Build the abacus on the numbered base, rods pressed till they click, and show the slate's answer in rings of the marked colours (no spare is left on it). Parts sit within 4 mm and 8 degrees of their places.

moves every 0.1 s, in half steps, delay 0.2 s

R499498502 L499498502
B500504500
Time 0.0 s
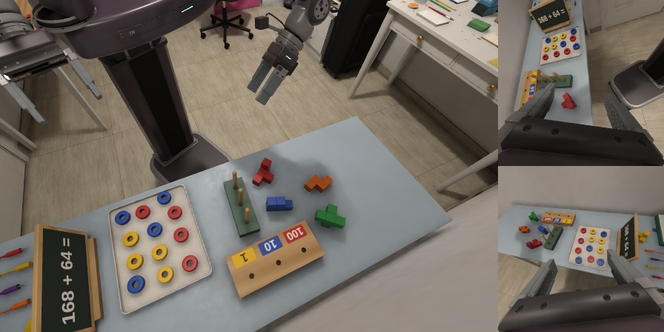C558 R413578331551567446429497429094e385470366 L503601368448573455481541589094e512496412

B501515500
B503529500
B504541500
B505551500
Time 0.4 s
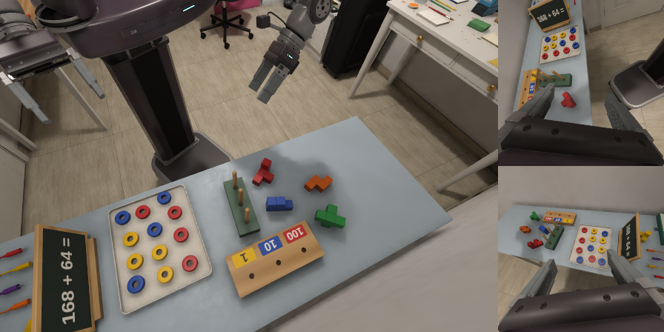C558 R414579333551568447429497429094e387470368 L505600370448573456481540589094e513496414

B506558500
B506560500
B505557500
B505551500
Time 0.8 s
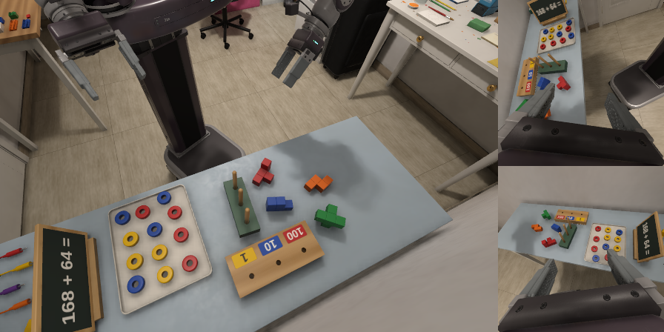C558 R436578352551568446429497429094e408470387 L526601389448572455481541589094e535496433

B504542500
B503530500
B502516500
hold
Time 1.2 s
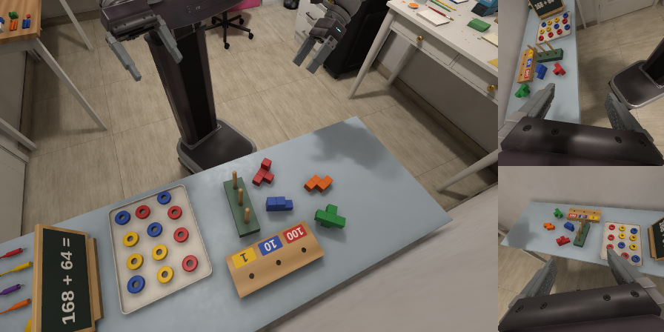C558 R449578364550568446429496429094e420470398 L539601401447572455481541589094e546496444

hold
hold
hold
hold
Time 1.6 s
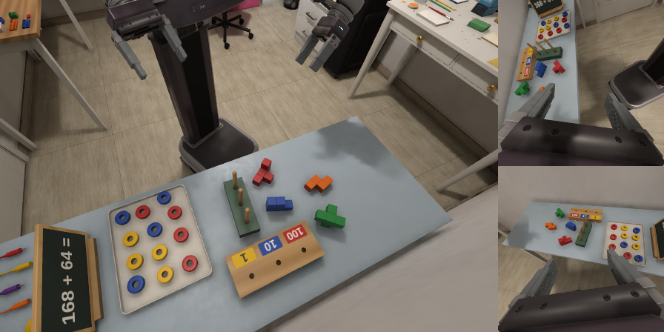C558 R450578364551568446429497429094e422470400 L540600402448573456481541589094e549496446

hold
hold
hold
hold
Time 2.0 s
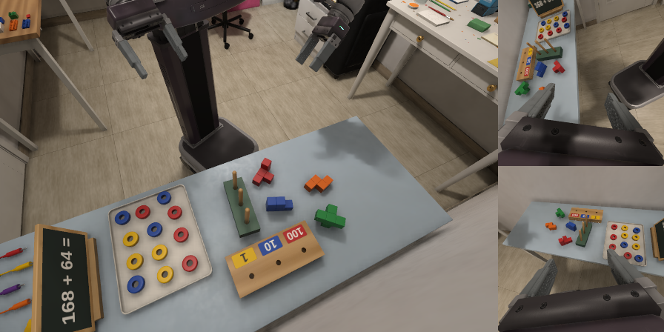C558 R451578365551568446429497429094e423470400 L541600403448573455481541589094e549496446

R499502502 L499502502
R499512502e500514500 L499512502e500514500
R499526502e501528503 L499526502e500528500
R498540504e499540497 L499538502e500540500
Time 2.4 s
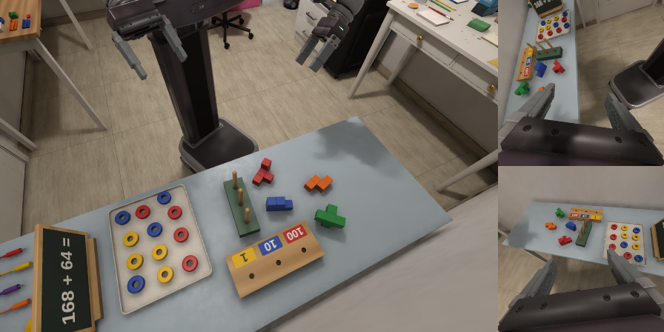C558 R450579364551567446429497429094e423471400 L541601402448573455481541589094e550496446

R499550502e495550491 L499548502e503548499
R499552502e497552492 L499552502e503552497
R499542502e500544500 L499544502e500546500
R499540502e501542503 L499540502e499542502
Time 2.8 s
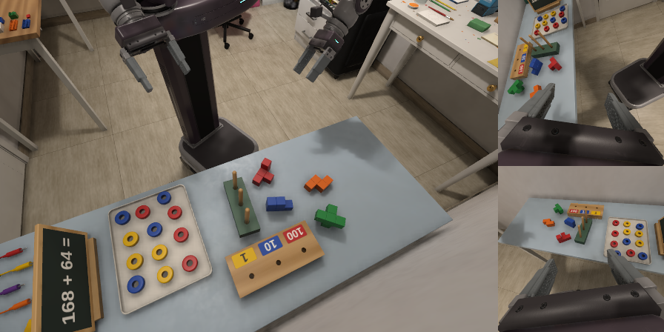C558 R450590364551567446429497429094e422482398 L540612402447573456481541589094e550507446

R499542502e502544501 L499542502e500542500
R499542502e500542500 L499542502e500542500
R499540502e500542500 L499540502e500542500
R499538502e501540503 L499538502e499540502
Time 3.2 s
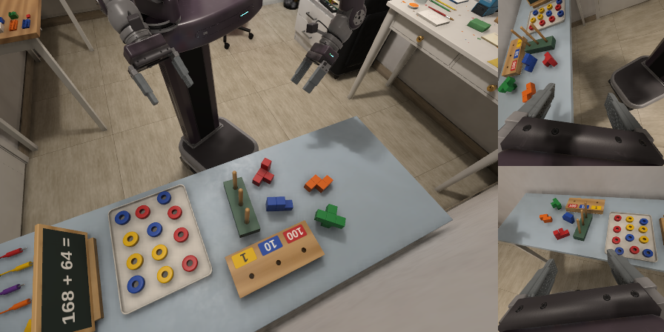C558 R451598364551567446429497429094e422489399 L541621402448573456481541589094e550515446

R499536502e504536506 L499536502e497538501
R499528502e507530514 L499526502e497532503
R499514502 L499514502e497518503
R498502504
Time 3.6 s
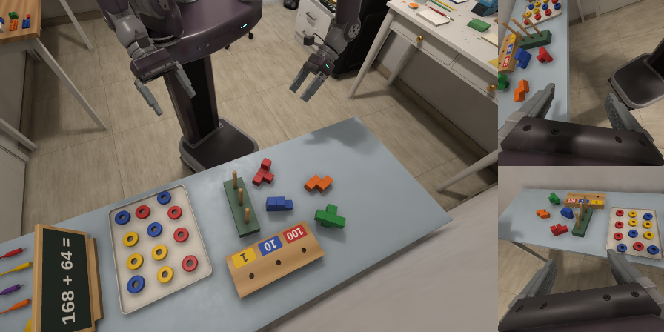C558 R451607364551568446429497429094e422498399 L541629402448573456481541589094e550524446

hold
hold
hold
R501500498500500500460
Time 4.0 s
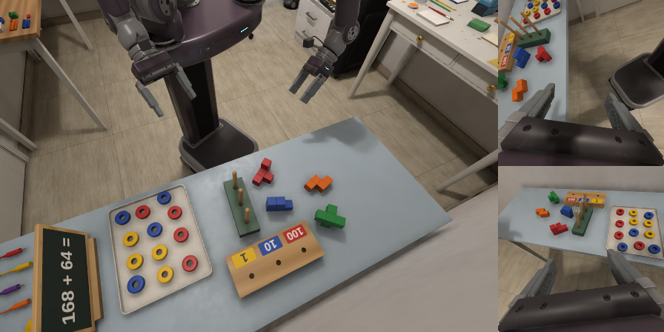C558 R451608365551568446429497429094e423500401 L541630402448573455481541589094e549526446

R508494488500500500460
R518488475500500500460
R534482454502500501475
R546476437
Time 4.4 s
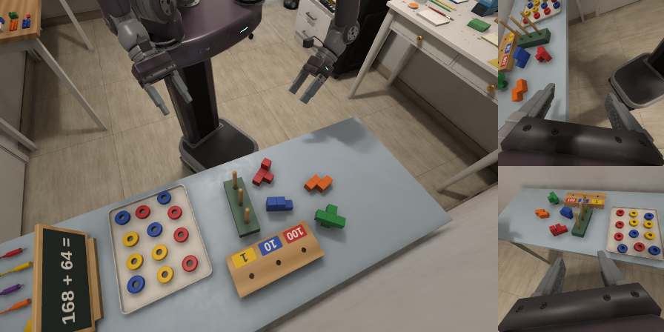C558 R452607362550568446429497429052e424500401 L541630402448573455481541589094e549526446

R555470426503502499500
R561468420504502500500
R562474416
R563482414503502499500
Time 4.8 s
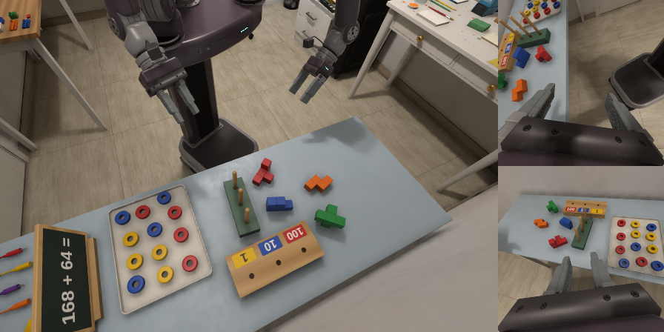C558 R462603348550569448429498430036e432497400 L541631402448573455481541589094e549526446

R563496414503502499500
R561508414502502501500
R558524416
R556536420502500501500
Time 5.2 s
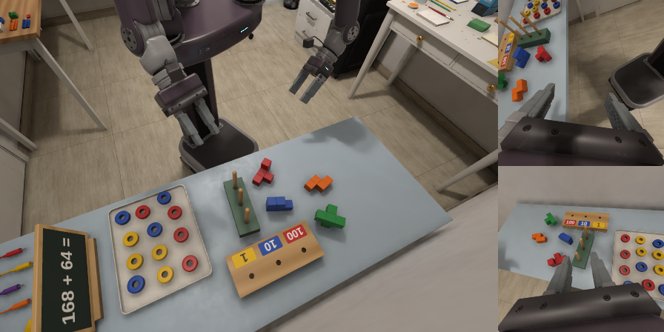C558 R478601327549572450428500430036e441499389 L541631402448573455481541589094e549526446

R555544422502502501500
R553548423501502503500
R549546430
R544542437499502502500
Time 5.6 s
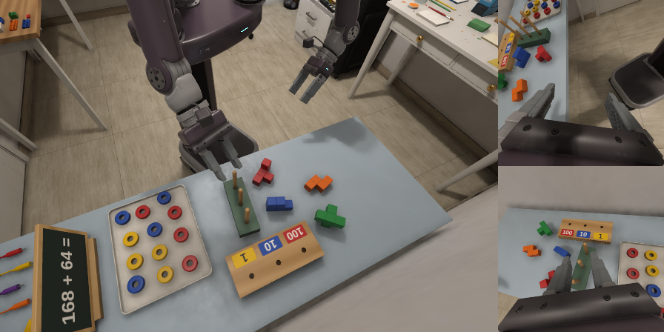C558 R490609311548573451428501431036e448507377 L541631402448573455481541589094e549526446

R530532452
R520520470500500500500
R509508484
hold
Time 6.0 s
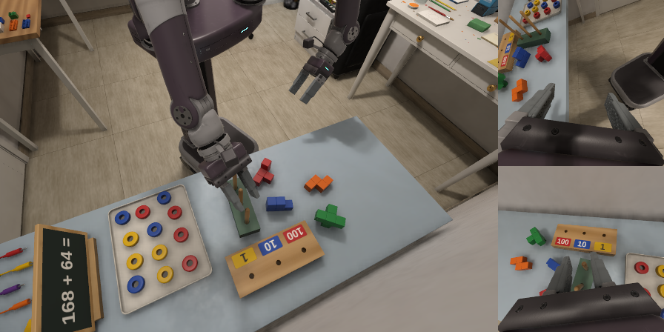C558 R499618299546574451427500431036e455518366 L541631402448573456481541589094e549526446

hold
L499498502
hold
hold
hold
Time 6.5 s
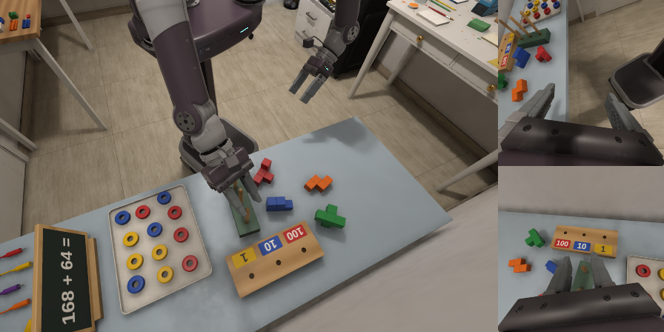C558 R500619297546574451428500431036e456520364 L541630402448573456481541589094e549526446

hold
R498496504
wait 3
R502512501
R502528501
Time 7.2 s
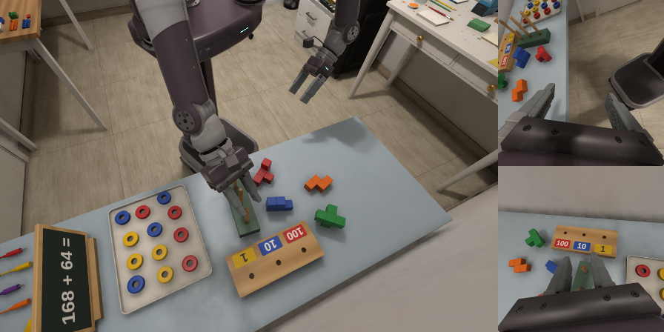C558 R499618298546574451427500431036e456520364 L541630402448573456481541589094e549526446

R502544501
R503554499
R502548501
R498536504
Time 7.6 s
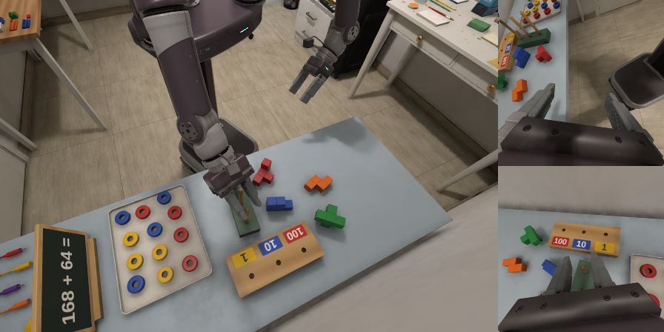C558 R500628297546574451428500431036e458527361 L541630402448573455481541589094e549526446

R498518504
hold
hold
R499496502500502500464
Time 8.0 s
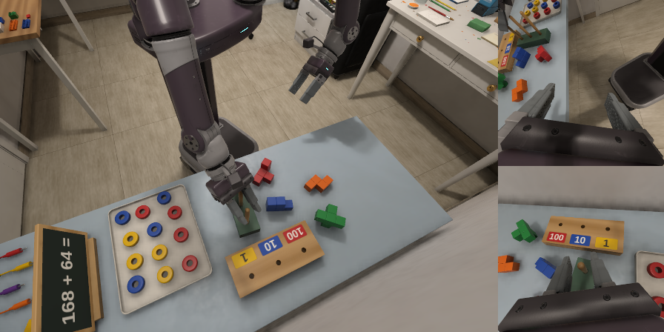C558 R500633297546574451428500431036e458531360 L541630402448573456481541589094e549526446

hold
R499498502
hold
hold
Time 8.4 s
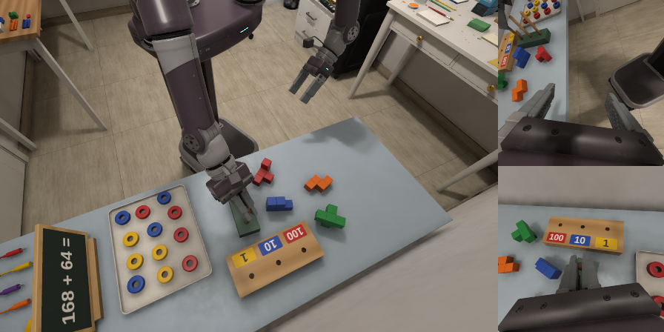C558 R500633297546574451427500432010e459531360 L541630402448573456481541589094e549526446

hold
R499482502
R499462502
R499436502
R502414501
R508402497500498500500
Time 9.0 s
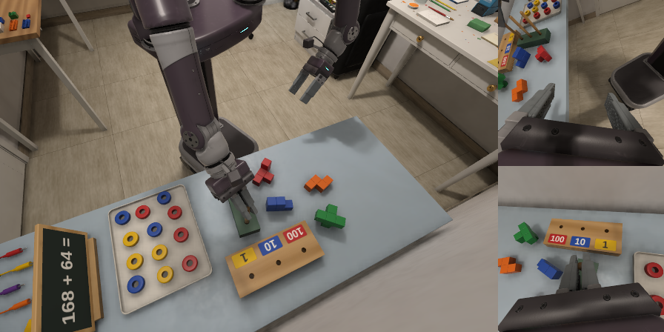C558 R500627297546574451427500432010e458525362 L541631402448573456481541589094e549526446

R517400488500496500500
R538420469500494500500
R561448453500490500500
R579488448500488500500
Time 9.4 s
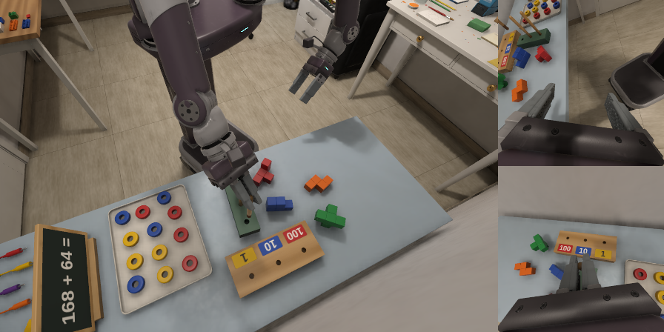C558 R503607295547574452428500430010e457514366 L540630402448573455481541589094e549526446

R585518453498488499500
R590538462498488499500
R589548473499488497500
R582552480499490497500
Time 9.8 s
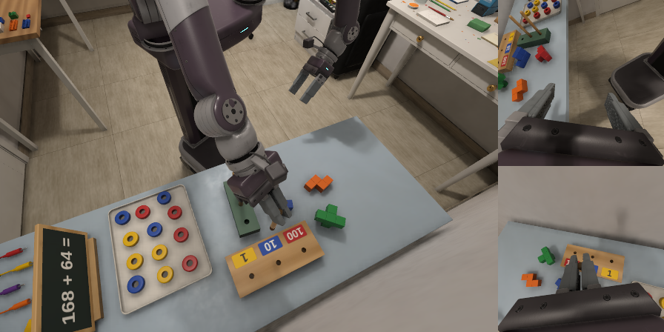C558 R520607284550575456435500424010e466526359 L541631402448573456481541589094e549525446

R571550484499492497500
R546542490496494498500
R523534497
R505520502
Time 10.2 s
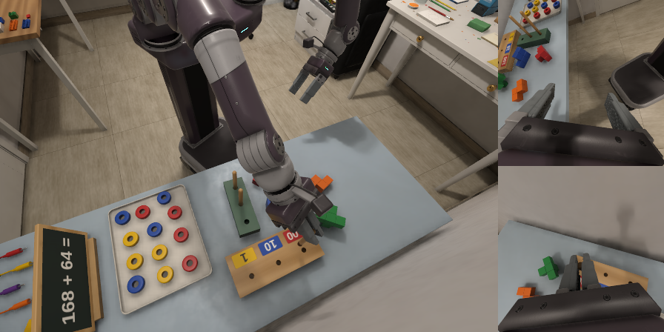C558 R535617279553575460440500420010e472541355 L541630402448573455481541589094e549525446

hold
R498498504
hold
hold
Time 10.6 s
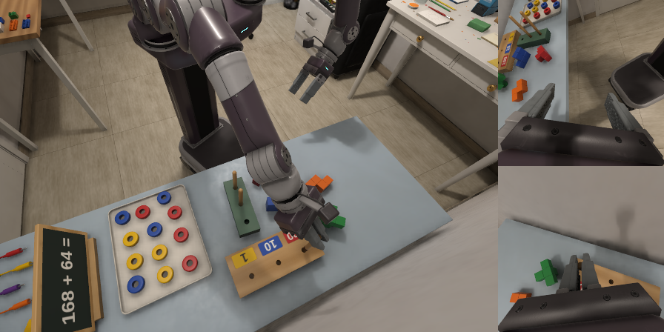C558 R538622279554574460441499420010e474546354 L541630402448573456481541589094e549525446

hold
R498504504
R498512504
R499514502
R497514501
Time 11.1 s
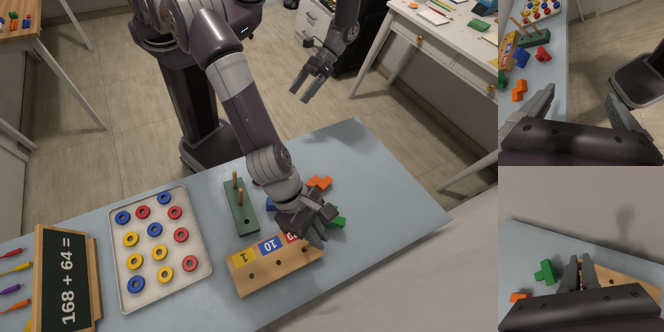C558 R538624279554574460441499420010e474547354 L541630402448573456481541589094e549525446

R497514503
R498514504
R498512504
R498512504
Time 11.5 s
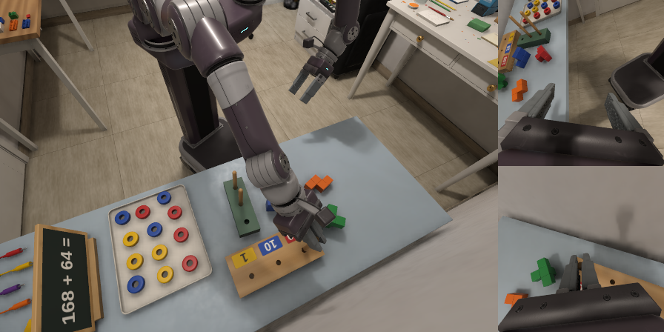C558 R538627279554574460441500420010e474550353 L541630402448573456481541589094e549525446

R498508504
hold
hold
hold
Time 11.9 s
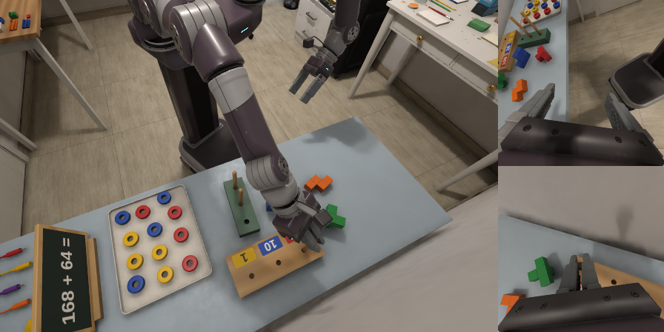C558 R538630279554574460441499420010e475552353 L541630402448573456481541589094e549525446

R498508504
R498520504
R498528504501498498500
R498540505
R498552505504500502500
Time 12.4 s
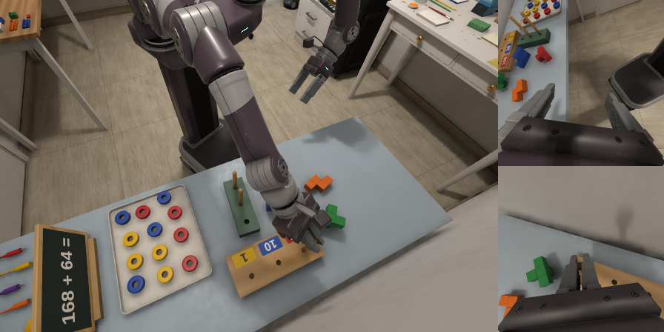C558 R538631279554573459441499420010e475554353 L540630403448573455481541589094e549525446

R497558507
R502502496500500500500
hold
hold
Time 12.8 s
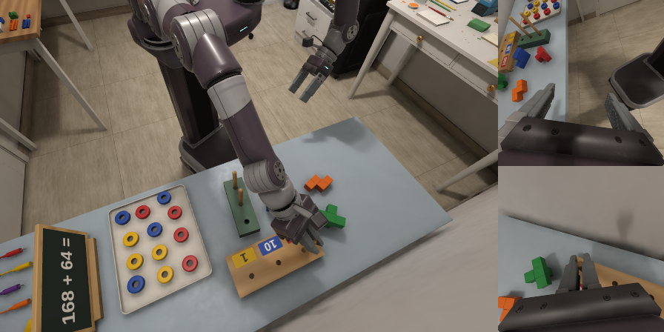C558 R538633279556572458441500420011e474556352 L540630403448573455481541589094e549526446

hold
hold
R499488506499500502509
R498480510
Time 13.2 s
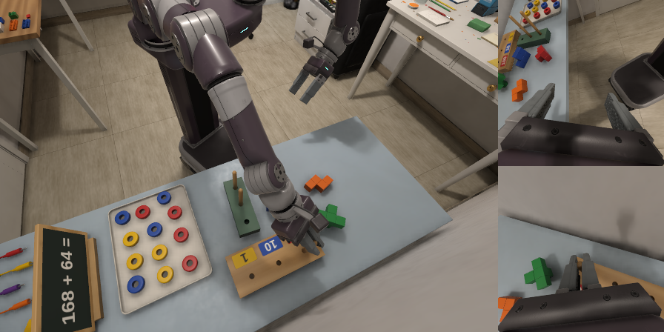C558 R538632278556572459441500419011e474555352 L541630402448573455481541589094e549526446

R498478510
R497484507498500499509
hold
R498494504
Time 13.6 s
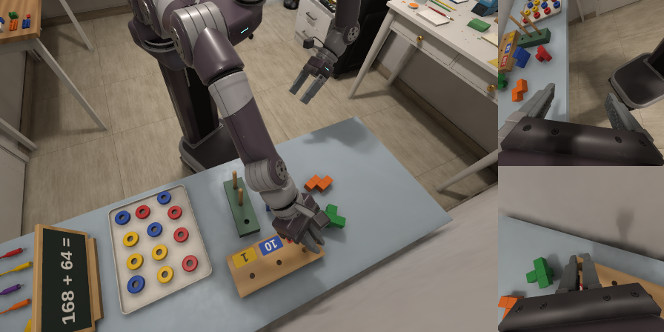C558 R539631279555573459441500420012e475552353 L541631402448573456481541589094e549525446

hold
hold
R492484507500500500524
R484470515
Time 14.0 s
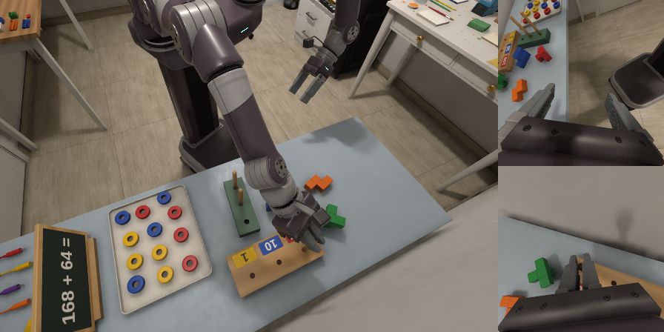C558 R538630279555572459441500420012e475551353 L541630402448573456481541589094e549525446

R469462525
R452460538500502500500
R435472552502506501500
R422488561503508503500
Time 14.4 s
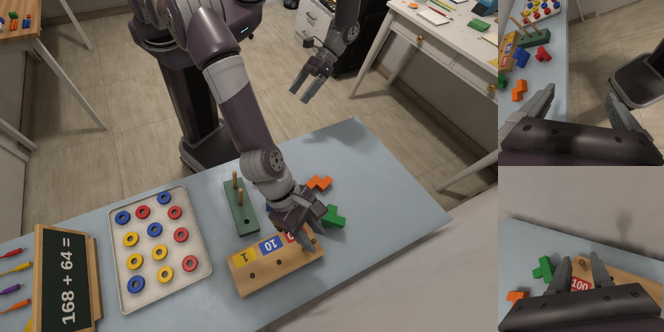C558 R535625281555572458440499420036e473543354 L541630402448573456481541589094e549525446

R416498565503510503500
R415502567503510503500
R417504568503508503500
R417504566503508503500
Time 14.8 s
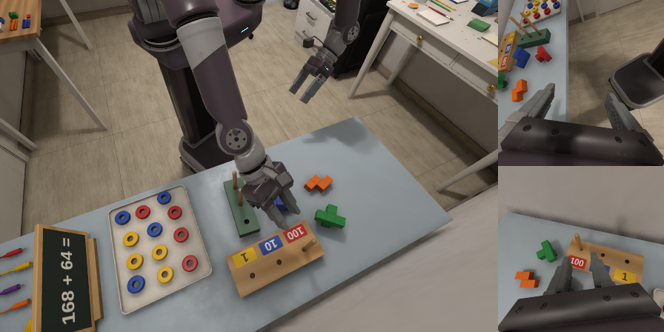C558 R520620292552573456436500423036e466528361 L541630402447573456481541589094e549526446

R424502560503508503500
R435502552504508502500e471476526
R451502539502506501500e480482515
R466502526502504501500
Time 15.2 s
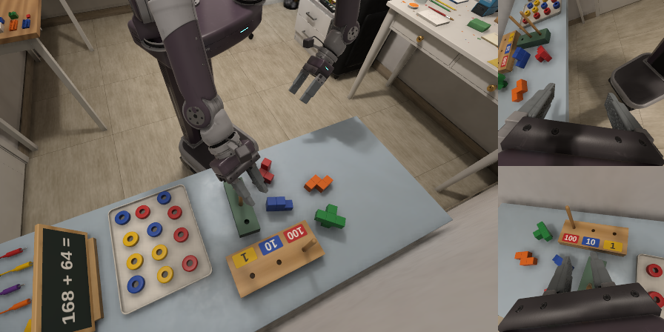C558 R502621306548574453431499428036e457521369 L541630402448573456481541589094e549526446

R482502516
hold
hold
hold
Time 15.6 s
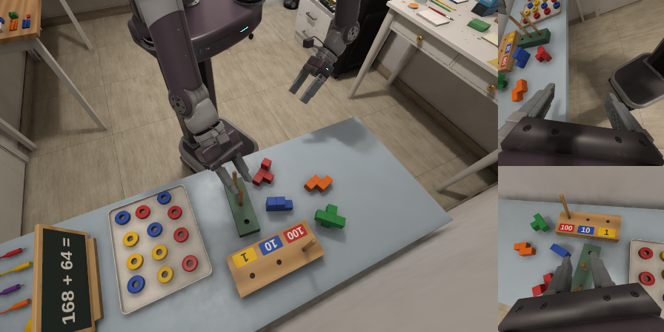C558 R494621312546575452429500430036e453518372 L541630402448573456481541589094e549526446

hold
R503508499
R504522495
R505536494
R504544495500502500500
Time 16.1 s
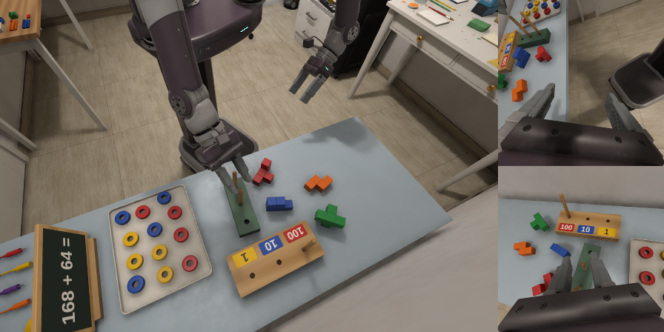C558 R495622312546575453429500430036e454519371 L541630402448573455481541589094e549525446

R501538498
R499528502
R498514504
hold
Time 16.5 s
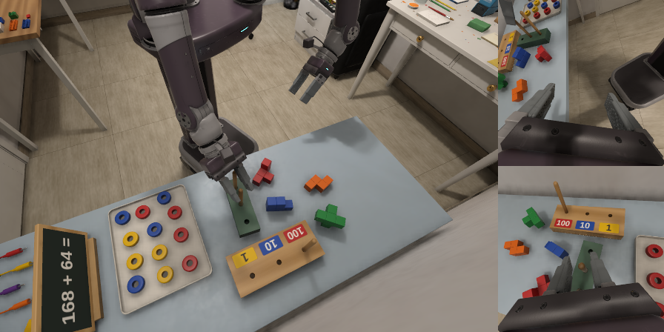C558 R496631310546575453428500431036e455526368 L541631402448573456481541589094e549525446

hold
hold
R499496502500500500464
hold
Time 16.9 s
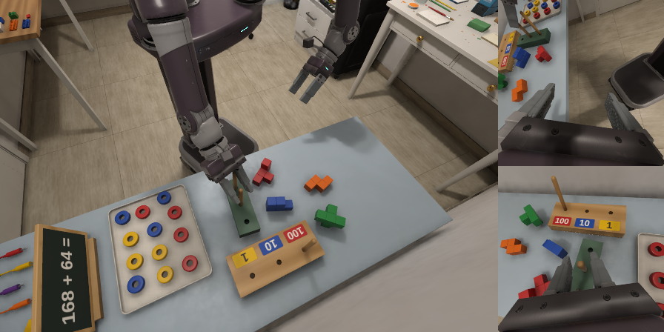C558 R495633310546575452428500431036e456528367 L541630402448573456481541589094e549525446

hold
hold
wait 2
R500482500
R500462500
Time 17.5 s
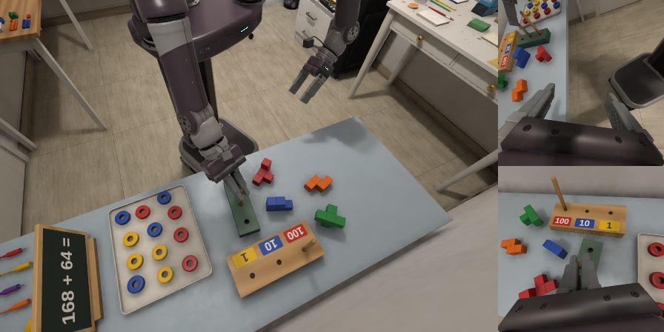C558 R495633310546575452428500431010e456528367 L541630402448573456481541589094e549525446

R500440496
R500428480
R499448445
R499478410500502500500
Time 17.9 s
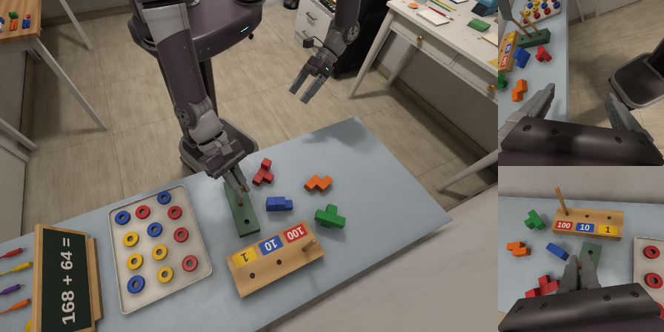C558 R496623309546575452428500431010e454520370 L541630402448573456481541589094e549525446

R498498394500504500500
R500500390498504499500
R505498392498504499500
R512496396498504499500
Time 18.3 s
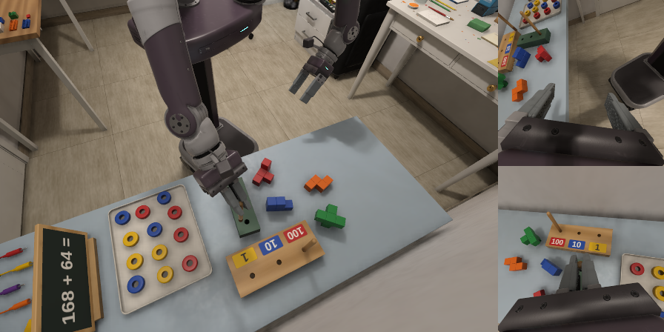C558 R496619293545576453427500431010e454522361 L541631402448573455481541589094e549526446

R527498407498504499500
R537502423496504498500
R531512451
R522520477498502499500
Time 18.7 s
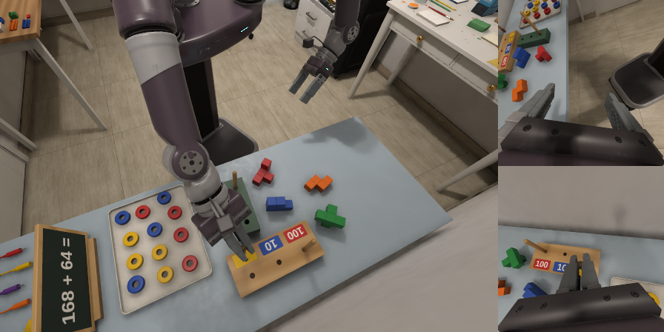C558 R499620270544576452426501433010e456533350 L540630402448573455481541589094e549525446

R510514493
hold
hold
hold
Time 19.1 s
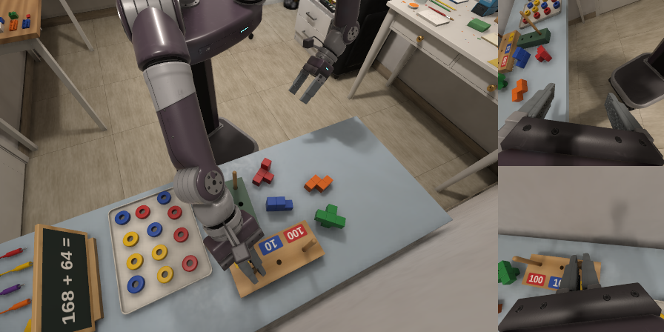C558 R503623262543575450425500434010e458543347 L541630402448573456481541589094e549525446

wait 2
R501502507
R502506510
R501510507
R500512504
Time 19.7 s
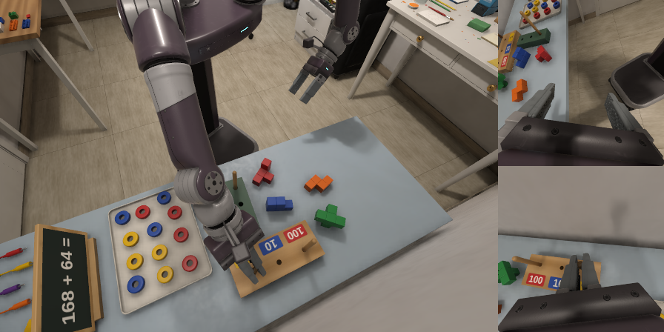C558 R504624263543575450425500434010e458543347 L541630402448573456481541589094e549525446

R498512504
R498512504
R498512504
R501514503
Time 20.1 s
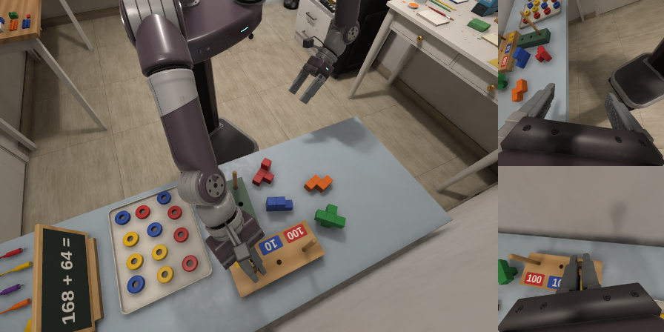C558 R504627263543575450425500434010e459546347 L541630402448573456481541589094e549525446

hold
hold
hold
hold
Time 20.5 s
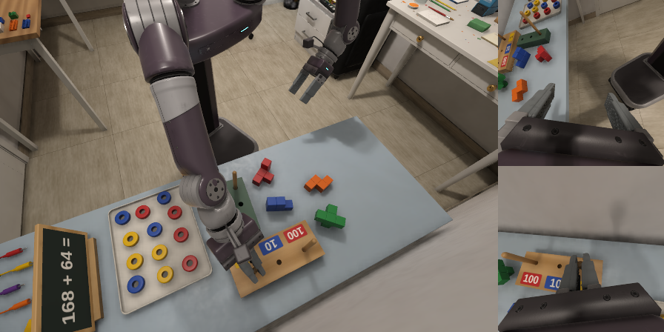C558 R504630263543575450425500434010e459547346 L541630402448573456481541589094e549525446

hold
R500496504
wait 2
R499508506
R499520506
R500528504
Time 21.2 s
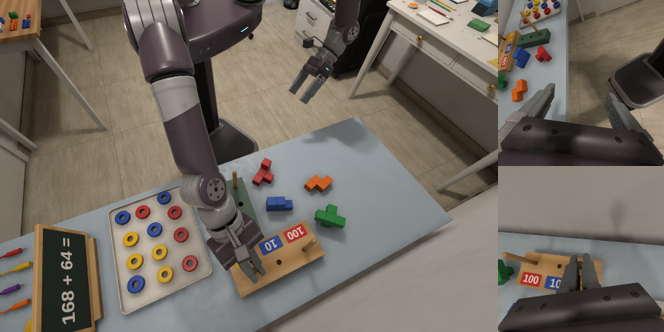C558 R504630263543575450425500434010e459547347 L540630402448573456481541589094e549525446

R499536506
R499546506
R499554508
R499550508
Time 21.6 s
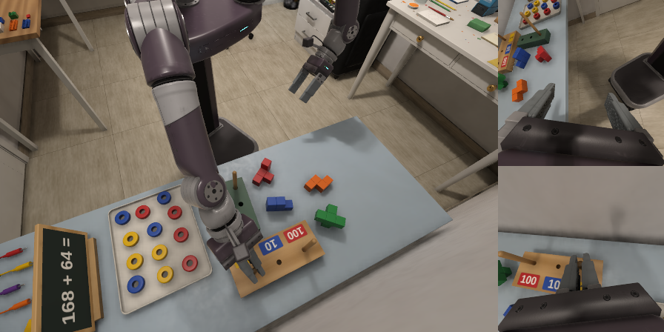C558 R504632263544574448424499434011e459550346 L540630403448573455481541589094e550526446

R500502496502500501500
hold
hold
R499502502
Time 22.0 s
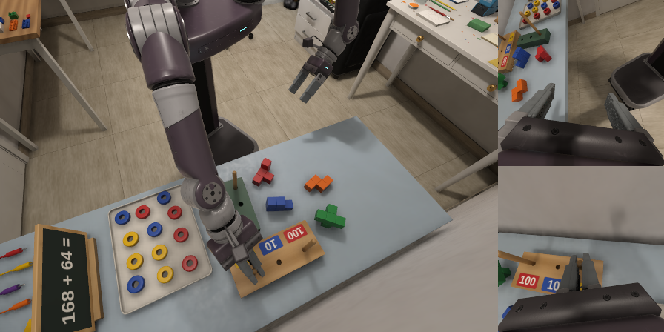C558 R504633263545573449424500434010e459551346 L541631403448573455481541589094e550526446

hold
R499500502499500502509
R498490505
R498482510
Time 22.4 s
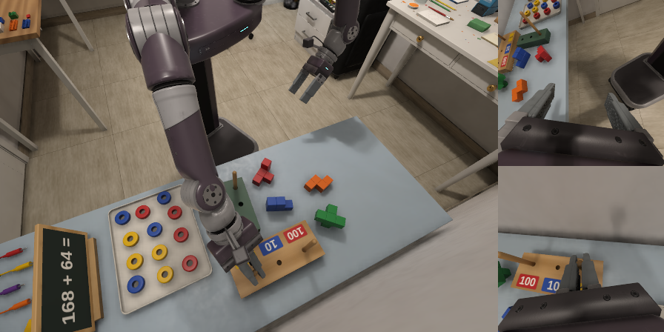C558 R504632262545573449425500434010e459551346 L540630402448573455481541589094e549526446

R499480508498500499509
hold
R500490504498500499509
R500494504500500500500
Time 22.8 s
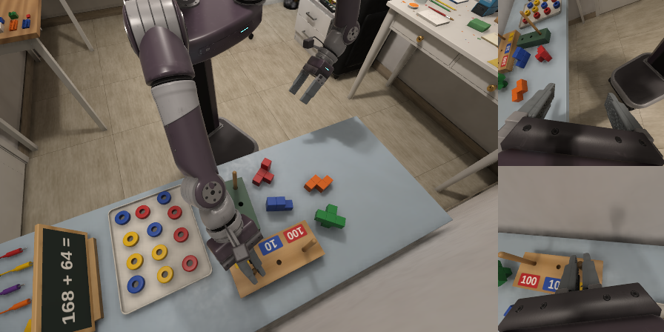C558 R504631263544573448424500435012e459547346 L540630402448573456481541589094e549525446

hold
hold
R499496506500500500524
R494486513
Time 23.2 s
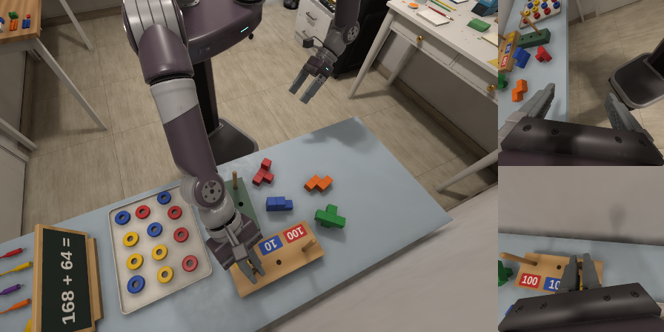C558 R504630263544574449424500435012e459547346 L540630402448573456481541589094e549525446

R485476519
R474462532
R466454546
R465456568500498500500
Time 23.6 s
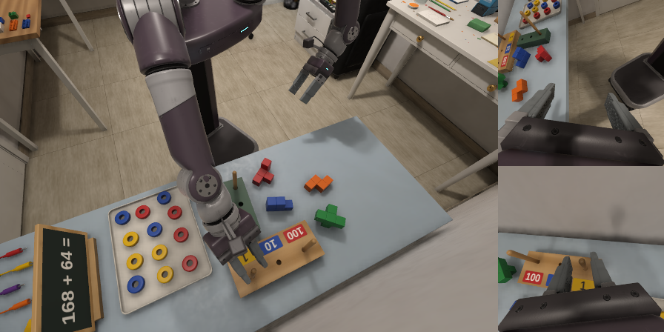C558 R502627266544573449424500435036e458543347 L541630402448573456481541589094e549525446

R470468585501494503500
R478486597501492503500
R486502603502490501500
R490508605504490502500
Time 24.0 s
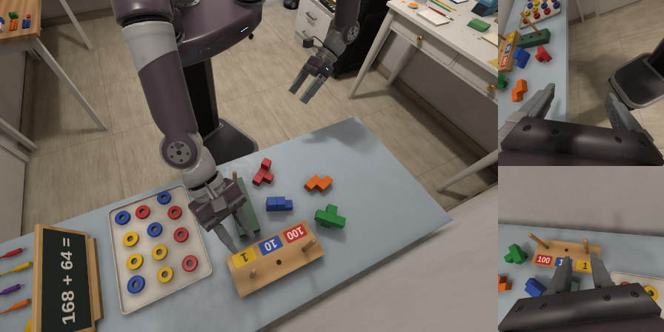C558 R495618280545573449426499433036e454528355 L540630402448573456481541589094e549525446

R490510605504490502500
R489510607504490502500
R490510605502490501500
R492508595502490501500
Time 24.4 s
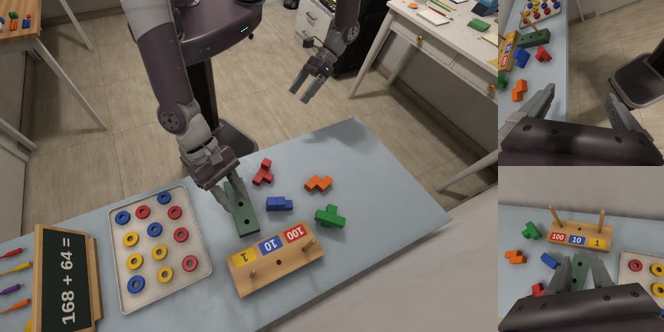C558 R492620302548574453431499428036e452520365 L541630402448573456481541589094e549526446

R492508584504490502500
R495506564
R495504544502496501500
R497502525
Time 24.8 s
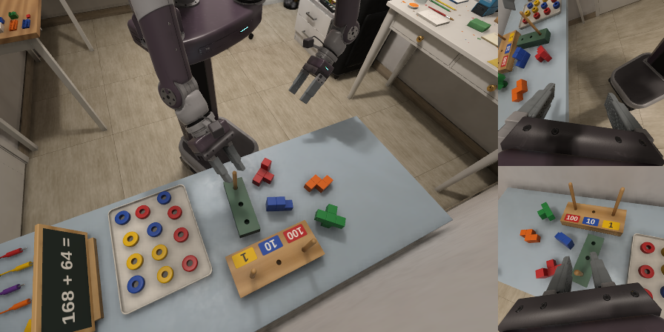C558 R490622322550575457435499424036e450516376 L541630402448573456481541589094e549526446

hold
hold
hold
hold
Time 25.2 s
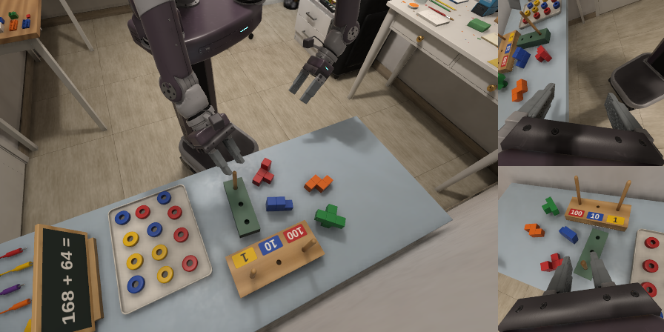C558 R490622325550576458436499423036e450516377 L541630402448573456481541589094e549526446

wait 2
R500500500
hold
R497500501
hold
R499498502
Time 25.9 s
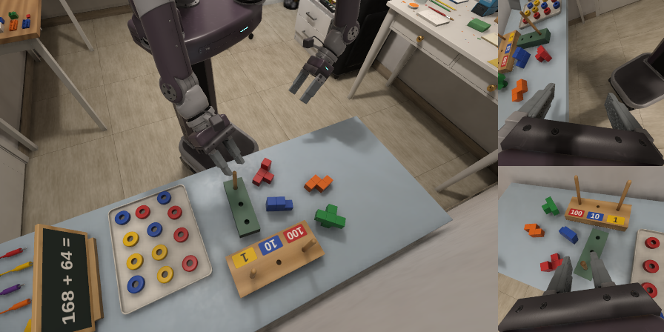C558 R490622325550576458436499423036e450516377 L541630402448573456481541589094e549526446

hold
R503502499
R506512496
R507524494501498498500
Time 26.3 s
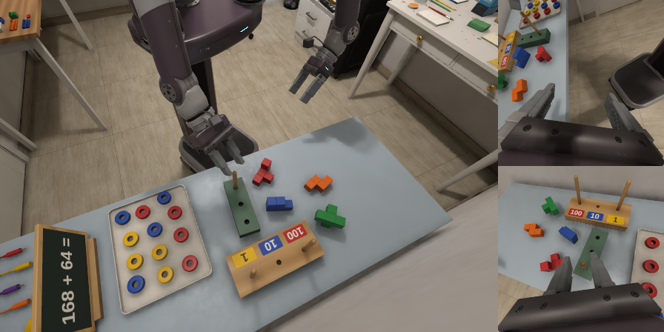C558 R490623325550576458436499423036e450516376 L541630402448573456481541589094e549526446

R505536494
R502538496500500500500
R500530500e509526480
R499518502
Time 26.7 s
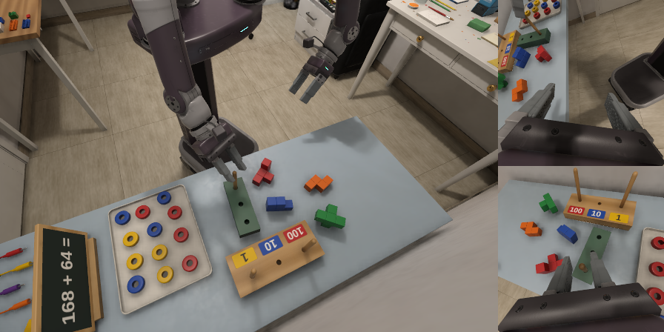C558 R491629323551576459437500422036e451521373 L541630402448573455481541589094e549526446

hold
R498500504
hold
hold
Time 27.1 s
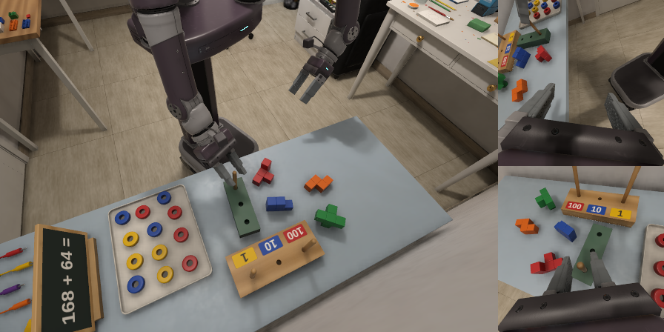C558 R491633323551576459437500423036e452524370 L541630402448573456481541589094e550525446

R500498500500500500464
hold
R499498502
hold
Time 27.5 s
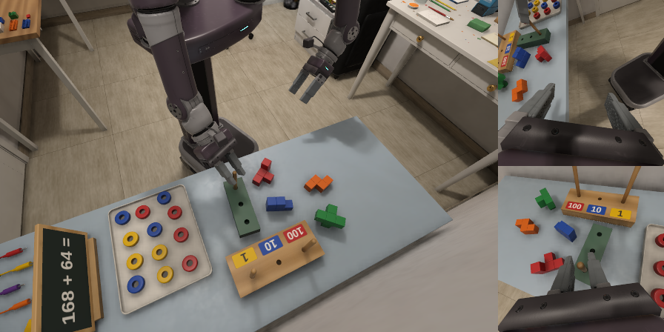C558 R491633323551576459437500423013e453524370 L541630402448573456481541589094e550525446

hold
hold
R499480502
R499460502
R499438502
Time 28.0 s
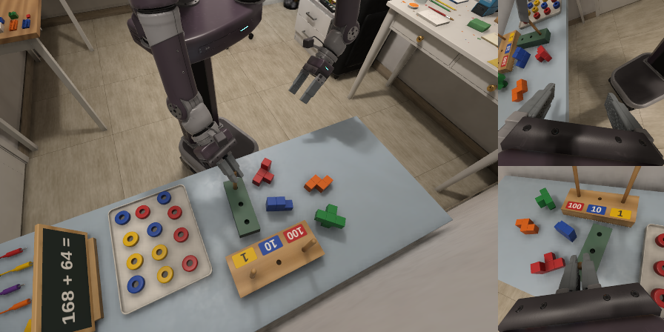C558 R491633323551576459437500423010e452524370 L541630402448573456481541589094e550525446

R503418499
R507404490
R514398480
R525404461
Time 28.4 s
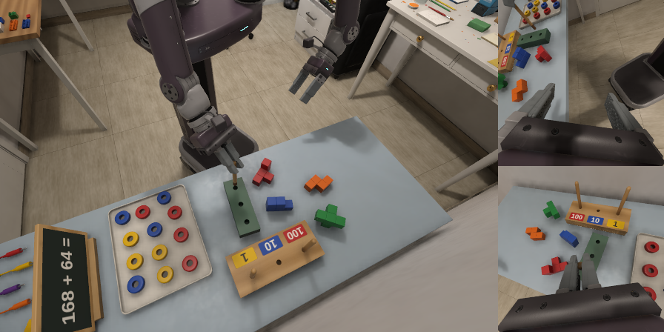C558 R492618323551575458437500423010e450514376 L541630402448573456481541589094e550525446

R532418444500502500500
R541438429
R549458417
R551484411498502499500
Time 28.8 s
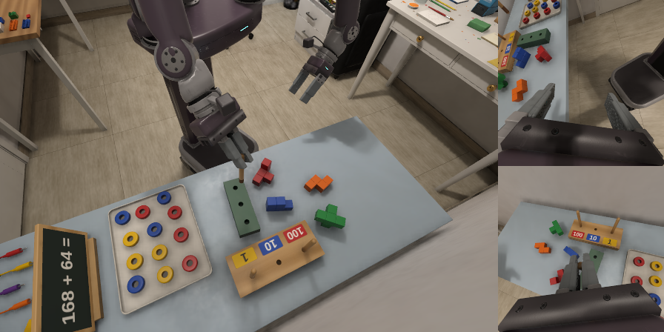C558 R498599313550576458436500423010e450503379 L541630402448573455481541589094e550525446

R552506409498504499500
R550528415499504497500
R545548421
R542562427496502498500
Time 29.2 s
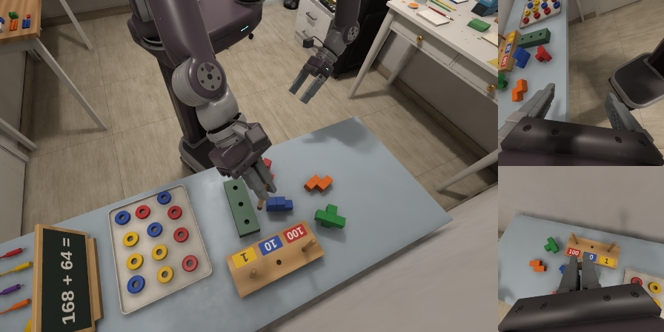C558 R510599291549576458435500424010e458512365 L541630402448573455481541589094e550525446

R540568432496504498500
R536566440
R531562451
R520552470
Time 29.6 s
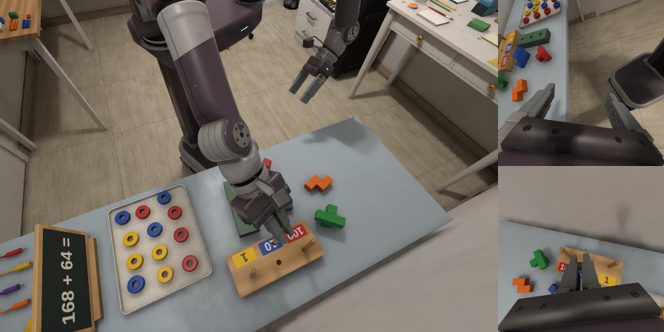C558 R518612278548576457434500425010e463527356 L541630402448573455481541589094e550525446

R510536487
R503518497
hold
hold
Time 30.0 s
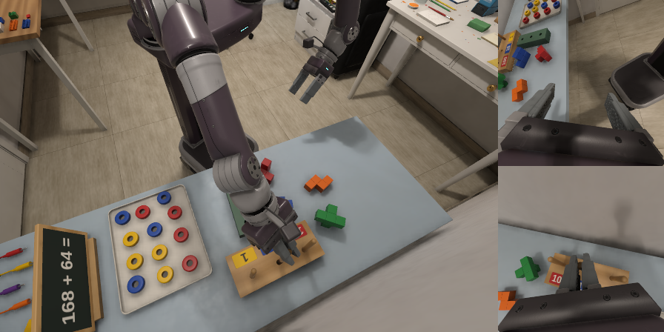C558 R522623271549575456433500425010e467544350 L541630402448573456481541589094e550525446

hold
hold
R496504505
R496510505
R496512505500502500500
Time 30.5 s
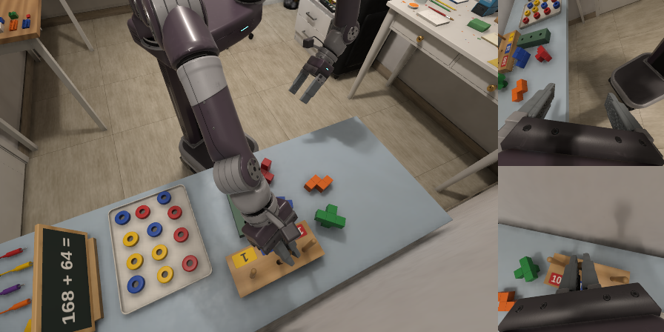C558 R522623271549575456433500425010e467544350 L541630402448573456481541589094e550525446

R498512504
R499512502500500500500
R499512502
R498514504
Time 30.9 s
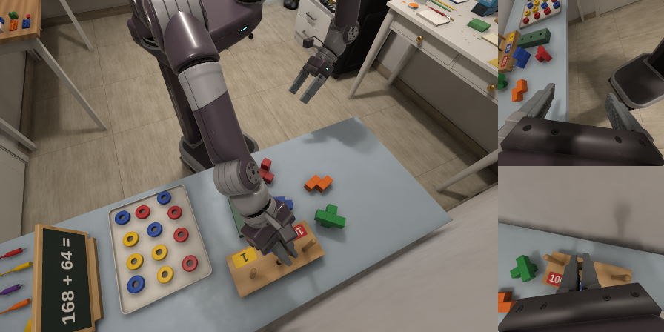C558 R521627271548576456433500426010e467546350 L541630402448573456481541589094e550525446

R498514504
R498506504
hold
hold
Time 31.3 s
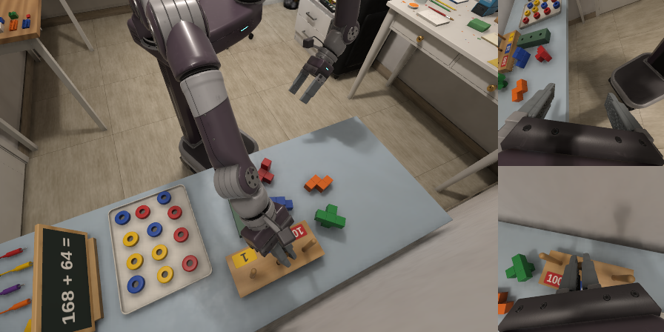C558 R521630271548576456433500426010e467548349 L541630402448573456481541589094e550525446

hold
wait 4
R500508504
R498520505
R498528505
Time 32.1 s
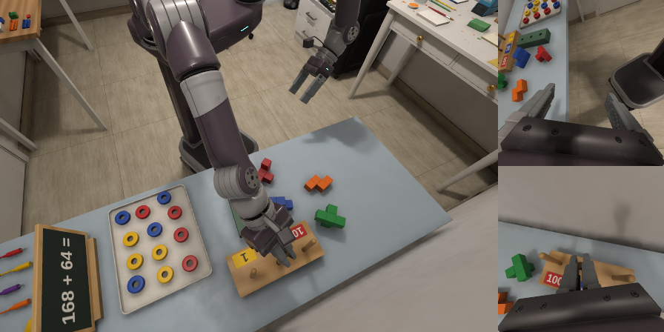C558 R521630271548576456433500426010e467548349 L541630402448573456481541589094e550525446

R497536507
R497548507
R499556508
R501502498502500501500
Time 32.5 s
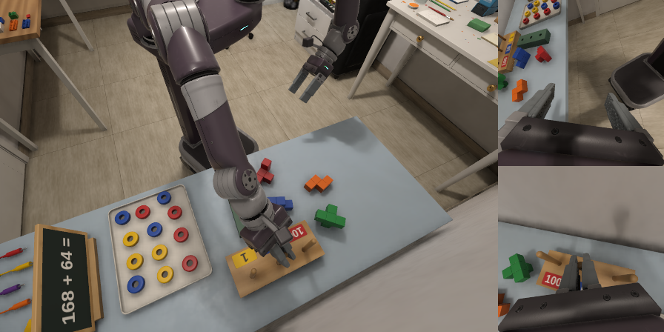C558 R521632271549574454433499426011e467551349 L540630403448573455481541589094e550525446

R500498500502500501500
R501498498
hold
hold
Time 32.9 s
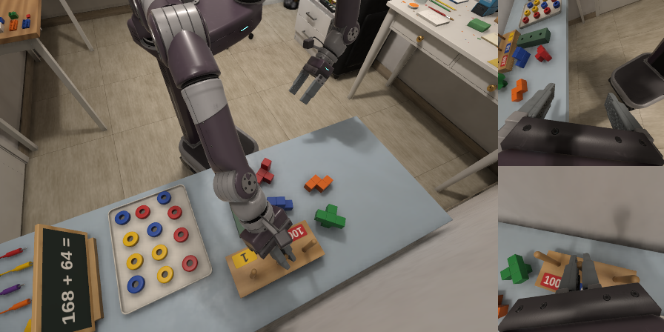C558 R521633270550574455433500426011e467551349 L541631402448573456481541589094e550526446

R500488504499500502509
R499478506
R499478506500500500509
hold
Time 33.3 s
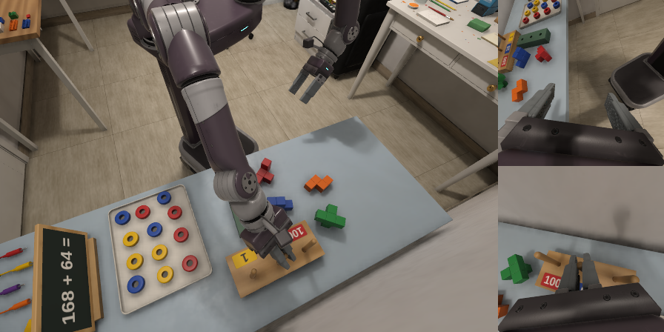C558 R521632271549574455433500426012e467551349 L541631402448573456481541589094e550525446

hold
hold
hold
R492486512500500500524
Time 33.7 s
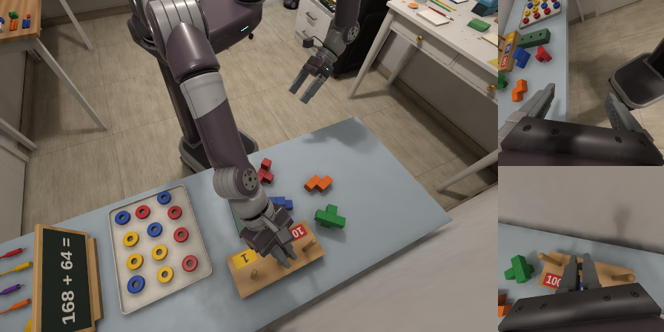C558 R521630271550574455433500426012e467549349 L540630402448573456481541589094e550525446

R482474520
R469458530
R455452537500502500518
R433470531500506500500
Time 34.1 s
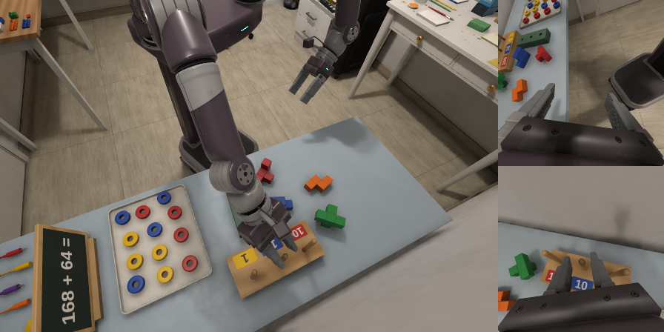C558 R519626273550574455433500426036e466544350 L541630402448573456481541589094e550525446

R412496519500512500500
R405524505500516500500
R404542494500520500500
R406548488499520502500
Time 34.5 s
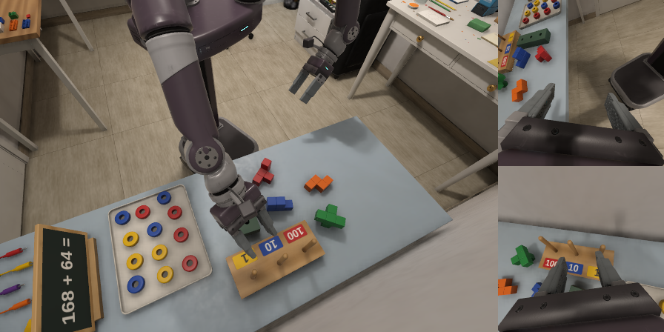C558 R501623278546573450427500432054e457533354 L541630402448573455481541589094e550525446

R406548488499520502500
R406546490500522500500
R407544491500522500500
R416540491500518500500
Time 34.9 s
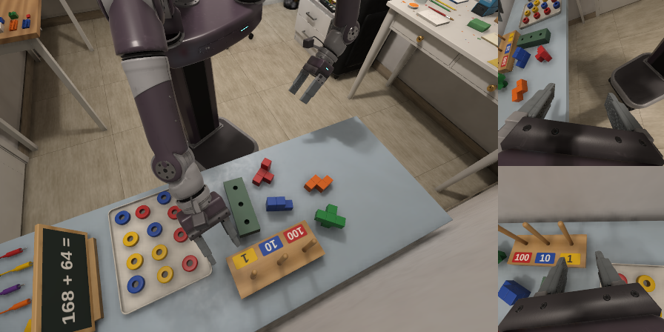C558 R483633275539574444418499442054e450538353 L541630402448573456481541589094e550525446

R427538491500516500500
R446528493499512502500
R464516497499508502500
R480506500500506500500
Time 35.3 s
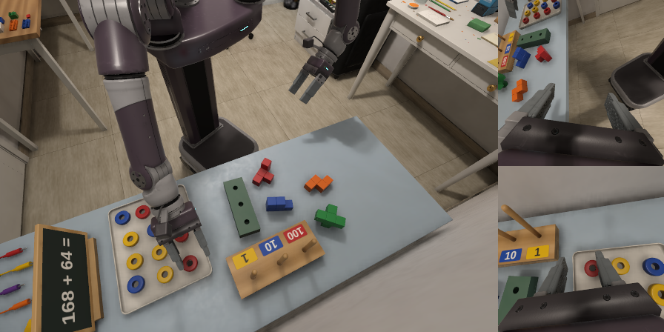C558 R466642272531574440411500454054e442545352 L540630402448573456481541589094e550525446

hold
hold
hold
hold
hold
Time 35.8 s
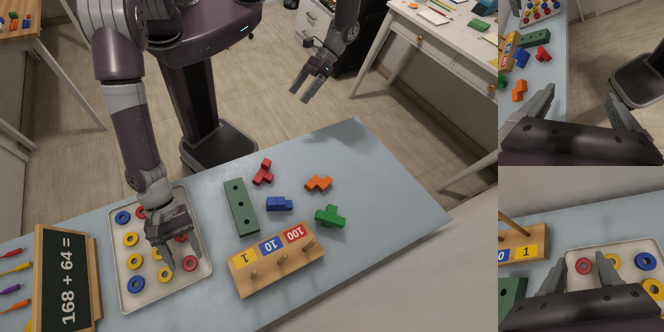C558 R462644272529574439410500456054e440548352 L540630402448573456481541589094e550525446

hold
hold
R501498503
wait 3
R503508497
R503524493
R502536495498500499500
R501540498
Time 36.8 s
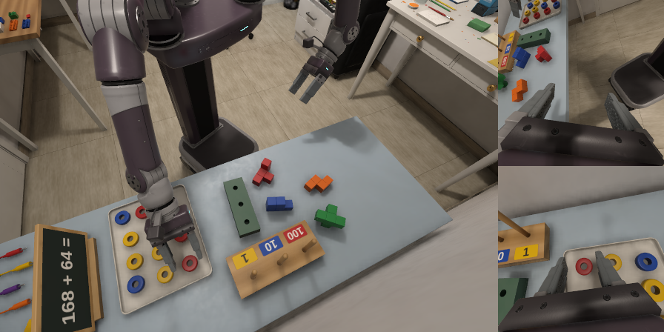C558 R463645272529574439410500456054e440549351 L540630402448573456481541589094e550525446

R500530500
R499516502
hold
hold
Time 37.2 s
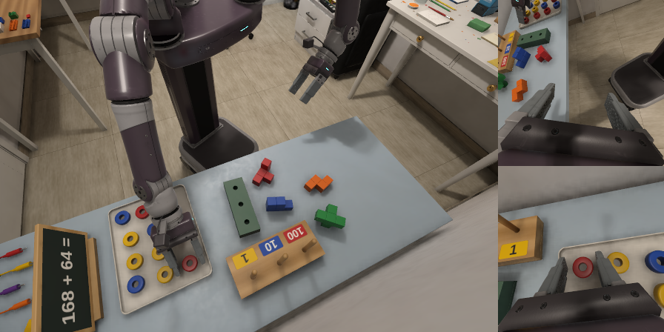C558 R463653270530573439410500456054e441557350 L540630402448573456481541589094e550525446

hold
R501498503
R501498503500500500474
hold
hold
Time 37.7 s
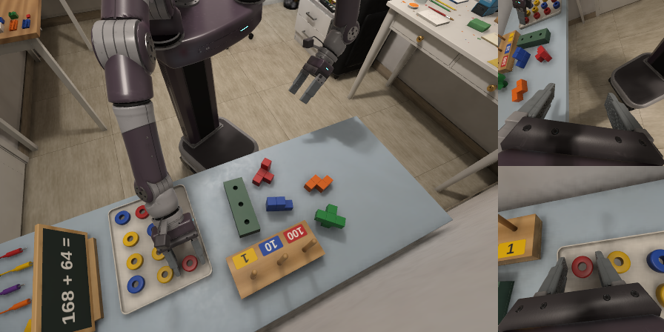C558 R463654270530573439410500456054e441558350 L540630402448573456481541589094e550525446

hold
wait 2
R499480502
R501458503
R503432503
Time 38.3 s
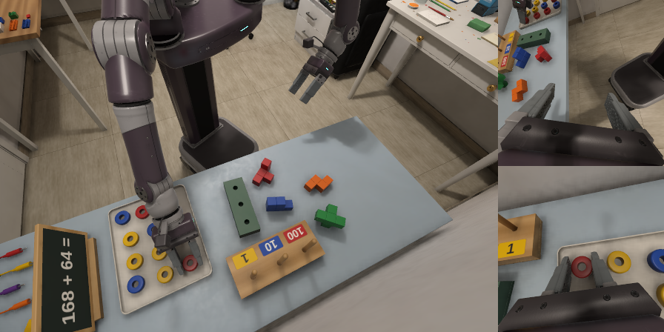C558 R463654270530573439410500456039e441558350 L540630402448573456481541589094e550525446

R506414505500498500500
R516400507500496500500
R526394510500494500500
R536394512502494501500
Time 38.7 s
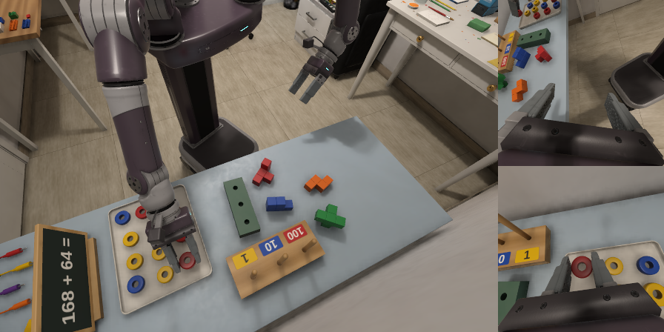C558 R464641270530573438410500456039e441546352 L540630402448573456481541589094e550525446

R548398515502492501500
R559402516500488500500
R566408519500486500500
R572412522500486500500
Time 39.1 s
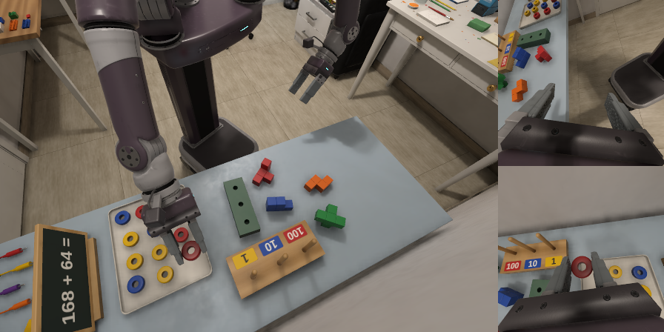C558 R471619272532573440412499452039e444527356 L540630402448573456481541589094e550525446

R578420522500486500500
R589436523501484498500
R598460525501482498500
R602496527500482500500
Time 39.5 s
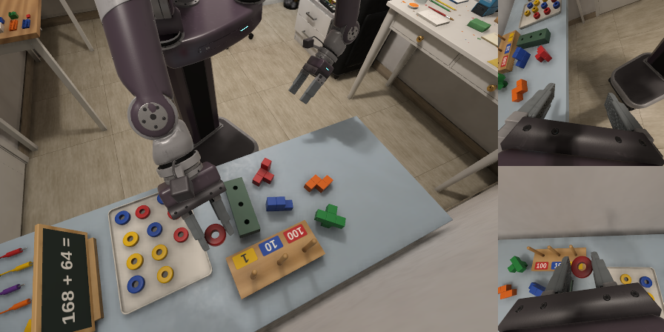C558 R489598277539573444418499442039e451513362 L540630402448573456481541589094e550525446

R598528525500484500500
R593552523500484500500
R585566521499486497500
R577566520499488497500
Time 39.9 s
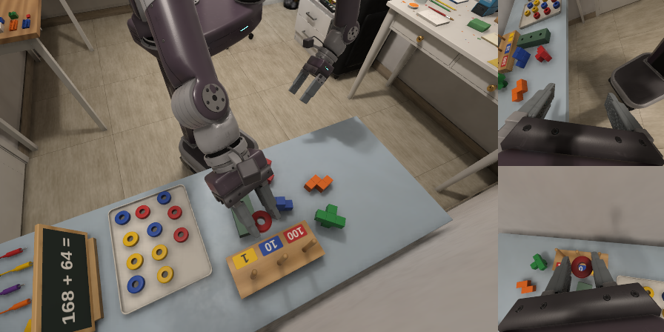C558 R511600282545574450426499432039e462518361 L541630402448573456481541589094e550525446

R569560518498488499500
R551546514498490499500
R533530510500494500500
R516514507
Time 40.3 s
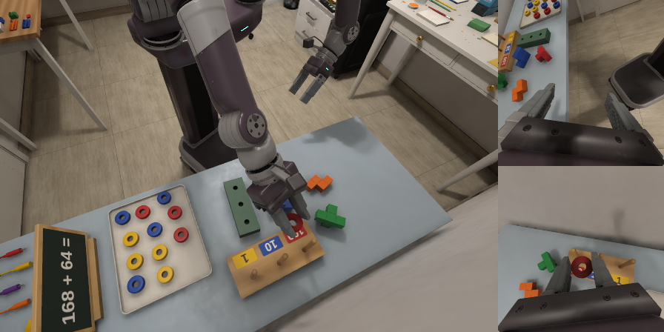C558 R526613285550574454432499426039e469528359 L541630402448573456481541589094e550525446

hold
hold
hold
hold
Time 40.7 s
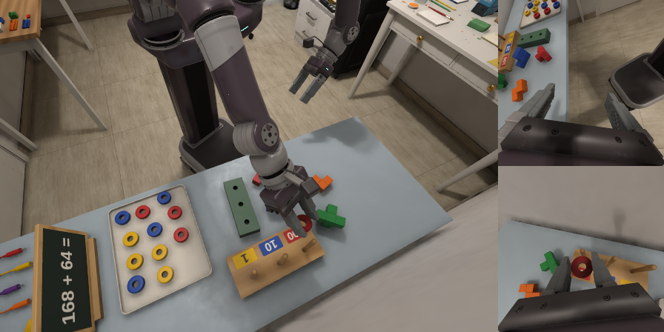C558 R530617286551574455434499425039e472532359 L541630402448573456481541589094e550525446

hold
hold
R497500503
hold
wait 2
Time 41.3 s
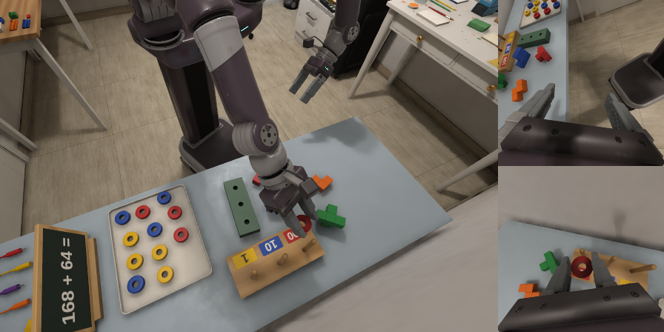C558 R530618286551574455434499425039e471532359 L541630402448573456481541589094e550525446

R509500491
R521504479
R533508471499500497500
R536510468
R523518479
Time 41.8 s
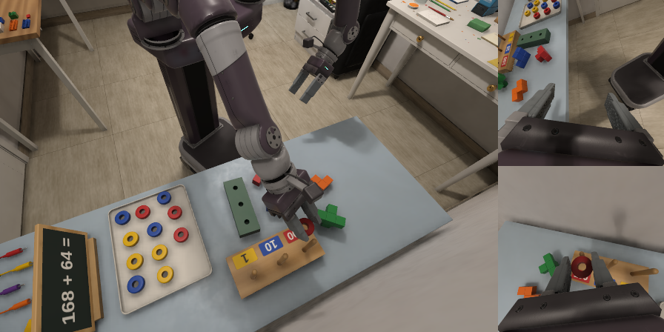C558 R533619283551574456434500425039e473538356 L541630402448573455481541589094e550525446

R507526494
R500536500
R499550502
R498566504
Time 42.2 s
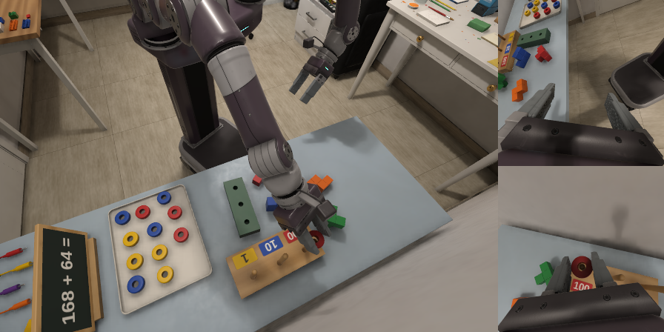C558 R537623279551573455434500425039e475544355 L541631402448573456481541589094e550525446

R498574504
R499568502
R499558502
R498540504
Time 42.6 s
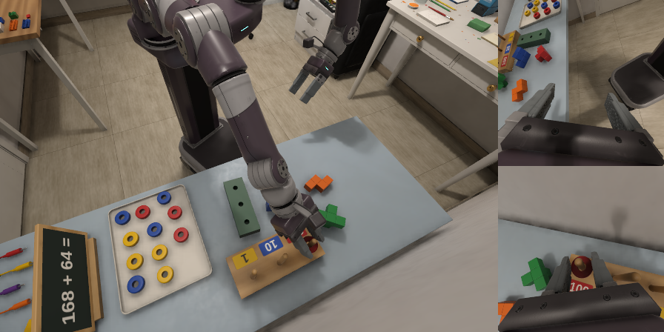C558 R537639279551573455434500425039e476559353 L541630402448573456481541589094e550525446

R498522504500500500511
hold
hold
R496498505
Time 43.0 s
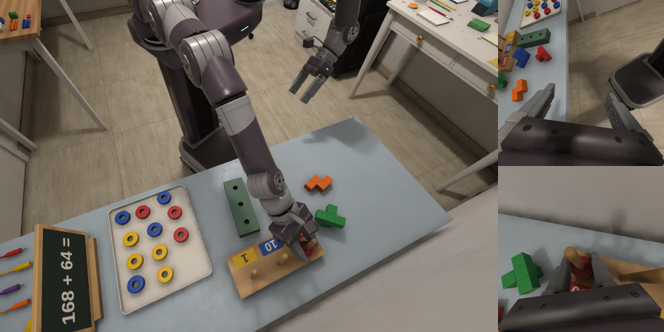C558 R538647279551573455434500424039e476565353 L541630402448573456481541589094e550525446

hold
hold
hold
hold
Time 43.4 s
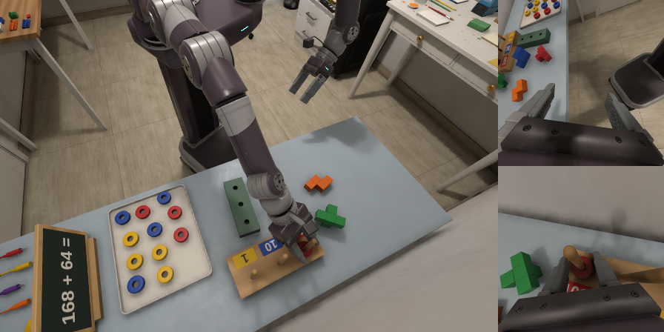C558 R537647279551573455434500424050e476565353 L541630402448573456481541589094e550525446

hold
hold
R498496504
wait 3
R487490514
R475482526
R455472537
R434468545500502500504e471430515
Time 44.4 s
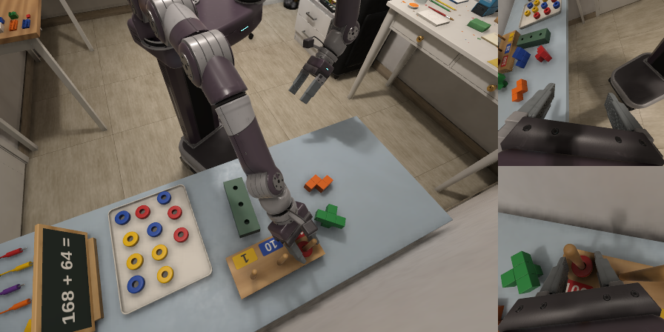C558 R537646280551573455434500425050e476563353 L541631402448573456481541589094e550525446

R414472540499504502500
R399484529501506503500
R391498517502510501500
R389504507502512501500
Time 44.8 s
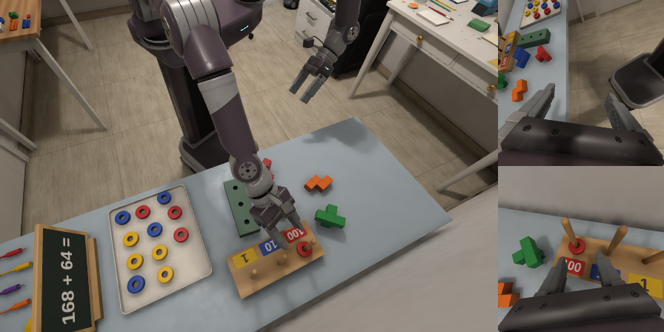C558 R524640287551573454433499426054e470549356 L541630402448573456481541589094e550525446

R388506504502512501500
R390508505502510501500
R389506502499512502500
R389506502499512502500
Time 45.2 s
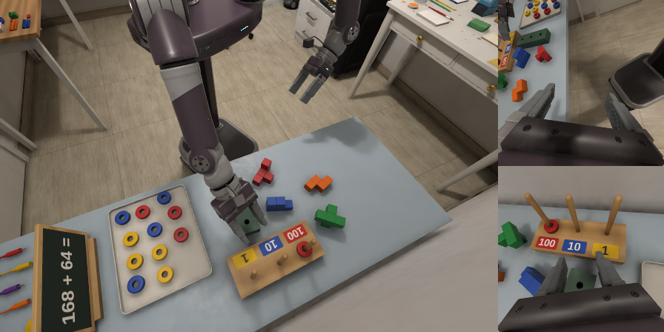C558 R500641289547573451427500431054e457544359 L541630402448573456481541589094e550525446

R391506503502512501500
R391506503502512501500
R398504502500510500500
R409506502501510503500
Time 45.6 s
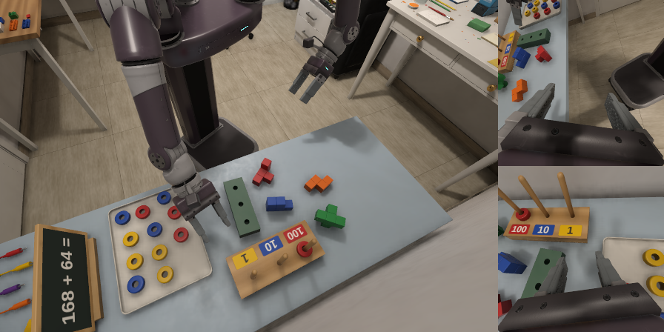C558 R476643290542574447422500438054e444543359 L541630402448573456481541589094e550525446

R431502502501508503500
R453500503500506500500
R476498500
R493498501
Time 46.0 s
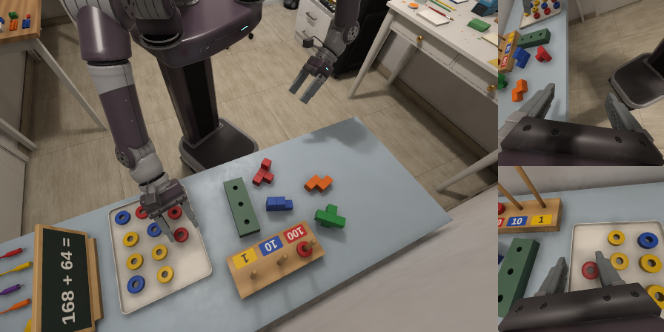C558 R457644290538574445418500443054e434542359 L540630402448573456481541589094e550525446

hold
hold
hold
hold
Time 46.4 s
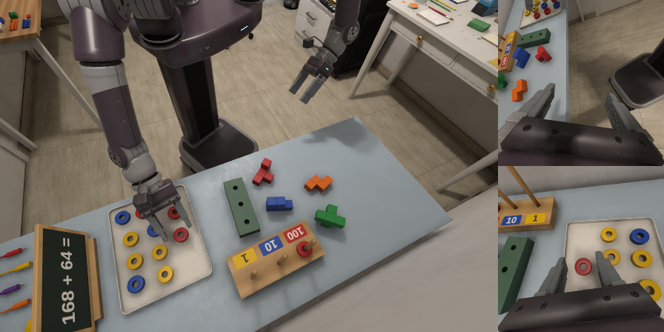C558 R454644290537574444417500444054e432543359 L541630402448573456481541589094e550525446

hold
R502496501
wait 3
R503510499
R506524496
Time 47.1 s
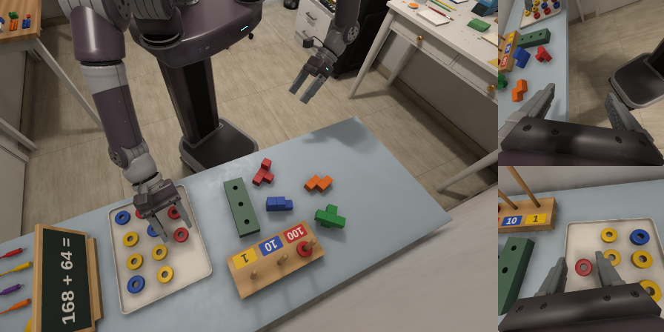C558 R454644289537574444417500444054e432542359 L541630402448573456481541589094e550525446

R505536498
R502538501
R501530503
R499516502
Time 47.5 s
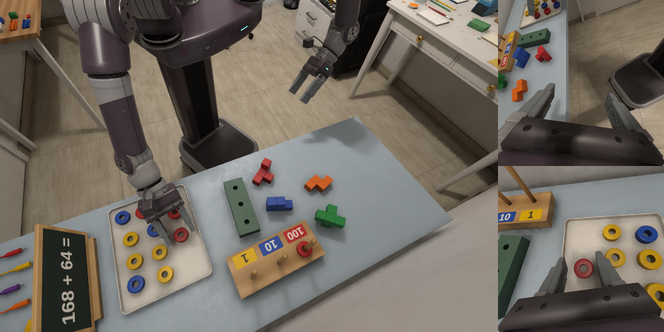C558 R455650288537574445417500444054e433547357 L541630402448573456481541589094e550525446

R499506502
hold
hold
hold
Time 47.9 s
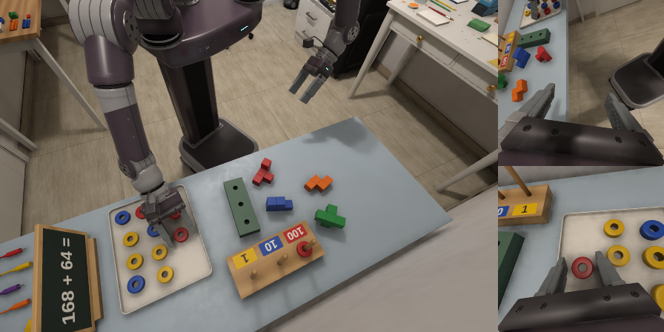C558 R455654288537574444417500444054e433552356 L540630402448573456481541589094e550525446

R501496503499500502474
hold
R501498503500500500500
R499498502
hold
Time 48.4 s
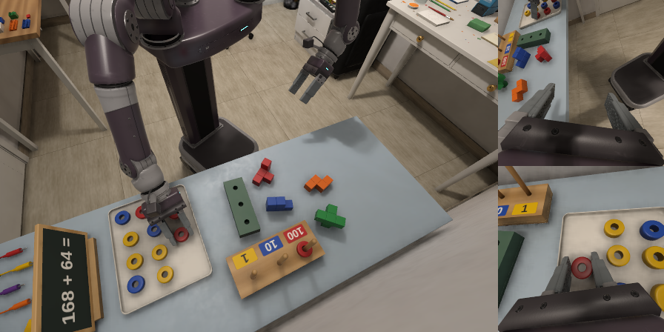C558 R455654288537574444417500444038e433552357 L541630402448573456481541589094e550525446

hold
hold
R501480503
R501460503
R503434503
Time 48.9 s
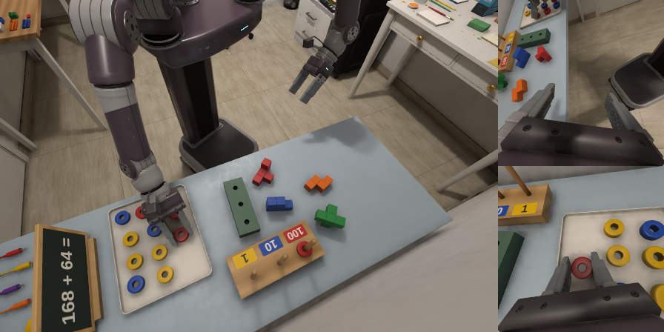C558 R455654288537574444417500444038e433550357 L541630402448573456481541589094e550525446

R505412502
R514398502500498500500
R526394501
R542396499500496500500
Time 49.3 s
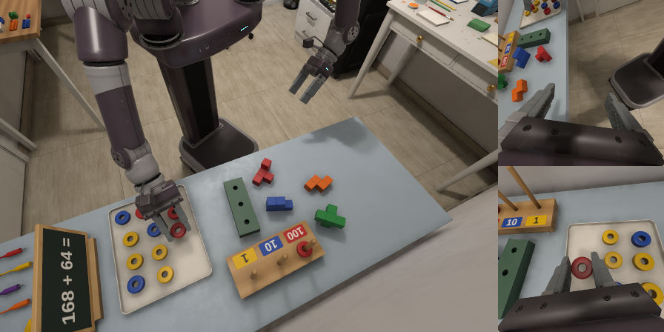C558 R456638288537574444417499445038e434536361 L540630402448573456481541589094e550525446

R557402500500494500500
R572414500501492498500
R584428499501492498500
R597444498500492500500
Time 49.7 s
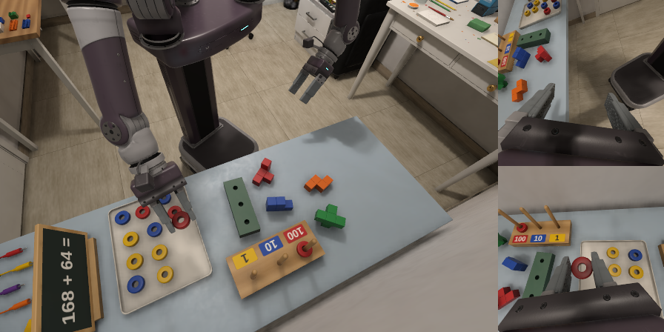C558 R464620288538574445418499442038e438523365 L540630402448573456481541589094e550525446

R605458497500490500500
R608472499501490498500
R610480500499490497500
R611484498498490499500
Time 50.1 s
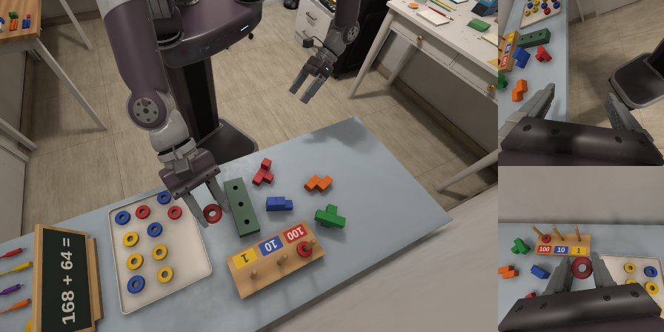C558 R485607288541575448422499437038e447515366 L541630402448573456481541589094e550525446

R611488498498490499500
R611496498498490499500
R606508498498490499500
R587532498501488498500
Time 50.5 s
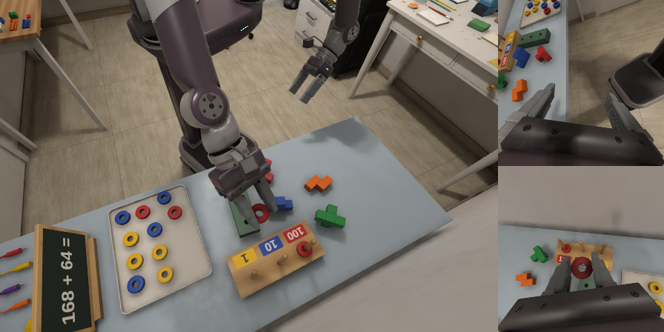C558 R509605287545575451427499432038e460517364 L541630402448573456481541589094e550525446

R564552499501488498500
R536552499499492497500
R512540499498496499500
R499520502498498499500
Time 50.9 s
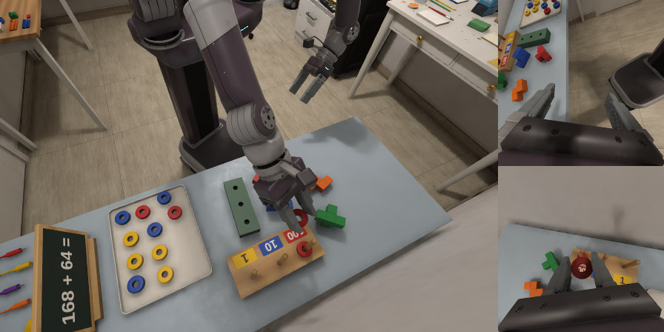C558 R528612286549575455433500426038e470527360 L541631402448573455481541589094e550525446

R497506503
hold
hold
hold
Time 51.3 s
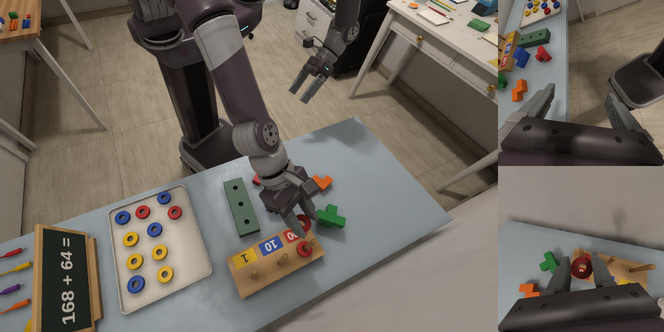C558 R530617286550574456434500425038e471532359 L541630402448573456481541589094e550525446

hold
hold
R496498505
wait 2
R499498502
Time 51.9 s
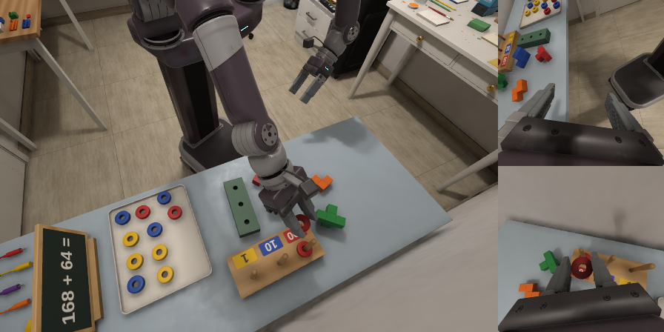C558 R530617286550574456434500425038e471532359 L541630402448573456481541589094e550525446

hold
R500498500
R508500493
R520504485
R534506474
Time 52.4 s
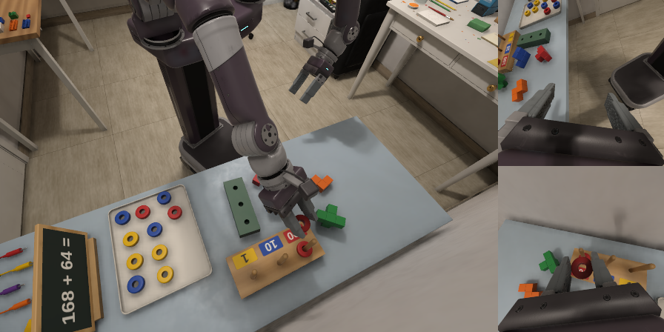C558 R530617286550574456434500425038e471532358 L541630402448573456481541589094e550525446

R539508467
R529514476
R513522491
R503530499
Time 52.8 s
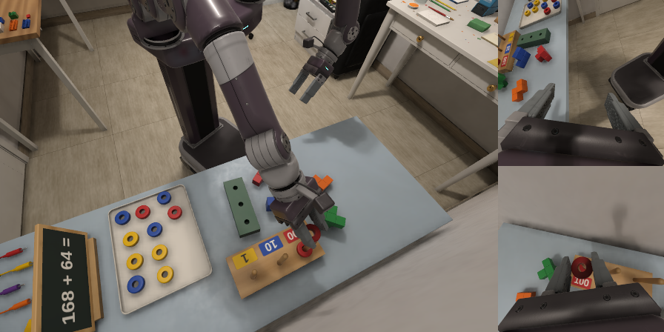C558 R536619280550575456434500425038e474540356 L541630402448573455481541589094e550525446

R499540502
R498556504
R498568504
R499564502
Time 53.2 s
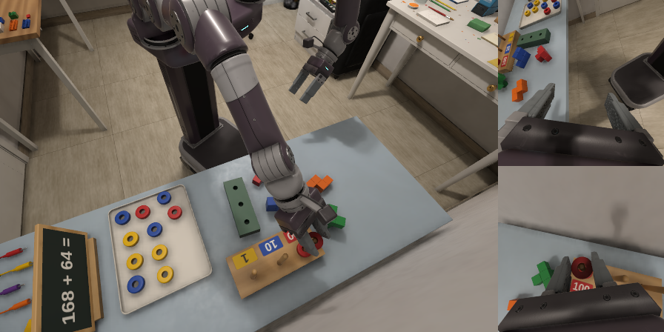C558 R538627279550574456434500425038e476548354 L541630402448573455481541589094e550525446

R499552502
R498534504
R497518503500500500511
R497506503
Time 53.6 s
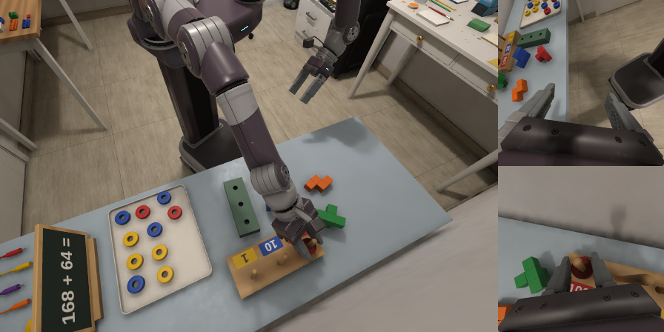C558 R538641279550575456434500425038e477560353 L541630402448573456481541589094e550525446

hold
hold
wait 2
R490490513
R477482522
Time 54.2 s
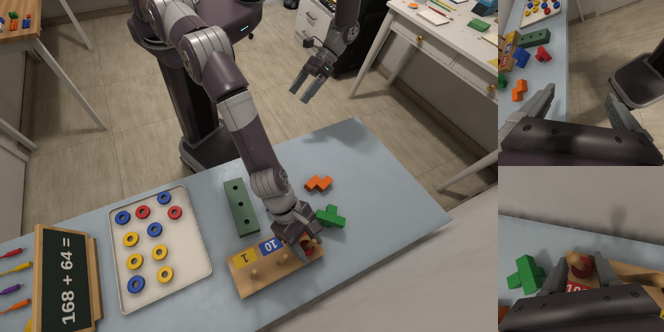C558 R538644279550575456434500425049e477563353 L541630402448573456481541589094e550525446

R458474534
R438470544
R417474542500504500500
R403484535500508500504e449458521
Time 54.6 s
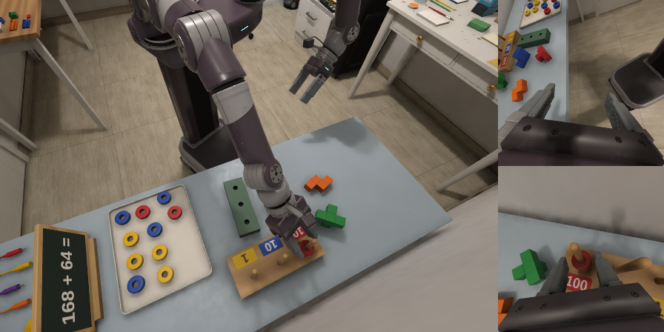C558 R532640283550574456434500425049e473550355 L541631402448573456481541589094e550525446

R397496523502510501500e446472517 Le501502498
R395506514502510501500e445488515 Le502502496
R394510507502512501500
R394510507502512501500
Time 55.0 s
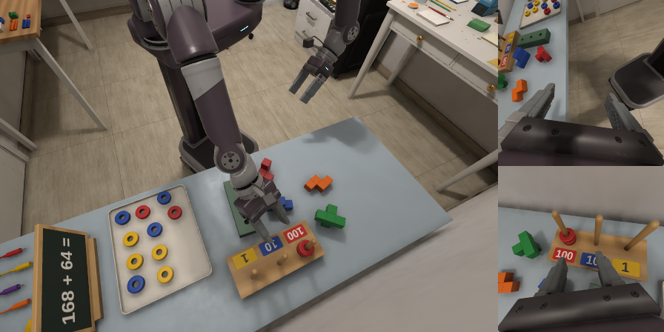C558 R514637289548574453430500428053e464544359 L541630402448573455481541589094e550525446

R394508507499512502500
R394508507499512502500
R394508507500512500500
R392508506502512501500
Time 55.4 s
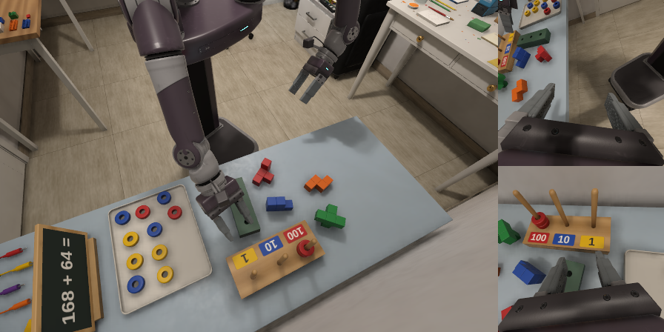C558 R491639290544574449424500435053e452543362 L541630402448573456481541589094e550525446

R392508506502512501500
R394508507500512500500
R394508507499512502500
R396506507499514502500
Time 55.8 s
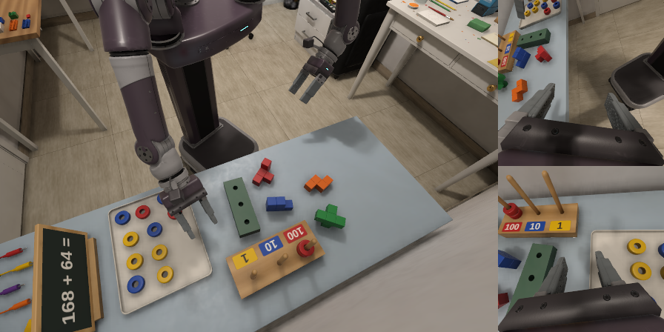C558 R468641291539575446419500442053e440542363 L541630402448573456481541589094e550525446

R403506506500512500500
R414506505502510501500
R437504504502508501500
R459502503499506502500
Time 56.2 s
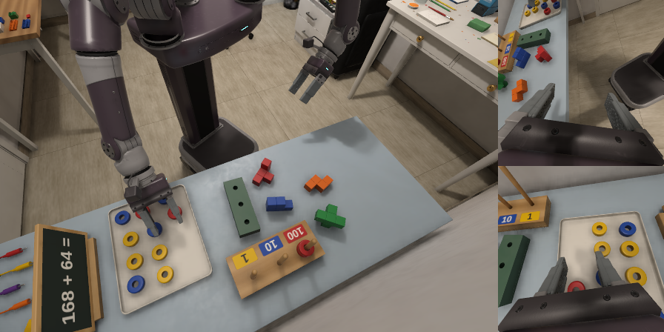C558 R443643293534575442414500450053e426543364 L540630402448573455481541589094e550525446

R479500503
hold
hold
hold
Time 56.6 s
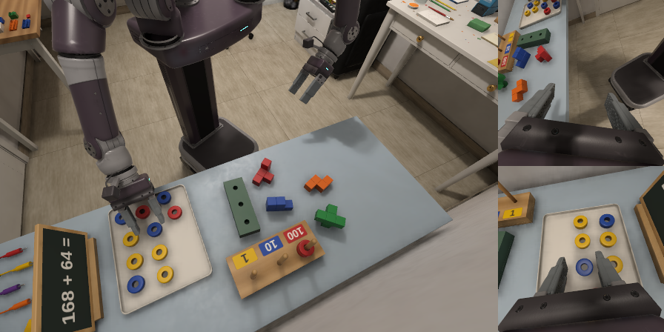C558 R435644293531575441412500453053e423543365 L540630402448573456481541589094e550525446

hold
hold
hold
R501496503
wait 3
R501510498
R502524495
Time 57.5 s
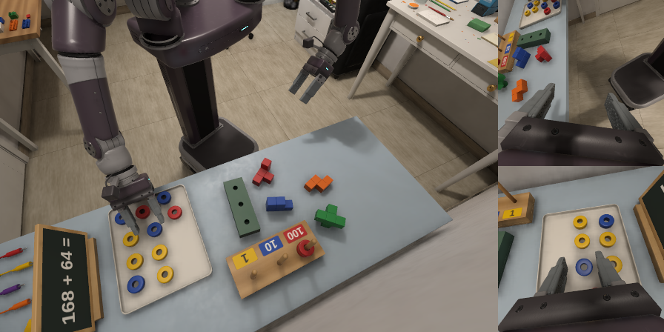C558 R435644293531575441412499453053e423543365 L540630402448573456481541589094e550525446

R503534497
R502538501
R499530502
R498516504
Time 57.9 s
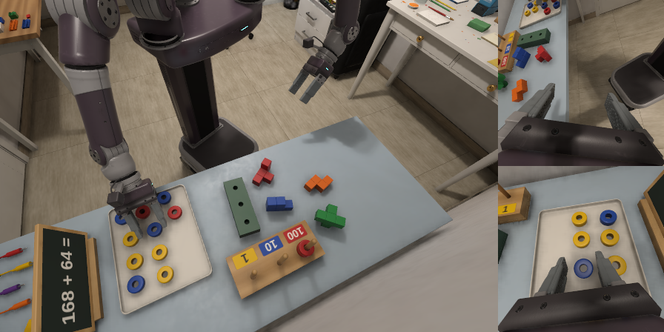C558 R436650292531575442412500453053e423548363 L541630402448573456481541589094e550525446

hold
hold
R501498503
hold
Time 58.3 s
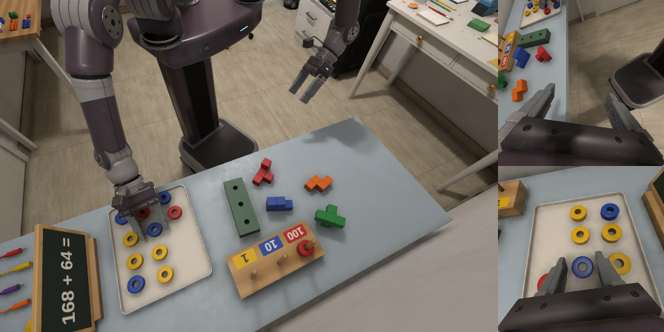C558 R436654292531575441412500453053e423552362 L540630402448573456481541589094e550525446

R499498502501500498474
hold
hold
hold
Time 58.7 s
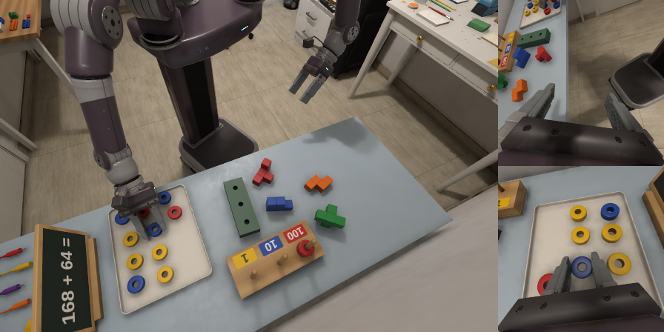C558 R436654292532575442412500453039e423552362 L541630402448573456481541589094e550525446

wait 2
R501480503
R502460501
R508434501
R518416499500498500500
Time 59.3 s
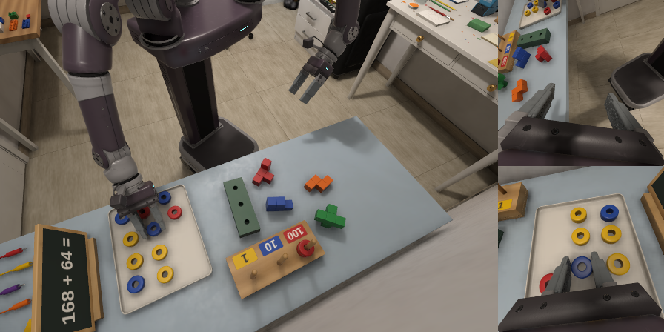C558 R436651292531575442412500453039e423551362 L540630402448573456481541589094e550525446

R542410495500492500500
R563414491500490500500
R576418488500488500500
R583422487500488500500
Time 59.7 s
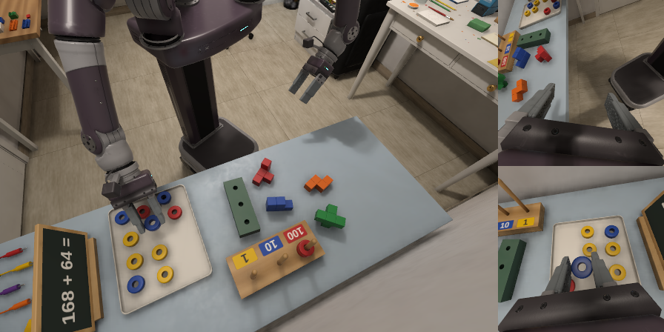C558 R442634291533575442413500450039e426537365 L540630402448573456481541589094e550525446

R587424487501488498500
R589426488501486498500
R592438487500486500500
R599452486498486499500
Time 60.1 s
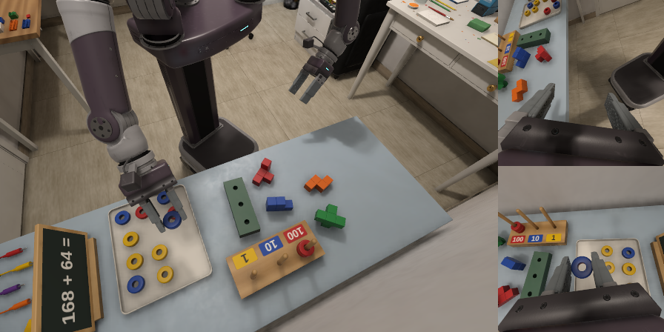C558 R460618287537575445418500443039e435524366 L541630402448573456481541589094e550525446

R606470484499486497500
R607488483499486497500
R608508481498486499500
R607522483498488499500
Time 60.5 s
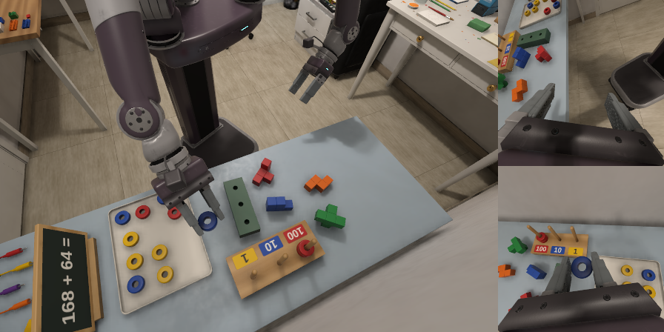C558 R485610283544575450425500434039e447520362 L541630402448573456481541589094e550525446

R599526486498488499500
R587524487498490499500
R567518489499492497500
R543512493
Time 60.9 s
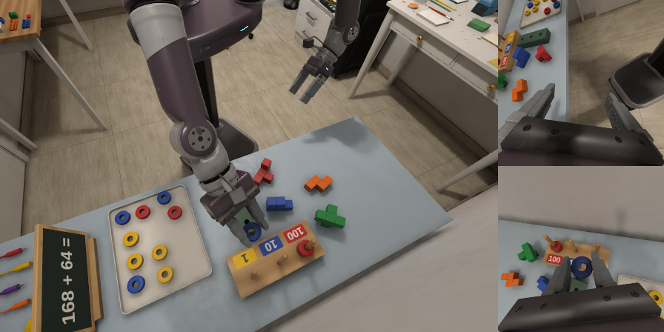C558 R505615280547575454430500428039e456526358 L541631402448573456481541589094e550525446

R521504498500498500500
hold
hold
hold
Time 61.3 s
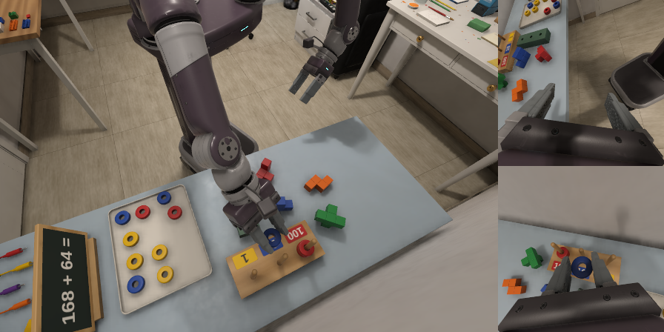C558 R513617278549575455433500426039e462532355 L541630402448573456481541589094e550525446

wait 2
R499498502
R504500495
R516502485
R529508476
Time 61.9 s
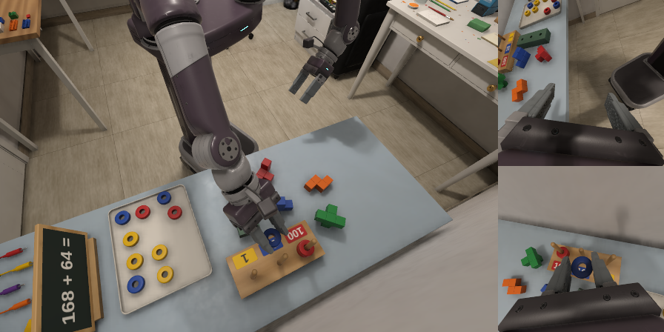C558 R513617278549575455433500426039e462532355 L541630402448573456481541589094e550525446

R539510467
R533516471
R516522485
R503530499
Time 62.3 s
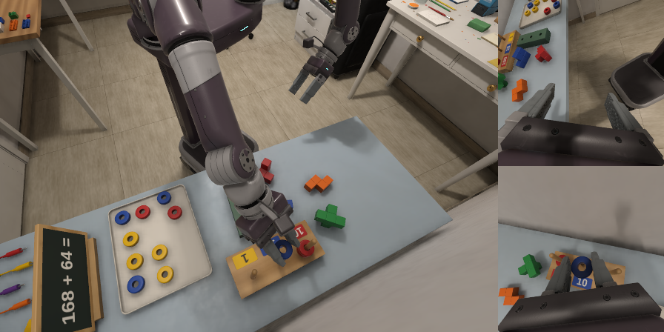C558 R520620272548575456433500426039e465539352 L541630402448573455481541589094e550525446

R498542504
R499558502
R499572502
R499574502
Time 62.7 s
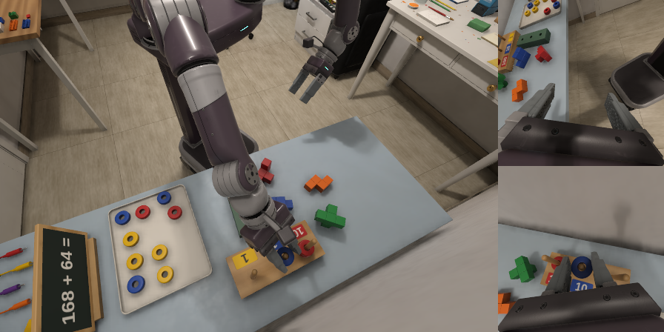C558 R521628271549575456433500426039e466547350 L540630402448573455481541589094e550525446

R498566504
R498548504
R498530504
R498514504498500499511
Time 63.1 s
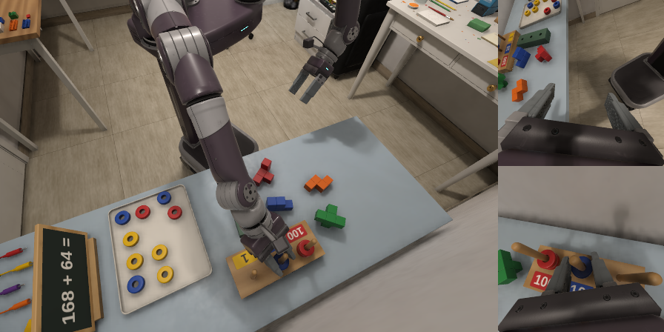C558 R521644271549575456433500426039e467560349 L541630402448573456481541589094e550525446

hold
hold
hold
hold
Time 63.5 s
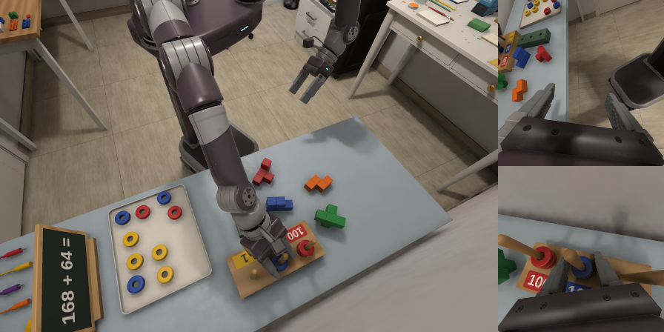C558 R521647270549575455433500426050e467565349 L541630402448573456481541589094e550525446

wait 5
R487490514
R476484524
R457476537
R438474549500502500504
R421482554502504501500
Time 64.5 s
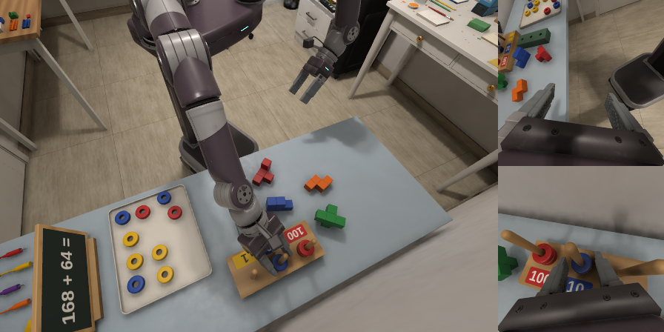C558 R518645273549575455433500426050e465558350 L541631402448573456481541589094e550525446

R411492556502506501500
R405498554502508501500
R404502551502508501500
R404504551502508501500
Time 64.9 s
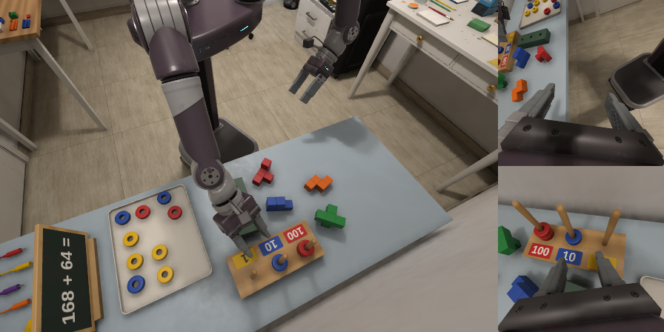C558 R503642283548574453430500428054e457550357 L541630402448573456481541589094e550525446

R404504551502508501500
R404504551502508501500
R404502551502508501500
R404502551502508501500e454480528 Le498500499
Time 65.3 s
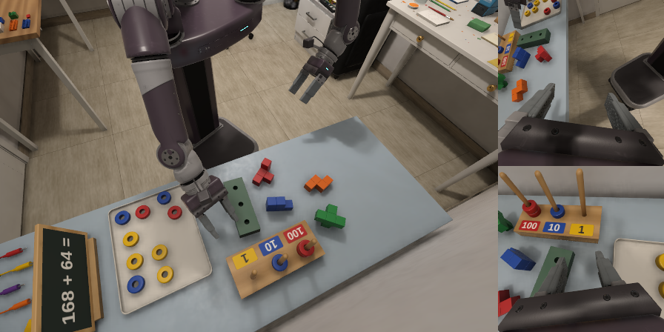C558 R479643295544575451425500433054e443546368 L541630402448573456481541589094e550525446

R404504551502508501500e456476515 Le499500502
R405504549502510501500e455474508 Le499500502
R406504547501510503500e453476507 Le499502502
R411502545501508503500e454480503 Le499502502
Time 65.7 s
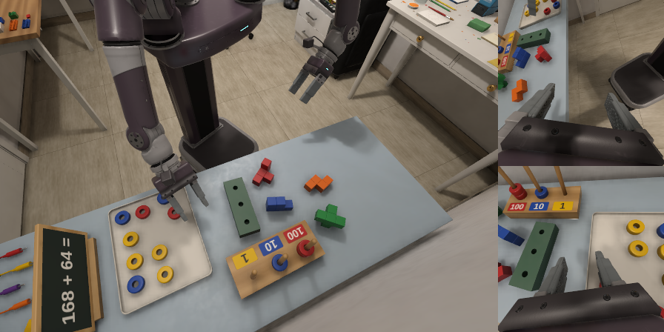C558 R461643304542575449422500437054e435542373 L541630402448573455481541589094e550525446

R422502541502506501500e455488508
R441502533500506500500e466492511
R460500521
R479500512
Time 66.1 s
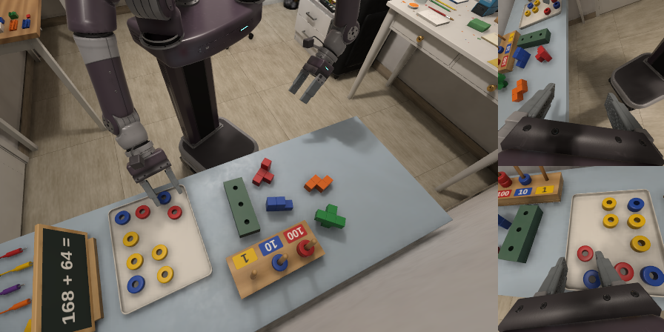C558 R442644314538576447418500442054e425538375 L541630402448573455481541589094e550525446

hold
R499498502
hold
hold
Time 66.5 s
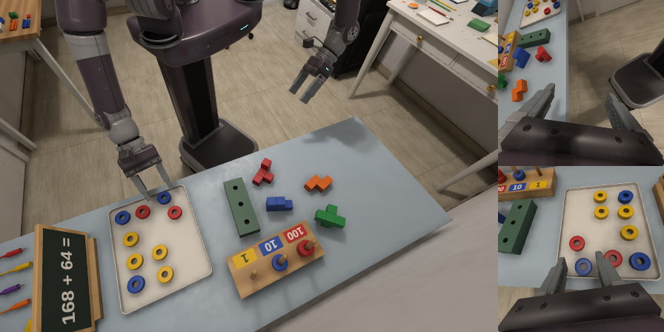C558 R437645317537576446417500444054e422538376 L541631402448573456481541589094e550526446

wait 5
R503510499
R506524496502500501500
R505534498
R502536501e499530482
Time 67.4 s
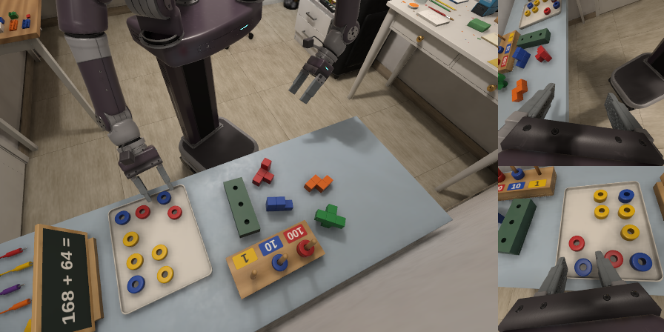C558 R438646316537576446417500443054e422539375 L541630402448573455481541589094e550525446

R498528504e498524486
R498516504e498516490
R499506502
hold
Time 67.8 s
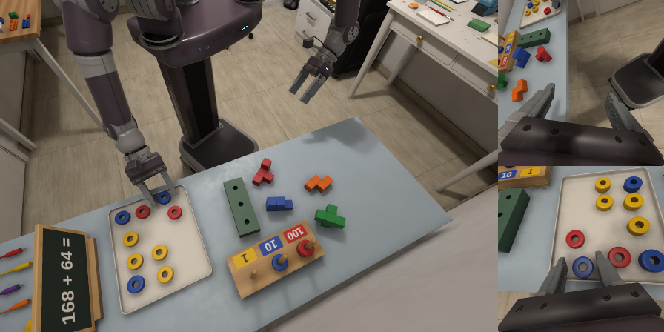C558 R438654316537576447418500443054e422545372 L541631402448573456481541589094e550526446

hold
hold
R499498502500500500474
hold
hold
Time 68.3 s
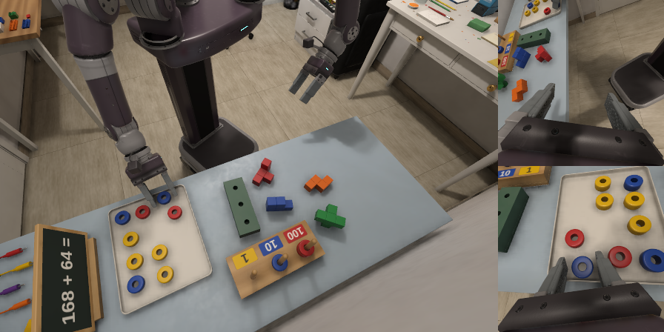C558 R438654316537576447417500444054e422545371 L541630402448573456481541589094e550526446

hold
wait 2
R501480503
R501458503
R504434500
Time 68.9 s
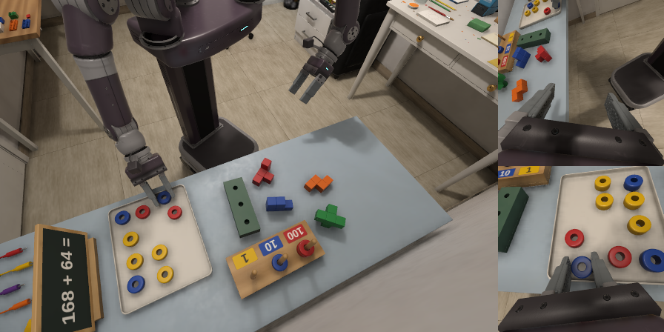C558 R438654316537576447417500444038e422546371 L541630402448573456481541589094e550526446

R510414498
R521402492500498500500
R533398484498496499500
R548402478499494497500
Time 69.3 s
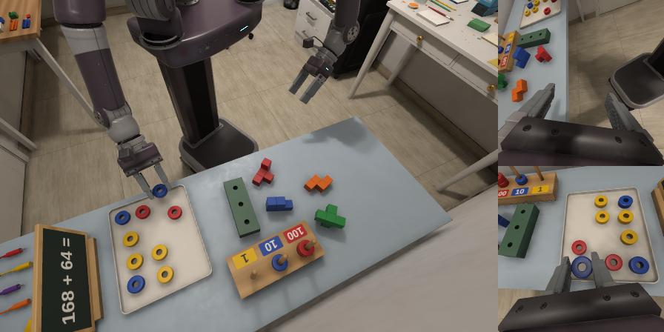C558 R439639315536576446417500444038e423534375 L540630402448573456481541589094e550526446

R559408472501492498500
R565412468500492500500
R568414467500494500500
R568416467501494498500
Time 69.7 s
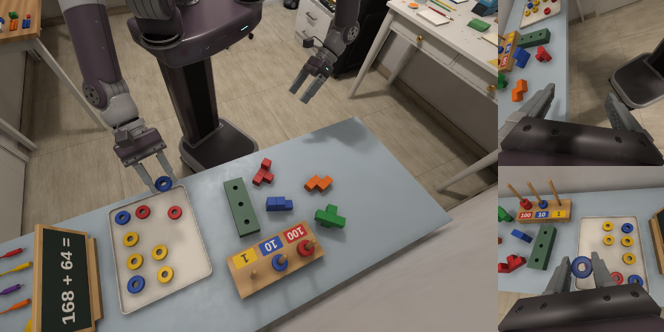C558 R450618310538576448420500441038e429518379 L541630402448573456481541589094e550526446

R568418467499492497500
R573426465498492499500
R582440460500492500500
R590466457501492498500
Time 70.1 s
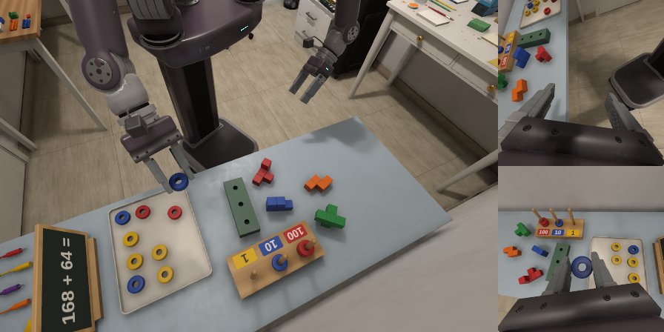C558 R465601302541576450423500437038e436507379 L541630402448573456481541589094e550526446

R594494453499492497500
R591524454498492499500
R585544457498492499500
R582556460497492497500
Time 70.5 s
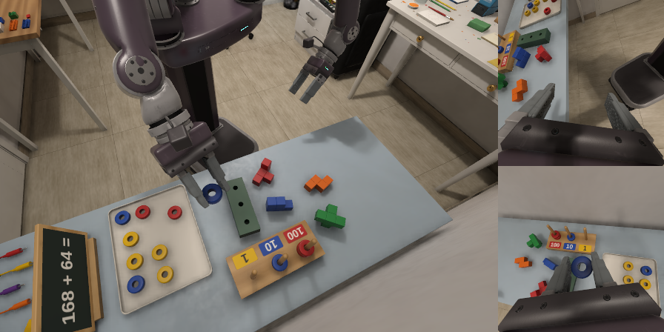C558 R485596292544577453427500432038e444506372 L541630402448573455481541589094e549526446

R579558461497494497500
R576556464498494499500
R568550467498496499500
R551538475499496497500
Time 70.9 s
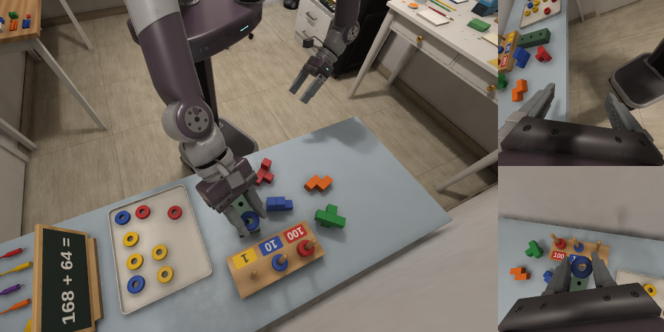C558 R503609283546577456431500428038e455520361 L541630402448573455481541589094e549525446

R533524484
R514510493
R503502499498500499500
hold
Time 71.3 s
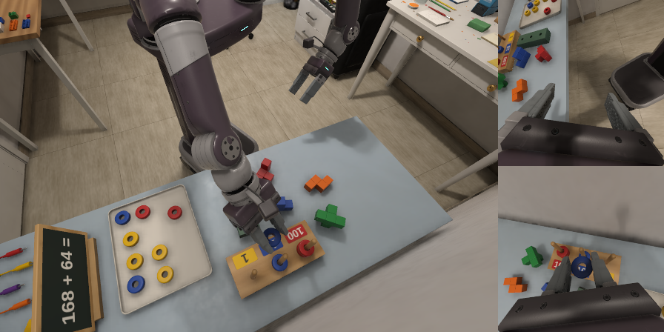C558 R513617278548576457433500426038e462532355 L541630402448573456481541589094e549525446

hold
hold
R510500493
R522502481
R530506472
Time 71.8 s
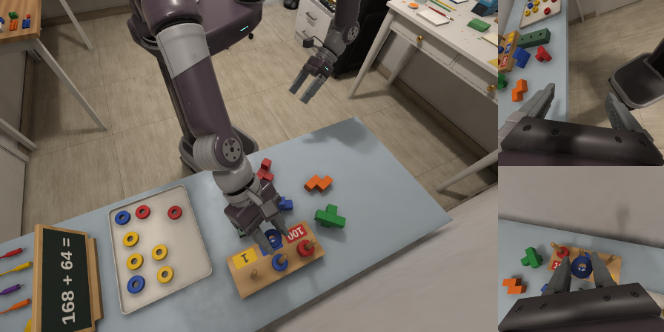C558 R513617278548576456433500426038e462532355 L541630402448573456481541589094e549525446

R535510467
R525518478
R510524492
R502530501
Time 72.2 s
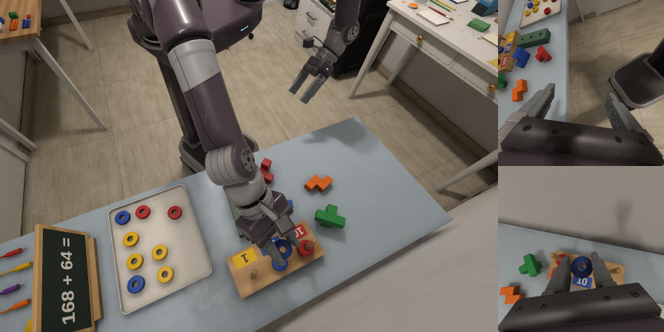C558 R520619272548577457433500426038e465540351 L541630402448573455481541589094e549525446

R498540504
R499554502
R499568502
R499564502
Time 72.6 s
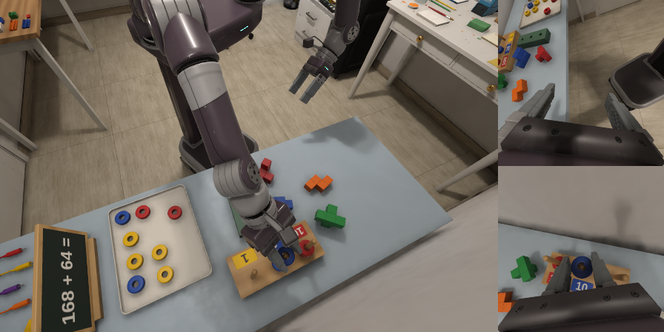C558 R521627271548576456433500426038e467548350 L540630402448573455481541589094e549525446

R498552504
R498534504
R498518504498500499511
R498506504
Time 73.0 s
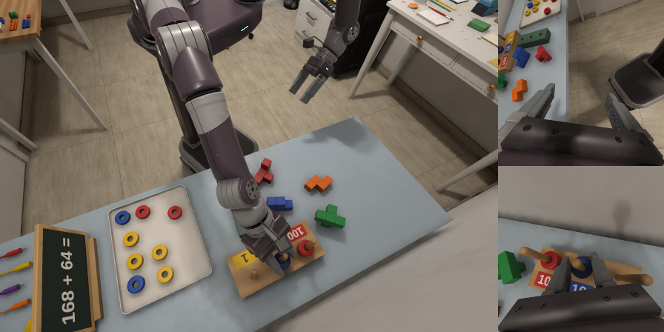C558 R521641270548576457433500426038e467559349 L541630402448573456481541589094e549525446

hold
hold
hold
hold
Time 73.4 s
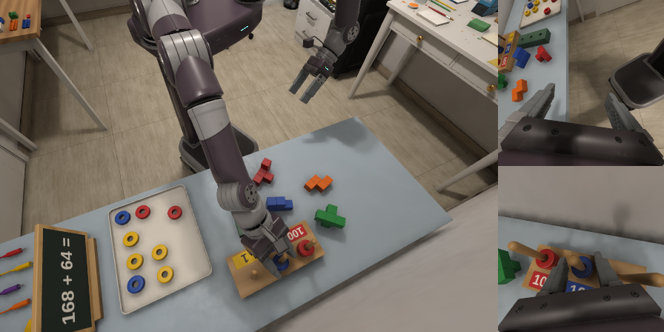C558 R521644271548576456433500426049e467562348 L541630402448573456481541589094e549525446

hold
hold
R498496504
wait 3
R487490514
R476482524
R458472534
R440468541500502500500
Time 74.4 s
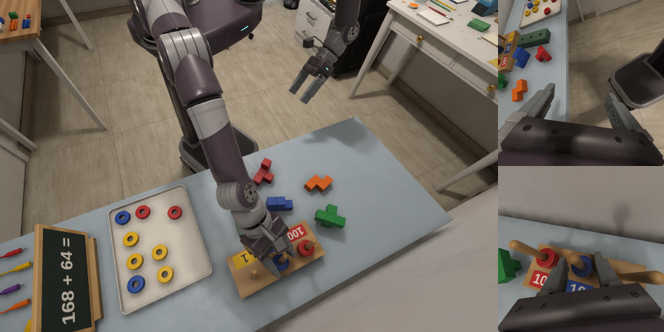C558 R520643271548576456433500426049e467560349 L541631402448573456481541589094e549525446

R418474531500506500500
R402486513500510500497
R395498494500514500500
R395506481500516500500
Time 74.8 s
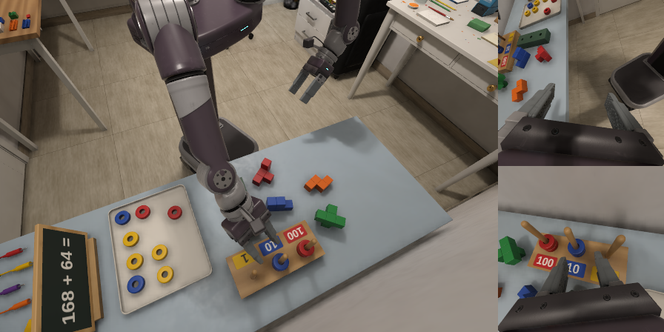C558 R508637278548575454431500428049e460548352 L541630402448573456481541589094e549525446

R395508474500516500500
R397508475500516500500
R396508477498516499500
R396508477498516499500
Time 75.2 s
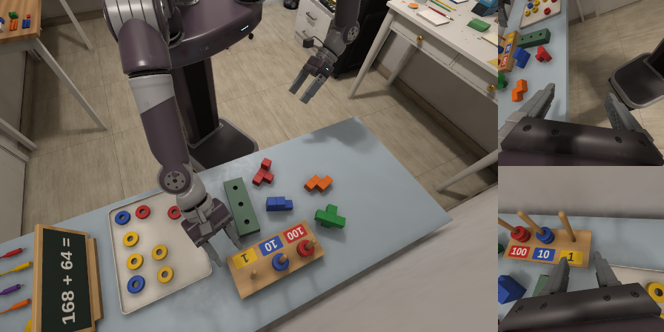C558 R485638274543575450424500436046e449547352 L541630402448573456481541589094e550525446

R397508475498516499500
R397508475497516501500
R397508475497516501500
R399508476498516499500
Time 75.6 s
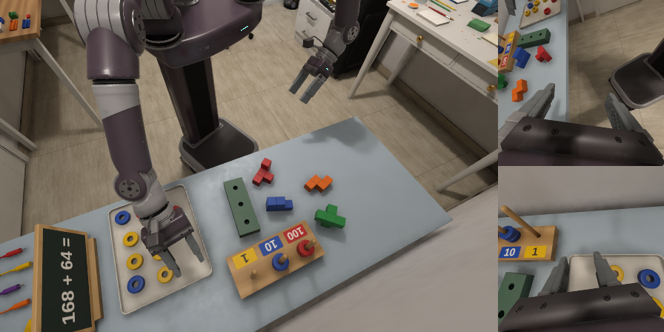C558 R460641268537574444416501446046e434550350 L540630402448573455481541589094e550525446

R407506477500514500500
R417504480499512502500
R436502486497510501500
R458500492498508499500
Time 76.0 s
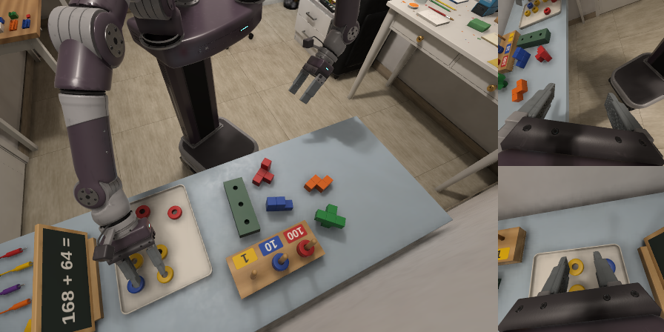C558 R441643263531574440411501454046e426553348 L540630402448573456481541589094e550525446

R479498497
hold
hold
hold
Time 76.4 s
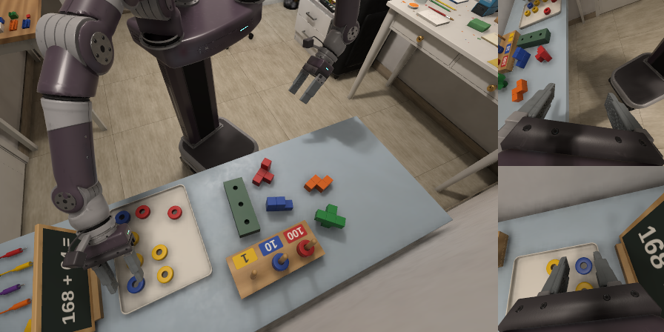C558 R431644260528573438409501459046e422555347 L540630402448573456481541589094e550526446

hold
hold
hold
R501498503
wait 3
R503508497
R505520494
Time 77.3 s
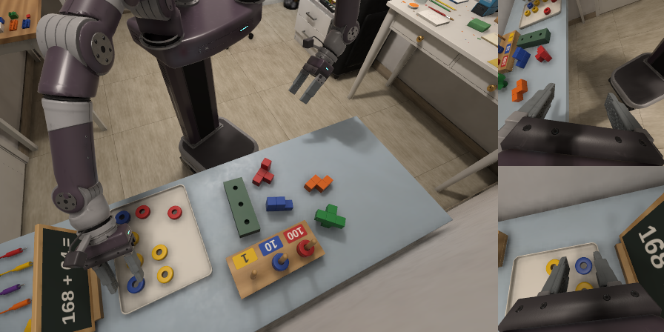C558 R431644260528573438409500459046e422556347 L540630402448573456481541589094e550526446

R505532494
R503538497
R503530499
R499518502
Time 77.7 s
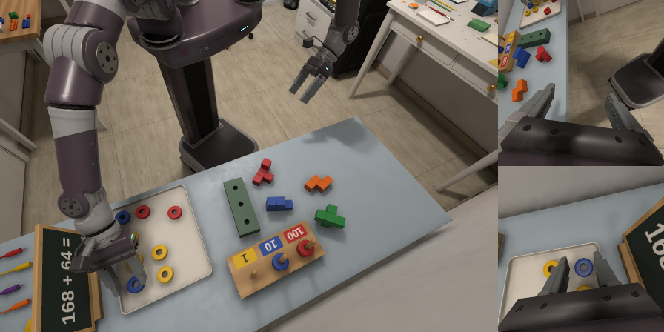C558 R432649258528573438409500459046e422561346 L541630402448573456481541589094e550525446

R498506504
hold
hold
R499498502499500502481
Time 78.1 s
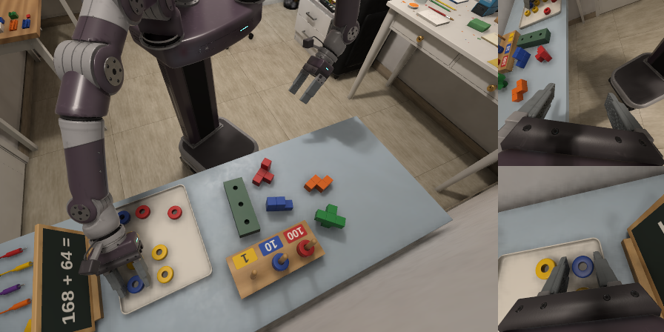C558 R432654258528573438409501459046e422566346 L540630402448573456481541589094e550525446

hold
R501498503
hold
hold
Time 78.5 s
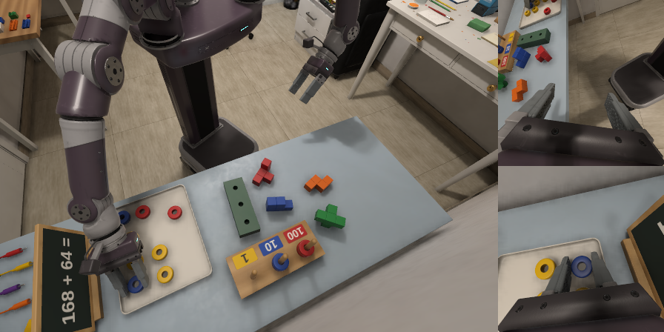C558 R432654258527573438409500459038e422566346 L540630402448573456481541589094e550526446

hold
R501480503
R501460503
R503434503
R506412505
R518398508500498500500
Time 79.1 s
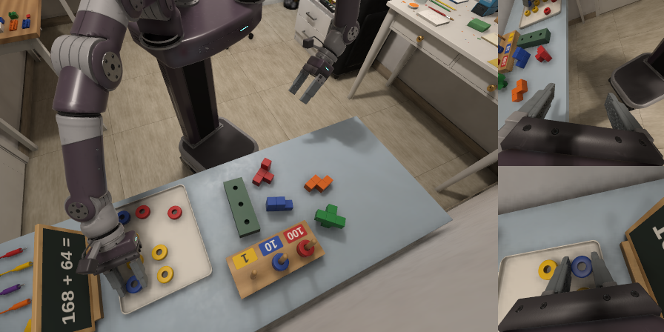C558 R432650258527573438409500460038e423562346 L540630402448573456481541589094e550526446

R531394510501494498500
R543396513501492498500
R554400516500492500500
R566406519500490500500
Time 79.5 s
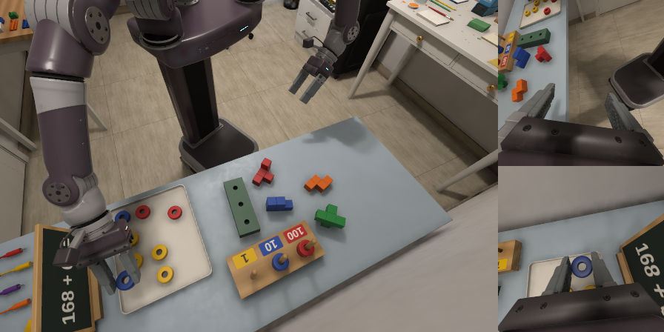C558 R436630259528573438409500458038e425544349 L540630402448573456481541589094e550526446

R574412521502488501500
R579418520503486499500
R582420522501486498500
R588428525500486500500
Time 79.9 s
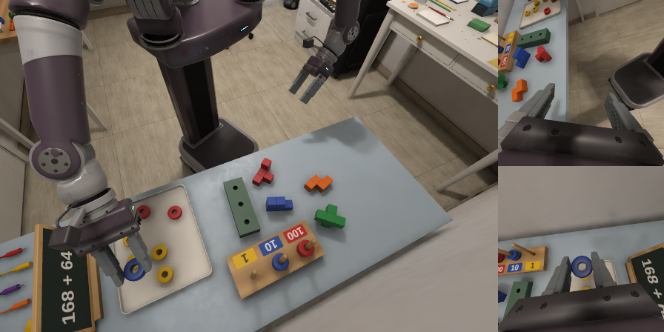C558 R449610262532573440412499452038e431527354 L541630402448573456481541589094e550526446

R594442525500486500500
R600468526500484500500
R606496528501484498500
R602526527499484497500
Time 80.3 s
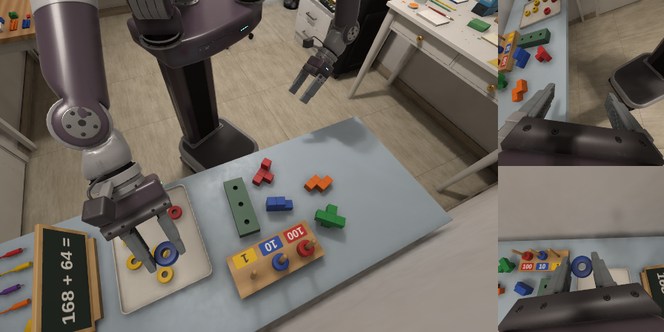C558 R468596267538573444418500443038e439517359 L540630402448573456481541589094e549525446

R597546524498486499500
R592558524500488500500
R588560525500488500500
R581560524499488497500
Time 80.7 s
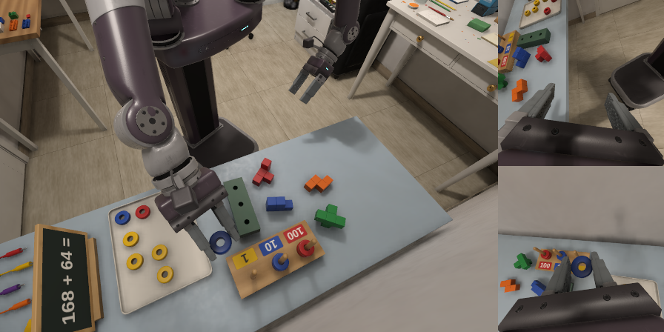C558 R490600272545573449425500434038e449520359 L541630402448573456481541589094e549525446

R572552520499488497500
R554540516498492499500
R536526512500494500500
R518512508
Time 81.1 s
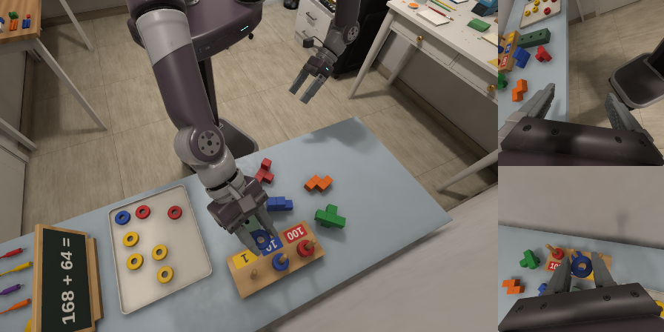C558 R508613277549573453431500428038e458530356 L541630402448573456481541589094e549525446

hold
hold
hold
hold
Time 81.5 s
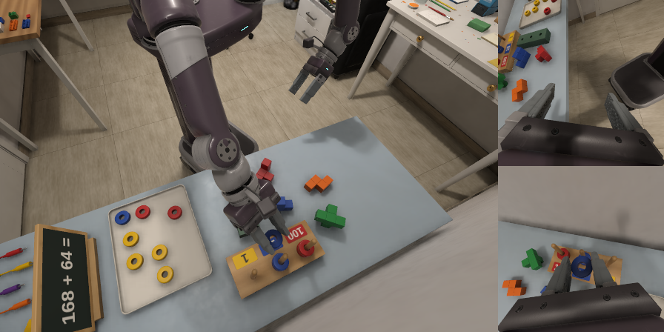C558 R513617278550573454433500426038e461534356 L541630402448573456481541589094e549525446

hold
hold
R497498503
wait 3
R512502492
R524506480
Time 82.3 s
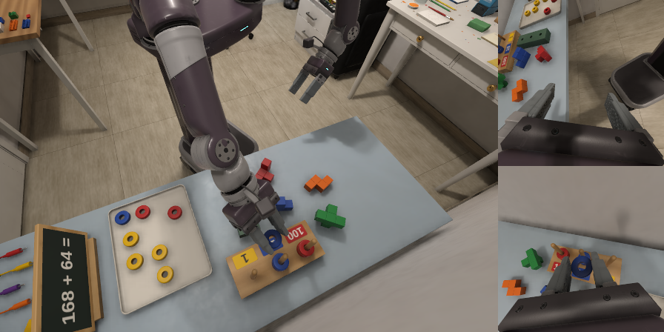C558 R513617278550573454433500426038e461534356 L541630402448573456481541589094e549525446

R533510471498500499500
R534514469
R520522480
R507528494
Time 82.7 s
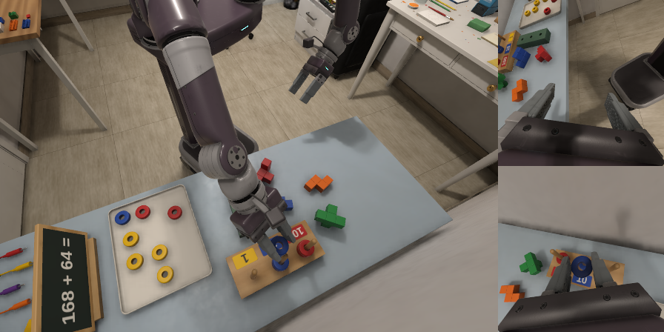C558 R518619274550574455433500426038e464539353 L541630402448573455481541589094e549525446

R499540502
R498554504
R499562502
R499558502
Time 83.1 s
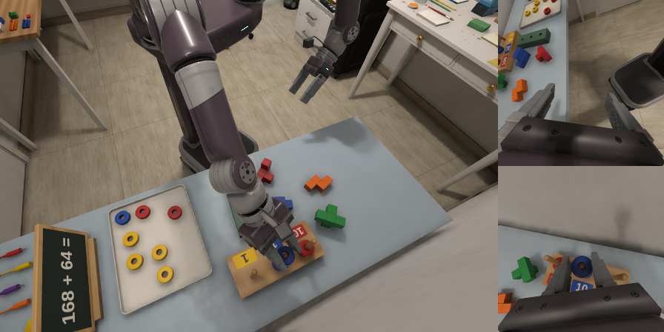C558 R520628271551573454433500426038e466550350 L541630402448573455481541589094e549525446

R498542504
R498522504500500500511
R498506504
hold
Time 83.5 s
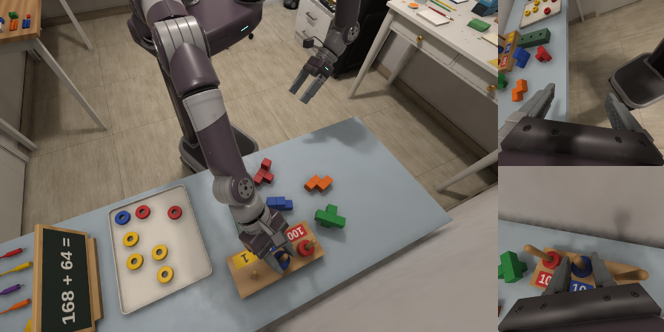C558 R521639271551573454433500426038e466557350 L541631402448573456481541589094e549525446

hold
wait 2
R488490512
R473482525
R452472538498502499500
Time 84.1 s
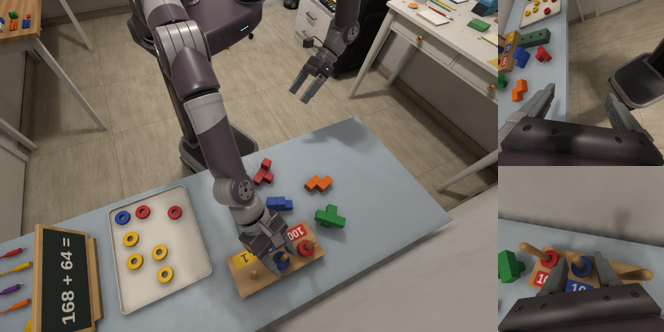C558 R520640271551573455433500426049e466557350 L541630402448573456481541589094e549525446

R433468542500504500504
R411480527500508500500
R396498506502512501500
R391512488502516501500
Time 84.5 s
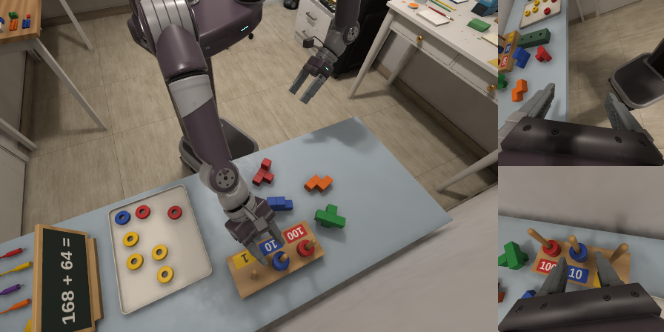C558 R509634278550573453431500428053e458547355 L541630402448573456481541589094e549525446

R390518476502518501500
R389518474499518502500
R391518474499518502500
R391518474500518500500
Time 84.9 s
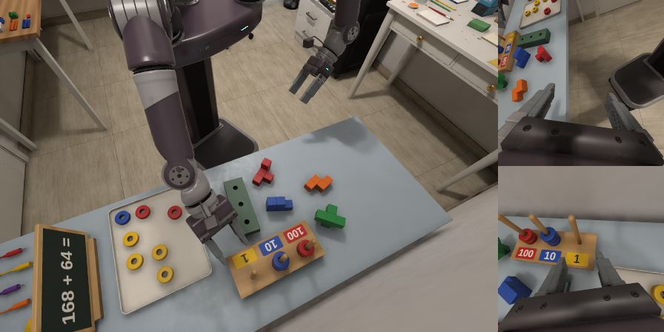C558 R488637275545573448424500435053e449548355 L541630402448573456481541589094e550525446

R393518473500518500500
R399518476499516502500
R411514479499514502500
R432508485500512500500
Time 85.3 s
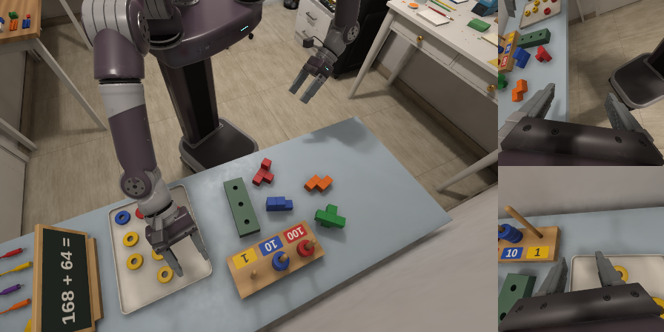C558 R462642268536573442415500447053e436553352 L540630402448573455481541589094e550525446

R454506490500510500500
R476502496
hold
hold
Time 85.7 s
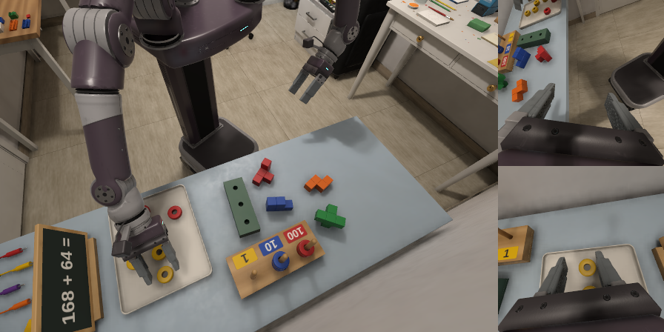C558 R448644265532573440411500454053e431555351 L540630402448573456481541589094e550525446

hold
hold
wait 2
R501496503
hold
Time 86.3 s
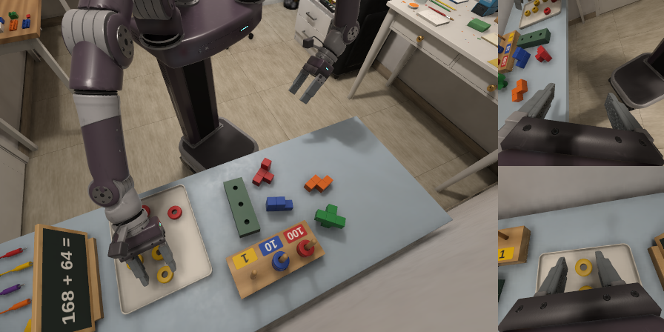C558 R448644264532573440411500454053e431555351 L540630402448573456481541589094e550525446

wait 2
R502510501
R505524498
R503534497
R500536500
R499528502
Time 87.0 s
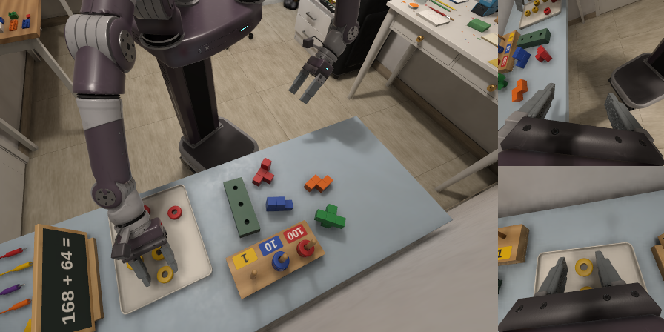C558 R449648264532573440411500454053e431559350 L540630402448573456481541589094e550525446

R500516504
hold
hold
hold
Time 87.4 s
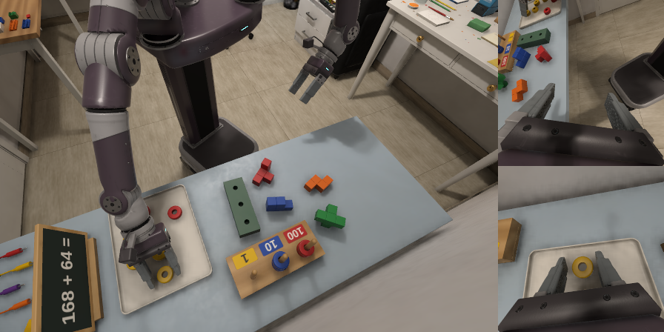C558 R449654264532573440411500454053e431564350 L540630402448573456481541589094e550525446

R499498502
R499498502500500500474
hold
hold
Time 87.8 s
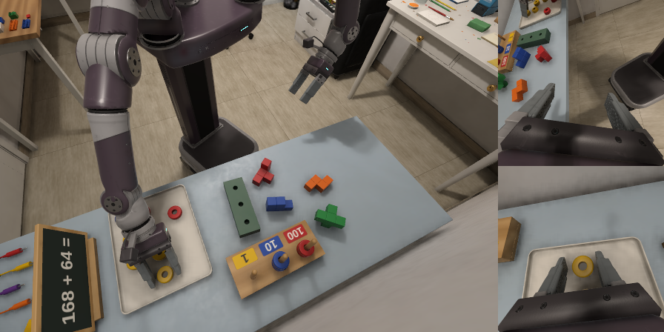C558 R449654264532573440411500454051e431564349 L541630402448573456481541589094e550525446

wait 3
R501480503
R501458503
R505434504
R509414504500498500500
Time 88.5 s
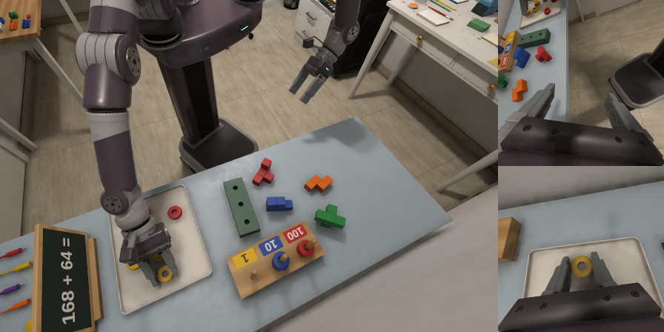C558 R449653264532573440411500454039e431563350 L540630402448573456481541589094e550525446

R522402505500496500500
R536396508500494500500
R550400512502492501500
R562408513502488501500
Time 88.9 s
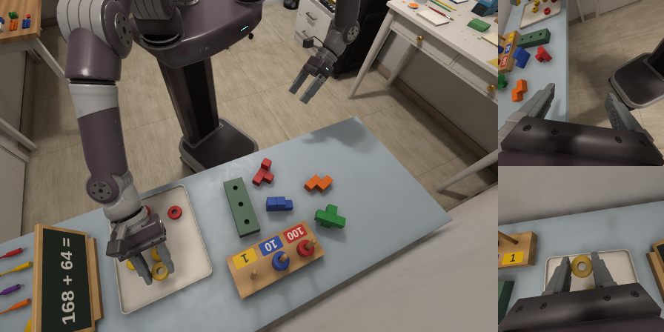C558 R452633264532573440412500452039e433543352 L540630402448573456481541589094e550526446

R575420514500486500500
R587434516501486498500
R600458517501486498500
R606484518500486500500
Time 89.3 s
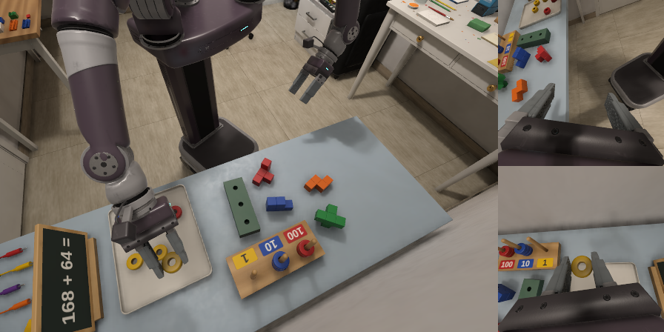C558 R464616266536573442416499446039e438531354 L541630402448573456481541589094e550526446

R600510517500486500500
R587526516500488500500
R565526512499492497500
R542518510499494497500
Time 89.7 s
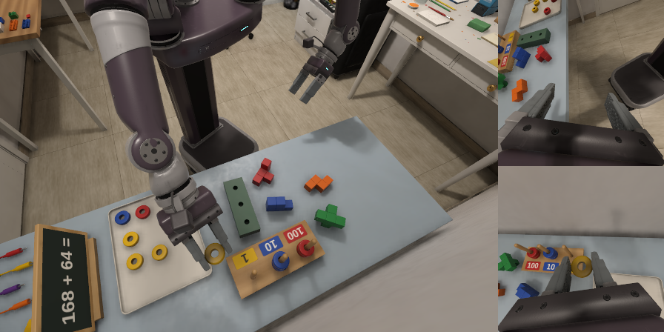C558 R486613270542574447422500438039e448529355 L541630402448573456481541589094e549525446

R519508506
hold
hold
hold
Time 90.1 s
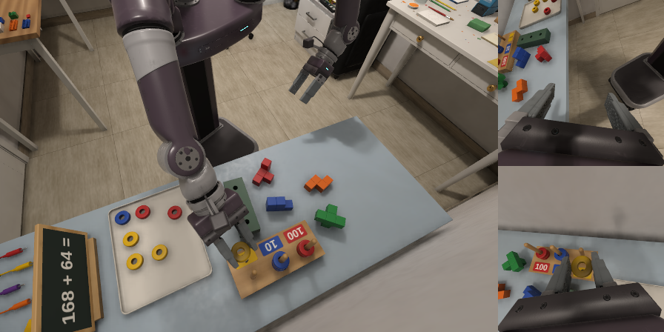C558 R497617271545573449425500434039e453534354 L541630402448573456481541589094e549525446

hold
hold
R509500491
R522502477
R531508466
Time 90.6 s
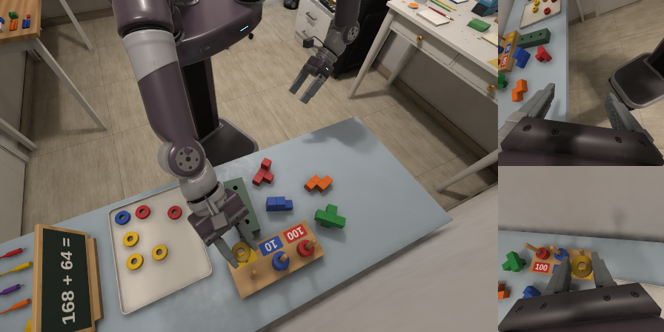C558 R497617270545573449425500434039e454534353 L540630402448573455481541589094e549525446

R532512464
R522518477
R508524493
R502536501
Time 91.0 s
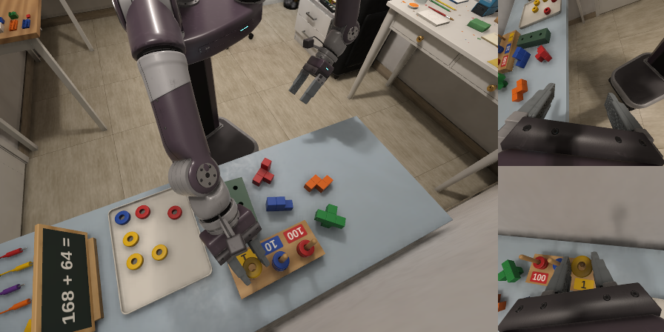C558 R503621263545574449425500434039e457542349 L541631402448573456481541589094e549525446

R499548502
R499564502
R499574502
R501570503
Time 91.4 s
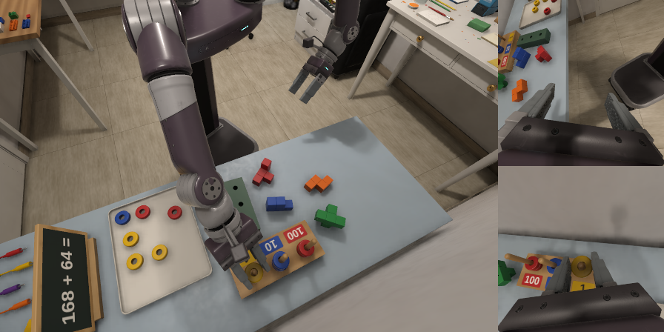C558 R503630263545573449425500434039e458548348 L540630402448573455481541589094e549525446

R498560504
R498540504
R498520504498500499511
R500506504
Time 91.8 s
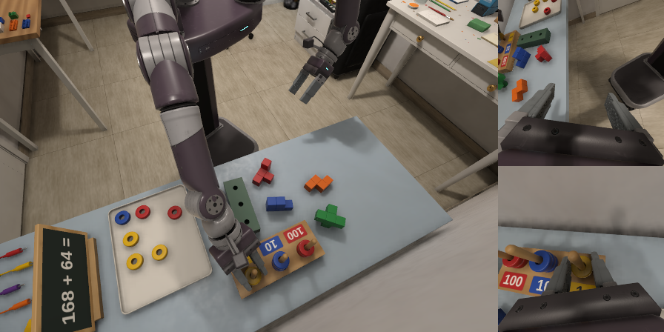C558 R503645263545574449425500434039e458562346 L541630402448573456481541589094e549525446

R498500504
hold
hold
hold
R489490515
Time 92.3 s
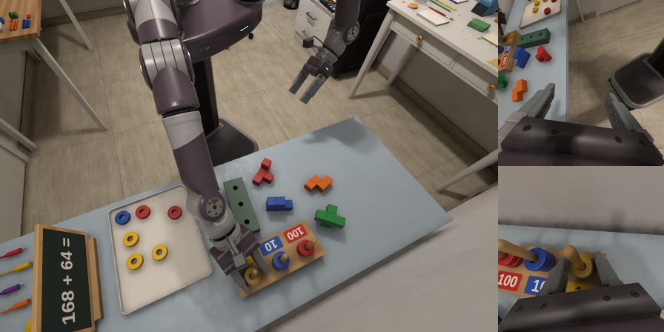C558 R503647263545573449425500434050e458565346 L541630402448573456481541589094e549525446

R476482529
R454474538500502500500
R434474545502506501504
R412482539502510501500
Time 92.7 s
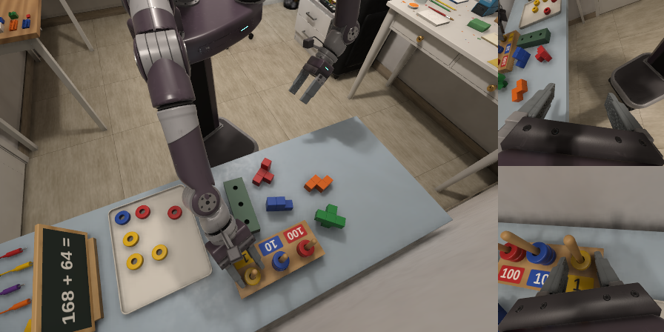C558 R500645266545573448425500434050e457561348 L541631402448573456481541589094e549525446

R396494530502512501500e448484533 Le501502498
R389500522502514501500e446494528
R387504517501516503500e449492521
R387504517499516502500
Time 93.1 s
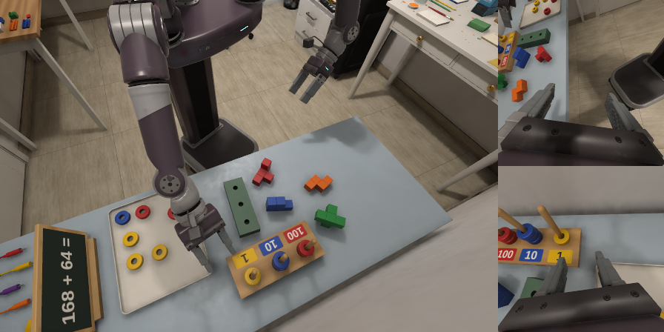C558 R477642274540573445419500442054e444554357 L540631402448573456481541589094e550526446

R390502516500516500500
R394502516502516501500
R404504513502514501500
R427502511500510500500
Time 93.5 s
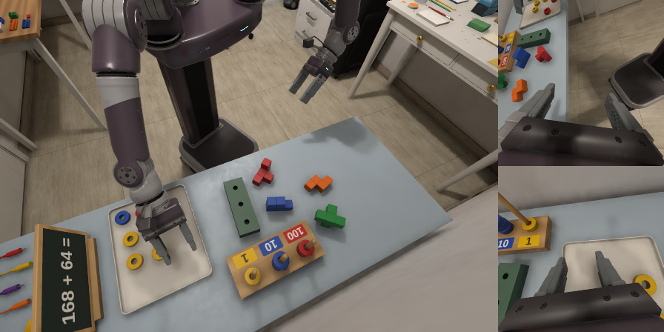C558 R456643276534574441413500450054e436553360 L540630402448573456481541589094e549526446

R452500509500508500500
R476498504
hold
hold
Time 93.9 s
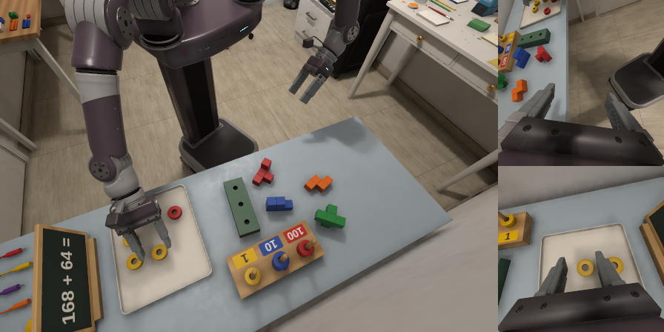C558 R442644278530574439410500457054e429553362 L540630402448573456481541589094e550526446

hold
hold
R502510501
R503524497
R502534496499500502500
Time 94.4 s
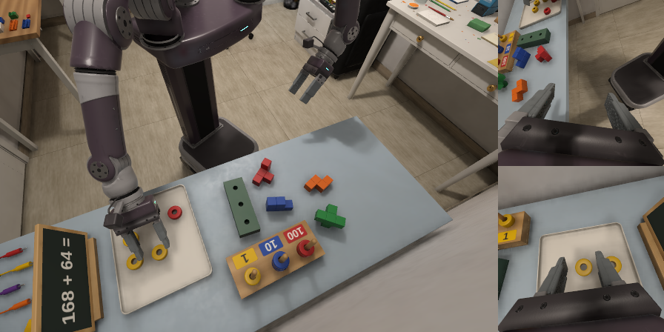C558 R442644278529574439410500457054e428552362 L540630402448573456481541589094e549526446

R500538500
R499530502
R498516504
R498504504
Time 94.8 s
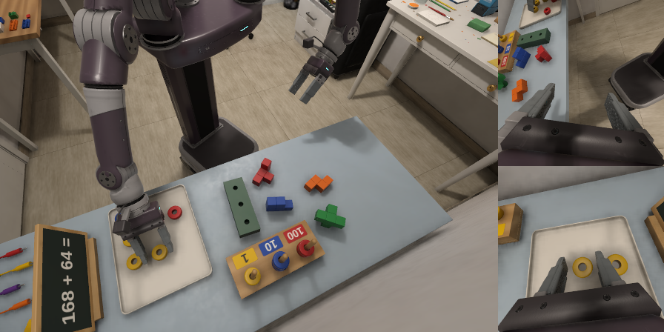C558 R442653277529574440410500457054e428559361 L541630402448573456481541589094e549526446

R500500504
hold
hold
R500496500500500500474
hold
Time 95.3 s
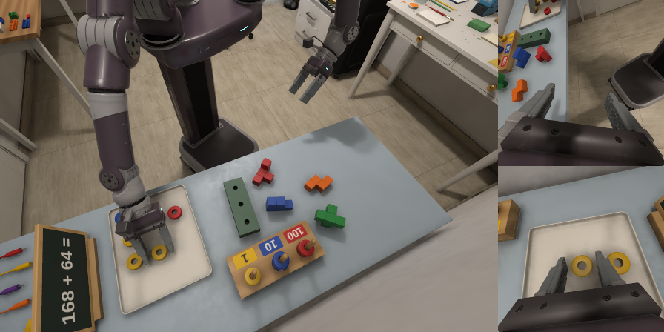C558 R442654277529574439410500457054e428562361 L540630402448573456481541589094e550526446

hold
R500498504
hold
hold
hold
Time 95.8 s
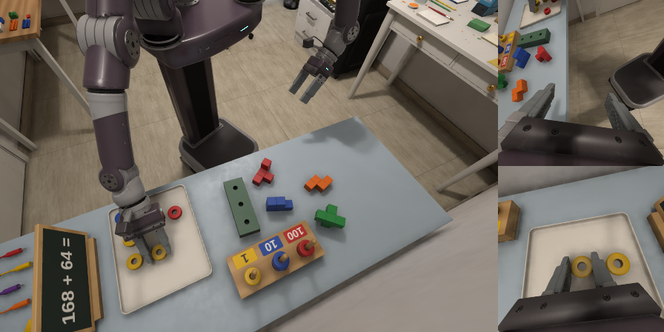C558 R442654277529574439410500457038e428562361 L540630402448573456481541589094e550526446

R499480502
R501460503
R504434502
R511414500500498500500
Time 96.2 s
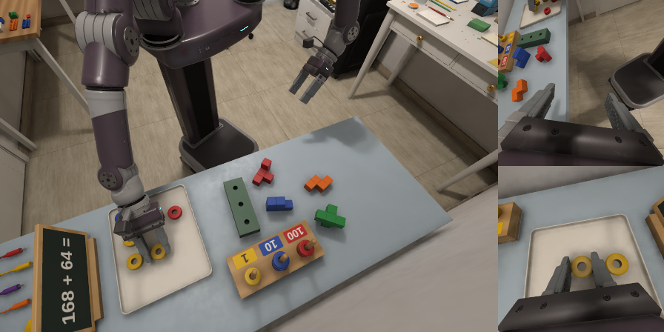C558 R442652277529574439410500457038e428560361 L540630402448573456481541589094e549526446

R524400500500496500500
R540400499501494498500
R564410494501490498500
R583426492500488500500
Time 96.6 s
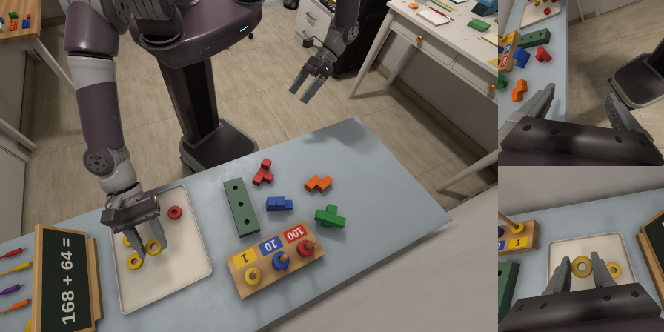C558 R446633277530574439410499455038e430546362 L540630402448573456481541589094e550526446

R599448490500486500500
R608466490500484500500
R610480491500482500500
R610488491498484499500
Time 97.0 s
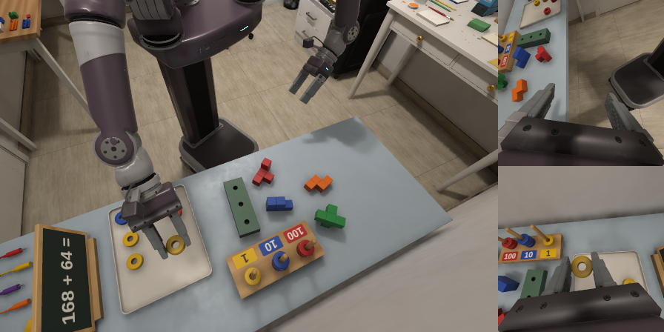C558 R465620274535574443415500447038e437533361 L541630402448573456481541589094e549526446

R605492491499484497500
R594492492499486497500
R571494495498490499500
R548496496498492499500
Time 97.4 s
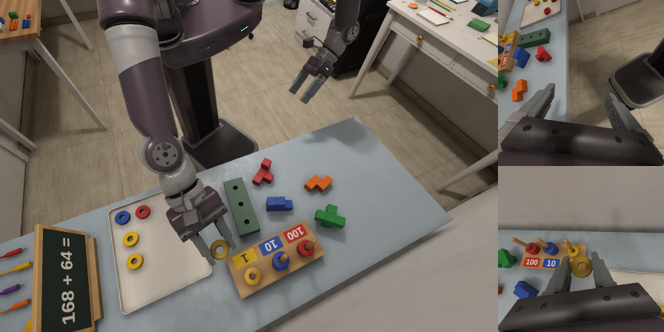C558 R488618272542574448422500437038e448533357 L541630402448573456481541589094e549525446

R524496500
hold
R499496502
hold
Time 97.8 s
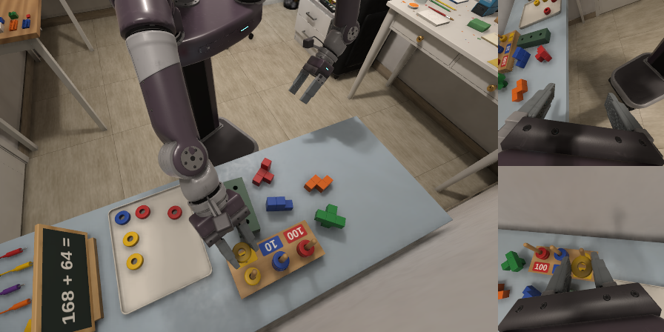C558 R497617271544574449425500434038e454535355 L541630402448573456481541589094e549525446

hold
hold
R508500493
R518502480
R527506469
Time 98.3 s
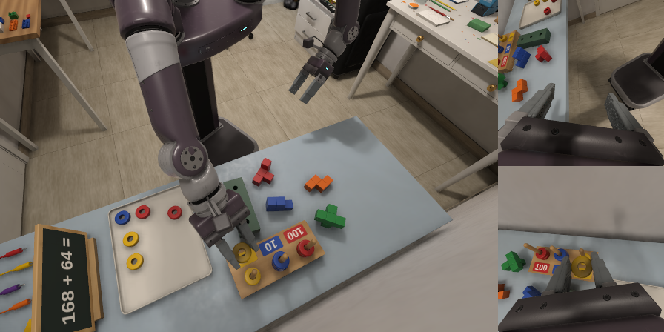C558 R498617270544574449425500434038e454536354 L541630402448573455481541589094e549525446

R532508464500500500500
R522516475
R509524491
R502532501
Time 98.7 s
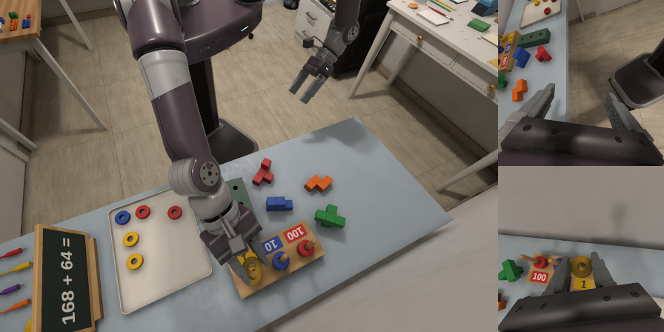C558 R503620263544575450425500434038e457541350 L541631402448573456481541589094e549525446

R498540504
R498554504
R499566502
R499562502
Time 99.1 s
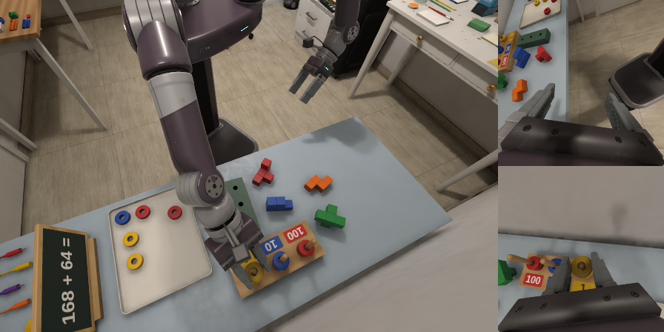C558 R504628263544574450425500434038e458548348 L540630402448573455481541589094e549525446

R498552504
R498534504
R500518504500500500512
hold
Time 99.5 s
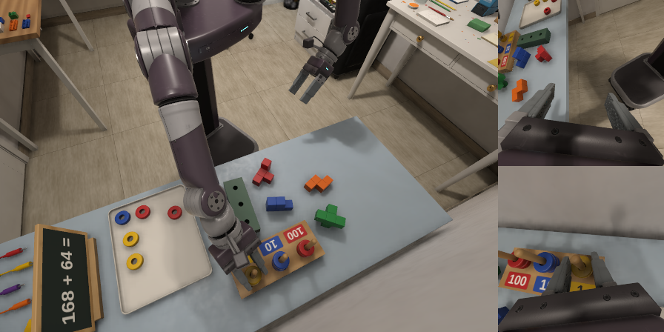C558 R504642263544574450425500434038e458560347 L541630402448573456481541589094e549525446

R500500504
hold
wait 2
R494484508
R486470516
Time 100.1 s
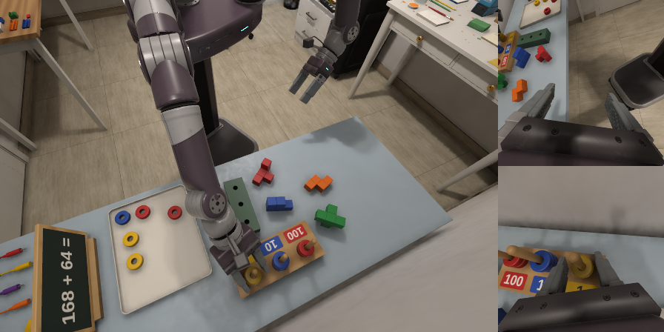C558 R504643263544574450425500434050e458562347 L541630402448573456481541589094e549525446

R479452526
R474438532
R470426541
R467420549502498501540
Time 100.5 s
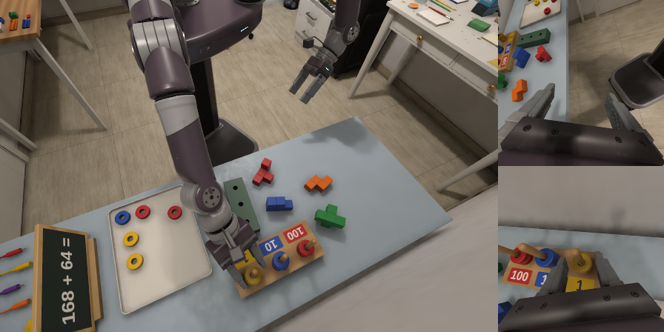C558 R501638265544574450425500434050e457555349 L541631402448573456481541589094e549525446

R466424559503494503540
R468430567505492504532e477422547 Le501502498
R470440566505492504500
R474450561505492504500
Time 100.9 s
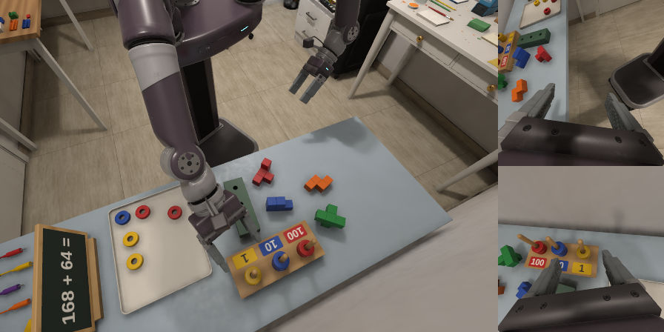C558 R494622275545575450426499433090e452536357 L540630402448573456481541589094e549525446

R480464548505494502500
R487476534505494502500
R494488519
hold
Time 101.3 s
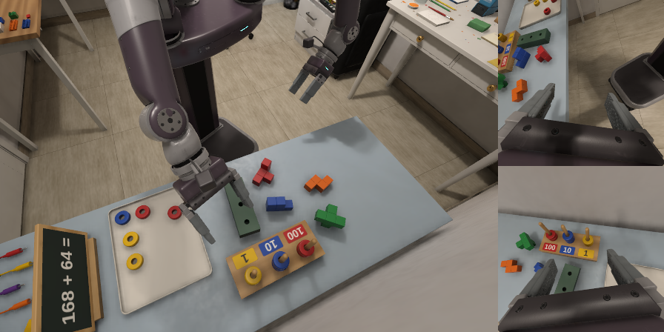C558 R489610288545577455430500429094e447522367 L541630402448573456481541589094e550526446

hold
hold
hold
hold
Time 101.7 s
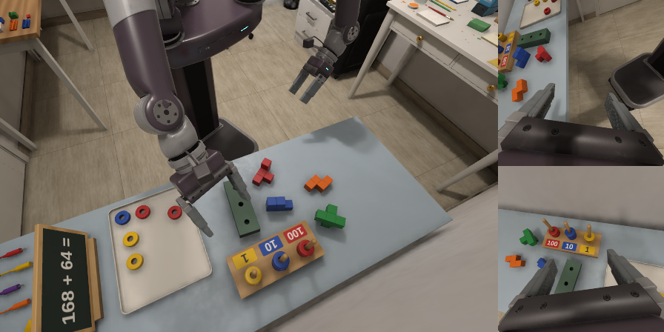C558 R488610289545578457431500428094e447522367 L541630402448573456481541589094e550525446

hold
hold
hold
hold
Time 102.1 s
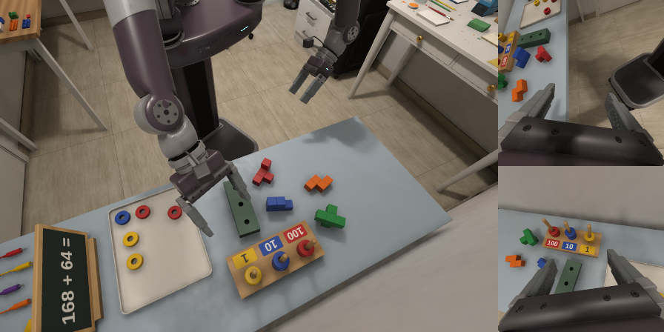C558 R488610289545578457431500428094e447522367 L541630402448573456481541589094e550525446

hold
hold
hold
hold
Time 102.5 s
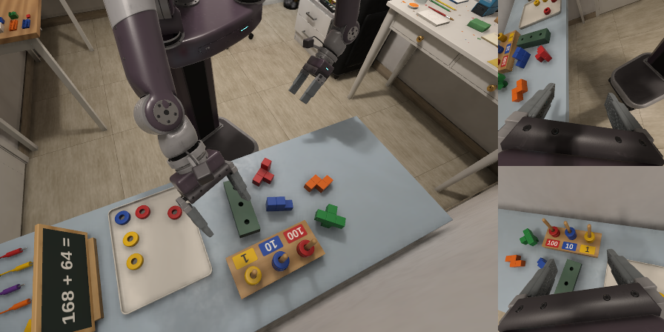C558 R488610289545578457431500428094e447522367 L541630402448573456481541589094e550525446

done
